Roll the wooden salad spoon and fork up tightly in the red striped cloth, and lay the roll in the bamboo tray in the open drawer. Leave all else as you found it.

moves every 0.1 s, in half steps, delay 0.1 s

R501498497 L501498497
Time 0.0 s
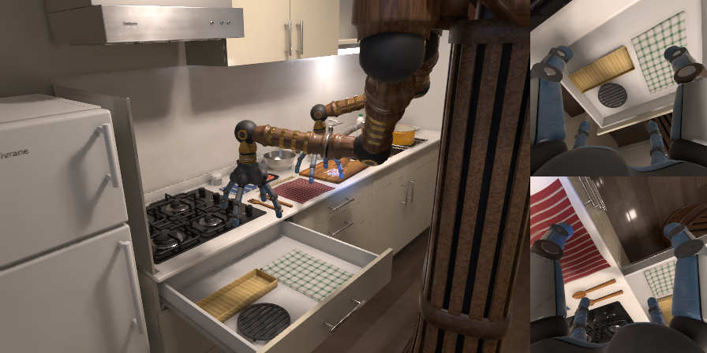C519 R555655697500600500457500410195t500390679i609500679m500609679r391500679e647551659 L479646579500600500543500590195t500610679i610500679m500390679r390500679e575582537

hold
R499496496 L499498496
B500499500
R498498494 L500498493 B499498500
R498498494 L499498491 B499497500
R499498491 L497498492 B499497500
R497498492 L495500493 B499496500
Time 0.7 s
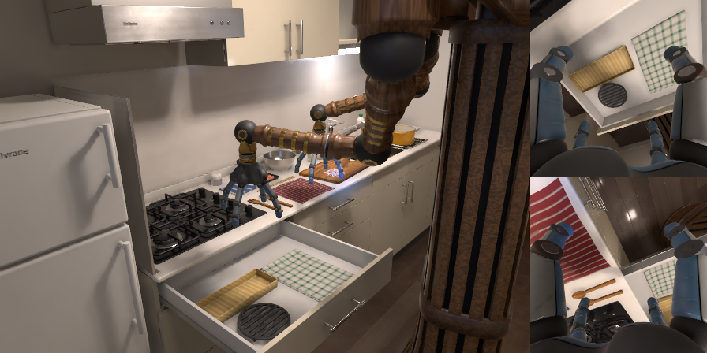C519 R555655696500600500457500410195t500390679i609500679m500609679r391500679e647552660 L479646578500600500543500590195t500610679i610500679m500390679r390500679e575582538

R495498489 L496500491 B499496500
R493496490 L495498489 B499495500
R492496488 L494498487 B498495500
R494498487 L492498488 B498494501
R495498486 L494498487 B498494500
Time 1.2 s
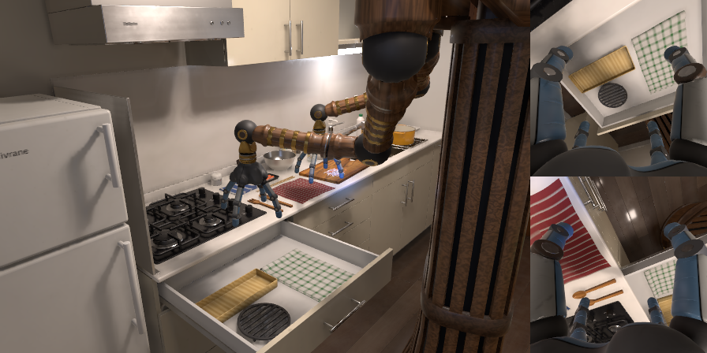C519 R555655697500600500457500410195t500390679i609500679m500609679r391500679e648552662 L479647578500600500543500590195t500610679i610500679m500390679r390500679e576582539

R493498486 L493498486 B498493500
R490498485 L491500487 B498493500
R490498485 L490500485 B498492501
R489498484 L489498484 B498492500
R488498482 L490498482 B497491500
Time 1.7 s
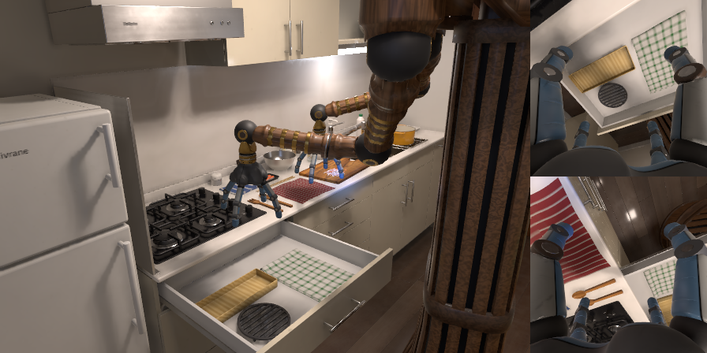C519 R555655696500600500457500410195t500390679i609500679m500609679r391500679e649553665 L479647578500600500543500591195t500610679i610500679m500390679r390500679e576583542

R489498484 L490498482 B497490500
R490496482 L489498481 B497490501
R489496481 L488498482 B497490500
R485498479 L484498480 B497489500
R484498480 L485498479 B497489500
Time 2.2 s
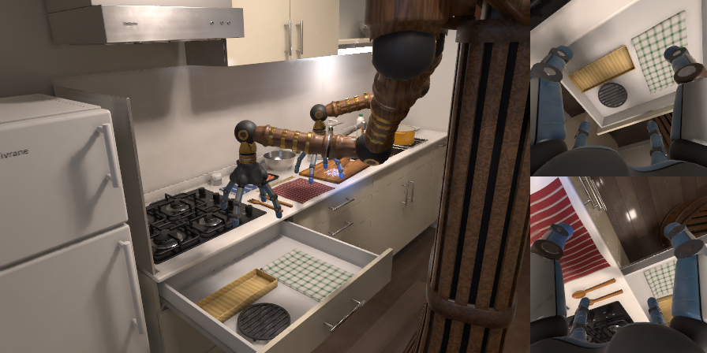C519 R555655696500600500457500409195t500390679i609500679m500609679r391500679e651554669 L479647578500600500542500591195t500610679i610500679m500390679r390500679e578584545

R484498480 L485500479 B497488501
R485498479 L484500477 B496488501
R484498477 L484498477 B496487500
R484498477 L484498477 B496487500
R484496477e482500505 L484498477 B496487500
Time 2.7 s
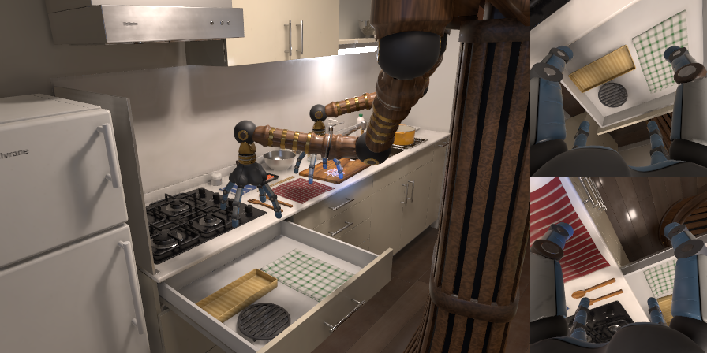C519 R554655696500600500458500409195t500390679i609500679m500609679r391500679e653555674 L479647578500600500542500591195t500610679i610500679m500390679r390500679e579585550

R483498475 L481498476 B496487500
R482496474 L480498475 B496486501
R480498475 L482498474 B496485501
R480498475 L483498475 B496485500
R482498474 L483498475 B496485500
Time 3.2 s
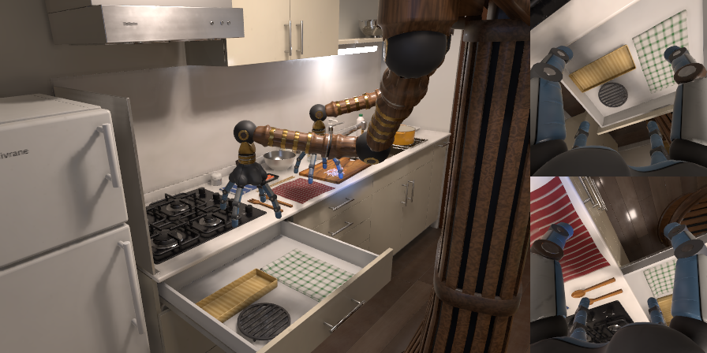C519 R554655696500600500458500409195t500390679i609500679m500609679r391500679e654556681 L478646577500600500542500591195t500610679i610500679m500390679r390500679e580586555

R482498474 L482500474 B496485501
R481498472 L481500472 B496485501
R479496473 L480498470e481496504 B495485500
R479496473 L480498470 B495484500
R481498472 L481498472 B495484501
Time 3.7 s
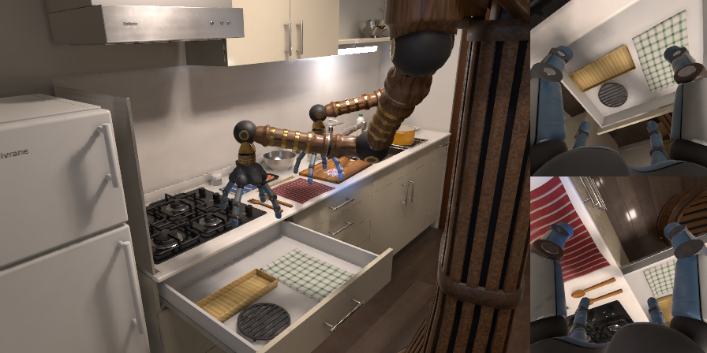C519 R554655696500600500458500409195t500390679i609500679m500609679r391500679e655558688 L478647577500600500542500591195t500610679i610500679m500390679r390500679e581587561

R481498472 L481498472 B495484501
R480498470 L479500473 B495484500
R478498469 L478500471 B496483500
R478498471 L480500470 B496483500
R478498471 L480498470 B495483501
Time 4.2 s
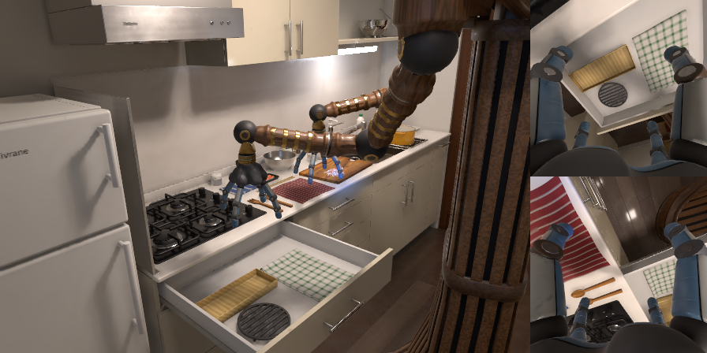C519 R554655696500600500458500409195t500390679i609500679m500609679r391500679e655560695 L479646577500600500542500591195t500610679i610500679m500390679r390500679e582587567

R478498471e472502502 L478498471 B495483501
R480498470 L480498470 B495483500
R481498472 L480498470 B495484500
R480498470 L478498471 B495484501
R480496470 L477498470 B495483501
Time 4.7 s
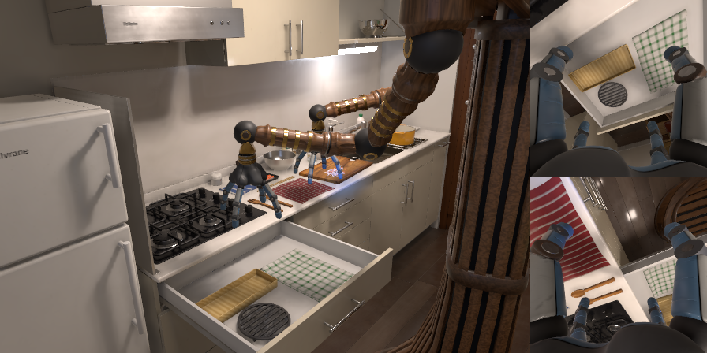C519 R554655696500600500458500409195t500390679i609500679m500609679r391500679e655562702 L479647577500600500542500591195t500610679i610500679m500390679r390500679e582588573

R477498470 L478500471 B495483500
R478498471 L481498472 B495483500
R478498471 L481498472 B495483500
R480498470 L480498470 B495484501
R481498472 L480500470 B496484501
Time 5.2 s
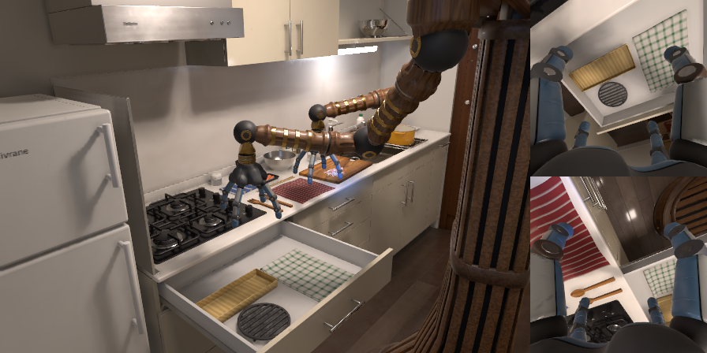C519 R553655695500600500458500409195t500390679i609500679m500609679r391500679e655564709 L479646577500600500541500591195t500610679i610500679m500390679r390500679e582588579

R480496470 L480500470 B496484500
R479498473 L479498473 B495484500
R479500473 L479498473 B495484501
R481498472 L481498472 B495484501
R481498472 L481498472 B496484500
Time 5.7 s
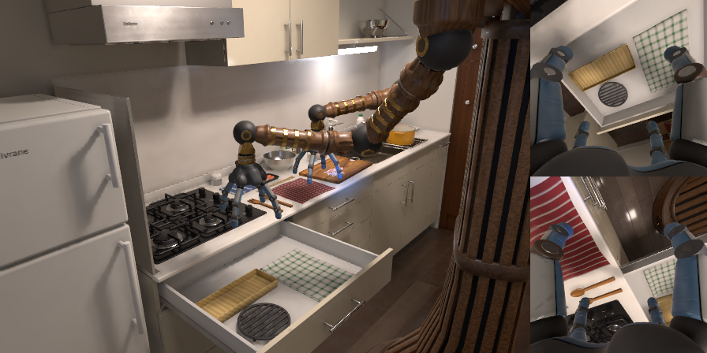C519 R553655695500600500459500409195t500390679i609500679m500609679r391500679e654566715 L478647576500600500541500591195t500610679i610500679m500390679r390500679e582588584

R481498472 L481498472e476492500 B496485500
R482498474e472500498 L482500474 B496485501
R482498474 L482500474 B495485501
R482496474 L482498474 B495485500
R483496475 L483498475 B496486500
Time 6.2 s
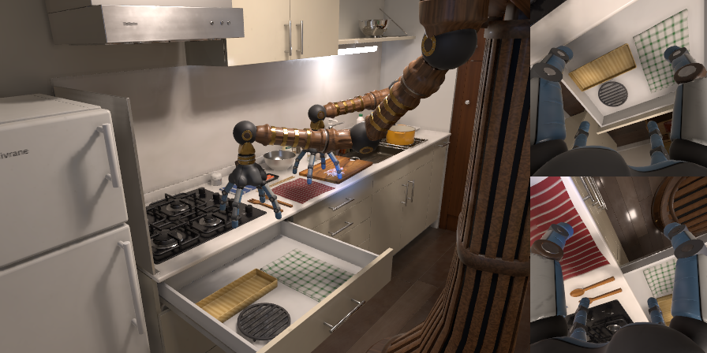C519 R553655695500600500459500409195t500390679i609500679m500609679r391500679e652567720 L478647576500600500541500591195t500610679i610500679m500390679r390500679e581587589

R484496477 L485498474 B496486500
R483498475 L483500475 B496487500
R483500475 L484500477 B496487501
R484500477 L484498477 B497487501
R484498477 L486498476 B497488500
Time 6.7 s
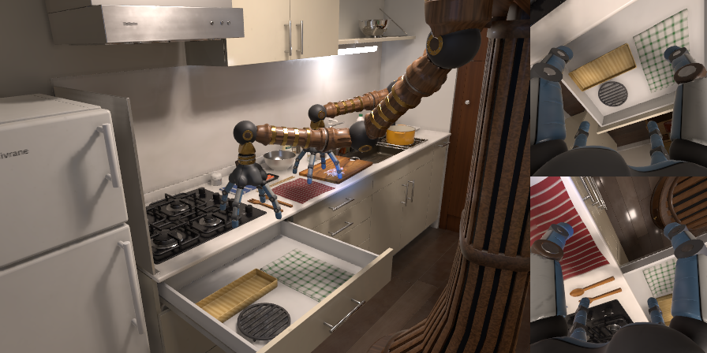C519 R553655695500600500459500409195t500390679i609500679m500609679r391500679e651568725 L478647576500600500541500591195t500610679i610500679m500390679r390500679e581586593

R485498479 L486498480 B496488500
R486498480 L486500480 B496488500
R488496479 L488498479 B497489501
R489496481 L488498479 B497490500
R486498480 L486500480 B497490500
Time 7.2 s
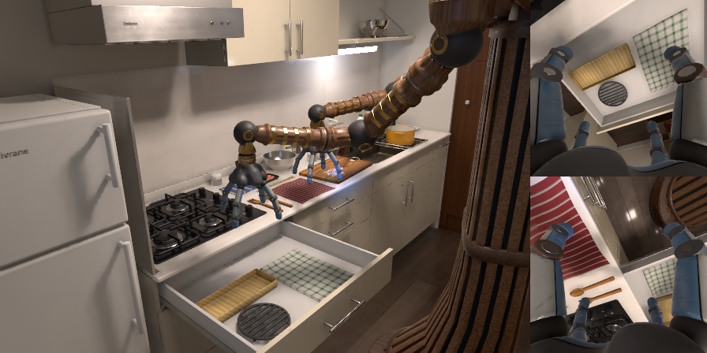C519 R553655695500600500459500409195t500390679i609500679m500609679r391500679e650569728 L479646576500600500541500591195t500610679i610500679m500390679r390500679e581586596

R488498482 L489500484 B497490500
R489498484 L490498482 B497491501
R491498484 L491498484 B498491501
R490498482 L491498484 B498492500
R490498485 L490498485 B498492500
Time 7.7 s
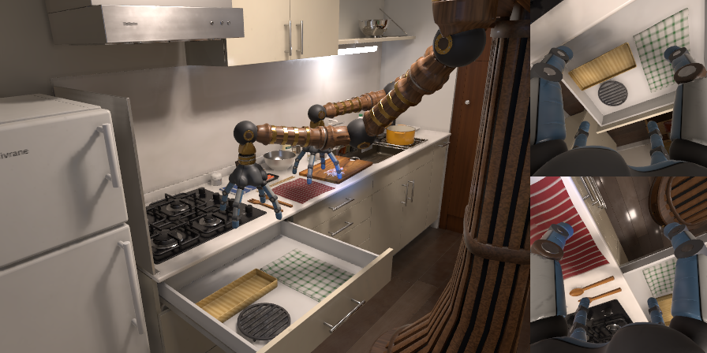C519 R552655695500600500459500409195t500390679i609500679m500609679r391500679e649570731 L479646575500600500541500591195t500610679i610500679m500390679r390500679e580585598

R491498487 L490498485 B498493500
R494498487 L493498486 B498493500
R494498487 L494500487 B498494500
R495498486 L495500489 B498494500
R496498488 L496498491 B498495500
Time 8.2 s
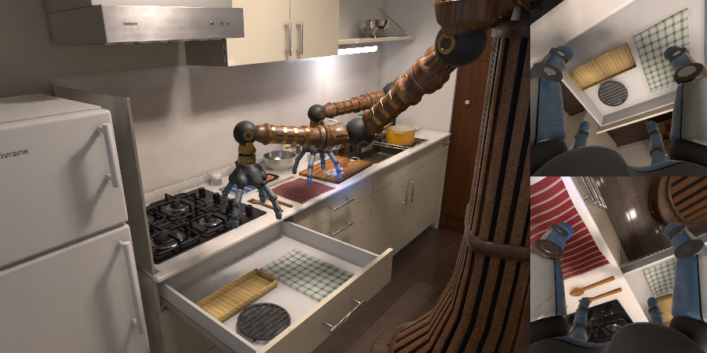C519 R552655695500600500459500409195t500390679i609500679m500609679r391500679e649570732 L479646575500600500541500591195t500610679i610500679m500390679r390500679e580585600

R496498491 L496498491 B499496500
R496498491 L496500491 B499496500
R496498491 L496500491 B499497500
R498498494 L497498492 B499498501
R498498494 B500498500
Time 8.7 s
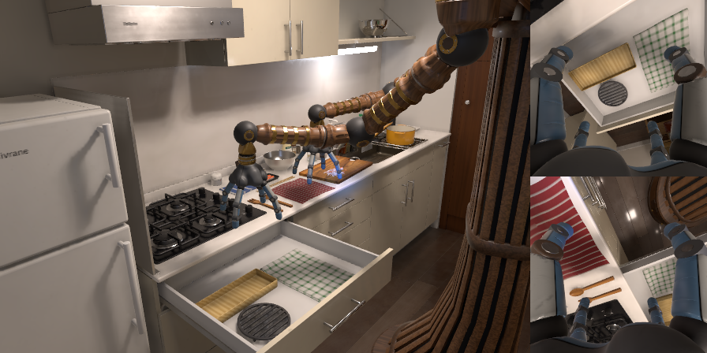C519 R552655695500600500459500409195t500390679i609500679m500609679r391500679e649571733 L479647575500600500541500591195t500610679i610500679m500390679r390500679e580584600

L501500494 B500498500
L501500497
R508498502500502500500e499494503 L501500504500502500500
R522498507500504500500 L504498519500504500500
R522498507 L506498515 B501499500
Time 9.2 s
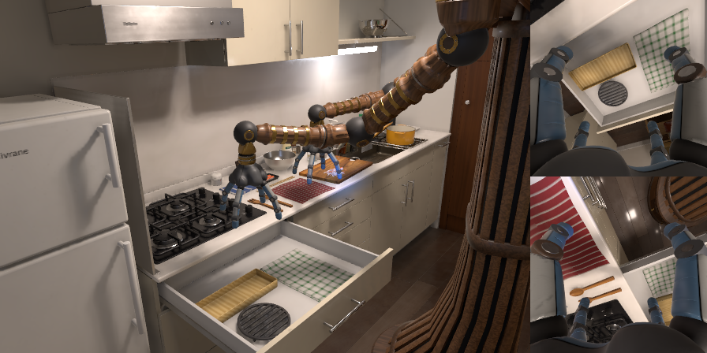C519 R553655695500600500459500409195t500390679i609500679m500609679r391500679e649570734 L479647576500600500541500591195t500610679i610500679m500390679r390500679e580584601

R512498499 L507498503 B502498500
R504498492 L504500492 B502497500
R502500489 L503500491 B503497500
R505498487 L505500487 B504497500
R507498485 L507498485 B505496500
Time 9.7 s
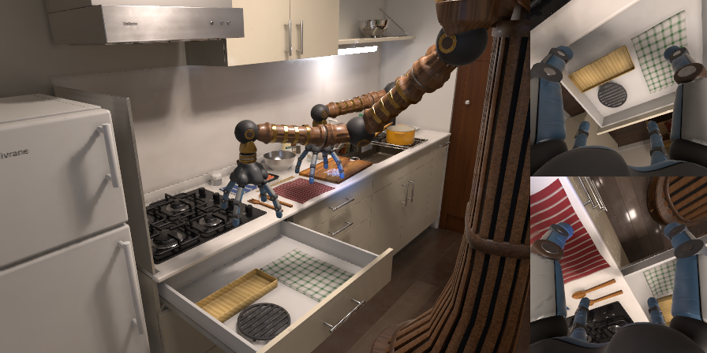C519 R555655697500600500458500409195t500390679i609500679m500609679r391500679e651571736 L479646579500600499542500591195t500610679i610500679m500390679r390500679e581584603

R509498484 L509500484e497498502 B506495500
R508498483 L510498483 B506494500
R508498483 L508498483 B506494500
R511498480 L510498479 B507493500
R511498478 L511500478 B508493500
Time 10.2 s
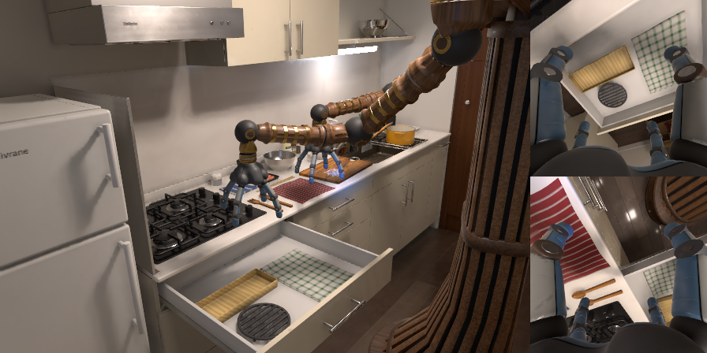C519 R555655696500600500458500409195t500390679i609500679m500609679r391500679e650572739 L479646578500600500542500591195t500610679i610500679m500390679r390500679e580585606

R510498476 L511500478 B509493500
R510498476 L512500475 B509492500
R511498473 L512500472 B510491500
R513500474 L512500472 B510491500
R515500473 L512498472 B510491499
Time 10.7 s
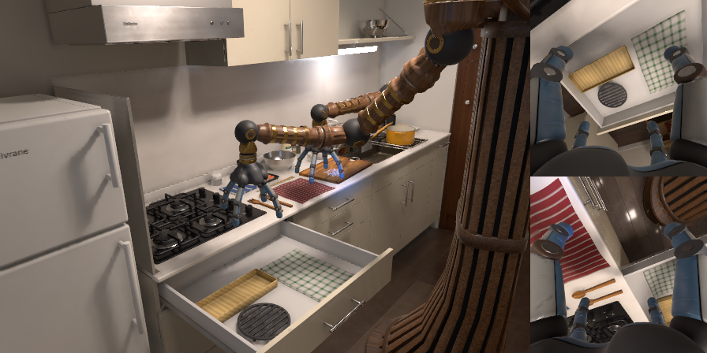C519 R555655696500600500458500409195t500390679i609500679m500609679r391500679e648574744 L479647578500600500542500591195t500610679i610500679m500390679r390500679e578588610

R514498471 L514498471 B511490499
R513498469 L516498470 B512490500
R513500469 L514500471 B512490500
R514498468 L513502469 B512490500
R514498468 L514500468 B512489500
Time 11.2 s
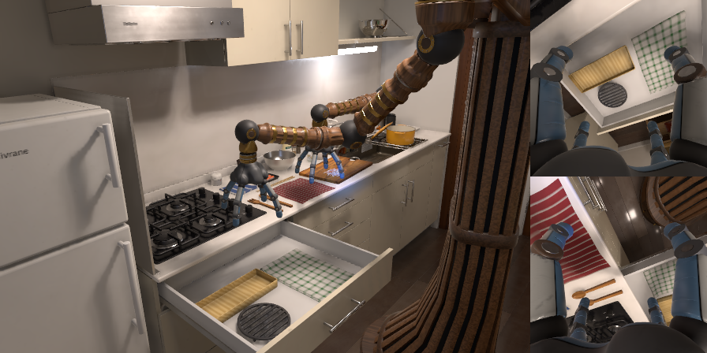C519 R556655696500600500458500409195t500390679i609500679m500609679r391500679e645576750 L479646579500600500543500591195t500610679i610500679m500390679r390500679e576590615

R516498467 L516498467 B512489500
R516498467e491504494 L516498467 B512489500
R516498467e491504494 L516498467 B513489500
R515498465e492506491 L516500467 B513488500
R514500468 L516500467 B513488500
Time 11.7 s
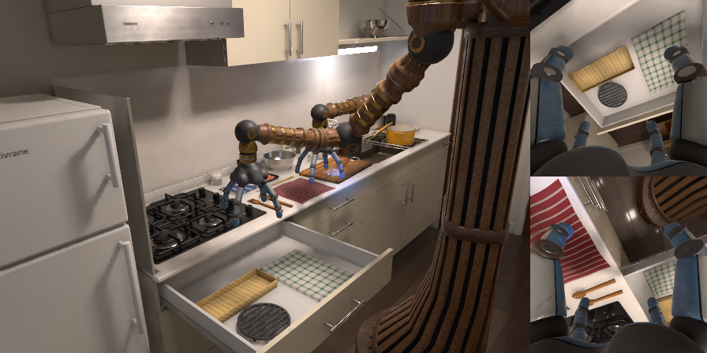C519 R556655696500600500457500409195t500390679i609500679m500609679r391500679e641578757 L479646578500600500542500591195t500610679i610500679m500390679r390500679e573593621

R516500470 L516500467 B512489500
R516498467 L516500467 B512489500
R517498464 L515498465 B513489500
R516498467 L515498465 B513489500
R513500469 L514500468 B512489499
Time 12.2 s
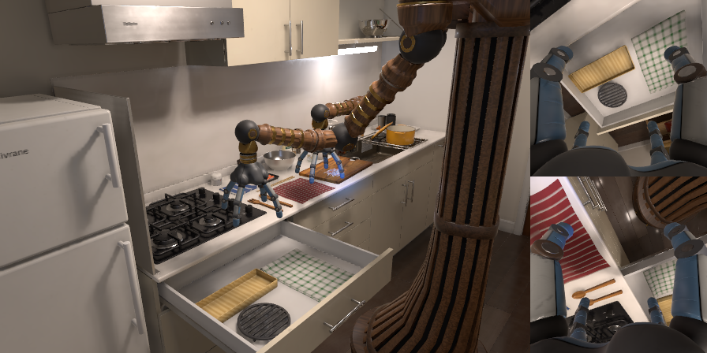C519 R556655696500600500458500409195t500390679i609500679m500609679r391500679e636580763 L479646578500600500542500591195t500610679i610500679m500390679r390500679e570595626

R513500469 L516500470 B512489499
R516498470 L516498470e495502493 B512489500
R517498471 L514500471e494500495 B511490500
R515500473 L512500472 B511490500
R514500471 L514498471 B511490500
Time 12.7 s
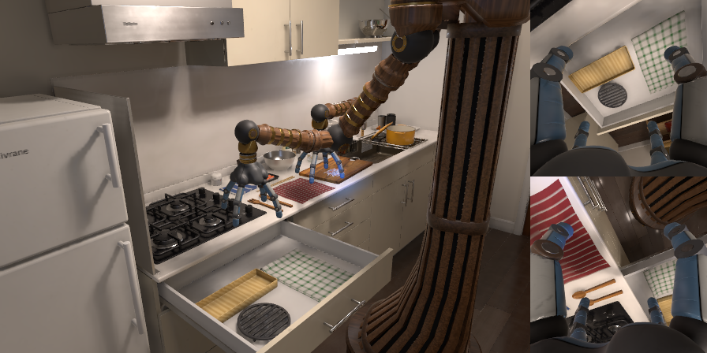C519 R556655697500600500457500410195t500390679i609500679m500609679r391500679e632583768 L479646579500600500543500590195t500610679i610500679m500390679r390500679e567597632

R512498472 L513498474 B511491500
R512498475 L513500477 B510492500
R512498475 L512500475 B509492500
R513498477 L512500475 B508492500
R512498479 L512498479 B508492500
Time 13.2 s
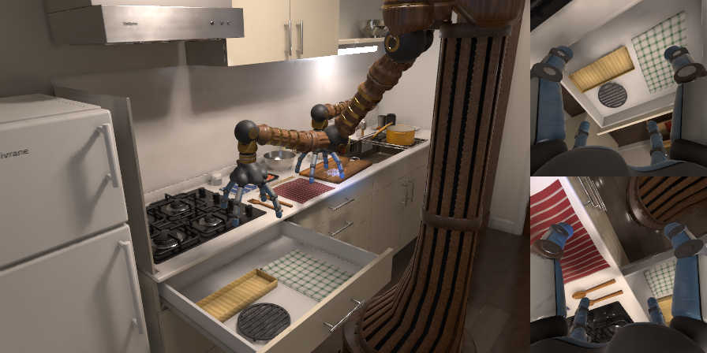C519 R556655696500600500457500410195t500390679i609500679m500609679r391500679e627585772 L479647579500600500543500590195t500610679i610500679m500390679r390500679e563599636

R511500480 L511498480 B508493500
R509500482 L509498482 B507494500
R508500483 L509500484 B507494500
R507498485 L509500484 B506495500
R508498487 L507500485 B505496500
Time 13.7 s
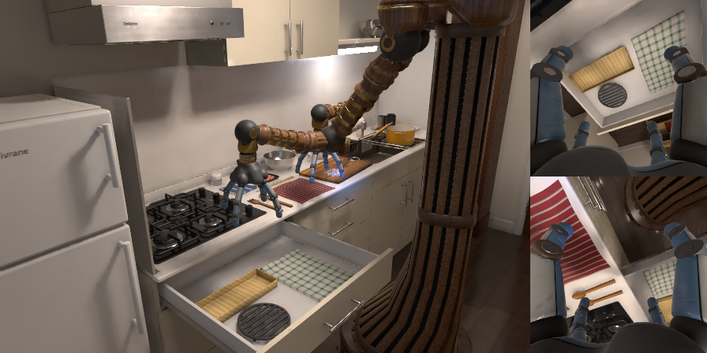C519 R556655696500600500457500410195t500390679i609500679m500609679r391500679e624587775 L479646579500600500543500590195t500610679i610500679m500390679r390500679e561600639

R508498487 L508498487 B504496500
R506498488 L508498490 B504496500
R504500492 L504498492 B503497500
R504500495 L504500495 B502498500
L504500495
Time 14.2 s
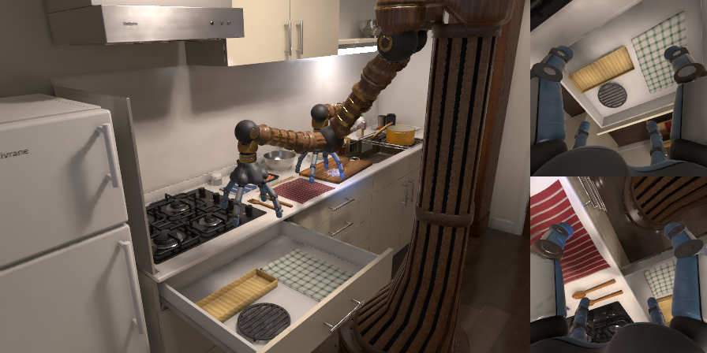C519 R556655697500600500457500410195t500390679i609500679m500609679r391500679e622588777 L479646579500600500543500590195t500610679i610500679m500390679r390500679e560600640

R502498496 B501500500
hold
hold
hold
hold
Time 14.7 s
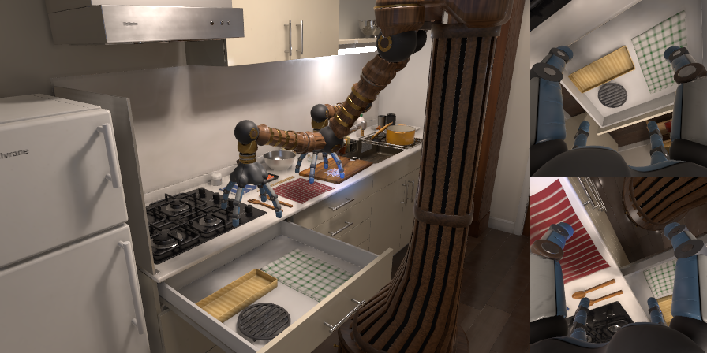C519 R556655696500600500457500410195t500390679i609500679m500609679r391500679e622588777 L479647579500600500543500590195t500610679i610500679m500390679r390500679e560601640

R491502504500496500500t500503500i497500500m500497500r503500500 L499502520500508500500t500497500i497500500m500503500r504500500e496488519
R478508508500494500500t500509500i491500500m500491500r509500500 L493506543500516500500t500491500i491500500m500509500r509500500e498476543
R467512513500492500500t500512500i488500500m500488500r512500500 L486510571500524500500t500488500i488500500m500512500r512500500e502466559
R461514517500488500500t500510500i489500500m500489500r511500500 L482514590500532500500t500490500i489500500m500511500r511500500e514476551
R455514519501486502500t500507500i489500500m500489500r511500500 L482514600500536500500t500493500i489500500m500511500r511500500e525492533
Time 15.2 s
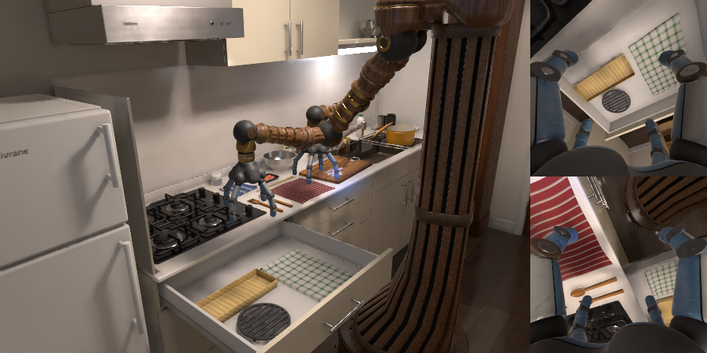C519 R550657698501600500462500407178t500401679i599500679m500599679r401500679e619587777 L477649590500600500555500583178t500599679i599500679m500401679r401500679e560596648

R449516518499486503500t500505500i489500500m500489500r511500500 L482514600500538500500t500495500i489500500m500511500r511500500e528500520
R445518519498484501500t500505500i489500500m500489500r511500500 L482516600500538500500t500495500i489500500m500511500r511500500e523500516
R442518521500484500500t500506500i489500500m500489500r511500500 L480516598500536500500t500494500i489500500m500511500r511500500
R440518522501484502500t500508500i489500500m500489500r511500500 L479516600501536502500t500493500i489500500m500511500r511500500
R442520521499484503500t500508500i489500500m500489500r511500500 L478516602503538501500t500492500i489500500m500511500r512500500
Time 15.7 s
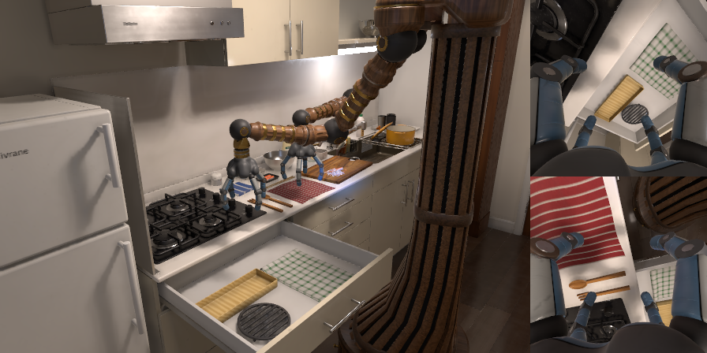C519 R534663704501600500477500403152t500411679i582500679m500582679r418500679e610582776 L471653618500600499581501559153t500589679i583500679m500417679r417500679e567596654

R442520521499484503500t500509500i489500500m500489500r511500500 L480516601503538501500t500491500i488500500m500512500r512500500
R443518523499482503500t500509500i489500500m500489500r511500500 L482516600501536502500t500491500i488500500m500512500r512500500
R444516521499484503500t500509500i495500500m500495500r505500500 L482516600501536502500t500491500i495500500m500505500r505500500e492484517
R448516519501486502500t500509500i495500500m500495500r505500500 L480516598503538501500t500491500i495500500m500505500r505500500e486480519
R453514516501486502500t500509500i496500500m500496500r504500500 L479514597503536501500t500491500i496500500m500504500e481480515
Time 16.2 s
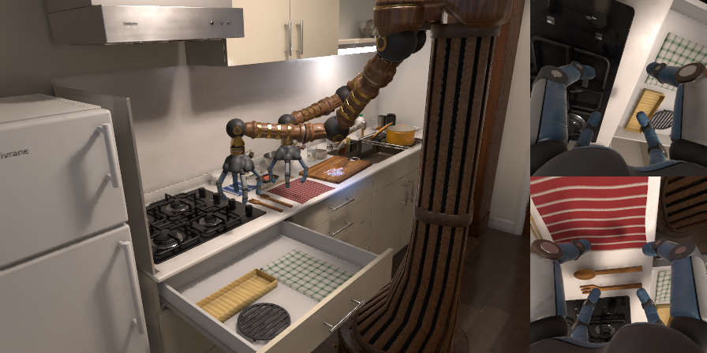C519 R518668711501600500493500400124t500425679i569500679m500569679r431500679e600578774 L465658647500600499596500526124t500576679i568500679m500432679r432500679e569594658

R459512514499488503500t500500499i498500500m500498500r502500500 L482514590501534502500t500501500i499500500m500501500r501500500e479480512
R469510512499492503500t500508499i485500498m500485498r515500498 L487508570501526502500t500492499i486500498m500514498r515500498
R478506508501494502500t500502500i499500500m500499500r501500500 L493504546501518502500t500498500i499500500m500501500r501500500
R489502502t500505500i501500500m500501500r499500500 L498502521t500495500
Rt500502500 L501500504503502501500t500498500
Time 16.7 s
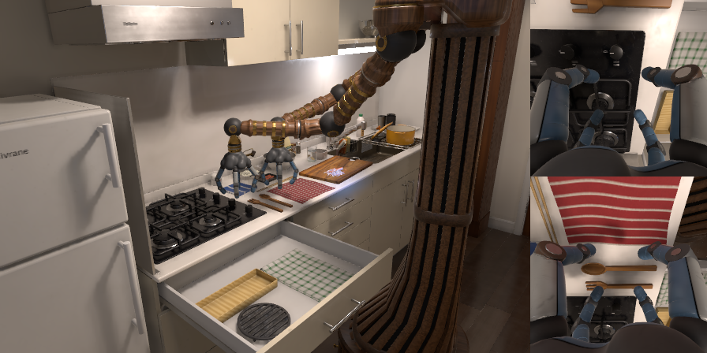C519 R509672714501600500502500400107t500433679i560500679m500560679r440500679e593575770 L461662666500600499600500502108t500567679i561500679m500439679r440500679e566590661

hold
hold
Lt500499500
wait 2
R503498498 L502496496
hold
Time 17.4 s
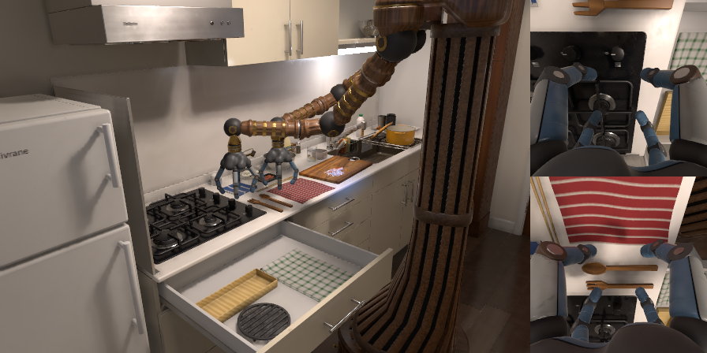C519 R508672714500600500502500400110t500435679i564500679m500564679r436500679e593575770 L461662667500600500600500502110t500565679i564500679m500435679r435500679e565590661

hold
hold
R492514488t500505500i494500500m500494500r506500500 Lt500494500i494500500m500506500r506500500
R484530480t500511500i489500500m500489500r511500500 Lt500489500i489500500m500511500r511500500
R478542471t500512500i488500500m500488500r512500500 Lt500488500i488500500m500512500r512500500
R474548469t500512500i488500500m500488500r512500500 Lt500488500i487500500m500513500r513500500
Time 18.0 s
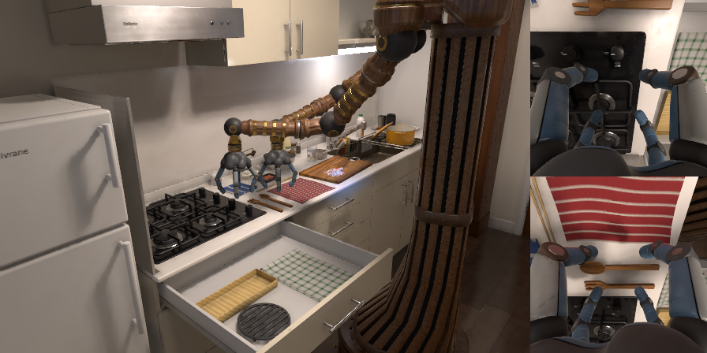C519 R507675712500600500502500400100t500440679i560500679m500560679r440500679e591576767 L461661666500600500600500502100t500559679i560500679m500440679r440500679e565590661

R480548475t500512500i488500500m500488500r512500500e473510458 Lt500496499i493500498m500507498r507500498
R490542485t500511500i488500500m500488500r512500500e481508469 Lt500485495i479500493m500521493r521500493
R497536492t500505500i496500500m500496500r504500500 Lt500499500i498500500m500502500r502500500
R501530497499498503500t500508498i487500496m500487496r513500496 Lt500489497i486500496m500514496r514500496
R502524499t500502500i497500500m500497500r503500500 Lt500505503i508500504m500492504r493500504
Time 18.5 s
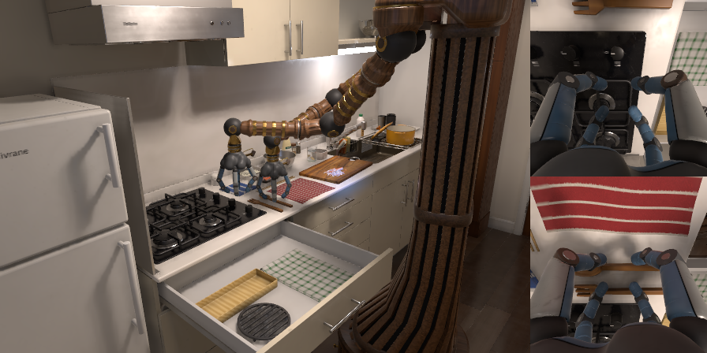C519 R502688707501600500502500400066t500458679i543500679m500543679r457500679e585580757 L460661666500600500600500502063t500543676i540500675m500460675r460500675e565590661

R503518501t500504500i496500500m500496500r504500500 Li506500502m500494502r494500502
R502510499t500508497i488500496m500488496r512500496
Rt500521491i471500486m500471486r529500486
Rt500526487i464500480m500464480r536500480
Rt500516493i479500489m500479489r521500489
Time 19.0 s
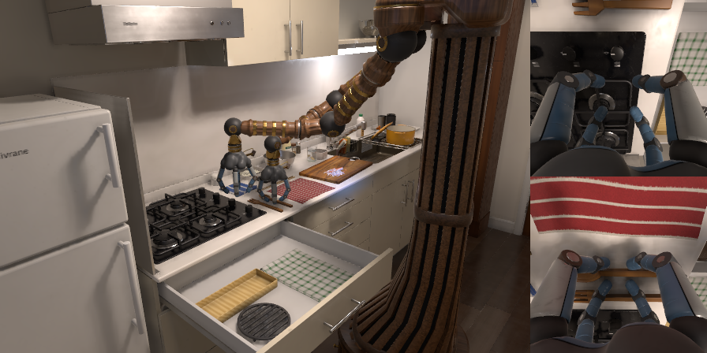C519 R502692707500600500503500400037t500470675i527500673m500527674r473500673e586581755 L461661666500600500600500502074t500547679i547500678m500453678r453500678e565590661

Rt500482508i522502510m502523511r477499511
Rt500477511i529504513m505530513r471497513 L503498498
Rt500475511i532504513m505533513r467497513
Rt500487505i514502505m501515505r488499504
R504510499t500493502i508501502m500508502r495499501
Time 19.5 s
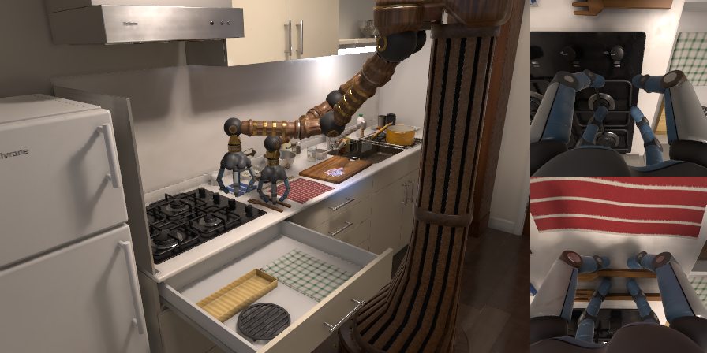C519 R502691707499600500503500400056t500462679i537500679m501538679r462500679e586581756 L461661666500600500600500502074t500547679i547500679m500453679r453500679e565590661

R504516499i504500501m500504501r500500499
R504516499t500498501m499503501r501500500
Rt500498501i503500501m499502501r502500500
R504516499i502500501m499501501
Rt500499500m499500500r503500499
Rt500500499i501500500r504500499
R504510499t500501500m498499500r505500499
R504506499m498498500
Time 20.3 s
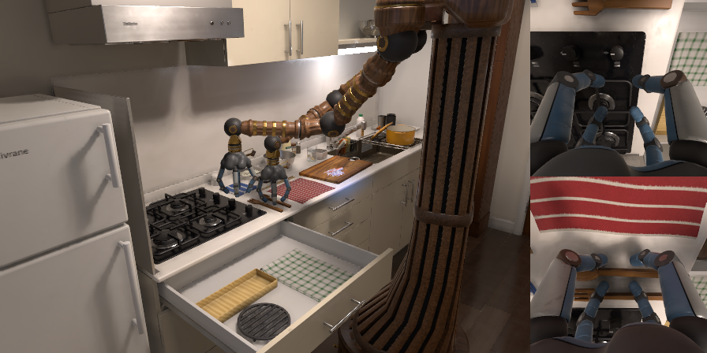C519 R502691707500600500503500400063t500459679i540500679m501542679r460500679e585581756 L461661666500600500600500502074t500547679i547500679m500453679r453500679e565590661

Rt500502500i500500501m498497500
Rt500502500m498496500
Rt500503500i499499500r499500500
Ri499499500m499496500
Rt500502499i498499500
Rt500502499
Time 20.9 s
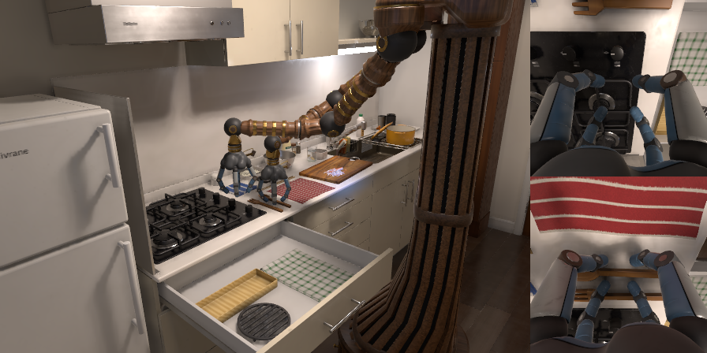C519 R502691707500600500503500400058t500461680i540500679m499539679r462500679e586581756 L461661666500600500600500502074t500547679i547500679m500453679r453500679e565590661

Rt500502499
Ri498500500m501498500
Rt500499500m501498499
Rt500499500
Ri498501500
R502504499m501501500
hold
Rm500502500r501500500
Ri497501499
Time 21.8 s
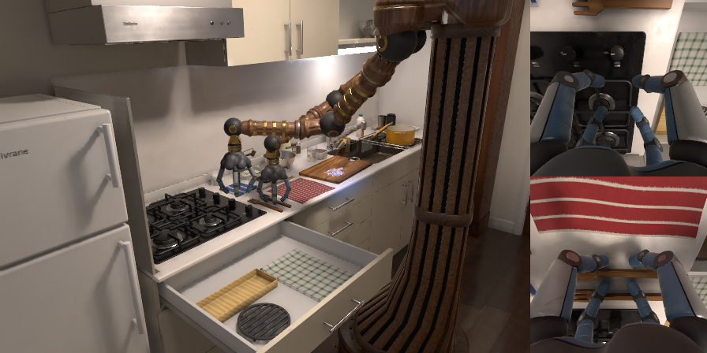C519 R502691707500600500503500400056t500462679i539500679m500537679r462500679e586581756 L461661666500600500600500502074t500547679i547500679m500453679r453500679e565590661

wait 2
Ri499500500
Ri501500501
Rm500500501
hold
Rt500500501i502499501
hold
Ri503499501
hold
Rm500501500
hold
Ri503500500
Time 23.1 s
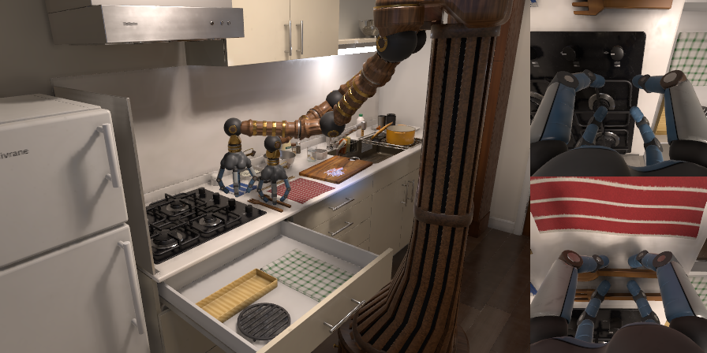C519 R502691707500600500502500400055t500463679i537500679m500538679r463500679e586581756 L461661666500600500600500502074t500547679i547500679m500453679r453500679e565590661

R502504499500500500500
hold
Rt500499500
Ri501500501
hold
Rr499500500
Ri500500501
hold
hold
Rt500499500
Ri500501501
Ri499501501m500501501
hold
hold
Rt500501500i499501500
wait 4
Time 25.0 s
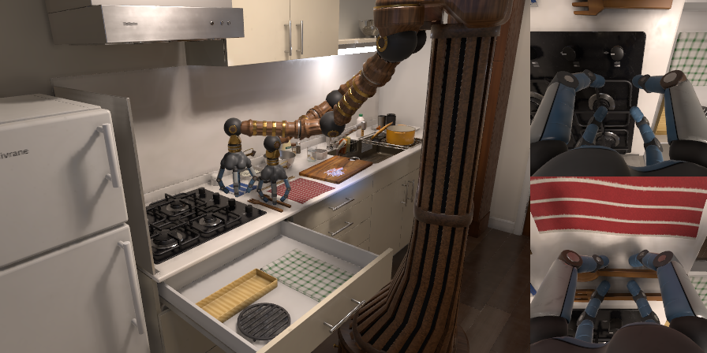C519 R502691707500600500503500400056t500463679i538500679m500538679r462500679e585581756 L461661666500600500600500502074t500547679i547500679m500453679r453500679e565590661

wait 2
R503502498
R503486498
R502468499
R504456502m500500499
R510454508
R518460519i500499499e509484530
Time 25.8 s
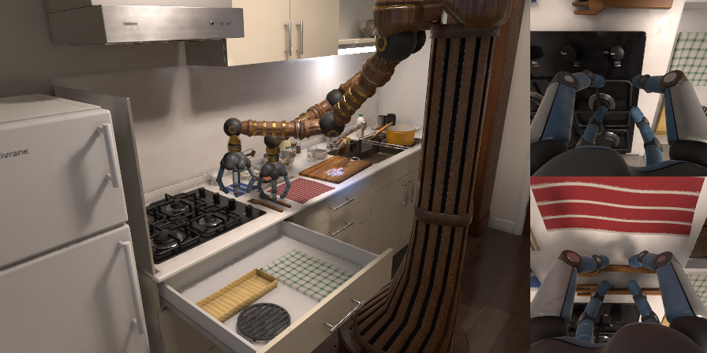C519 R502686707500600500503500400056t500463679i537501679m500538679r462500679e586580759 L460662666500600500600500502074t500547679i547500679m500453679r453500679e565590661

R528470530i500499500e518486536
R543484545
R556496561499502498500 L503500501
R562502569 L514504510
R563502571e560498548 L529508521
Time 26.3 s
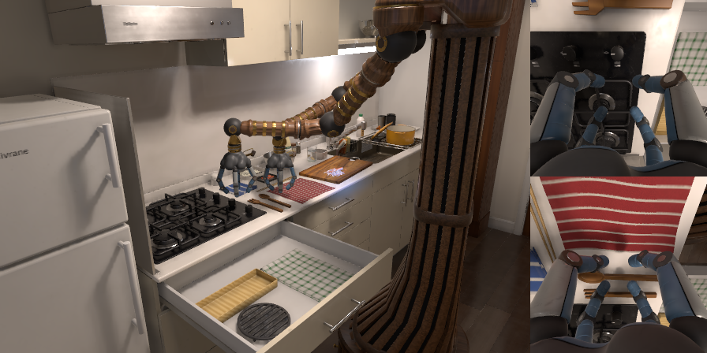C519 R511679718499600500502500400056t500463679i538500679m500538678r462500679e597578771 L461662666500600500600500502074t500547679i547500679m500453679r453500679e565590661

R564502568502502499500e559494547 L540514530
R562502569e560494541 L547518536
R562504569501502497500e561494538 L549520539
R561504567e561492536 L550520541
R558504562e558492531 L549520539
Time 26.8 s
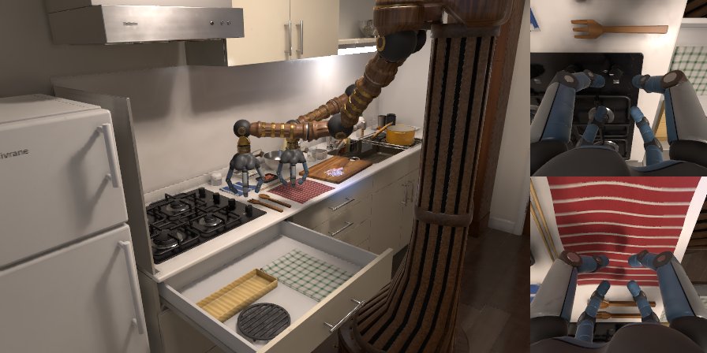C519 R528680738499600500500500400056t500463679i538500679m500538678r462500679e616577785 L471666675500600500600500502074t500547679i547500679m500453679r453500679e575593662

R551504557e550490526 L546518539
R535514537 L539516532
R516518513 L529512521
R504514499 L516506509
hold
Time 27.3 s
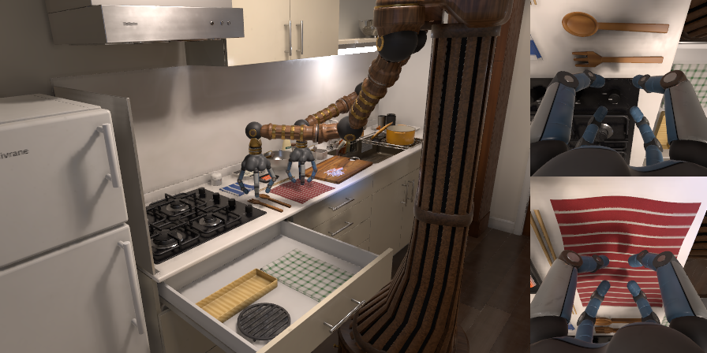C519 R540683750500600500500500400056t500463679i538500679m500538678r462500679e629576790 L482671685500600499600500502075t500547679i547500679m500453679r453500679e584596662

hold
R502496499
hold
hold
hold
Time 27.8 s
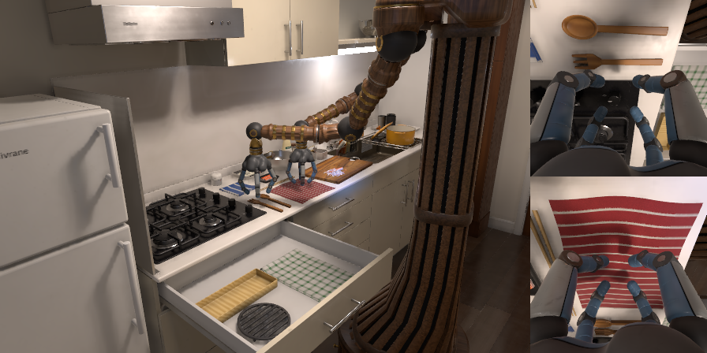C519 R540684750500600500500500400056t500463679i538500679m500538678r462500679e628576790 L483671686500600500600500502075t500547679i547500679m500453679r453500679e585596662

hold
hold
hold
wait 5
R489496484 L492496488
R475490467 L480490478
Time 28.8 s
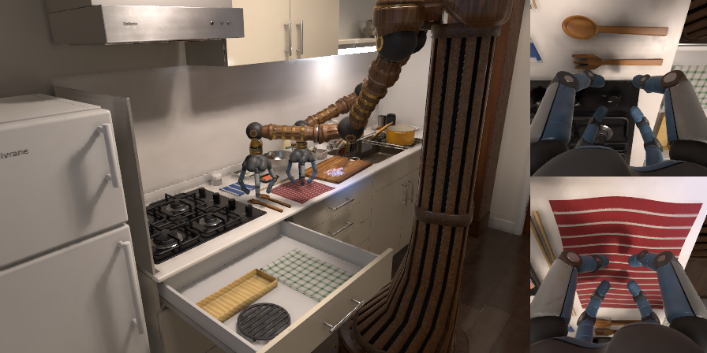C519 R539684750500600500500500400056t500463679i538500679m500538678r462500679e628576790 L483671686500600500600500501075t500547679i547500679m500453679r453500679e585596662

R456486447 L466486465
R445482434500498500500 L457484455
R437480422 L452482448e455484502
R432482418500498500500 L450480449
R430488417e413498448 L453480452
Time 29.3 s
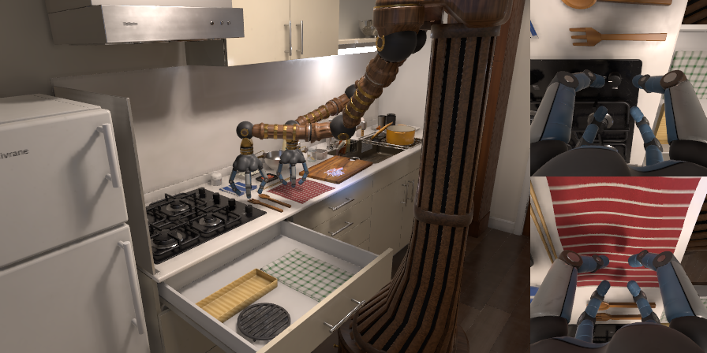C519 R525680734501600500501500400056t500463679i538500679m500538678r462500679e614578783 L471667675500600500600500502075t500547679i547500679m500453679r453500679e576594662

R432492418 L458482453
R433496420 L468484464
R436502421 L479490476
R447506434 L489494488
R463510453
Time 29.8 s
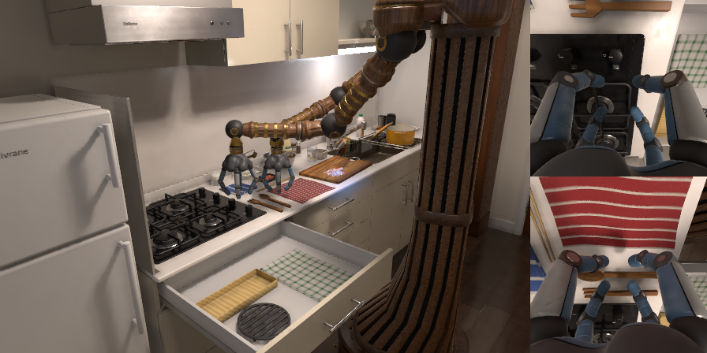C519 R506680712502600500502500400056t500463679i538500679m500538678r462500679e592578767 L462664666501600500600499502075t500547679i547500679m500453679r453500679e567591660

R480522475
R492532488e486504476 L504498499
R499534496
R503530501
R503526501
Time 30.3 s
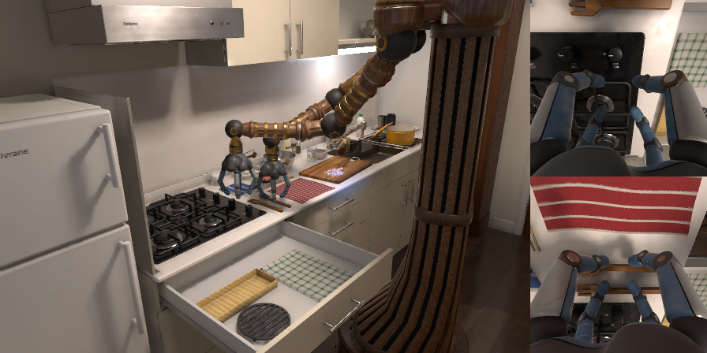C519 R502687707501600500502500400056t500463679i538500679m500538678r462500679e585579757 L462663666500600500600500502075t500547679i547500679m500453679r453500679e567591660

R502520499
R502510499
hold
hold
hold
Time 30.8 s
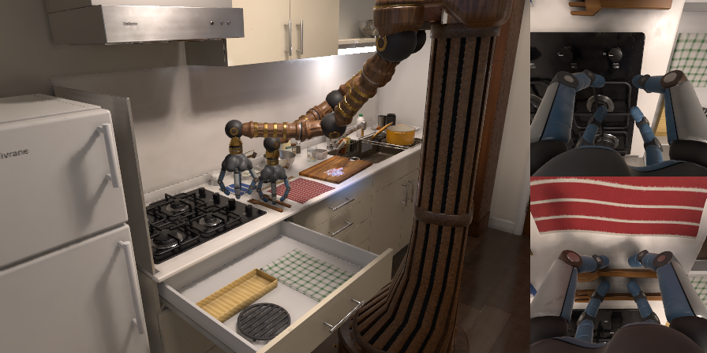C519 R502691708501600500502500400056t500463679i538500679m500538678r462500679e585581756 L462663666500600500600500502075t500547679i547500679m500453679r453500679e567591660

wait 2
Rt500505500i494500500m500496500r504500500
hold
Rt500505500m500496500r505500500
Rt500505500i494500499m500496500r505500500
Rt500505500i494500499m500496500r505500500
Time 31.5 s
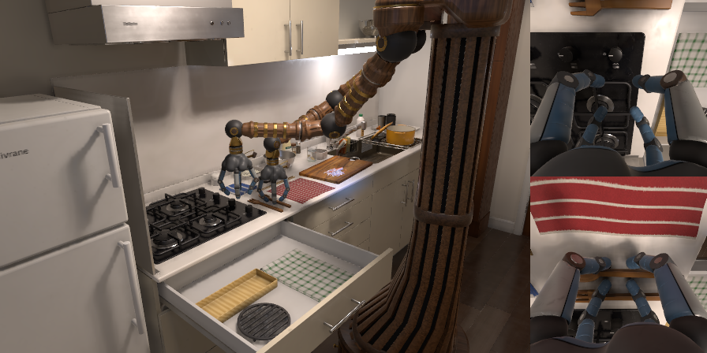C519 R502691708501600500502500400047t500468679i532500679m500534679r466500679e586581756 L462663666500600500600500502075t500547679i547500679m500453679r453500679e567591660

Rt500505500i495500500m500496500r505500500
Rt500505500i496500500m500496500r505500500
Rt500505500i496500500m500496500r505500500
Rt500505500i495500500m500496500r505500500
Rt500505500i495500500m500495500r505500500
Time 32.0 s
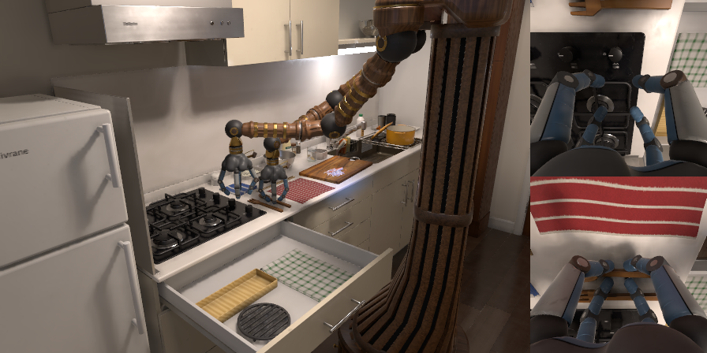C519 R502691708501600500502500400033t500476679i525500679m500529679r473500679e586581756 L462663666500600500600500502075t500547679i547500679m500453679r453500679e567591660

Rt500505500i495500500m500495500r505500500
Rt500505500i495500500m500495500r505500500
Rt500501500i495500500m500495500r505500500
Ri495500500m501500500r500500499
Rt500503498i497500498m500497498r504500498
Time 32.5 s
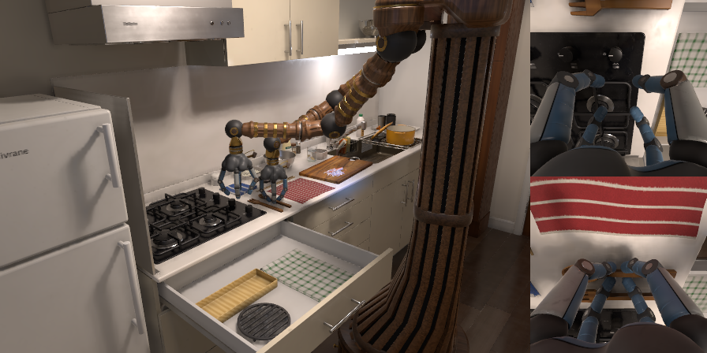C519 R502691708501600500502500400024t500480680i519500680m500524680r478500680e586581756 L462663666500600500600500502075t500547679i547500679m500453679r453500679e567591660

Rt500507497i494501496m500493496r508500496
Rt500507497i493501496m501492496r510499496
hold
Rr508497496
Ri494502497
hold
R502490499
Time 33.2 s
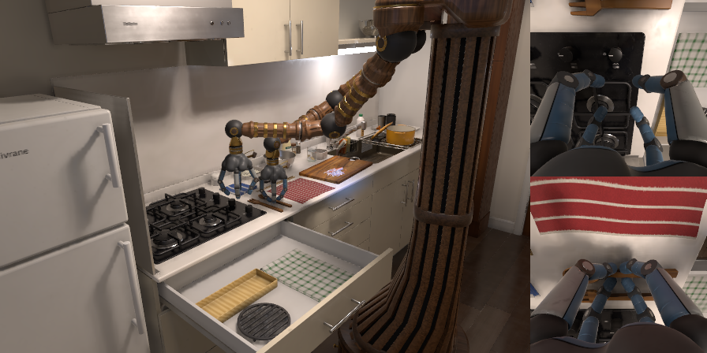C519 R502691708501600500502500400019t500483678i517499678m499522678r480502679e586581756 L462663666500600500600500502075t500547679i547500679m500453679r453500679e567591660

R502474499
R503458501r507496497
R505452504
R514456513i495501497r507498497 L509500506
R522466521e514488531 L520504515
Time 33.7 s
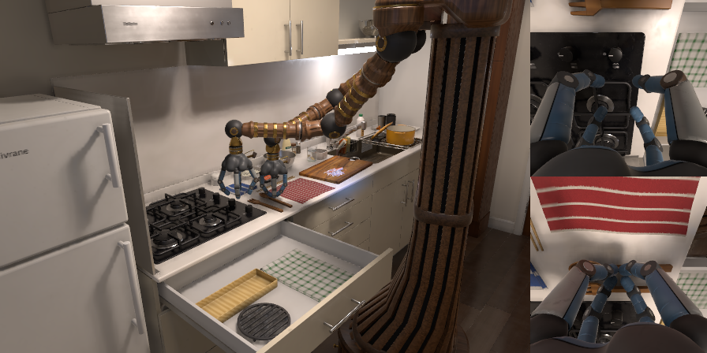C519 R502684708500600500502500400011t500486677i513501676m500517676r485499676e587579760 L462663666500600500600500502075t500547679i547500679m500453679r453500679e567591660

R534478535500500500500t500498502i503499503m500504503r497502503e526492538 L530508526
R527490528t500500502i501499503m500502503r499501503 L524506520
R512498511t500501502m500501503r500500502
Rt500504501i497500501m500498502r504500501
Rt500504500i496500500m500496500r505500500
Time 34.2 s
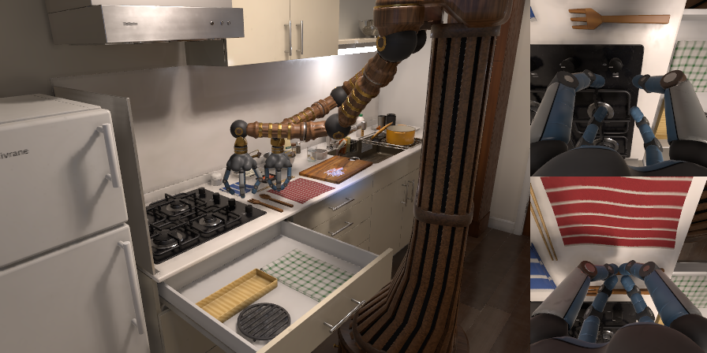C519 R508679714500600500502500400013t500486679i514500679m500519678r484500679e592578767 L467665671500600500600500502075t500547679i547500679m500453679r453500679e571592661

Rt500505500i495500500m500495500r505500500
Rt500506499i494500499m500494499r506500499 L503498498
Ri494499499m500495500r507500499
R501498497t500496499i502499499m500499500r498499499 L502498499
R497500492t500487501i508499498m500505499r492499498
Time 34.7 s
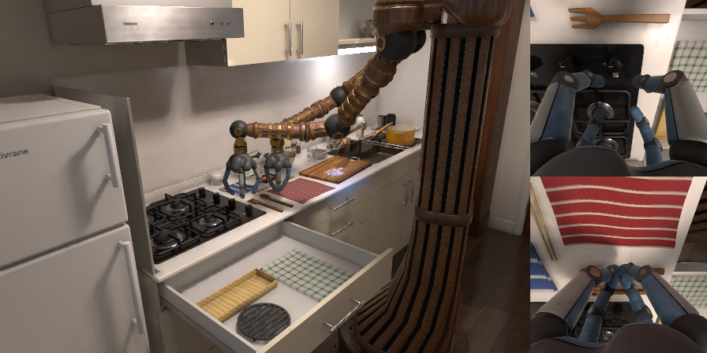C519 R507679714500600500502500400005t500490680i511501681m500514680r488501681e592578767 L466665670500600500600500502075t500547679i547500679m500453679r453500679e571592661

R493502486t500484500i514499498m500511499r486499498
R492504481t500484499i518500500m500517500r482500500
R491504484500498500500t500487498i517500500m500516500r484500500
R493502486
R494502485 L503498498
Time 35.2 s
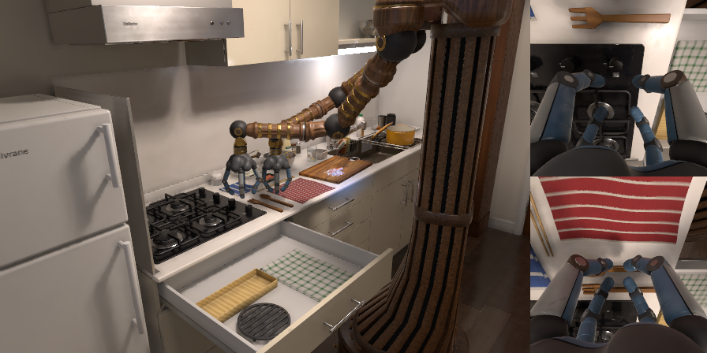C519 R505680711501600500502500400038t500470679i528500679m500528679r472500679e590578764 L466665670500600500600500502075t500547679i547500679m500453679r453500679e571592661

R494504487501500502500t500499500
R494506487
R495508489
R496508491500498500500
R497510492
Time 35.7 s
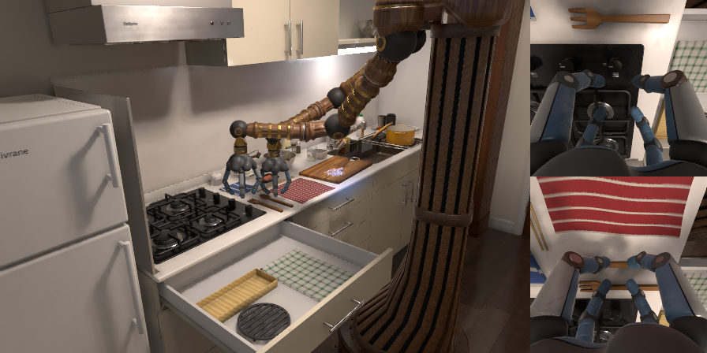C519 R503682708500600500503500400048t500466679i534500678m500533679r467500678e587578761 L466665670500600500600500502075t500547679i547500679m500453679r453500679e571592661

R500512493
R501512494
R499512496
R501514497
R502516499
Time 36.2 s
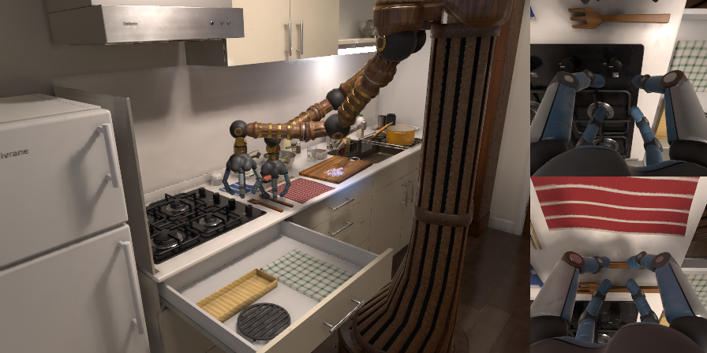C519 R502685707500600500503500400048t500466679i534500678m500533679r467500678e586579758 L466665670500600500600500502075t500547679i547500679m500453679r453500679e571592661

R502516499
R502514499
R502514499
R502514499
hold
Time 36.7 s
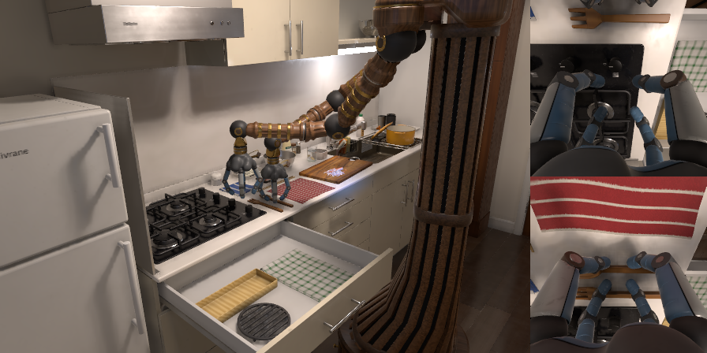C519 R502690707500600500503500400048t500466679i534500678m500533679r467500678e586581756 L466665670500600500600500502075t500547679i547500679m500453679r453500679e571592661

hold
hold
R503498501t500501500m500499500
R506500501t500505500i496500500m500495500r504500500
hold
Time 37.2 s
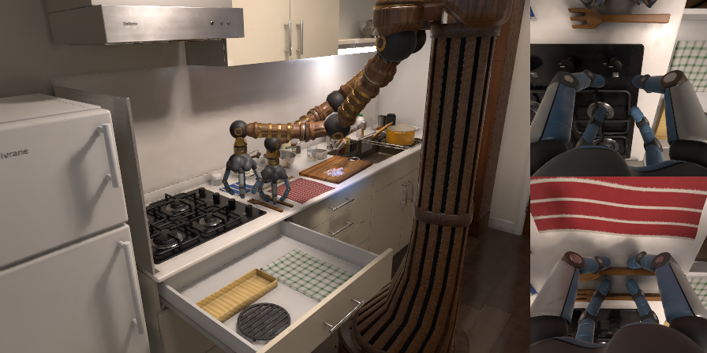C519 R502691707500600500503500400047t500467679i534500678m500533679r467500678e586581756 L466665670500600500600500502075t500547679i547500679m500453679r453500679e571592661

Rt500505500m500495500
R502498499t500505500i496500500m500495500r504500500
Rt500505500i496500500m500495500r504500500
Rt500505500i496500500m500495500r504500500
Rt500505500i496500500m500495500r504500500
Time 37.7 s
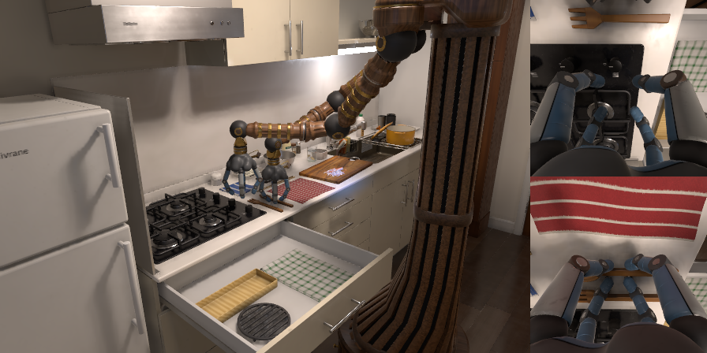C519 R503691707500600500503500400031t500475679i528500679m500525679r473500679e587582756 L466665670500600500600500502075t500547679i547500679m500453679r453500679e571592661

Rt500505500i496500500m500495500r504500500
Rt500505500i496500500m500495500r504500500
Rt500501500i495500500m500499500r504500500
Ri495500500r505500500
Rt500502499i499500500m500497499r501500500
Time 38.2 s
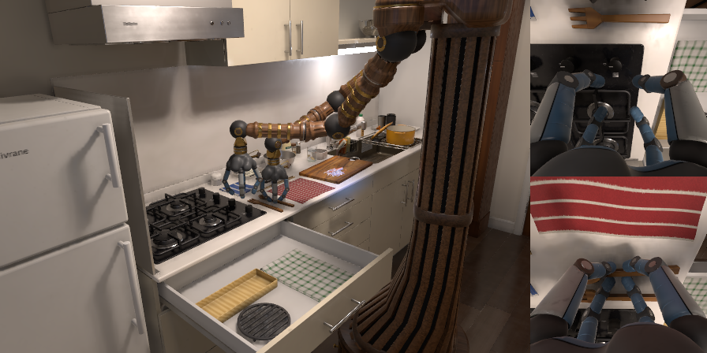C519 R503691707500600500503500400022t500480679i523500679m500521679r477500679e587582756 L466665670500600500600500502075t500547679i547500679m500453679r453500679e571592661

Rt500506498i495500497m500492497r505500497
Rt500507497i494501496m500490496r506499496
Rr507499496
Rm501493496r506498497
Rm502494497
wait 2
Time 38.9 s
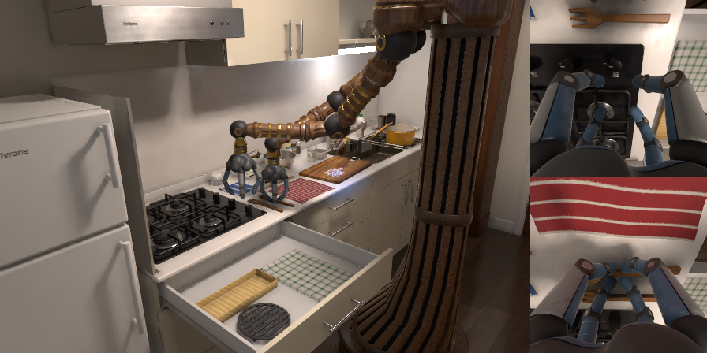C519 R503691707500600500503500400017t500482679i521499678m499518678r479501678e587582756 L466665670500600500600500502075t500547679i547500679m500453679r453500679e571592661

R502490499
R502482499
R502478499i496502498m503494497r505497498e494488509
R502478499e496488508
R502470499e496488508
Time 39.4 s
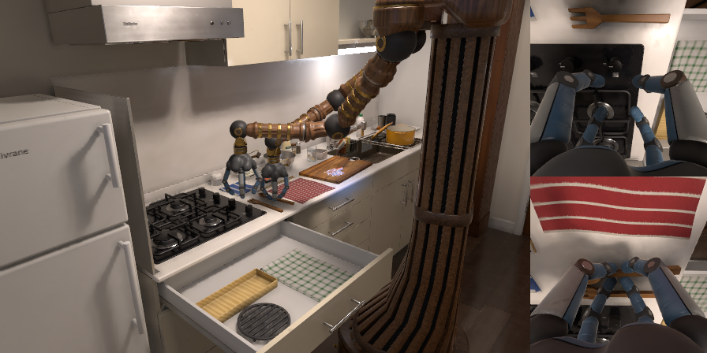C519 R503688707500600500503500400017t500482679i521499678m499518678r479501678e587580758 L466665670500600500600500502075t500547679i547500679m500453679r453500679e571592661

R503462501e496486512
R507462507
R516470516
R533482533i496503498m504494497r505496497
R547494550500502500500 L504498499
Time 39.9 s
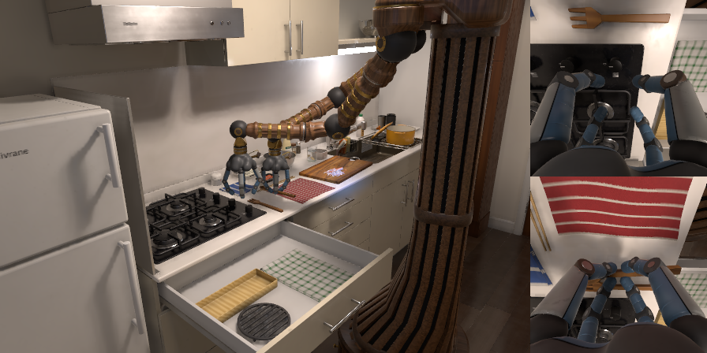C519 R505679710500600500503500400017t500482679i521499678m499518678r479501678e588578763 L466665670500600500600500502075t500547679i547500679m500453679r453500679e571592661

R554500560 L515502511
R556502563e555498547 L529508524
R558502562e553496546 L540512533
R556502563499502498500e556496542 L547514540
R556502563 L548516545
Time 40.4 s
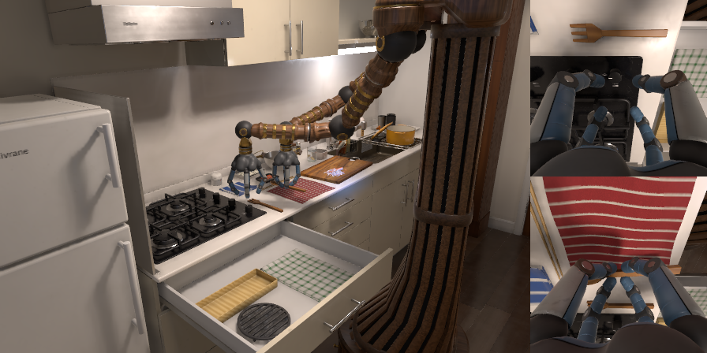C519 R520680727499600500502500400017t500482679i521499678m499518678r480501678e604579777 L473667676500600500600500502075t500547679i547500679m500453679r453500679e576594661

R556500563502502499500 L547516543500502500500
R555500562502502499500i495504498m504493496r504495498 L540514533
R554500560 L530508523
R549502554 L517504510
R541506545501502497500
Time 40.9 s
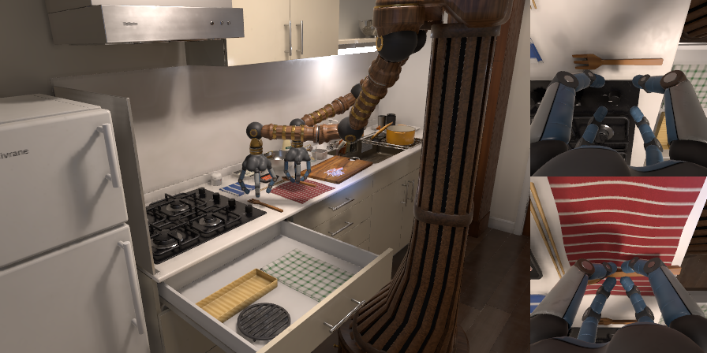C519 R535680745499600500501500400017t500482679i521499678m499518678r480501678e623577787 L483671686500600499600500501075t500547679i547500679m500453679r453500679e585596662

R527512528
R512516511
R503512501 L502498499
L502498499
hold
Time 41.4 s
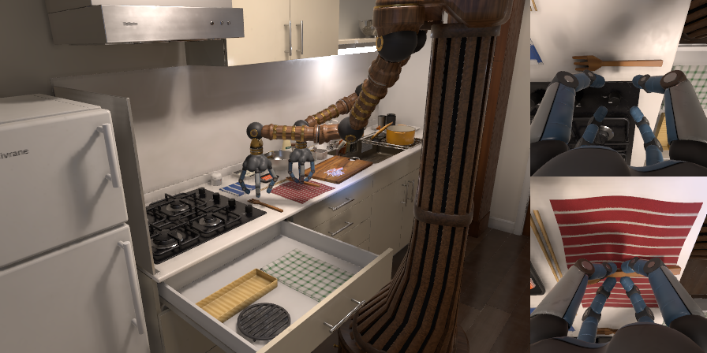C519 R539684750500600500500500400017t500482679i521499678m499518678r480501678e629577789 L483671687500600500600500501075t500547679i547500679m500453679r453500679e585596662

hold
hold
R503502498501502502500t500506497i496504498m505494497 L510512508t500497499i498500500m500502500r502500500
R503508498501504502500 L520528518t500494499i496500500m500504500r508500500
R505510497500504500500 L527538528t500495500r504500500
R505510497500504500500 L530544533t500496500i496500500m500504500r504500500e511498505
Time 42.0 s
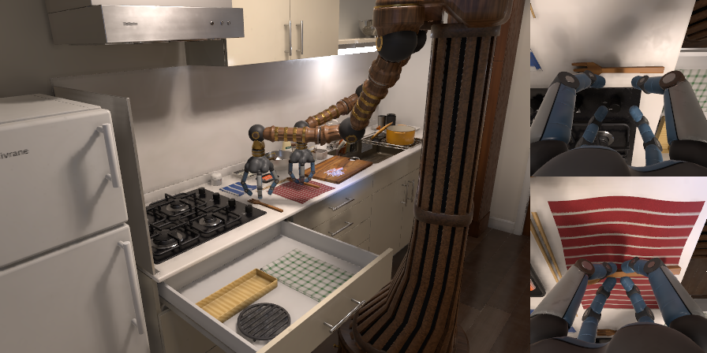C519 R540685751500600500498500400017t500482679i521499678m499518678r480501678e630578789 L486675690500600500600500501068t500543678i545500679m500455679r457500679e586597662

R504510495500504500500 L525546526t500496500i496500500m500504500r504500500
R502510496500504500500e493502497 L517542515t500496500i496500500m500504500
R502508496500504500500 L508538504i496500500m500504500
R502508496 L502532499t500498499i496500499m500504499r504500499
R503510498500504500500 L502526496t500499500i499500500m500501500r501500500
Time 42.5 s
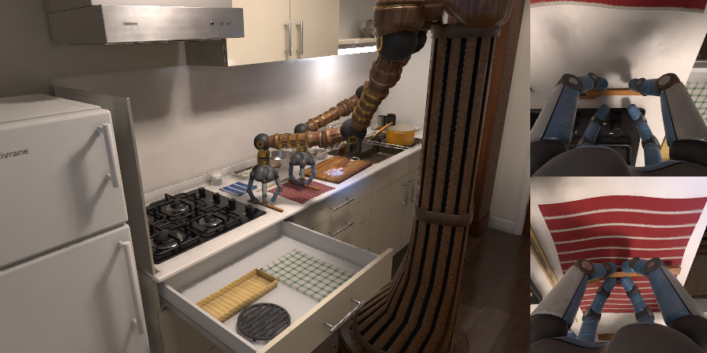C519 R540688750500600500494500400017t500482679i521499678m500518678r480501678e630579788 L490687695500600499600500501057t500538679i539500679m500461678r462500679e588597661

R503508498 L502520496t500499500i498500500m500502500r502500500
R503504498501502502500 L502510496t500496499i494500498m500506498r506500498
Lt500501501i500500501m500500501r499500501
Li501500501m500499501r498500501
hold
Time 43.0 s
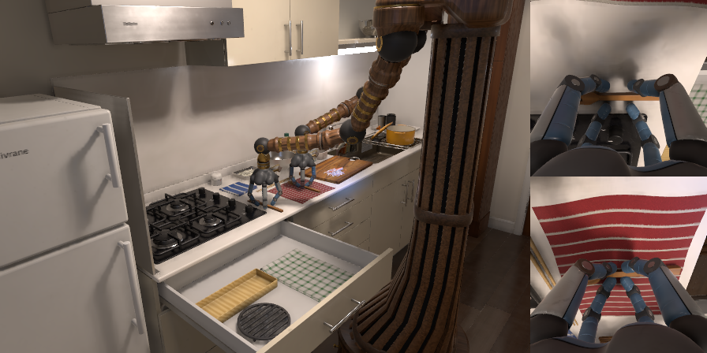C519 R541690750499600500492500400017t500482679i521499678m500518678r480501678e630580787 L490691695500600500600500501052t500536678i536500678m500464678r465500678e587598660

R501498497
hold
hold
R501496497
hold
R501498497
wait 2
L502500499
Rt500505498i497503499m503495498r503497499 Lt500496500i497500500m500503500r503500500
Rt500502499i499501499m501498499r501499499 L501500497t500494500i495500500m500505500r505500500
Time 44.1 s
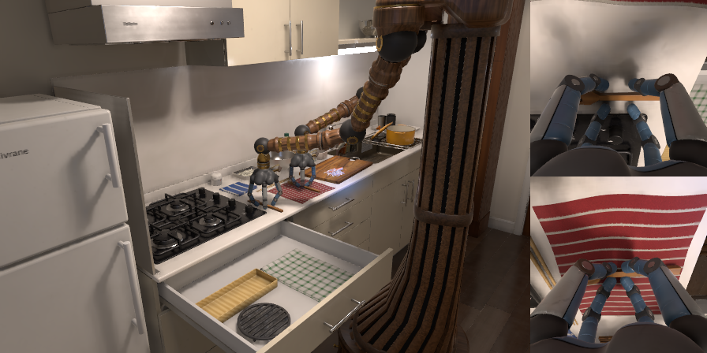C519 R540690750500600500493500400017t500482679i521499678m499518678r480501678e630580787 L490691695500600500600500501055t500538679i537500679m500463679r463500679e587598660

Rt500499500i501500500m500501500r499500500 Lm500505500r505500500
Rt500498500i501500500m500501500 Lt500494500i495500500m500505500r506500500
Rt500498500i502500500m501502500r498499500 Lt500494500i495500500m500505500r505500500
Rt500497500i503501500m501503500r497499500 Lt500494500i495500500m500505500r506500500
Rt500493500i507501500m501507500r493499500 Lt500494500i495500500m500505500r506500500
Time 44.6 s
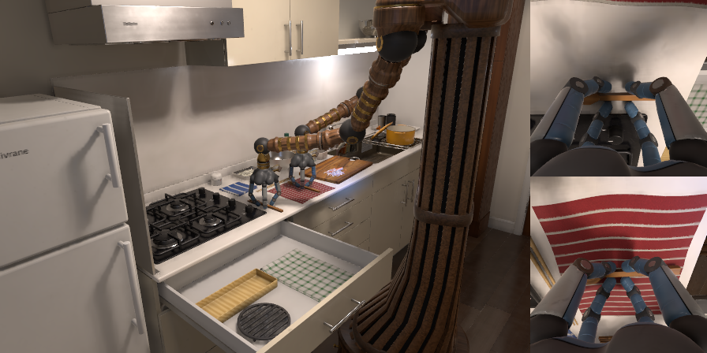C519 R540690750500600500493500400021t500480679i523499678m499521679r478501678e630580787 L490691695500600500600500501039t500529679i530500679m500470679r470500679e586598660

Rt500488500i512501501m501512500r488499501 Lt500494500i495500500m500505500r506500500
Rt500488500i511500501m500512500r489499501 Lt500494500i495500500m500506500r506500500
Ri506500501r493500501 Lt500494500i494500500m500506500r506500500
Rr498500500 Lt500493500i494500500m500506500r506500500
Lt500498499i494500499m500506499r502500499
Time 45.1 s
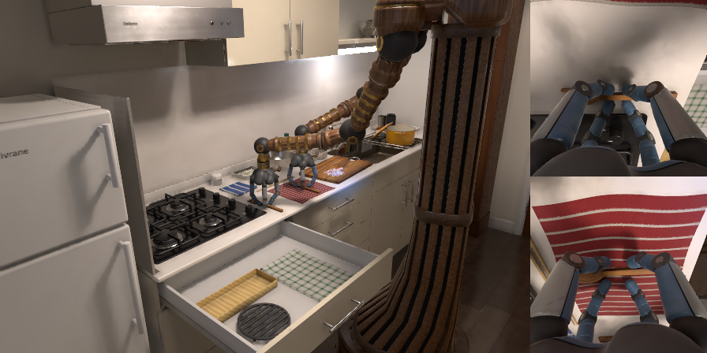C519 R540690750500600500493500400048t500466679i534500679m500534679r465500679e630580787 L490691695500600500600500501024t500521680i523500679m500477679r478500680e586598660

Li494500500m500501500
Lt500496498i498500499m500503498r504501498
Lt500492497i495499497m501507497r509501496
Lt500491497i493499496m501509496r511501496
Li493499496m501509496
Lr509503496
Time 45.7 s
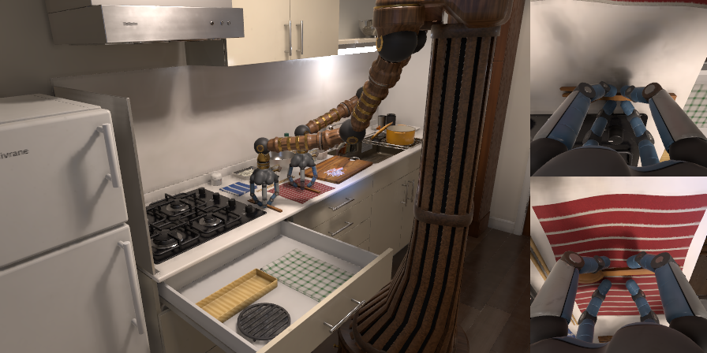C519 R540690750500600500493500400049t500465679i534500679m500534679r466500679e630580787 L490691695500600500600500501018t500518679i519501679m499480679r480498679e586598660

Li494498497m502508496
Lr509504496
hold
R501496497 L501498497
R501486497 L501492497
R501474497 L501482497i494496497r509505496
R502466499 L503476498
R502462499t500497500i503500500m500503500r497500500 L503472498
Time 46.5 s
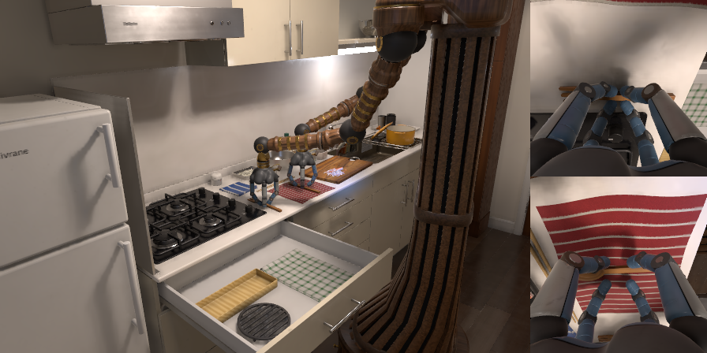C519 R540687750499600500492500400049t500465679i534500679m500534679r466500679e630579788 L490689695500600500600500501017t500518679i518501678m499481679r480498680e587598660

R504462502t500492500i509500500m500509500r491500500 L503462498
R503462505t500490500i510500500m500510500r490500500 L502452499m503508496r509506495e505488514
R505466511t500493500 L509456506e507486517
R507470517 L520466518
R510478532 L538478537
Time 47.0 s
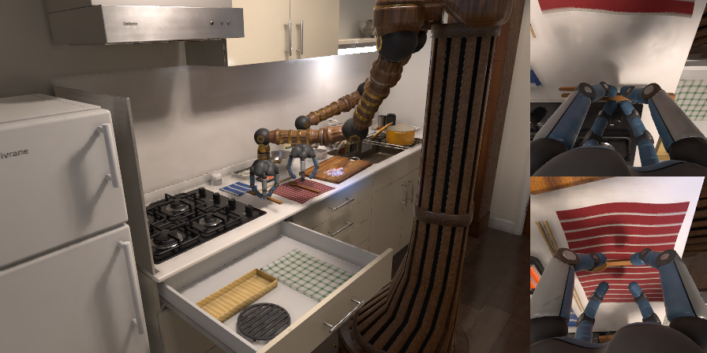C519 R541677752499600500493500400068t500456679i543500679m500543679r457500679e632575792 L491679696500600500600500501017t500518680i518501678m499481679r480498679e590597662

R514484549 L554490553i495495497
R516488559 L565498562
R518492561 L568500567e534490518
R519492562 L568498567e534486521
R520492564 L567498566e530486518
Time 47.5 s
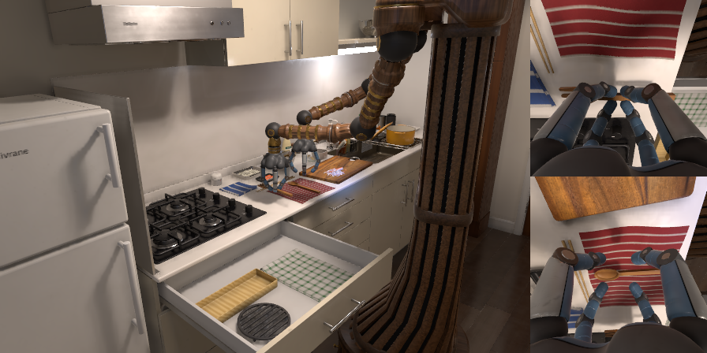C519 R545674766499600500493500400070t500455679i545500679m500545679r456500679e639571797 L505677711500600500600500501017t500518679i518501678m499481679r480498679e599596665

R518494565 L567500566e526486516
R518494565 L568500567e524484517
R518492565 L568498567e524480520
R518492565 L567500566502502499500e521480520
R518494561 L567500566e516480520
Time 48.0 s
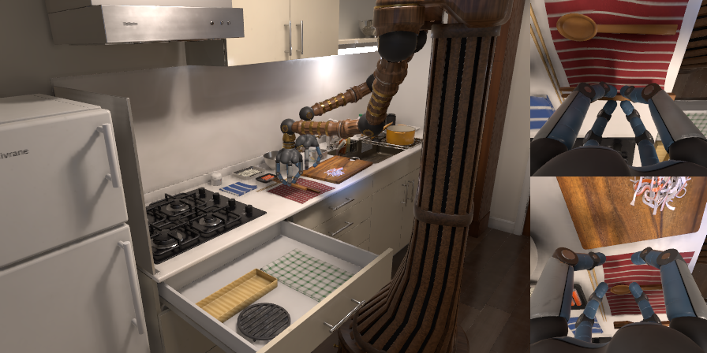C519 R550672784500600500493500400070t500455679i545500679m500545679r456500679e646566801 L524677730500600499600500501017t500518679i518501678m499481679r480498679e608592669

R517494556 L567498566e515478521
R514494549 L560500558t499494497m504508496e509478520
R514494541 L549504546e502480518
R510494532 L531514527
R508496522 L514520510
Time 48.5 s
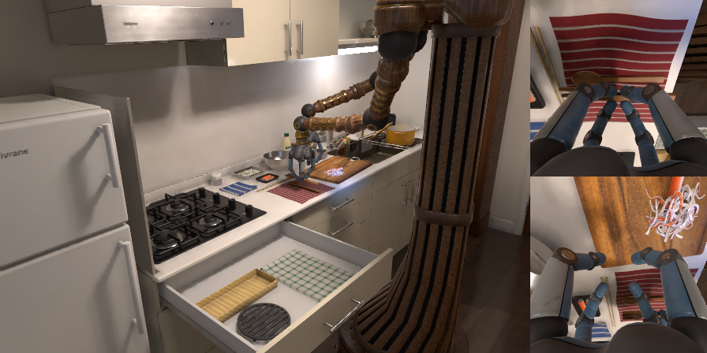C519 R554671800499600500493500400070t500455679i545500679m500545679r456500679e651562803 L540678747500600500600500500017t500518679i518501678m499481679r480498679e613588674

R505498511 L502514499
hold
R501496497
hold
hold
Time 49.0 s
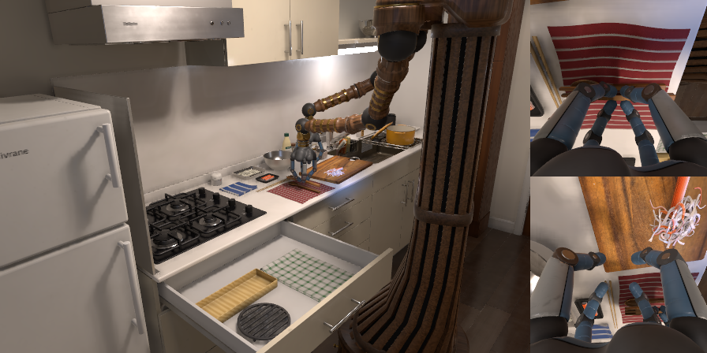C519 R555671803500600500493500400070t500455679i545500679m500545679r456500679e652561803 L542681749500600500600500500017t500518679i518501678m499481679r480498679e612587674

hold
L501506497500498500500
L501514497500496500500
L503518498501496502500
L503518498501496502500
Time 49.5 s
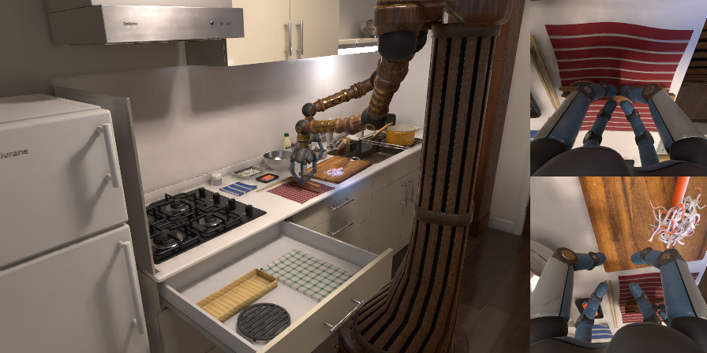C519 R555671803500600500493500400070t500455679i545500679m500545679r456500679e652561803 L542683749500600500600500502017t500518679i518501678m499481679r480498679e611587674

L503516498500496500500t499494497m505508496
L501514497
L501508497
Lt499495498i496497498m504506497r507504497
Lt500498499i499499499m501502499r502502499
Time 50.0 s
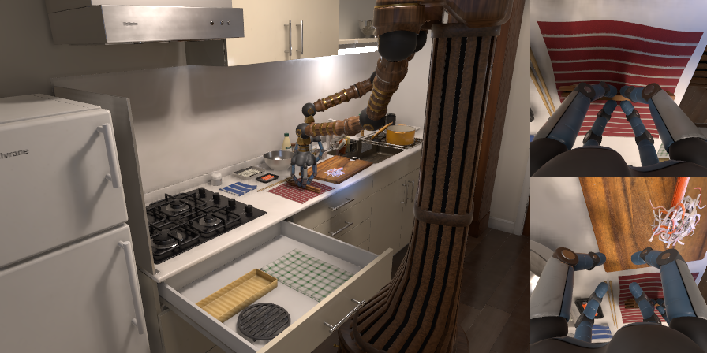C519 R555671803500600500493500400070t500455679i545500679m500545679r456500679e652561803 L542688749500600500600500504017t500518679i518501678m499481679r480498679e609588674

Lt500501500i501500500m500499500r499500500
Lt500501500m500499500r499500500
Lt500502500i502499500m500498500r498501500
Lt500503500i503499500m501497500r498501500
Lt500507499i507499500m501494499r494501499
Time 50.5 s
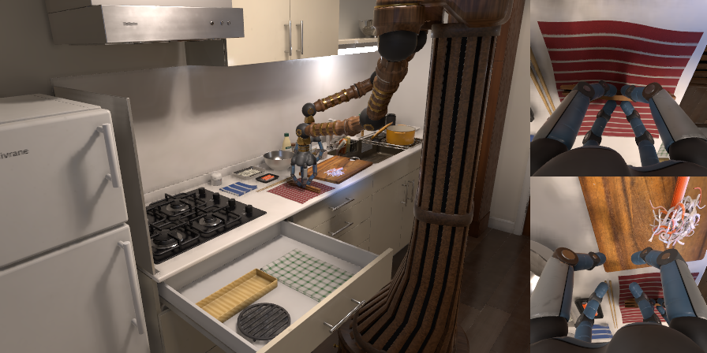C519 R555671803500600500493500400070t500455679i545500679m500545679r456500679e652561803 L542687749500600500600500504022t500520680i520501678m499479679r478497680e610588674

Lt500512499i512499500m501489500r489502499
Lt500511499
Li507500501r494501500
Lt500502500i503500501r498501500
hold
L502496496t500503500i503500500m500497500r497501500
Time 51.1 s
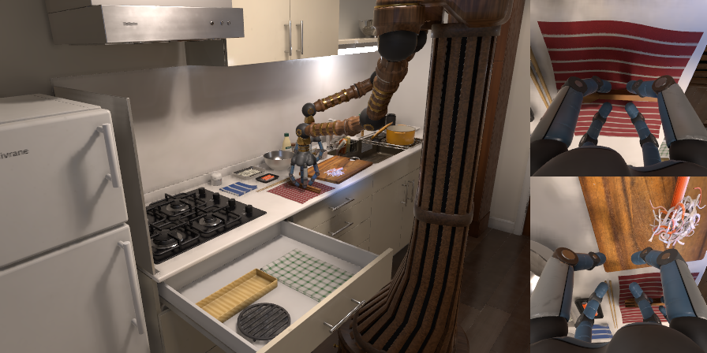C519 R555671803500600500493500400070t500455679i545500679m500545679r456500679e652561803 L542687749500600500600500504046t500533679i532500679m500467679r468500679e610588674

L502482496t500508500i509500500m500491500r491500500
L502466496t500511500i512500500m500488500r488500500
L506458498
R502498496 L514458500502500499500
R499500488504500495500 L530464501505500494500
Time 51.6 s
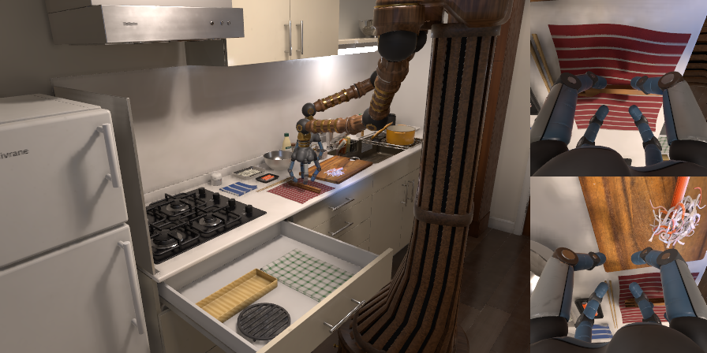C519 R555671803500600500493500400070t500455679i545500679m500545679r456500679e652561803 L543680749500600500600500504068t500544679i544500679m500456679r456500679e613588674

R494504477508498490500 L546476503511500488500e532496500
R489506466514496485500 L561488504516502484500
R488508457519496482500 L573496508519504482500
R486510451520494479500 L578500507519504482500
R485512450521494478500 L579502506518502480500
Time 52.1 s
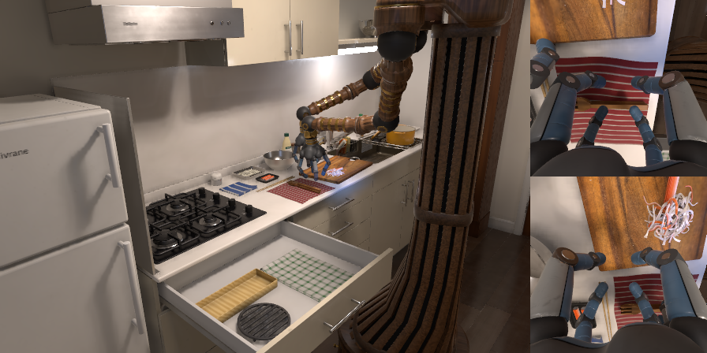C519 R553673796511599511496512401070t500455679i545500679m500545679r455500679e641561803 L559676752513598514599487501070t500544679i545500679m500455679r455500679e623590670

R484512453521494478500e404502474 L578500507518502480500
R488510457518496480500 L571500507517502483500
R490506468514496485500 L555500506513502486500
R496504476510496490500 L539500504510502490500
R498500487 L523500501505502494500
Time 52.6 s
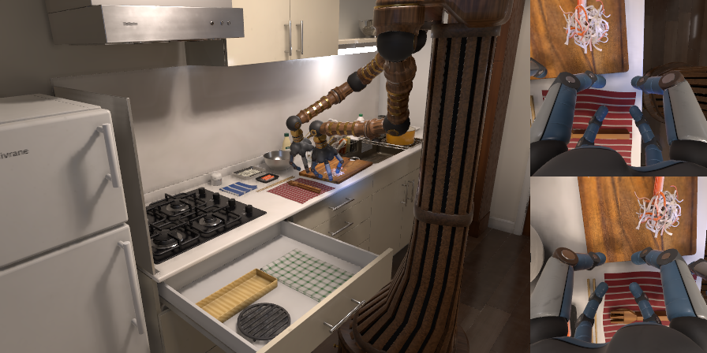C519 R549676786527592528504528404070t500455679i545500679m500545679r455500679e619563796 L577676754527592527596473497070t500544679i545500679m500455679r455500679e633592664

R500500493502500499500
hold
R501498497
hold
hold
R502512499 L500512500
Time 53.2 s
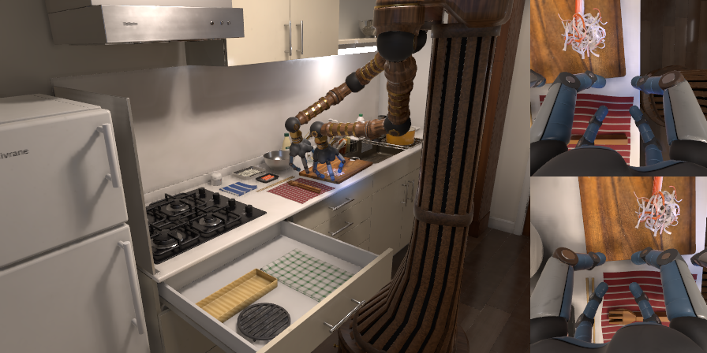C519 R549676785528592529504529404070t500455679i545500679m500545679r455500679e616563795 L579677755529591529596471496070t500544679i545500679m500455679r455500679e634592664

R503526501 L501526502e487496509
R503532501 L500532500
R500530500500500500500 L500528500
R500526500 L499526498
R502522499 L502524499
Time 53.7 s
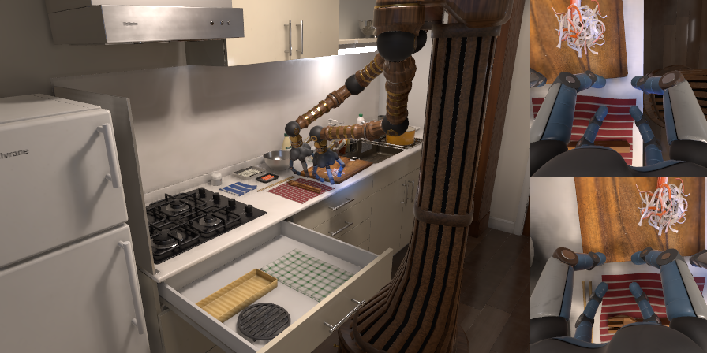C519 R549683786529591529505528404070t500455679i545500679m500545679r455500679e615566792 L579683756529591528596471496070t500544679i545500679m500455679r455500679e631593664

R501522497 L503522498
R501520497 L502520496
R501510497 L501512497
R503504498t500503500i496500500m500498501r502500501 Lt500497500i497500500m500502501r502499501
R502504496t500505500i494500500m499497501r503501501 L502506499t500495500i495500500m499503501r503499501
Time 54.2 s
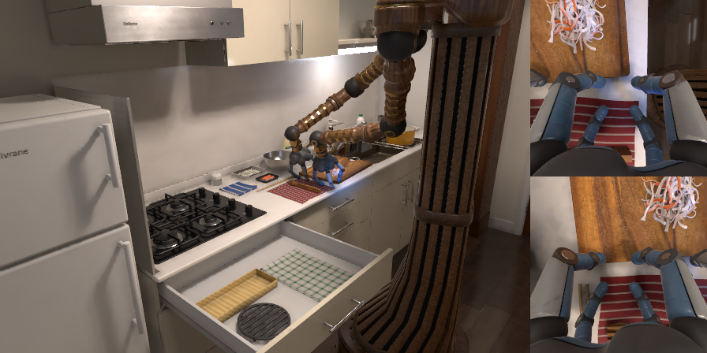C519 R549688786528592529505529404069t500455679i545500679m501544678r456499678e614569790 L578688756528592529596472496068t500544679i545500679m501457678r456501678e629593664

R504504495t500505500m499497501r504501501 L497506499i495500500m499504501r503499501
R503504493t500505500i494500499m499496500r504501500 L494506499t500495500i495500500m499504501r503499501
R503504493t500505500i494500499m499496500r504501500 L496506498t500495500i495500500m499504501r503498501
R503504491t500505500i494500500m499497501r504501500 L497504499t500495500i495500500m499503501r503498501
R503504491t500505500m499497501r504502501 L497504499t500495500i495500500m499503501r503497501
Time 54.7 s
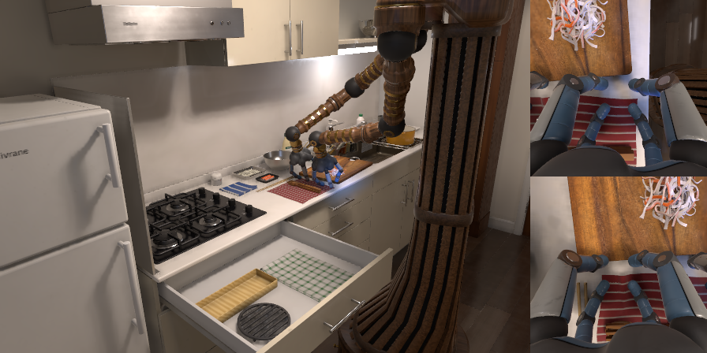C519 R549689785528592528504528404056t500463679i537500679m501538678r463498678e615570790 L577689756528592528596472496054t500537679i538500679m501464678r463503678e628593665

R504504492t500505500i496500500m499497501r503502501 L496504498t500495500i495500500m499503501r503498501
R504504492t500505500i495500500m499497501r503502501 L496504498t500495500i495500500m499503501r503498501
R504504492t500505500i495500500m499497501r504502501 L496506498t500495500i495500500m499503501r503498501
R502504492t500505500i495500500m499497501r504502501 L496504498t500495500i495500500m499503501r503498501
R502504492t500505500i495500500m499497501r504502501 L496504498t500495500i495500500m499503501r503498501
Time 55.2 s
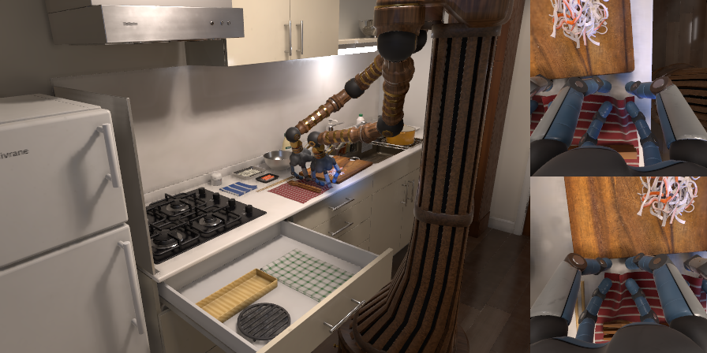C519 R549689783528592529504528404041t500470679i530500679m501531678r470498678e614570789 L575689756528592528596472496039t500529679i531500679m501471678r470502678e626593665

R504504492t500505500i495500500m499497501r504502501 L496504498t500495500i494500500m499503501r503498501
R504504492t500505500i495500500m499497501r504502501 L496504498t500495500i494500500m498503501r503498501
R504504492t500505500i494500500m499497501r504502501 L496504498t500495500i494500500m498503501r503498501
R503504491t500505500i494500500m499497501r504502501 L494504499t500495500i494500500m498503501r503498501
Rt500505500i494500500m499498501r504502501 L494504499t500495500i494500500m498503501r503498501
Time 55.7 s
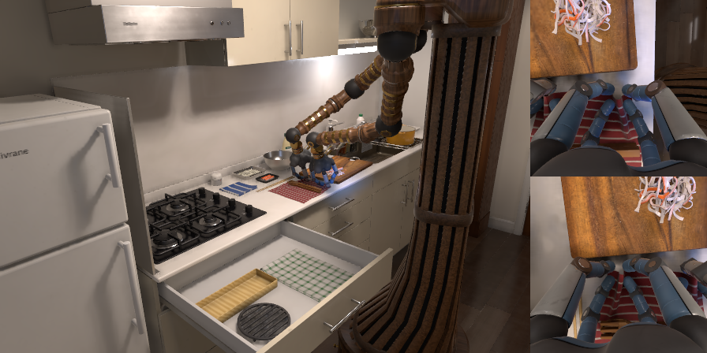C519 R549690781528592529504528404025t500478679i523500679m501523678r479498678e614571788 L574690756529592528596472496024t500521679i523500679m502478678r477502678e625593666

R503502493t500505500i494500500m499498502r504502501 L496504498t500495500i494500499m499503501r503498501
R503502491t500505500i494500500m499498502r504501501 L496504498t500495500i494500499m499503501r503498501
R503504491t500505500i494500499m499497501r504501500 L496504498t500495500i494500499m499503501r503498501
R503504491t500505500i493500499m499497501r505501500 L496504498t500495500i495500500m499503501r503498501
R503504491t500506500i494500499m499497501r505502500 L496504498t500495500i495500500m499503501r503498501
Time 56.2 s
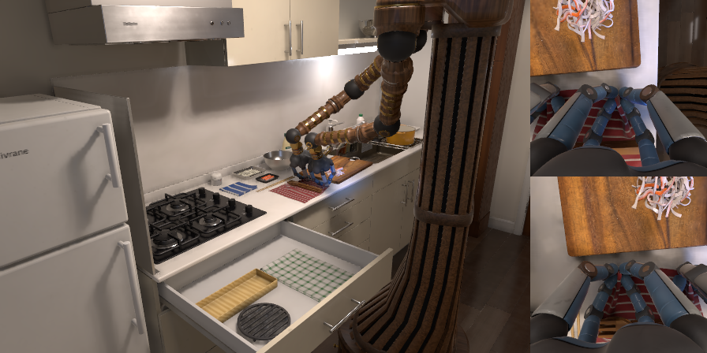C519 R549690780528592528504528404011t500486679i514500680m501516678r487498679e614572788 L572691756528591529596472496009t500514679i515500679m501485678r485502678e623593666

R503504491t500506499i494500499m499497501e493498497 L496504498t500494500i495500500m499503501r503498501
Rt500508499i493500500m498497501r505502500 L497504499t500493499i494500499m499503501r503498501
Rt500509498i491500500m498496500r507502501 Lt500492499i492500500m499504501r504497501
Rt500511499i493500500m499500500 Lt500491499i490499500m499499500r505497500
R505504494t500514495i486500494m498492496r509502495 L499504498i489499498r500497499
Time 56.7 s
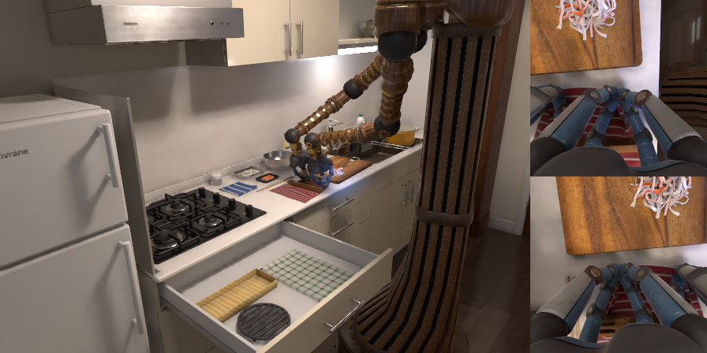C519 R549690779529592528504528404006t500487683i512500683m502513680r491498681e612571788 L571690756528591530596472496002t500511682i513501682m501489679r488503679e623593666

R503498491t500522487i472500485m498478487r521502485 L495498496t500484491i481500489m498514492r514497492
R497488485t500530480i460500475m498467478r534502475 L490488490t500476486i469500480m499527484r526498484
R492474481t500531479i458499473m499464476r538501473 L488474486t500470480i461502470m500537475r535499475
R491464480i459499472m500465475 L487464485t500471481i461502472
R492468481i459498472 L489466484e494488516
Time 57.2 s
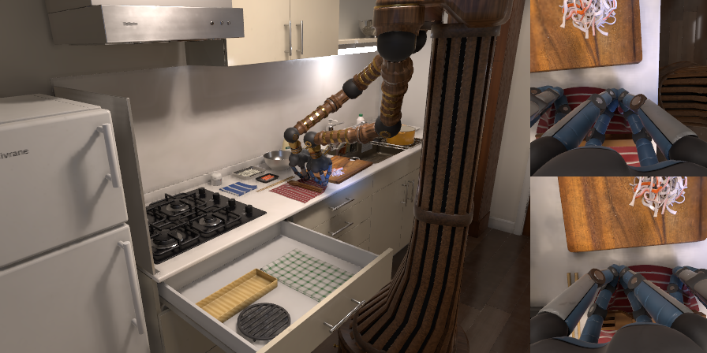C519 R548688777530591527504527404003t500491682i508502683m500513680r489499682e612570788 L569688755527591530596473496000t500508682i509498683m500489680r488501680e625594665

R494476485 L492476488e491486518
R499486491 L495486493
R501494494
L499498498
hold
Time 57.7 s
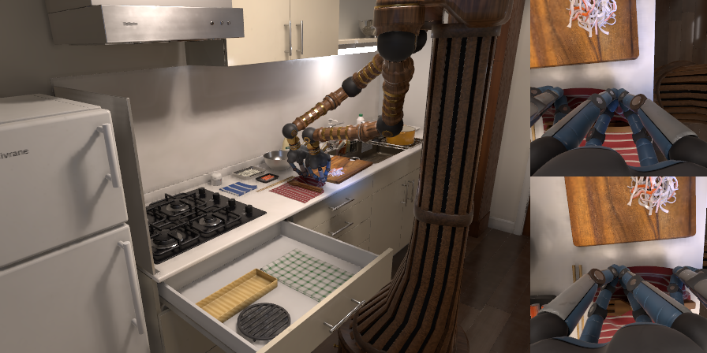C519 R546683775529592528504527404003t500491682i508502683m500513680r489499682e611568789 L568683752527591530596473496000t500508682i509498683m500489680r488502680e626593665

hold
hold
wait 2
R494490487 L492488491
R483480475 L482480481
R475480467 L473480472
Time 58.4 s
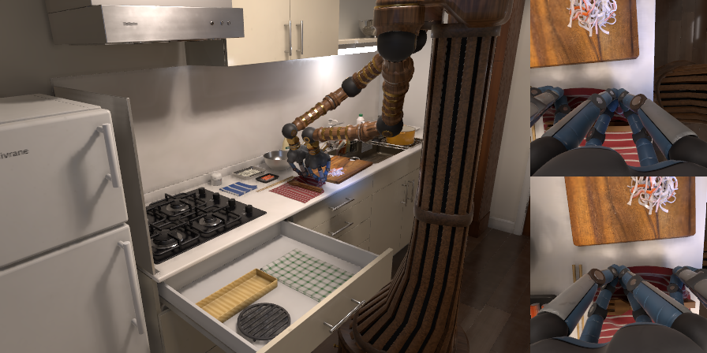C519 R545682774530592527504527404003t500491682i508502683m500513680r489499682e610568788 L567682752527591530596473496000t500508682i509498683m500489680r488502680e626593665

R471484462 L470484467
R470492460 L467494467
R471502462 L471502469
R475508467 L475508474
R480510470 L480510478
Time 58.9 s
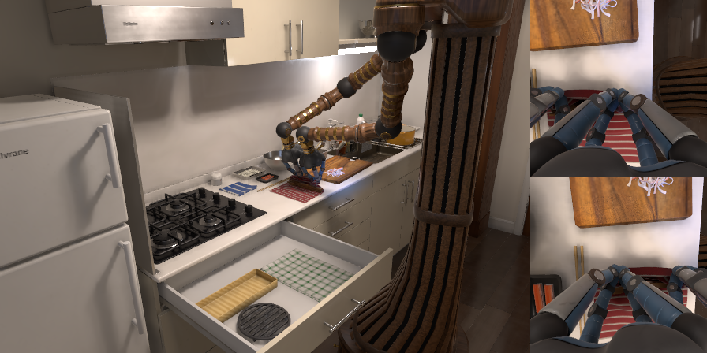C519 R537679766530592527504527404003t500491682i508502683m500513680r489499682e602569783 L559680744527591530596473496000t500508682i509498683m500489680r488502680e624596663

R485512474e472504478 L484512480
R487512477t500529481i460498473m500465476r538501473 L486512483t500472482i462502473m500534476r534498476
R489506484t500511492i476498485m500480485r522501483 L492506488t500487490i479502484m500520485r519498485
R492500488t500489496i508498496m500509497r489501498 L498502489t500514497i509502495m500489498r489498498
R495498493t500468497i532498497m500529499r469501498 L502498492t500533498i532501497m500466502r467498502
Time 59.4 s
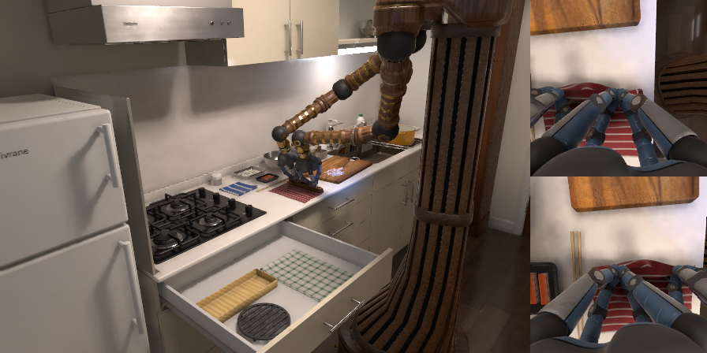C519 R532683761530592527505527404004t500490682i508502683m500513680r489499682e597570778 L554683739528591530596472496000t500508682i510499682m500489679r488502680e621597662

R494498495t500468499i540499497m500534501r467502500 L503498493t500534499i532501500m500469500r466498500
R494498495t500476500i534500499r471500500 L502500492t500523499i528500501m500473501r474500501
R495498496i516500499m500511500r487500499 L500500490t500510499m500489499r490500499
R493500497 L500498490i506500499
R493500497 L500498490
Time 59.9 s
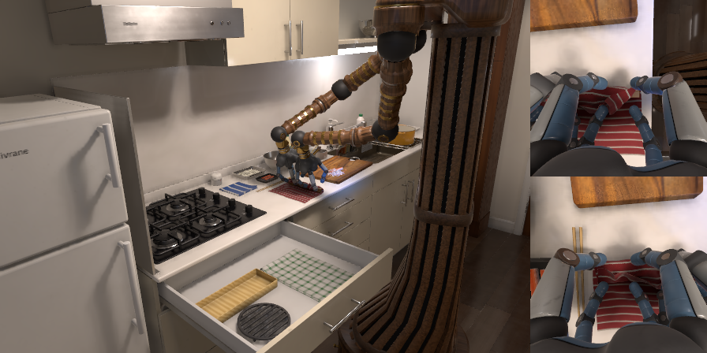C519 R530683761529592528505528404070t500456679i544500678m500545679r456500679e595570777 L554683737529591529596471496067t500543679i542500679m500456678r455500679e621598661

R495498496 L500500490
R495498496m500500501 L500500490
R493498497 L502498492
R492496496 L500496490
R492482491 L495484486
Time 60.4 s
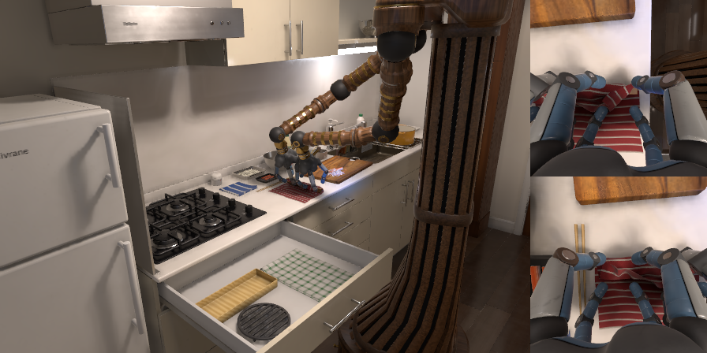C519 R528683761528591529505529404070t500455679i545500678m500545679r455500679e593570776 L554683735529591529596471496070t500545679i545500679m500455679r455500679e621598660

R489468488 L491470484e501494509
R486464483496500505500 L488466479496500505500e503494508
R482468478490500510500 L484468477490500510500
R478478479483500517500 L482478471483500517500
R475490478477500523500 L483490468477500523500
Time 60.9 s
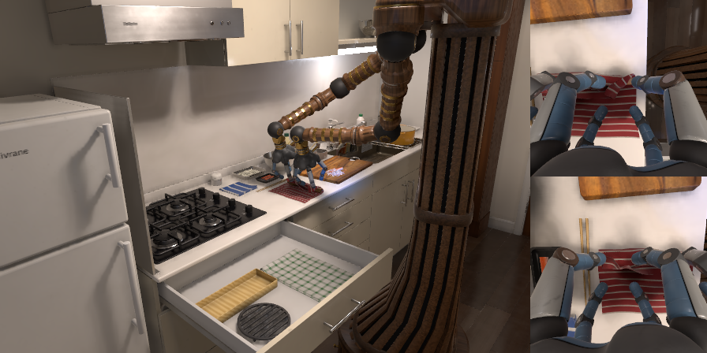C519 R524676757525593525504525403070t500455679i545500678m500545679r455500679e594568778 L551677731525593526597475497070t500545679i545500679m500455679r455500679e623598660

R474494477474500525500 L482496466474500525500
R473496475472500527500 L481496465472500527500
R473496475473500528500e549518518 L481496465472500527500
R474496477475500527500 L482496466474500525500
R479496480479500522500 L485498471479500522500
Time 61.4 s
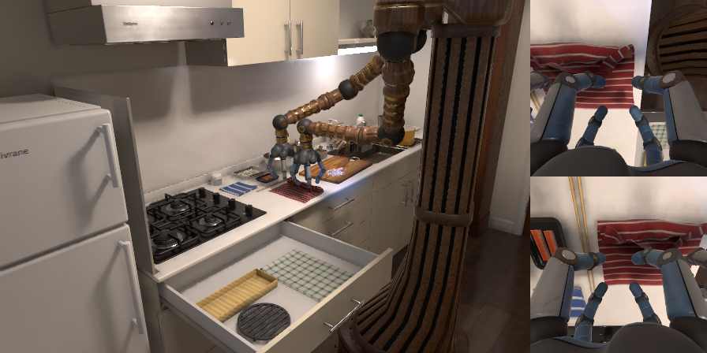C519 R516675750502600503500503400070t500455679i545500678m500545679r455500679e606571784 L544675721502600502600498500070t500545679i545500679m500455679r455500679e625601655

R484498484483500517500 L490498478485500517500
L495498486491500508500
hold
R501498497
hold
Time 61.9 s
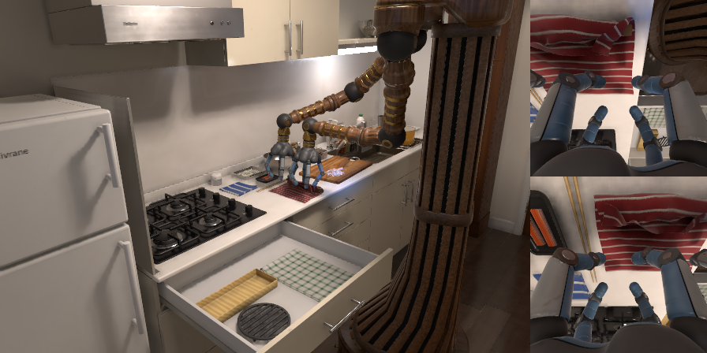C519 R512675747491599490501490400070t500455679i545500678m500545679r455500679e613575785 L541675717490599490600510500070t500545679i545500679m500455679r455500679e625602653

R501498497
R499500496498500501500 L501500494499500503500
R492504488496500505500 L494504487496500505500
R485510481491500508500 L485510481493500507500
R475514471489500512500 L476516473488500511500
R469520466486502515500 L469520466486500515500
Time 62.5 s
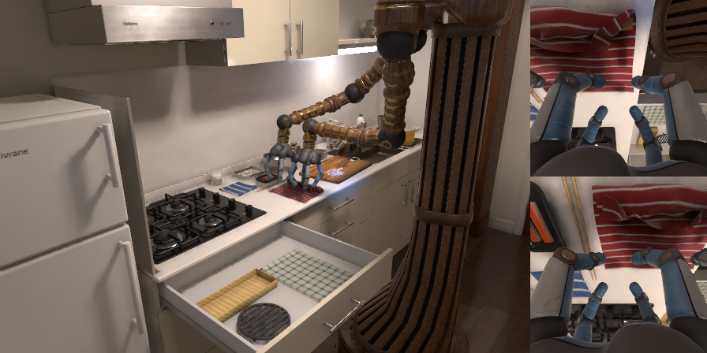C519 R509676745487598487501487401070t500455679i545500678m500545679r455500679e614576784 L539676715487598487599513499070t500545679i545500679m500455679r455500679e625603652

R468522464484500516500 L469522463486500515500e487506495
R472522466487500516500 L473522465486500515500e488506496
R480520475490500514500 L481522476489500512500e489504498
R489520484493500507500 L489522484494500509500
R493520490496502505500 L493520490
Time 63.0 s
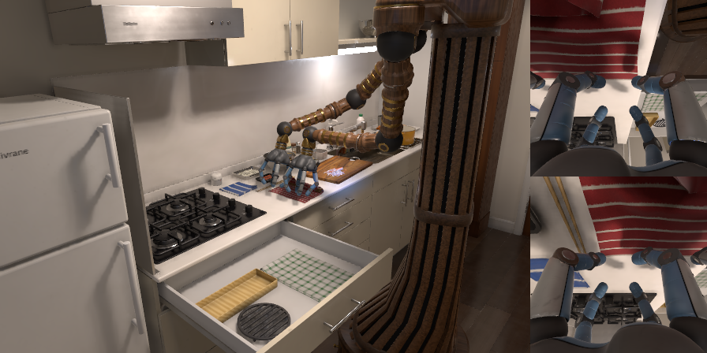C519 R501682736475594475504475403070t500455679i545500678m500545679r455500679e615584778 L531682706475593475597525497070t500545679i545500679m500455679r455500679e622605649

R497522492 L497522492
R499522496 L499522496500500500500
R501520497 L501520497
R502512496 L502512499
Rt500502500i498500500m500496499r502500500 Lt500499501i498501500m500502500r503500500
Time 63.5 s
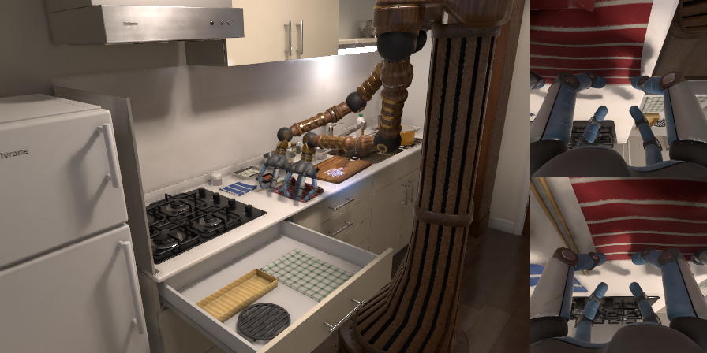C519 R500688736473593473504473404069t500456679i545500678m500545679r455500679e614586775 L530688705474593473596526496069t500544678i545499679m500455679r455500679e620606649

R504506495t500504500i496500500m500494499r504500500 L500506500t500497501i496501500m500504500r505500500
R507506495m500494500 L499508503
R508506494t500503501i497500501m500495500r504500500 L498508504t500497501i496501500m500504500r505500500
R508504494t500503501i497500501m500496500r504500500e498496504 L498506504t500498501i497501501m500504500r505500500
R509504496t500503501i497500501m500495500r504500500e497498502 L499506503t500498501i497501501m500504500r505500500
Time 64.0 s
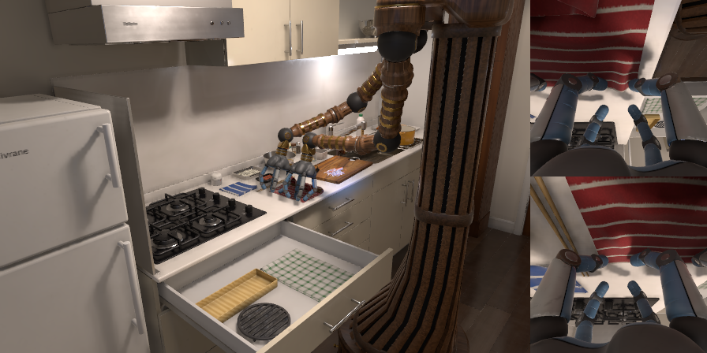C519 R500689736473593474504474404058t500462678i541500678m500539679r459500679e615587775 L530689706474593473597526496059t500537678i539499678m500459679r460500679e619605650

R509506496t500504500i496500500m500495500r504500500 L499506503t500498501i497501501m500504500r505500500
R509506496t500504500i496499500m500495500r504500500 L499506503t500498501i497501501m500504500r505500500
R508504494t500503501i497499501m500495500r504500500 L499506503t500498501i497501501m500504500r505500500
R508504494t500502501i497499501m500495500r504500500 L499506503t500498501i497500501m500504500r505500500
R509504496t500503501i497500501m500495500r504500500 L499506503t500498501i497500501m500504500r505500500
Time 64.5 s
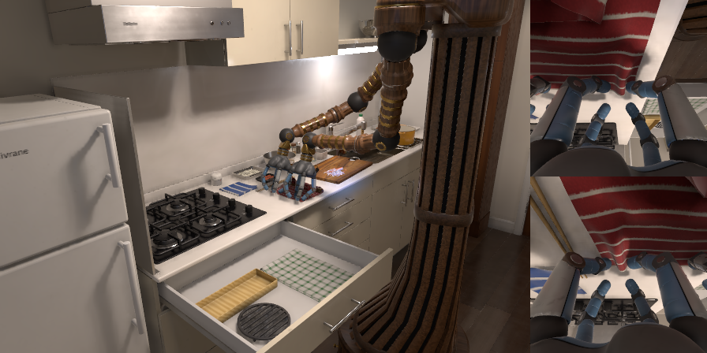C519 R502689735473593474504474404043t500469678i534500678m500532679r464500679e616587775 L530689708474593474596526496047t500531677i532500678m500464679r467500679e619605651

R509506496t500503501i496500501m500495500r504500500 L499506503t500498502i497501501m500504500r505500500
R509506496t500503501i496500501m500495500r504500500 L498506504t500498502i497501501m500504500r505500500
R510506493t500503501i496499501m500495500r504500500 L498506504t500498502i497501501m500505500r505500500
R508506494t500504501i496499501m500495500r504500501 L499506503t500498501i496500501m500505500r505500500
R509506496t500504500i496500500m500494499r505500500 L499506503t500498501i496500501m500505500r506500500
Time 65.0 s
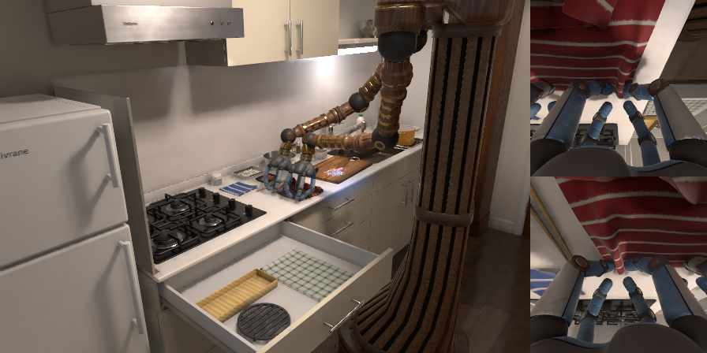C519 R504690735473593474504474404030t500476678i526500678m500525679r470500679e618587776 L530690710474593473596526496034t500524678i525500678m500470679r474500679e618604653

R509506496t500504501i496500501m500494500r505500500 L499506503t500498501i496500501m500505500r506500500
R509506496t500504501i496499501m500495500r506500500 L499506503t500498502i496500501m500505500r506500500
R509504496t500503501i496499501m500495500r505500500 L498506501t500498502i496500501m500505500r506500500
R508504494t500504501i496499501m500494500r506500500 L498506501t500498502i496500501m500505500r506500500
R508504494t500504501i496499501m500494500r506500500 L499506503t500497501i496500500m500505500r506500499
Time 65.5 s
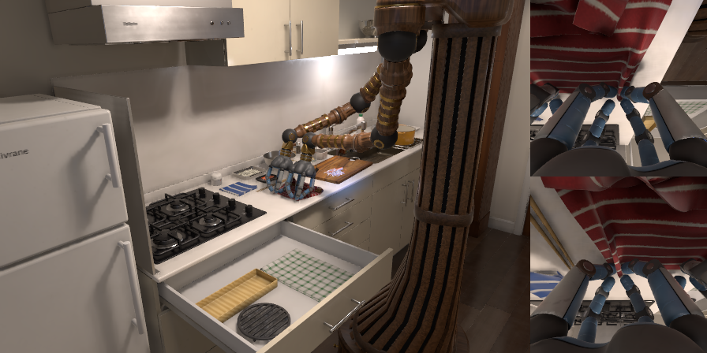C519 R506690735473593474504474404013t500485678i518501679m500518679r477500679e620588776 L530690711474593474596526496019t500516678i517500678m500477679r482500680e617603654

R508504494t500504501i496499501m500494500r506500500 L499506503t500497501i496500500m500505500r507500499
R508506494t500504500i495499500m500494499r506500499 L499506503t500497501i496501500m500506500r506500499
R508506494t500501500i499499500m500492499r506500500 Lt500497501i500502500m500506500r506500500
Ri500499499m500491500r506500499 Lt500502501m500506500r507501500
Rt500500499m500492500r506500499 L497508499t500502500m500507499r509501500
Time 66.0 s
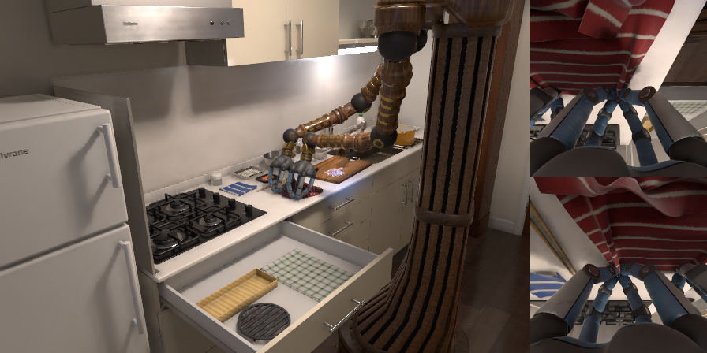C519 R507690735473592473504473404002t500489680i514502680m500511680r485500679e621588776 L530690712473593474596527496007t500511679i514497679m500484680r488499680e617603655

R505504497m500491499r507500499 L498506501m500508499r509500499
R509496499r507500499 L502496503m500508499
R512484504r508500501 L507486507m500509500
R516472509r510501499 L512474511m499510499
R517464508t500502499i498500499 L515466511t500492496i487500493m499515490r518499491
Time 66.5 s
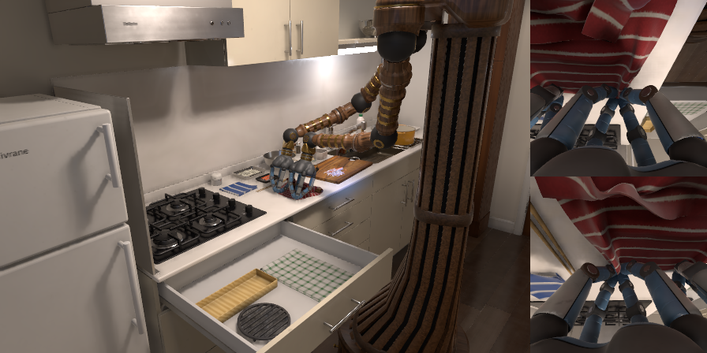C519 R508689736474593473504473404000t500487679i516500679m501507683r489499682e622588777 L530689714472593474596527496004t500513679i515500680m501490682r491501683e618603654

R517468508t500510494i486500492m499482490r519501487 L514468510t500484490i476500485m499527479r531499481
R514476503t500518489i475500484m498469481r530501477 L512476506t500477485i467500477m499535470r541498472e503482525
R507486500t500523485i468500478m497461473r536501470 L506486501
Lt500479486m498535473
Rr536501472
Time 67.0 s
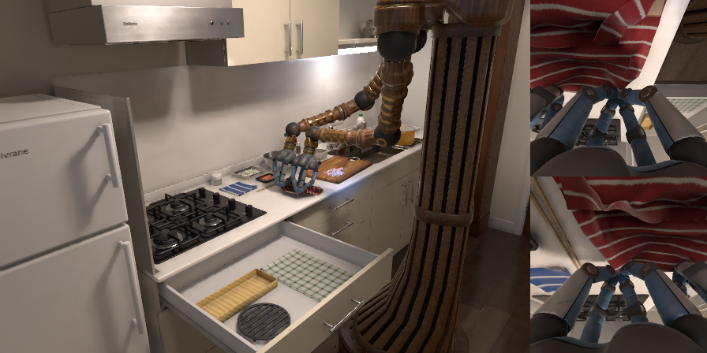C519 R511682739474592473504473404000t500488679i514500678m502506682r491499681e626586781 L534683716472593475596528496001t500512678i514499678m502491681r493501683e621601656

L501498497
hold
R506496498 L502496499
R515488507 L511488509
R524476517 L524476520
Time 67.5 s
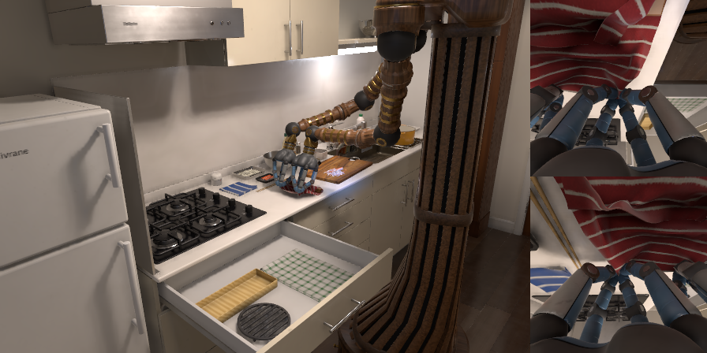C519 R511682739474592473504473404000t500489679i514500678m502506682r491499681e626586781 L533682716472593475596528496001t500512678i514499678m501491681r493501683e621601656

R538466530 L534466532
R547462540e549480532 L544462543
R553468546 L550468548
R553478546 L551476550
R552488547 L551486550
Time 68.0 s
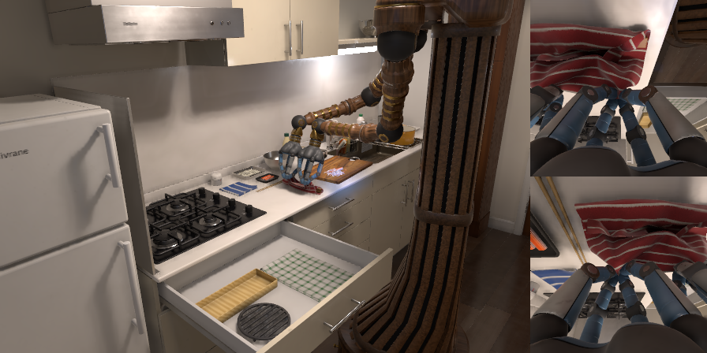C519 R521675749473593473504473404000t500489679i514500678m502506682r491499681e638581788 L543675726472593475596528496001t500512678i514499678m501491681r493501683e625597660

R551494545 L550494548
R546504541 L546502541
R541514535 L539512536e493468539
R535524529503500501500 L534522532e488470540
R530528526 L529526528
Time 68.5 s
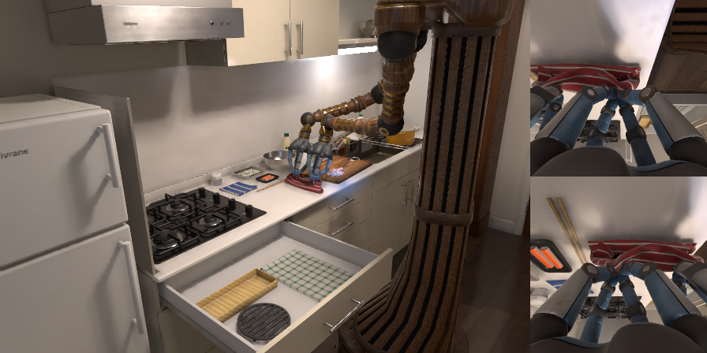C519 R533675761474592472504472404000t500489679i514500678m502506682r491499681e651579791 L556675739472592474596528496001t500512678i514499678m501491681r493501683e627591667

R525528519 L525526522
R520526515 L519524516
R517524510 L516524513
R514522510t500522486i470500479m498462474r535501473 L514520510t500480487i469501479m499534474r539499473
R510514508t500509492i483500487m498478485r519501484 L511512505t500492493i483501488m499519484r523499485
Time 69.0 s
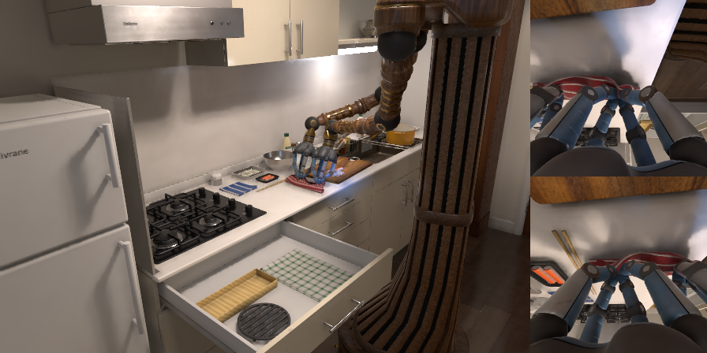C519 R539682767474592472505472404000t500489679i514500678m502506682r491499681e655581791 L562683745472592474596528496001t500512678i514499678m501491681r493501683e624588672

R505504504t500482501i509500497m498509496r487501498 L508504502t500516501i510501498m499489496r492499496
R502500503t500474500i528500500m498534498r474501498 L509500499t500528501i529501500m499468500r467499497
R502498503t500470502i532500502m498542498r467502500 L508498497t500534503i533500502m498462500r460498497
R502498506t500480500i524500503m499534500r472501501 L508498497t500521501m499471502r466499500
R502500506m499516500 L509498496t500508500i511500501m500487500r484500500
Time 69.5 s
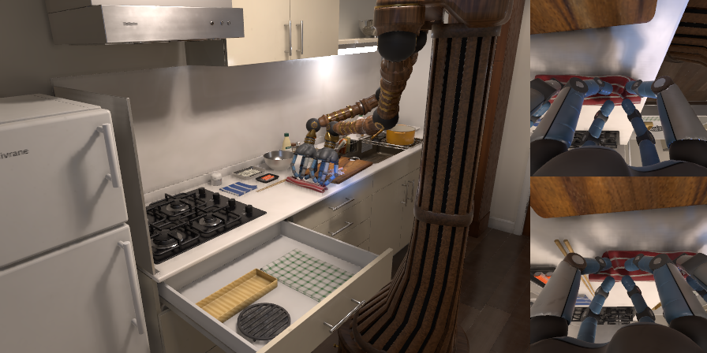C519 R541684770474593473504473404045t500465679i535500677m500529679r471500678e656581790 L564684746473593474596527496050t500537679i535500678m500468679r471500679e623587673

R501500504r493500500 L509500496i502500500r496500500
R501498504r498500500 L508500497i499500500
R501498504 L509500499
R503500505 L509498499
R502500503 L508498497
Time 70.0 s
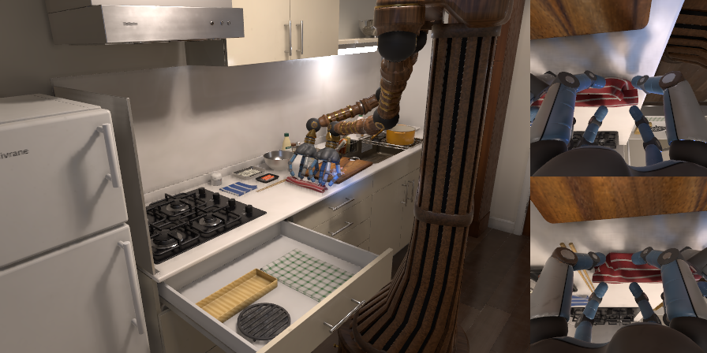C519 R541685772473593473504473404070t500455678i545500679m500545679r455500679e657581790 L566685746473593474596527497070t500545679i545500678m500455679r455500679e624587673

R501496504 L508496497t500502500i502500501m500498500r498500500
R499482506 L509484499
R497464509 L507472500i502500500
R496450512e499474520 L503466501
R495442518e497468524 L498464501
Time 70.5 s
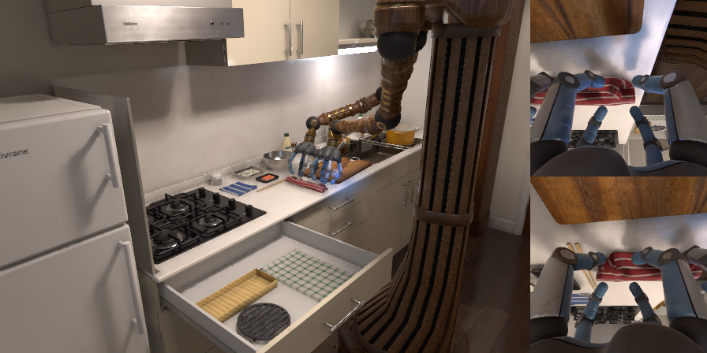C519 R540681774473593473504473404070t500455678i545500679m500545679r455500679e657579792 L568682747473593474596527496074t500547679i546500679m500453679r453500679e626587672

R496442522502500499500 L489466502504500495500
R503446532504500495500 L478470500509500492500
R511452548509500489500 L466476497513500486500
R517458566517500483500 L459480497517500483500e492498503
R522462577521500478500 L451486495519500482500e486498507
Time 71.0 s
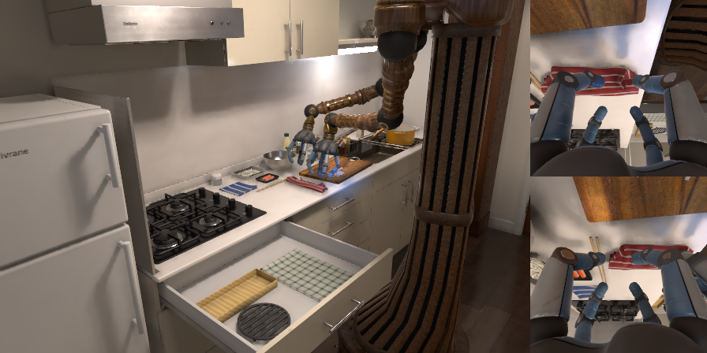C519 R541667783477595477503477403070t500455678i545500679m500545679r455500679e657570799 L564674748479596479598520498074t500547679i547500679m500453679r453500679e627587672

R525462582521500478500 L449490496519500482500
R526466577520500479500 L452492497517500483500
R522470567519500482500e471450522 L459490497516500484500
R517476549514500485500 L468492496512500489500
R513482533510500490500 L478494496510500493500
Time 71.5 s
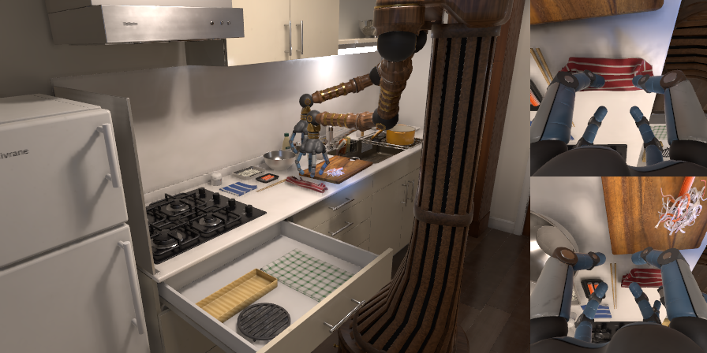C519 R548658805495600496500496400070t500455678i545500679m500545679r455500679e650555806 L551671749496600496600504500074t500547679i547500679m500453679r453500679e623587673

R507490514
L499498498502500499500
hold
hold
L495512503
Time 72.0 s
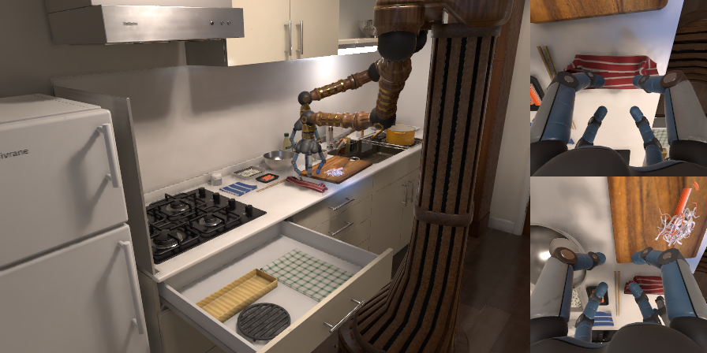C519 R549656810499600500500500400070t500455678i545500679m500545679r455500679e649552808 L548671749500600500600500500074t500547679i547500679m500453679r453500679e621587674

L488526511500502500500
L485536513500504500500
L486540515
L492538510
L498534504
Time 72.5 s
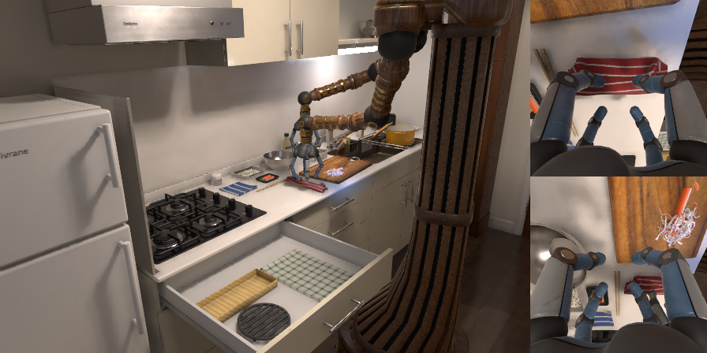C519 R549656810499600500500500400070t500455678i545500679m500545679r455500679e649552808 L545679752500600499600500498074t500547679i547500679m500453679r453500679e613586676

L499532498
L501532497
L501530497
L501526497
L499516496
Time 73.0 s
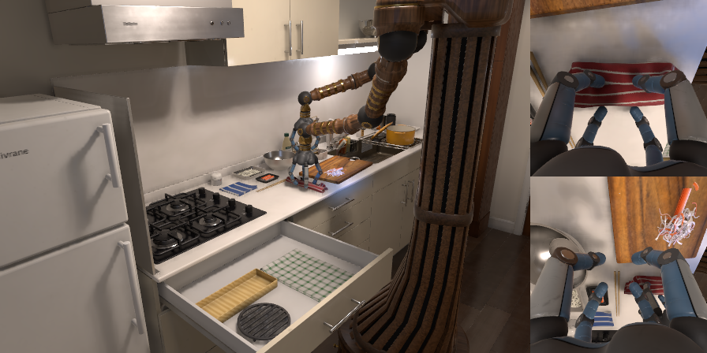C519 R549656810499600500500500400070t500455678i545500679m500545679r455500679e649552808 L545689753500600499600500498074t500547679i547500679m500453679r453500679e608586676

hold
hold
hold
hold
hold
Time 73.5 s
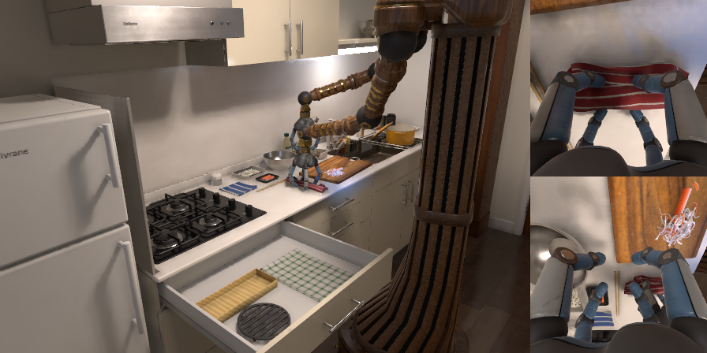C519 R549656810499600500500500400070t500455678i545500679m500545679r455500679e649552808 L544691753500600500600500498074t500547679i547500679m500453679r453500679e607586676

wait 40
Lt500496500i497500500m500504500r504500500
Lt500490500i491500500m500509500r510500500
Lt500487500i489500500m500512500r512500500
Lt500487500i488500500m500512500r512500500
Lt500487500i488500500m500512500r513500500
Lt500487500i488500500m500512500r513500500
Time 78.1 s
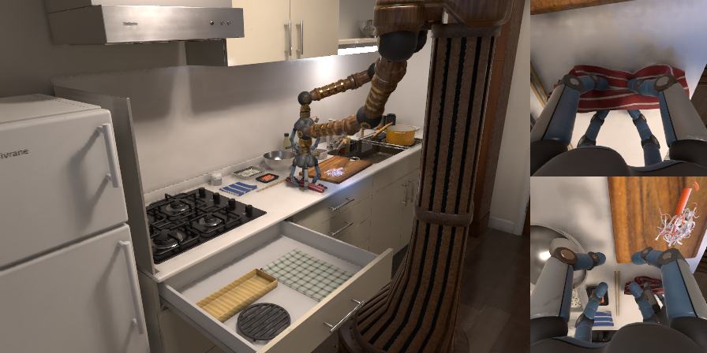C519 R549656810499600500500500400070t500455678i545500679m500545679r455500679e649552808 L544691753500600500600500498051t500535679i537500679m500464679r464500679e607586676

Lt500487500i488500500m500513500r513500500
Lt500494499i488500499m500512499r507500499
Lt500495499i494500500m500507499r508500499
Li498500499m500503498r505501498
Lt500493497i495499497m501507496r509501496
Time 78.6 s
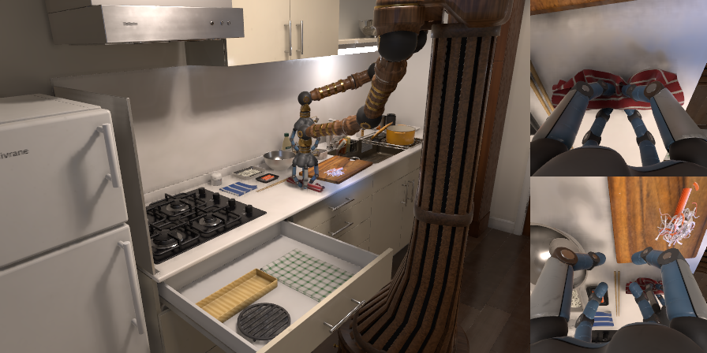C519 R549656810499600500500500400070t500455678i545500679m500545679r455500679e649552808 L544691753500600500600500498025t500522680i522501680m499477680r475499680e607586676

Lt500490495i490499494m501512494r514502493
Lt500489495i488499494m501514493r516502492
Lt500491496i490499496m501512495r513504494
Li493498496m502510495
L503498498i494497497
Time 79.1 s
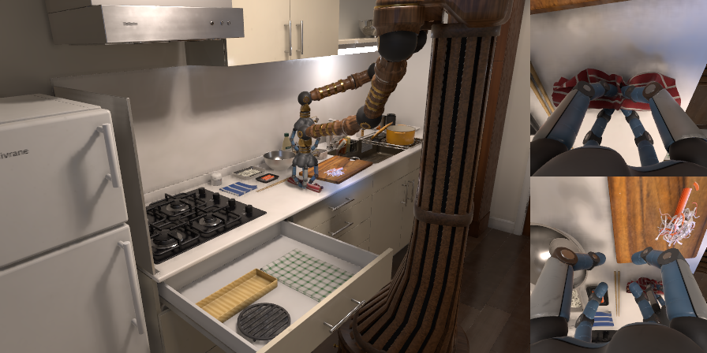C519 R549656810499600500500500400070t500455678i545500679m500545679r455500679e649552808 L544691753500600500600500498019t500519679i518503677m497480678r479494679e606586676

Li493497496m504511494r512506494
Lt500491496r512506494
Lt500494497i496496498m504508496r509506496
Lt500496498i499496500m504504498r505506498
hold
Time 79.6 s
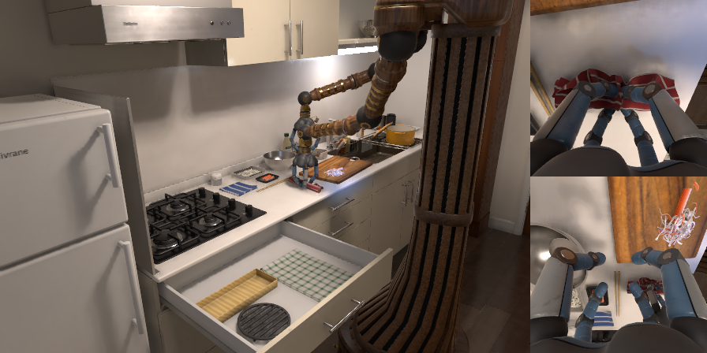C519 R549656810499600500500500400070t500455678i545500679m500545679r455500679e649552808 L544691754500600500600500498018t500518679i518504676m496481678r480494678e607586676

Lm504505498
hold
hold
hold
hold
hold
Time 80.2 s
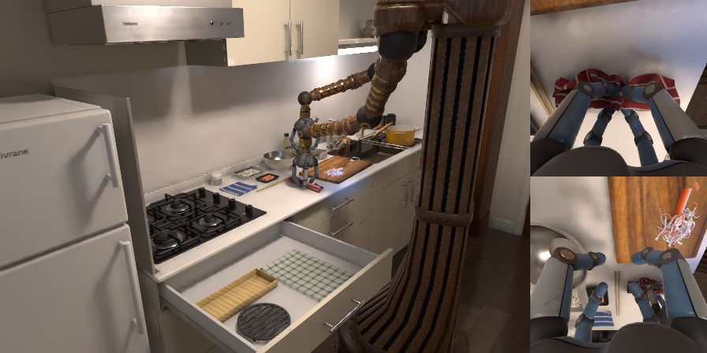C519 R549656810499600500500500400070t500455678i545500679m500545679r455500679e649552808 L544691753500600500600500498019t500519679i519503677m496480679r480494679e607586676

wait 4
L502488496
L502478496
L501474497e504488509
L499472496e505488511
L501464497500502500500t500494497i496497498m503506497r507506497
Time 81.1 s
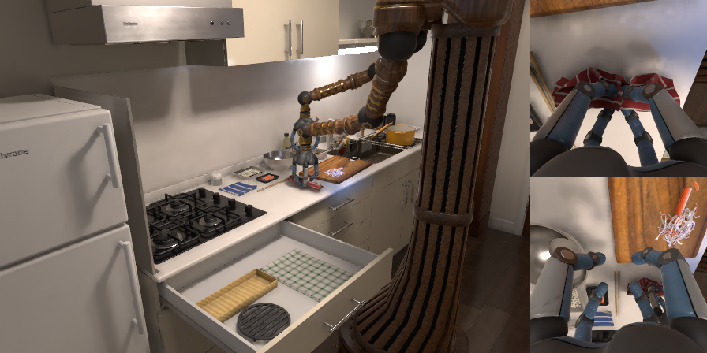C519 R549656810499600500500500400070t500455678i545500679m500545679r455500679e649552808 L544687753500600500600500498019t500519679i519503677m497480679r480494679e609586676

L498456494t500493497i495497498m503508496r508506496
L498448494t500493496i494497497m503509495r509506495
L500446493t500492496i493497496m503510495r511506495
L498454494t500491495i492496495m503511494r512506494
L499466496i491496495
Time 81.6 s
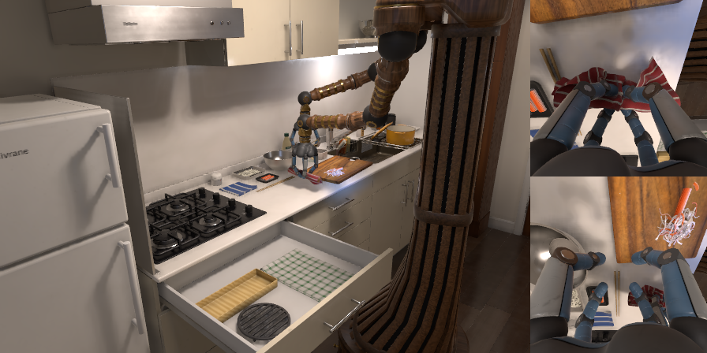C519 R549656810499600500500500400070t500455678i545500679m500545679r455500679e649552808 L544675753500600500600500497019t500519679i518504677m497480678r480494678e614585676

L501482497
Li492496496m504511494
L501498497
hold
L502496496
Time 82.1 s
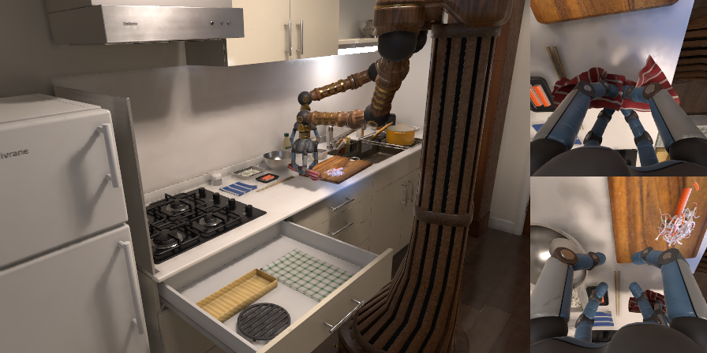C519 R549656810499600500500500400070t500455678i545500679m500545679r455500679e649552808 L543671753500600500600500497018t500519679i518504677m497481678r480494678e615585677

hold
hold
hold
hold
L494496480500496500500
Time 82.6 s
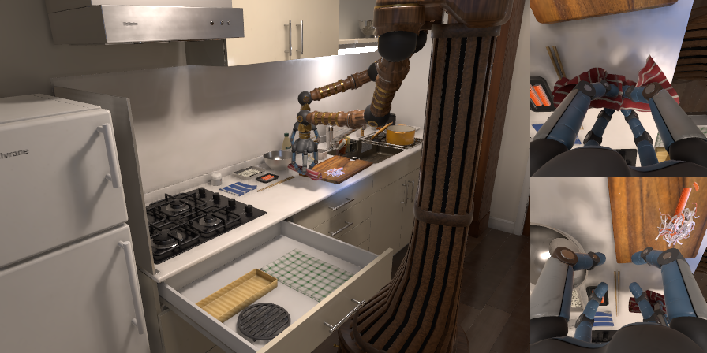C519 R549656810499600500500500400070t500455678i545500679m500545679r455500679e649552808 L544671752500600500600500497018t500519679i518504677m497481678r480494678e615585677

L486496461500490500500
L474494438500486500500e507512485
L464494420500482500500e509516482
L460492411500478500500e506522477
L457492403500478500500e500524476
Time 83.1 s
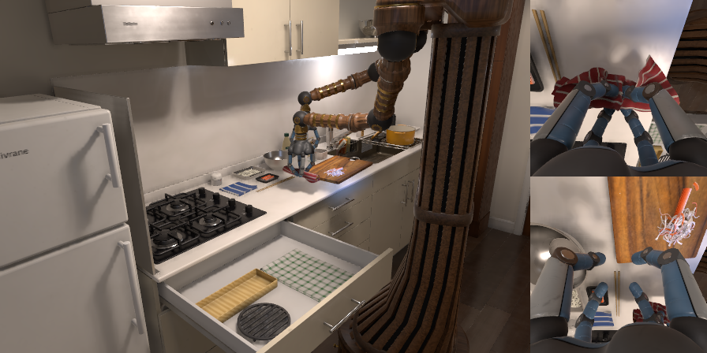C519 R549656810499600500500500400070t500455678i545500679m500545679r455500679e649552808 L537670738500600500600500509018t500519679i518504677m497481678r481494678e618588672

L458492400500478500500e497520478
L457494399497476499500
L457492403497476499500
L456492401498476501500
L456492401500476500500
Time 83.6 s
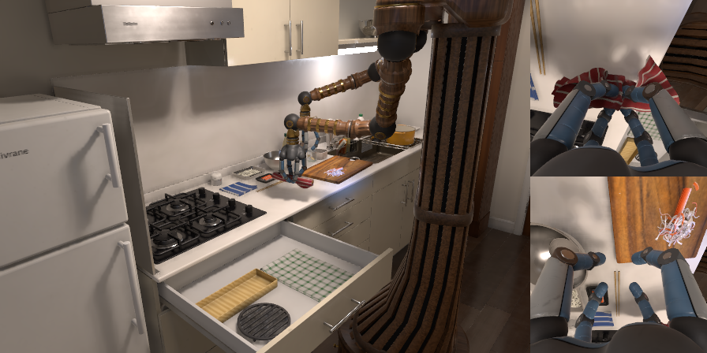C519 R549656810499600500500500400070t500455678i545500679m500545679r455500679e649552808 L525668712500600500595500531018t500519679i518504677m497481678r481493678e619595665

L456492401499478498500e481510494
L458492400499478498500e478506496
L459492402498476501500e478508493
L460494399498476501500
L462496400499478498500
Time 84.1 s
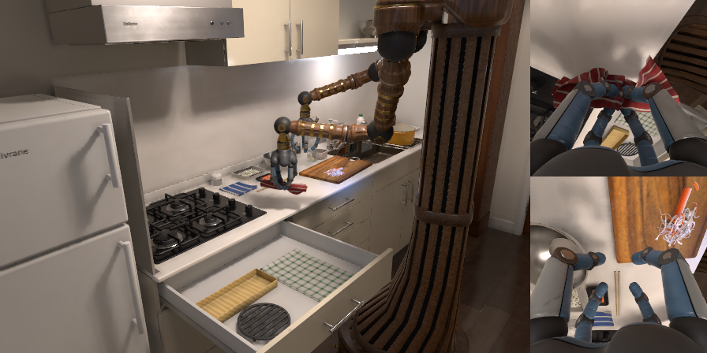C519 R549656810499600500500500400070t500455678i545500679m500545679r455500679e649552808 L512666685500600501586500552018t500519679i518504676m497481678r481494678e615599660

L467498399500478500500
L468500398498476501500
L473500397498478501500
L475502396500480500500t500492496i494496497m503509495r510506495
L479506395500480500500t500495497i498496499m503506497r506506497
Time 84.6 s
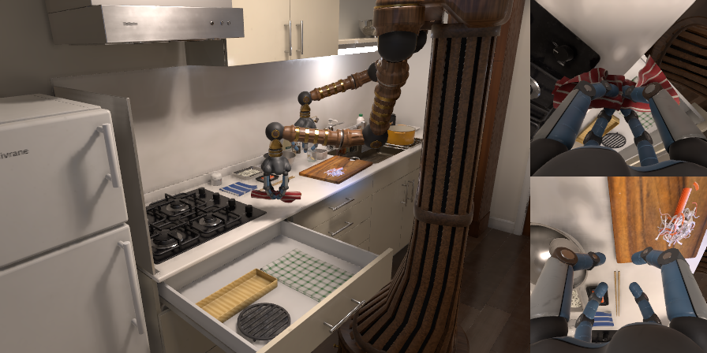C519 R549656810499600500500500400070t500455678i545500679m500545679r455500679e649552808 L503666657500600500573500569018t500519679i518504676m497481678r481494678e608603656

L482508393497478499500t500494497i496495499m503507497r507506497
L484508392498478501500t500493497i495496498m503508497r509506496
L487510393500480500500t500492496i493496497m503510495r510506495
L488510394500480500500t500494497i497496498m503506497r506506497
L489510393498480501500t500495498i499496499m503505498r505506498
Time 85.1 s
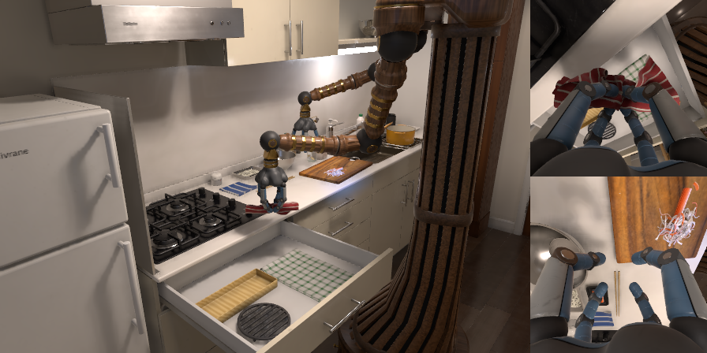C519 R549656810499600500500500400070t500455678i545500679m500545679r455500679e649552808 L498669628500600500558500582018t500519679i518504677m497480678r481494678e601606651

L489512393498480501500
L489512393500480500500
L488512391500480500500t500494497i497496499m503506497r506506497
L488512391498478501500t500493496i495496498m503507496r507506496
L488514394499478503500t500492496i494496498m503508496r509506496
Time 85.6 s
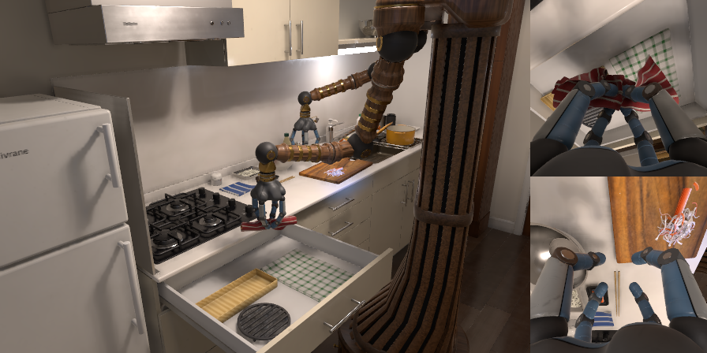C519 R549656810499600500500500400070t500455678i545500679m500545679r455500679e649552808 L495672599500600500541500591019t500519680i519504677m497481678r480494679e590609643

L488518394499480503500i493496497m503509496r510506496
L488520394498480501500t500491495i492496496m503510495r511506495
L487520397500480500500t500490495i491496495m503512494r512506494
L485522401499482503500m503511494
L485522404499482503500e461506444
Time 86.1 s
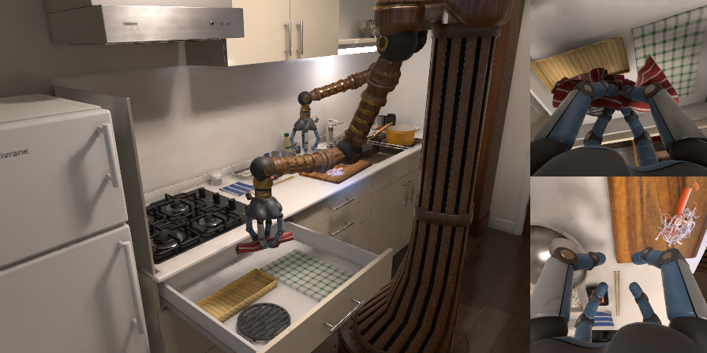C519 R549656810499600500500500400070t500455678i545500679m500545679r455500679e649552808 L491678571501600500522500598018t500519679i518504677m497481678r481493678e577611632

L485524408499482503500
L488526409498484501500
L486524413498484501500e434480475
L485524415498484504500e434478475
L486520430498486504500
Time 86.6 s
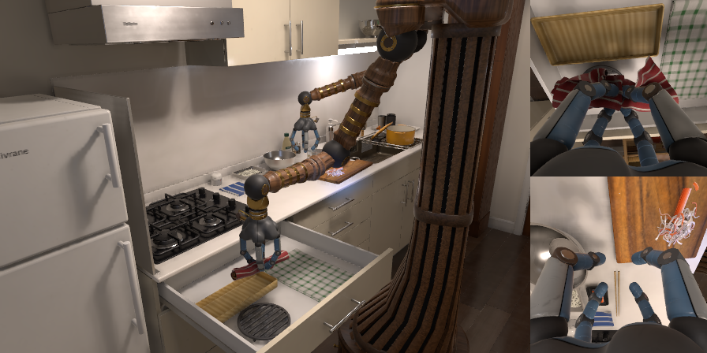C519 R549656810499600500500500400070t500455678i545500679m500545679r455500679e649552808 L487685546501600501506499600018t500519679i518504677m497481678r481493678e562610619

L490514446497490502500
L495506467497494502500
hold
L499500498
hold
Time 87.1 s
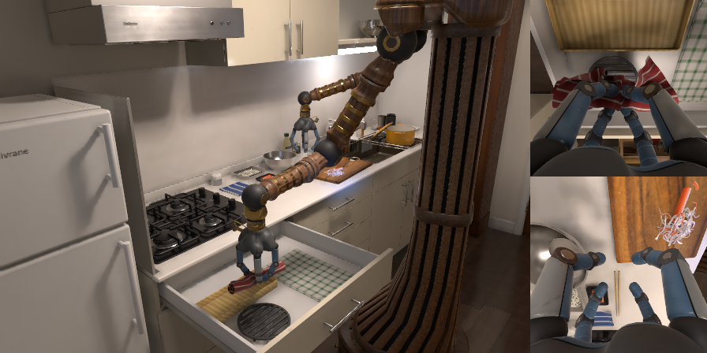C519 R549656810499600500500500400070t500455678i545500679m500545679r455500679e649552808 L485688536500600500499500600018t500519679i518505677m497481678r481493678e554607613

hold
L502498499
hold
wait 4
L502500499502500499500
L502502499
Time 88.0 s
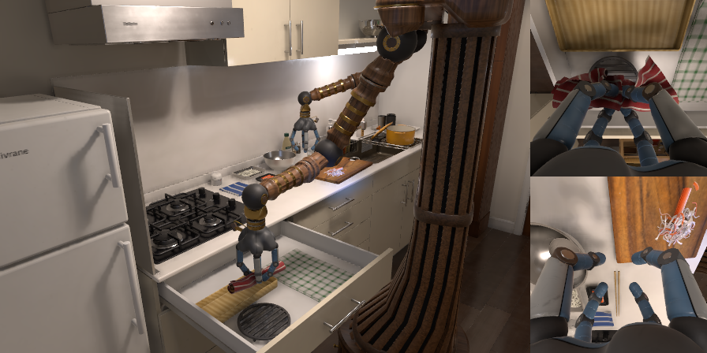C519 R549656810499600500500500400070t500455678i545500679m500545679r455500679e649552808 L485688536500600499499501600018t500519679i518505677m497481678r481493678e554607614

L505516494
L509534489
L512552482t500491496i493495497m503509495r510507495
L514560481t500491495i492495496m503511494r511507494
L511560485t500490495r512507494
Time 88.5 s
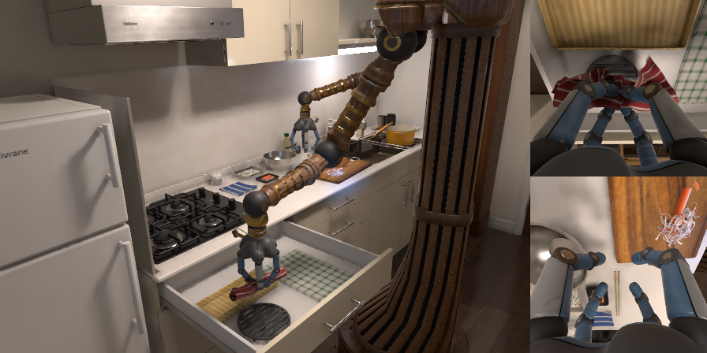C519 R549656810499600500500500400070t500455678i545500679m500545679r455500679e649552808 L486695534501600500499500600018t500519680i518505677m497481678r481493678e554607611

L506556491m503511495
L500550500
L493540507499498503500
L483526517
L475512524t500491495r511507495
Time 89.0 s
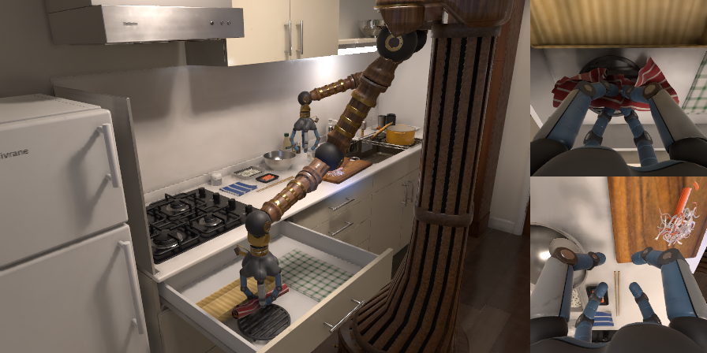C519 R549656810499600500500500400070t500455678i545500679m500545679r455500679e649552808 L487710533500600500498500600018t500519679i518505677m497481678r481493678e554608606

L469504529m503510495
L468502532i493495496r510507495
L467500533
L467498533i492495496r511507494e475484510
L467500533i493495497r510507495e472484509
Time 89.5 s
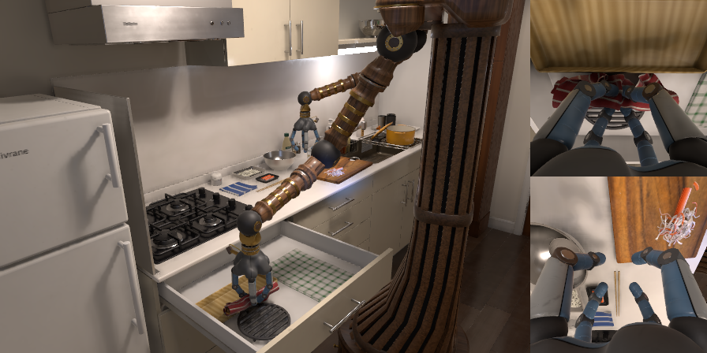C519 R549656810499600500500500400070t500455678i545500679m500545679r455500679e649552808 L478712542500600500498500600018t500519679i518505677m497481678r481493678e550606608

L466500531t500491496
L467500530
L468500532
L470504530i494495497m503509496
L472510527t500492496m503508496r508507496
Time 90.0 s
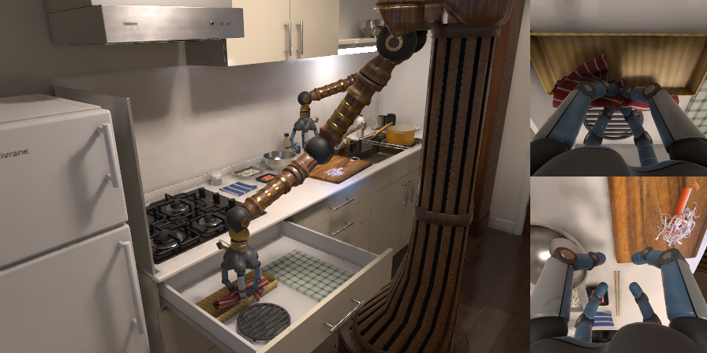C519 R549656810499600500500500400070t500455678i545500679m500545679r455500679e649552808 L469713551500600500498500600018t500519680i518505677m497481678r481493678e545602610

L478516520i495495498m503507497r507507497
L481518518t500493497i496495498
L484520516
L487522514
L491520508t500494497i497496499m503506498r506507498
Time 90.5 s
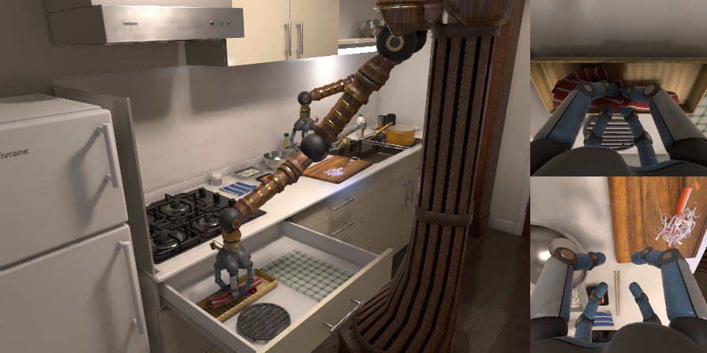C519 R549656810499600500500500400070t500455678i545500679m500545679r455500679e649552808 L462717557500600500498500600019t500519680i518504677m497481679r481493678e540599608

L493516505i498496499m503505498r505507498
L497508502t500495498i499496500m503504499r504507499
hold
Lt500496498i500496500m503503499r503507499
hold
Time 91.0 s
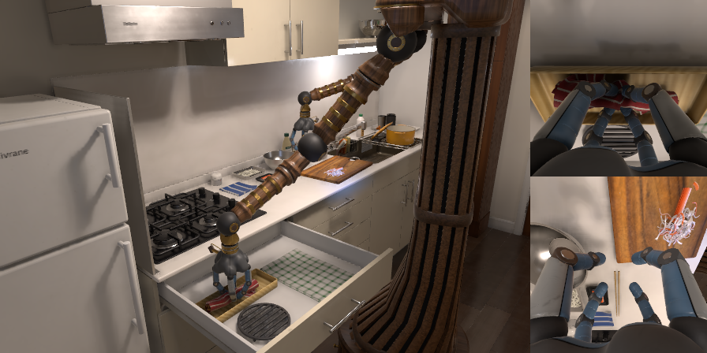C519 R549656810499600500500500400070t500455678i545500679m500545679r455500679e649552808 L460721559500600500498500600019t500519680i519504678m497480680r480494679e538598605

hold
hold
Li499497500m503503499
hold
Lm503502499
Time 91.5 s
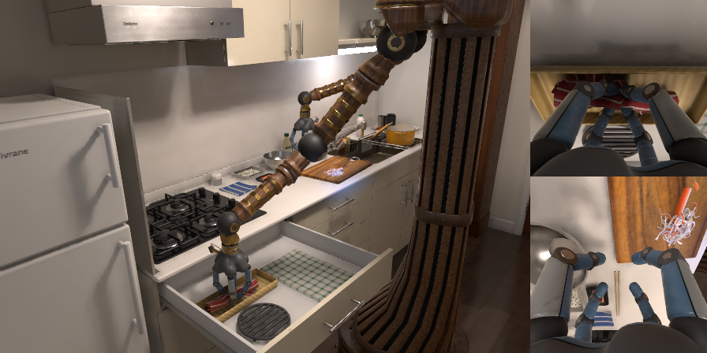C519 R549656810499600500500500400070t500455678i545500679m500545679r455500679e649552808 L461721559500600500498500600020t500520680i520503679m497480680r480494679e538598605

Lr503506499
hold
hold
hold
hold
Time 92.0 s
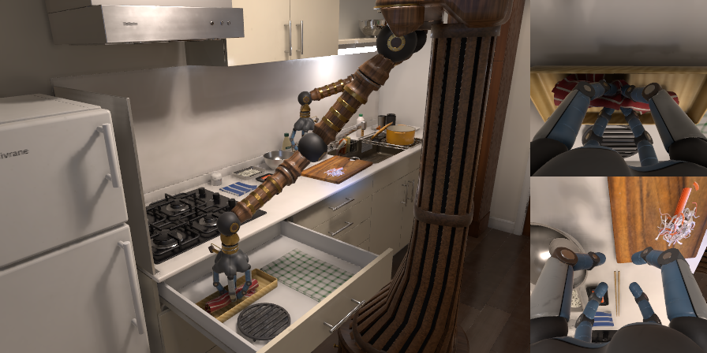C519 R549656810499600500500500400070t500455678i545500679m500545679r455500679e649552808 L461721559500600500498500600020t500520680i521503679m497480680r479494680e538598605

hold
hold
hold
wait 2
Lt500493497i494498498m502507497r508506497
Lt500490495i490498495m502511494r512506494
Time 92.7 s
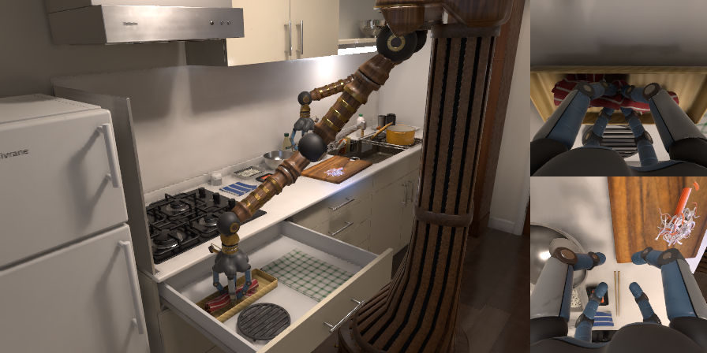C519 R549656810499600500500500400070t500455678i545500679m500545679r455500679e649552808 L461721559500600500498500600020t500520680i521502679m498479680r479494680e538598605

Lt500488494i488498493m503514492r515506492
Lt500489495i490497495m503512494r513506494
Lm503511494
Lt500491496i493495497m503510495r511507495
Lt500494497i497495499m503507497r507508497
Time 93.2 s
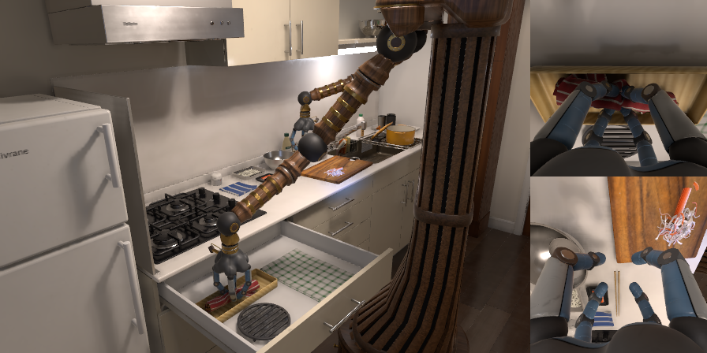C519 R549656810499600500500500400070t500455678i545500679m500545679r455500679e649552808 L460721559500600500498500600017t500518680i517505677m497481679r480492679e538598605

hold
hold
hold
Li497496499
hold
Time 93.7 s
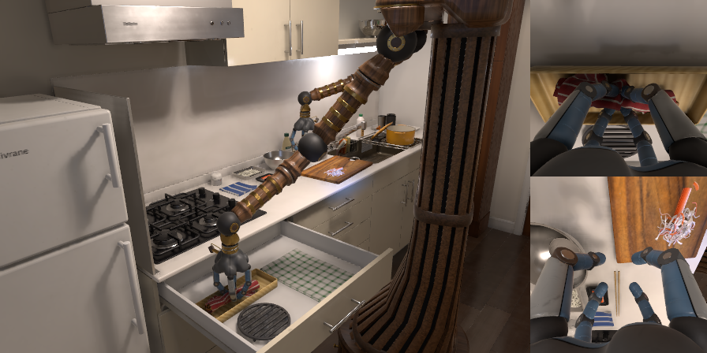C519 R549656810499600500500500400070t500455678i545500679m500545679r455500679e649552808 L460721559500600500498500600018t500518680i517504677m496480679r480492680e538598605

hold
hold
L502496499
L503490498
L503482498
L503478498
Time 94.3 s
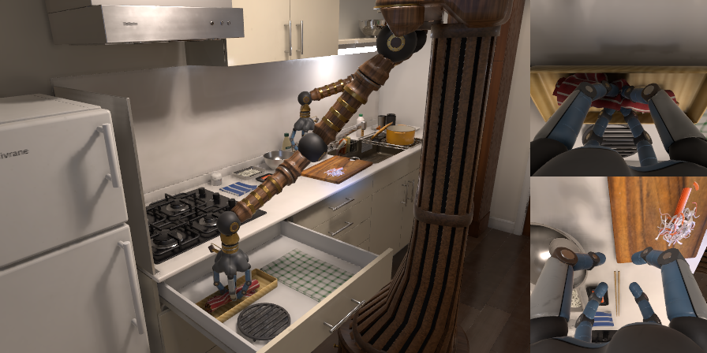C519 R549656810499600500500500400070t500455678i545500679m500545679r455500679e649552808 L461720559500600500498500600018t500518680i517504678m496481679r480493680e539599606

L505476497
L507476495499502498500
L508472494497500495500
L511464488493500493500
L517454483490500490500t500493496i495496497m504508496r509507495e496494519
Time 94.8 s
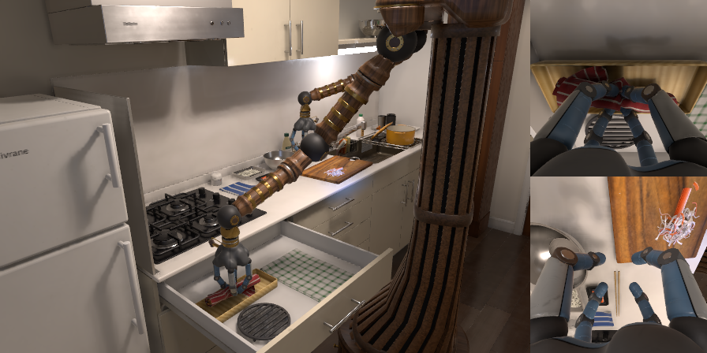C519 R549656810499600500500500400070t500455678i545500679m500545679r455500679e649552808 L462714558501600499498501600018t500518680i518504678m496481679r480493680e541600610

L524454479488500486500t500492496i494496497m504509495r511507495
L525458476488500486500t500491496i493496496m504510495r512507494
L532468468487500485500t500490495i492496496m504511494r513507494
L538478464487500485500i491496495m504513494r514507493
L542490459487500485500t500489494i490496495m504513493r515507492
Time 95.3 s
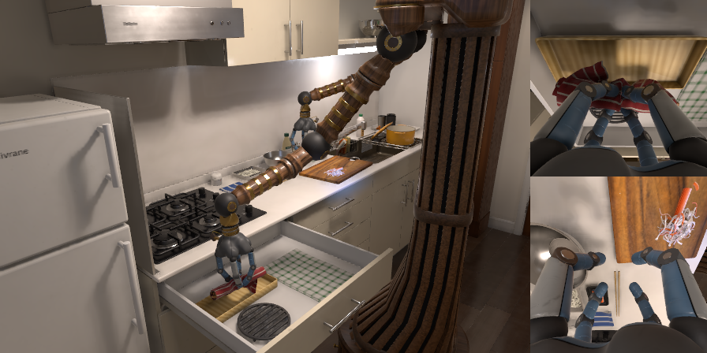C519 R549656810499600500500500400070t500455678i545500679m500545679r455500679e649552808 L468702551512599488499512599017t500518680i517504678m496481679r480493680e543600614

L545498457487500485500
L546500454485500486500t500491495i492496496m504511494r513507494
L544500458486500487500t500492496i494496497m504509495r511508495
L536500468490498490500
L525500476494500492500
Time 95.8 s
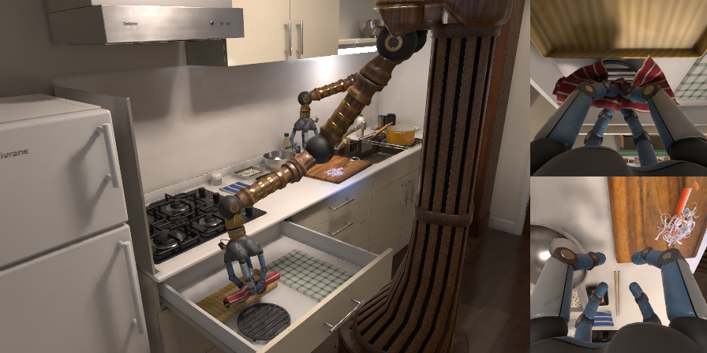C519 R549656810499600500500500400070t500455678i545500679m500545679r455500679e649552808 L480701540524594476502525597017t500518680i517504677m496481679r480493679e546603611

L514500485497500495500t500493497i495496498m504508497r510507496
Lt500492496i494496497m504509496r511507495
L502498499t500491496i493496497m504511495r512507494
Lt500490495i491496496m504512494r514507493
Lt500489494i490496495m504513493r515507492
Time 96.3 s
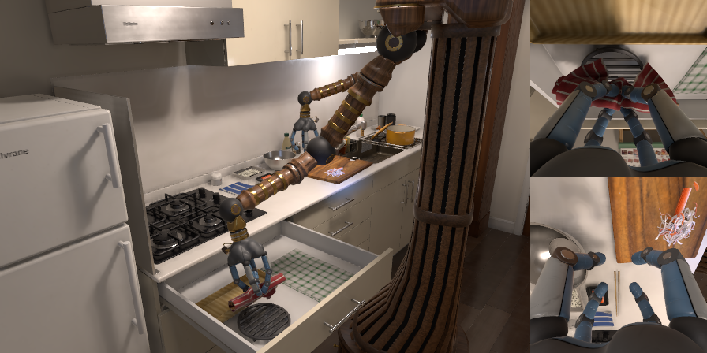C519 R549656810499600500500500400070t500455678i545500679m500545679r455500679e649552808 L484701536528592473502527596017t500518680i517504678m496481679r480493680e547603610

hold
hold
hold
hold
hold
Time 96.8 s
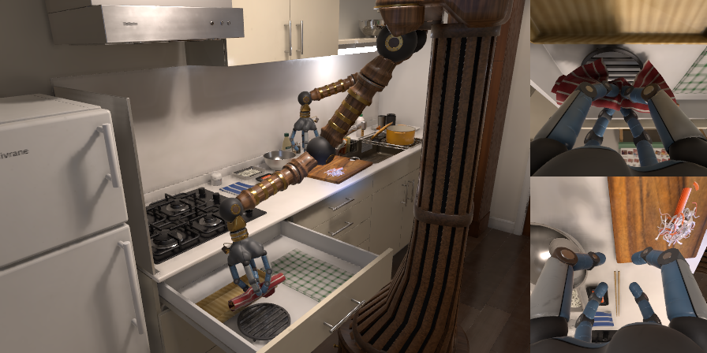C519 R549656810499600500500500400070t500455678i545500679m500545679r455500679e649552808 L484701536528592473502527596016t500517680i517504678m496481679r480492679e547603610

hold
hold
hold
hold
hold
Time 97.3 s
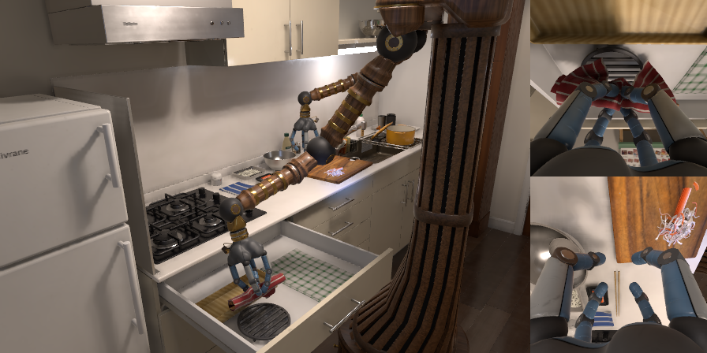C519 R549656810499600500500500400070t500455678i545500679m500545679r455500679e649552808 L484701536528592473502527596016t500517680i517504678m496482679r480492679e547603610

hold
hold
hold
hold
hold
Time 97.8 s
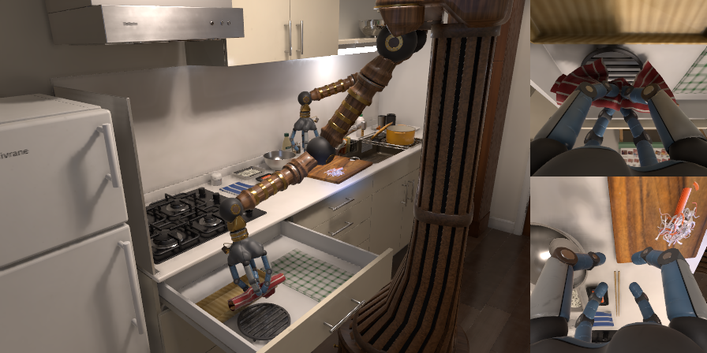C519 R549656810499600500500500400070t500455678i545500679m500545679r455500679e649552808 L484701536528592473502527596016t500517680i517504678m496482679r480492679e547603610

hold
hold
hold
hold
hold
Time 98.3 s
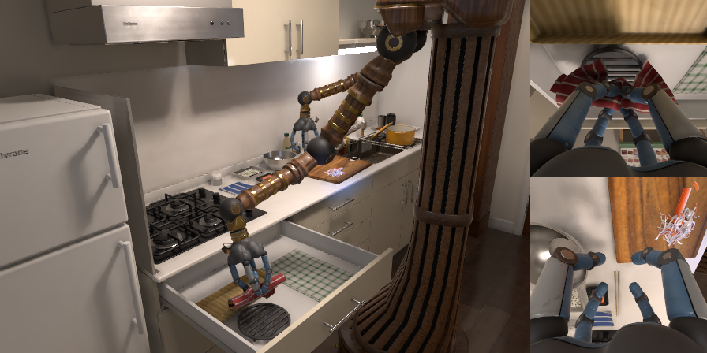C519 R549656810499600500500500400070t500455678i545500679m500545679r455500679e649552808 L484701536528592473502527596016t500517680i517504678m496482679r481492679e547603610

hold
hold
hold
hold
hold
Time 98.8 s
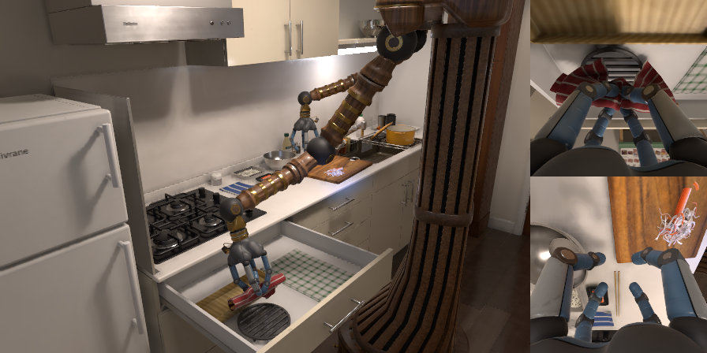C519 R549656810499600500500500400070t500455678i545500679m500545679r455500679e649552808 L484701536528592473502527596016t500517680i517505678m496482679r481492679e547603610

hold
L502516499
L502534499
L500540500
L495538503
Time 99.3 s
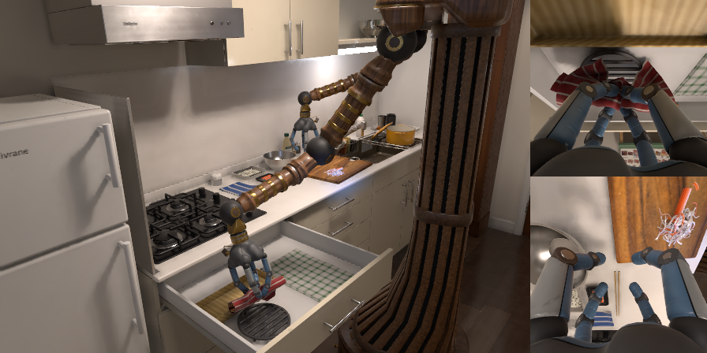C519 R549656810499600500500500400070t500455678i545500679m500545679r455500679e649552808 L484705536528592473502527596016t500517680i517504678m496482679r481492679e546603608

L486528512
L479514522
L472504529
L468502532t500492496i494496497m504509495r511508495
L465500534t500494497i497496498m504506497r508508496
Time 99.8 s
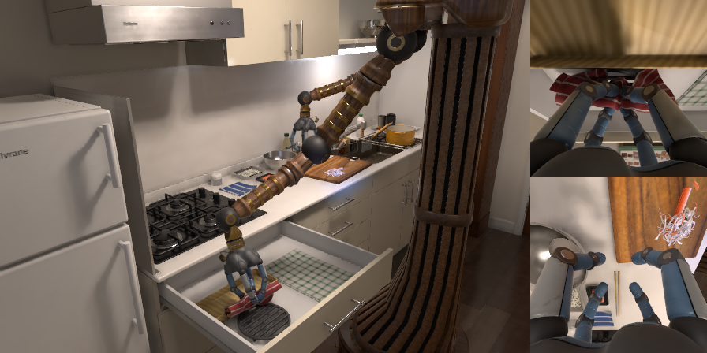C519 R549656810499600500500500400070t500455678i545500679m500545679r455500679e649552808 L479712541528592473502527596016t500517680i517504678m496482679r481492679e541600605

L467500533m504507497
L470504530m504506497
L474508525
L479512519502500503500r508507497
L483514517503500505500i496496499
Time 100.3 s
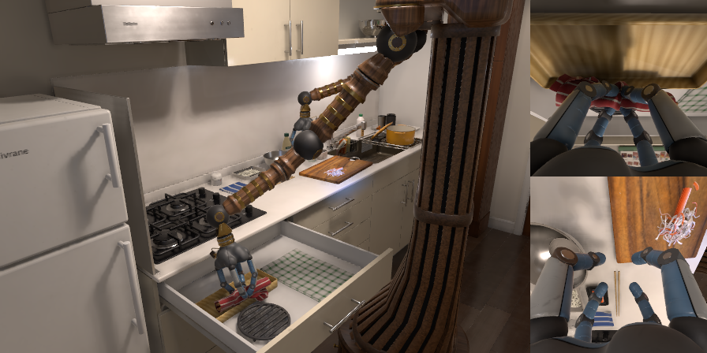C519 R549656810499600500500500400070t500455678i545500679m500545679r455500679e649552808 L470713550528592473502528596017t500518680i518504678m497481679r480493679e534595602

L486518515506500505500t500493497i495496498m503508497r509508496
L487518514506500505500t500494497i496496498m503507497r508508496
L488514511505500507500t500493497i495496498m503508497r509508496
L491510508505502507500t500492496i494496497m503509495r510507495
L495506506506500505500i495496498m503508496r509507496
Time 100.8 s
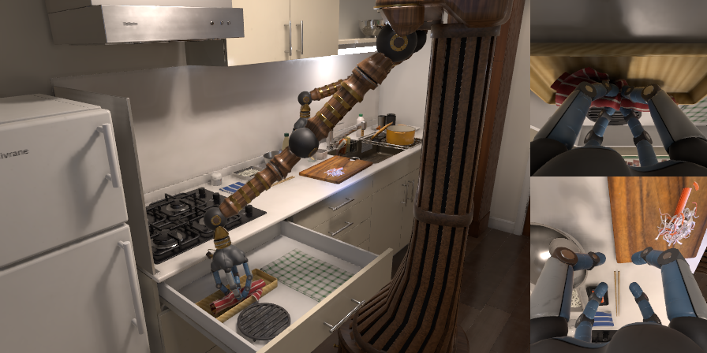C519 R549656810499600500500500400070t500455678i545500679m500545679r455500679e649552808 L465718554524594476501524597017t500518680i518504678m497481679r480493680e530592597

L501504504506500505500t500493497i496496499m504507497r508507497
L499502503505500507500i496496498r508507496
L499500503505500507500t500494497m503506497
L498498501506500505500
L500498500507500507500t500497498i500497500m502502499r503506499e500500510
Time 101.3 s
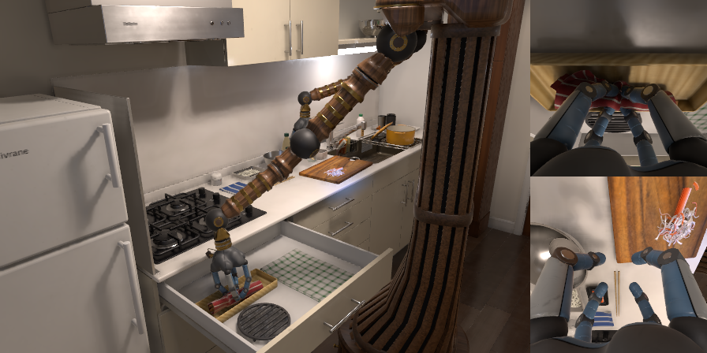C519 R549656810499600500500500400070t500455678i545500679m500545679r455500679e649552808 L464720556519596481500520598016t500517680i517503678m498482679r481494679e531593599

L500500500507500507500t500494497i496497498m502506497r507506497
L499500503505500507500m502507497
L501500502503500505500
L501498502506500505500
L501500502506500505500r508506496
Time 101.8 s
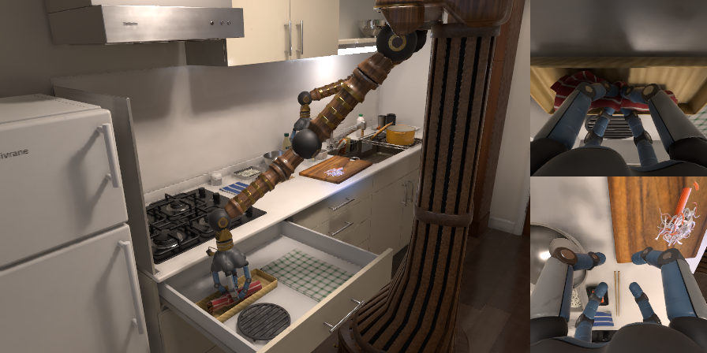C519 R549656810499600500500500400070t500455678i545500679m500545679r455500679e649552808 L463720556514598486499515599015t500517680i517503678m498482679r481494679e533594602

L500500500505500507500i495497498
L499500503506500505500
L501500502506500505500
L500502500506500505500t500493497m502507496r509506496
L500502500506500505500i494497497m502508496
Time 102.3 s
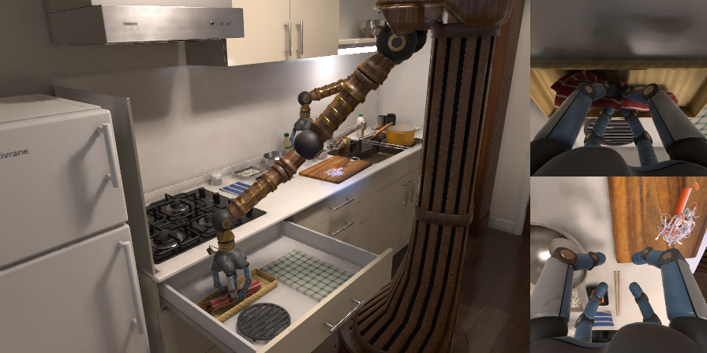C519 R549656810499600500500500400070t500455678i545500679m500545679r455500679e649552808 L462720557509599491499509600015t500517680i517503678m498482679r481494679e535596604

L498500501505500507500
L499500503505500507500
L499500503506500505500t500493496r510506496
L498500501506500505500
L500502500506500505500i493497497m502509496r510506495
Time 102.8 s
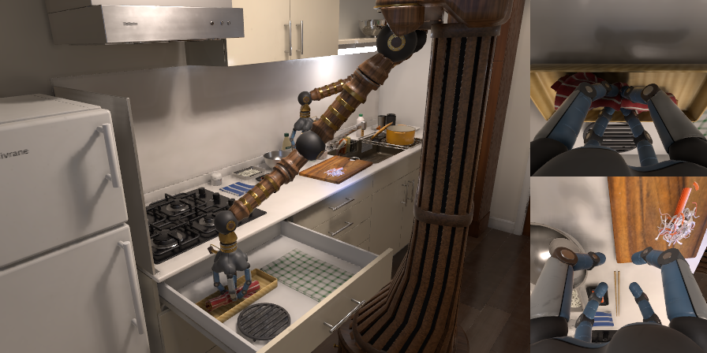C519 R549656810499600500500500400070t500455678i545500679m500545679r455500679e649552808 L461721558504600496498504600015t500517680i517503678m498482679r481494679e536597605

L500502500506500505500t500492496
L500500500503500505500
Li492497496m503510495r511506495
Lt500491496m503511494r512506494
hold
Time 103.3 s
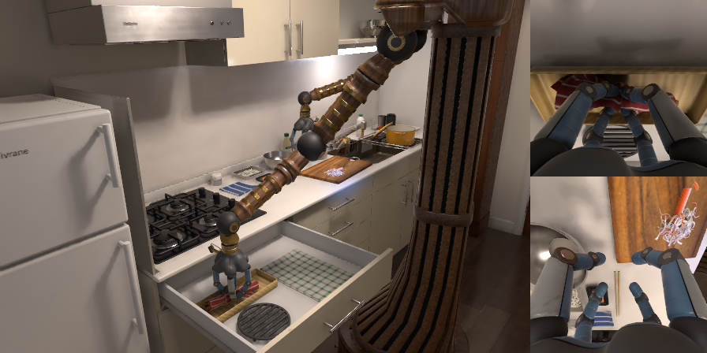C519 R549656810499600500500500400070t500455678i545500679m500545679r455500679e649552808 L460721559500600500498500600015t500517679i517503678m497482679r481494679e537598605

Li491497495r513506494
Lt500491495
Lt500490494i490497494m502513493r514506493
Lt500490495
Li490497495
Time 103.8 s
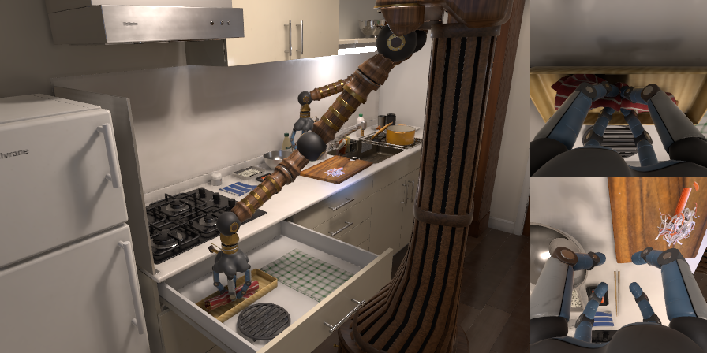C519 R549656810499600500500500400070t500455678i545500679m500545679r455500679e649552808 L460721559500600500498500600014t500516679i517503678m497482679r481494679e537598605

hold
hold
hold
hold
hold
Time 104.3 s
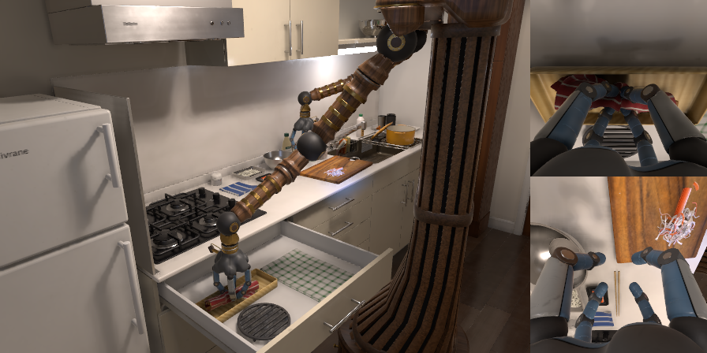C519 R549656810499600500500500400070t500455678i545500679m500545679r455500679e649552808 L460721559500600500498500600014t500516679i517503678m497483679r481494679e537598605

hold
hold
hold
hold
hold
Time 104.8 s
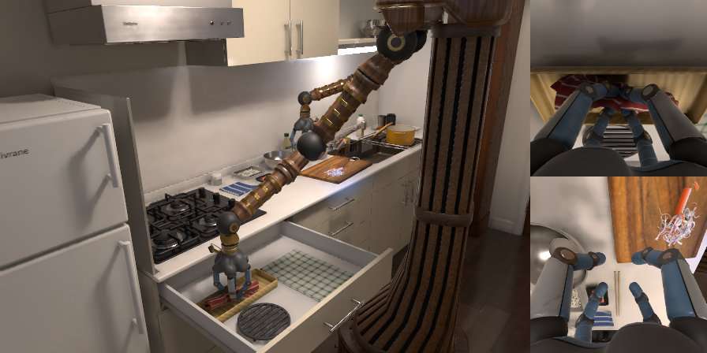C519 R549656810499600500500500400070t500455678i545500679m500545679r455500679e649552808 L460721559500600500498500600014t500516679i517503678m497483679r481494679e537598605

hold
hold
hold
hold
hold
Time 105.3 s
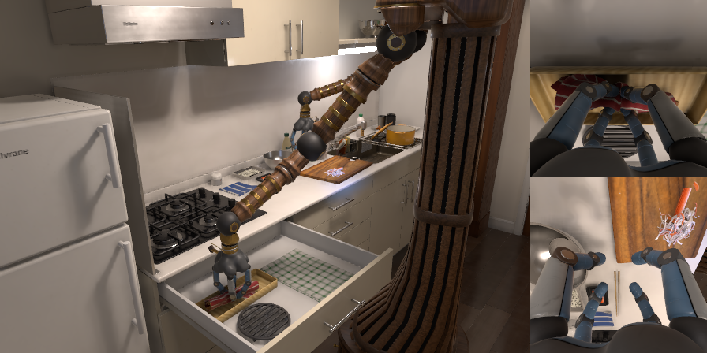C519 R549656810499600500500500400070t500455678i545500679m500545679r455500679e649552808 L460721559500600500498500600014t500516679i517503678m497483679r481494679e537598605

Lt500492495i492497495m503511494r512506494
Lt500494497i496497498m502507497r508506496
Lt500495497i497497498m502505497r507506497
Lt500500498i501497499m502501498r503506498
Lt500510500i510497501m502491500r493506500
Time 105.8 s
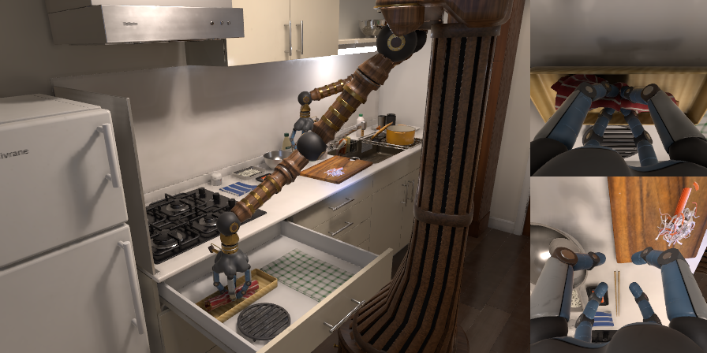C519 R549656810499600500500500400070t500455678i545500679m500545679r455500679e649552808 L460721559500600500498500600014t500516679i517503678m498483679r481494679e537598605

Lt500518500i518497501m502482500r484506500
L503500498t500518500i518498502m502481501r483504500
Lt500512500i513499501m501487501r486501500
Lt500505500i506500501r494500500
Lt500501500i502500500
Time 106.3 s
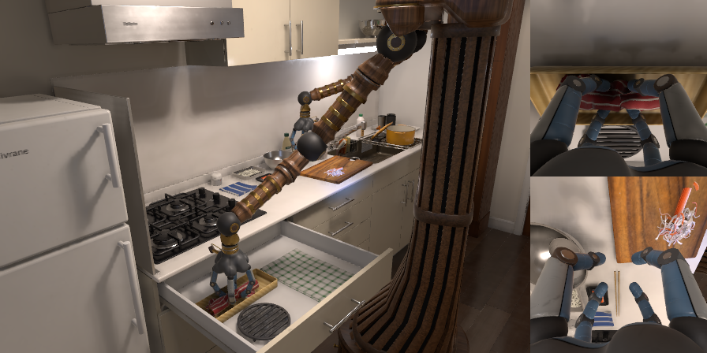C519 R549656810499600500500500400070t500455678i545500679m500545679r455500679e649552808 L461721559500600500498500600053t500537679i536500679m500464679r464500679e538598605

Lt500501500i502500500m500498500r499500500
L502490499t500506500i506500500m500494500r494500500
L502480499t500501500i502500500m500498500r498500500
L503474501t500505500i506500500m500494500r494500500
L503470501t500509500i510500500m500491500r491500500
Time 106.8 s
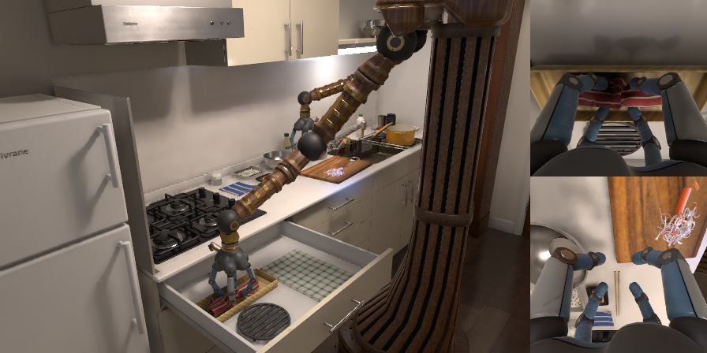C519 R549656810499600500500500400070t500455678i545500679m500545679r455500679e649552808 L460719559499600500498500600061t500540679i540500679m500460679r460500679e538598607

L502462499t500515500i515500500m500485500r485500500
L501454497t500517500i518500500m500482500r482500500
L504450495t500518500i518500500m500481500r481500500
L509448492t500515500i516500500m500484500r484500500
L516440484e503498525
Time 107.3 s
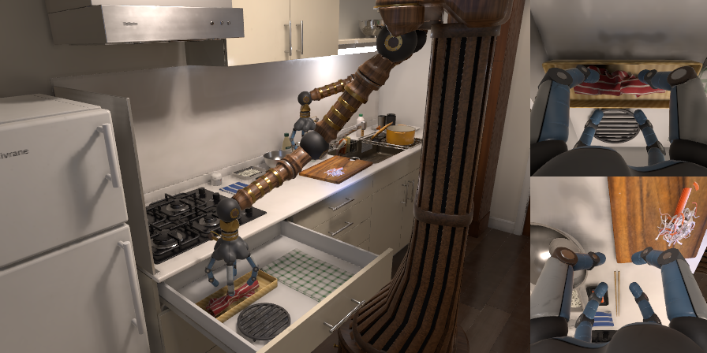C519 R549656810499600500500500400070t500455678i545500679m500545679r455500679e649552808 L461707558499600500499500600105t500563679i562500679m500438679r438500679e541599613

L523430477
L526426475
L528428473
L523442477
L516460481
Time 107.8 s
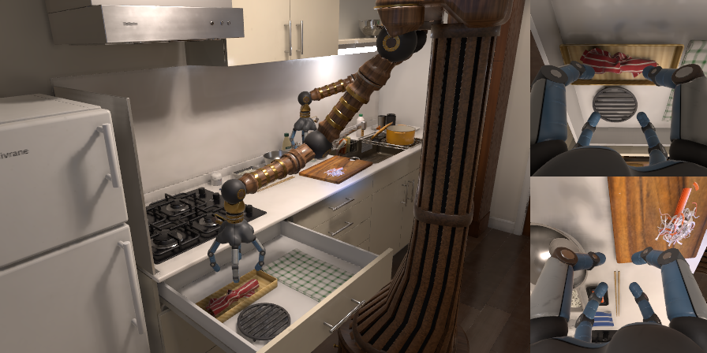C519 R549656810499600500500500400070t500455678i545500679m500545679r455500679e649552808 L467688553499600500499500600119t500569679i569500679m500431679r431500679e545600620

L509478489
L504492495
hold
hold
hold
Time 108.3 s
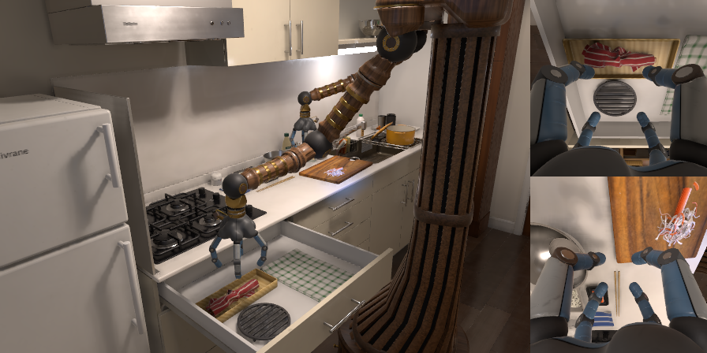C519 R549656810499600500500500400070t500455678i545500679m500545679r455500679e649552808 L469684551500600500498500600119t500569679i569500679m500431679r431500679e545600621

hold
hold
hold
hold
hold
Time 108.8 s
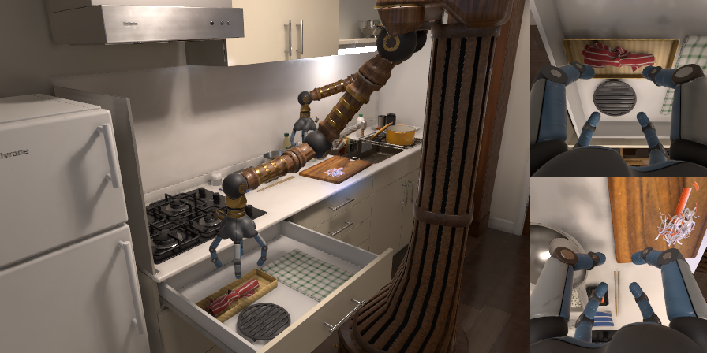C519 R549656810499600500500500400070t500455678i545500679m500545679r455500679e649552808 L469684551500600500498500600119t500569679i569500679m500431679r431500679e545600621

hold
hold
hold
hold
hold
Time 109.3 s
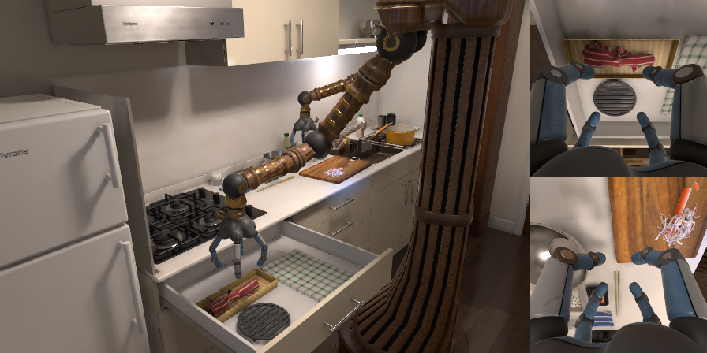C519 R549656810499600500500500400070t500455678i545500679m500545679r455500679e649552808 L469684551500600500498500600119t500569679i569500679m500431679r431500679e545600621

done
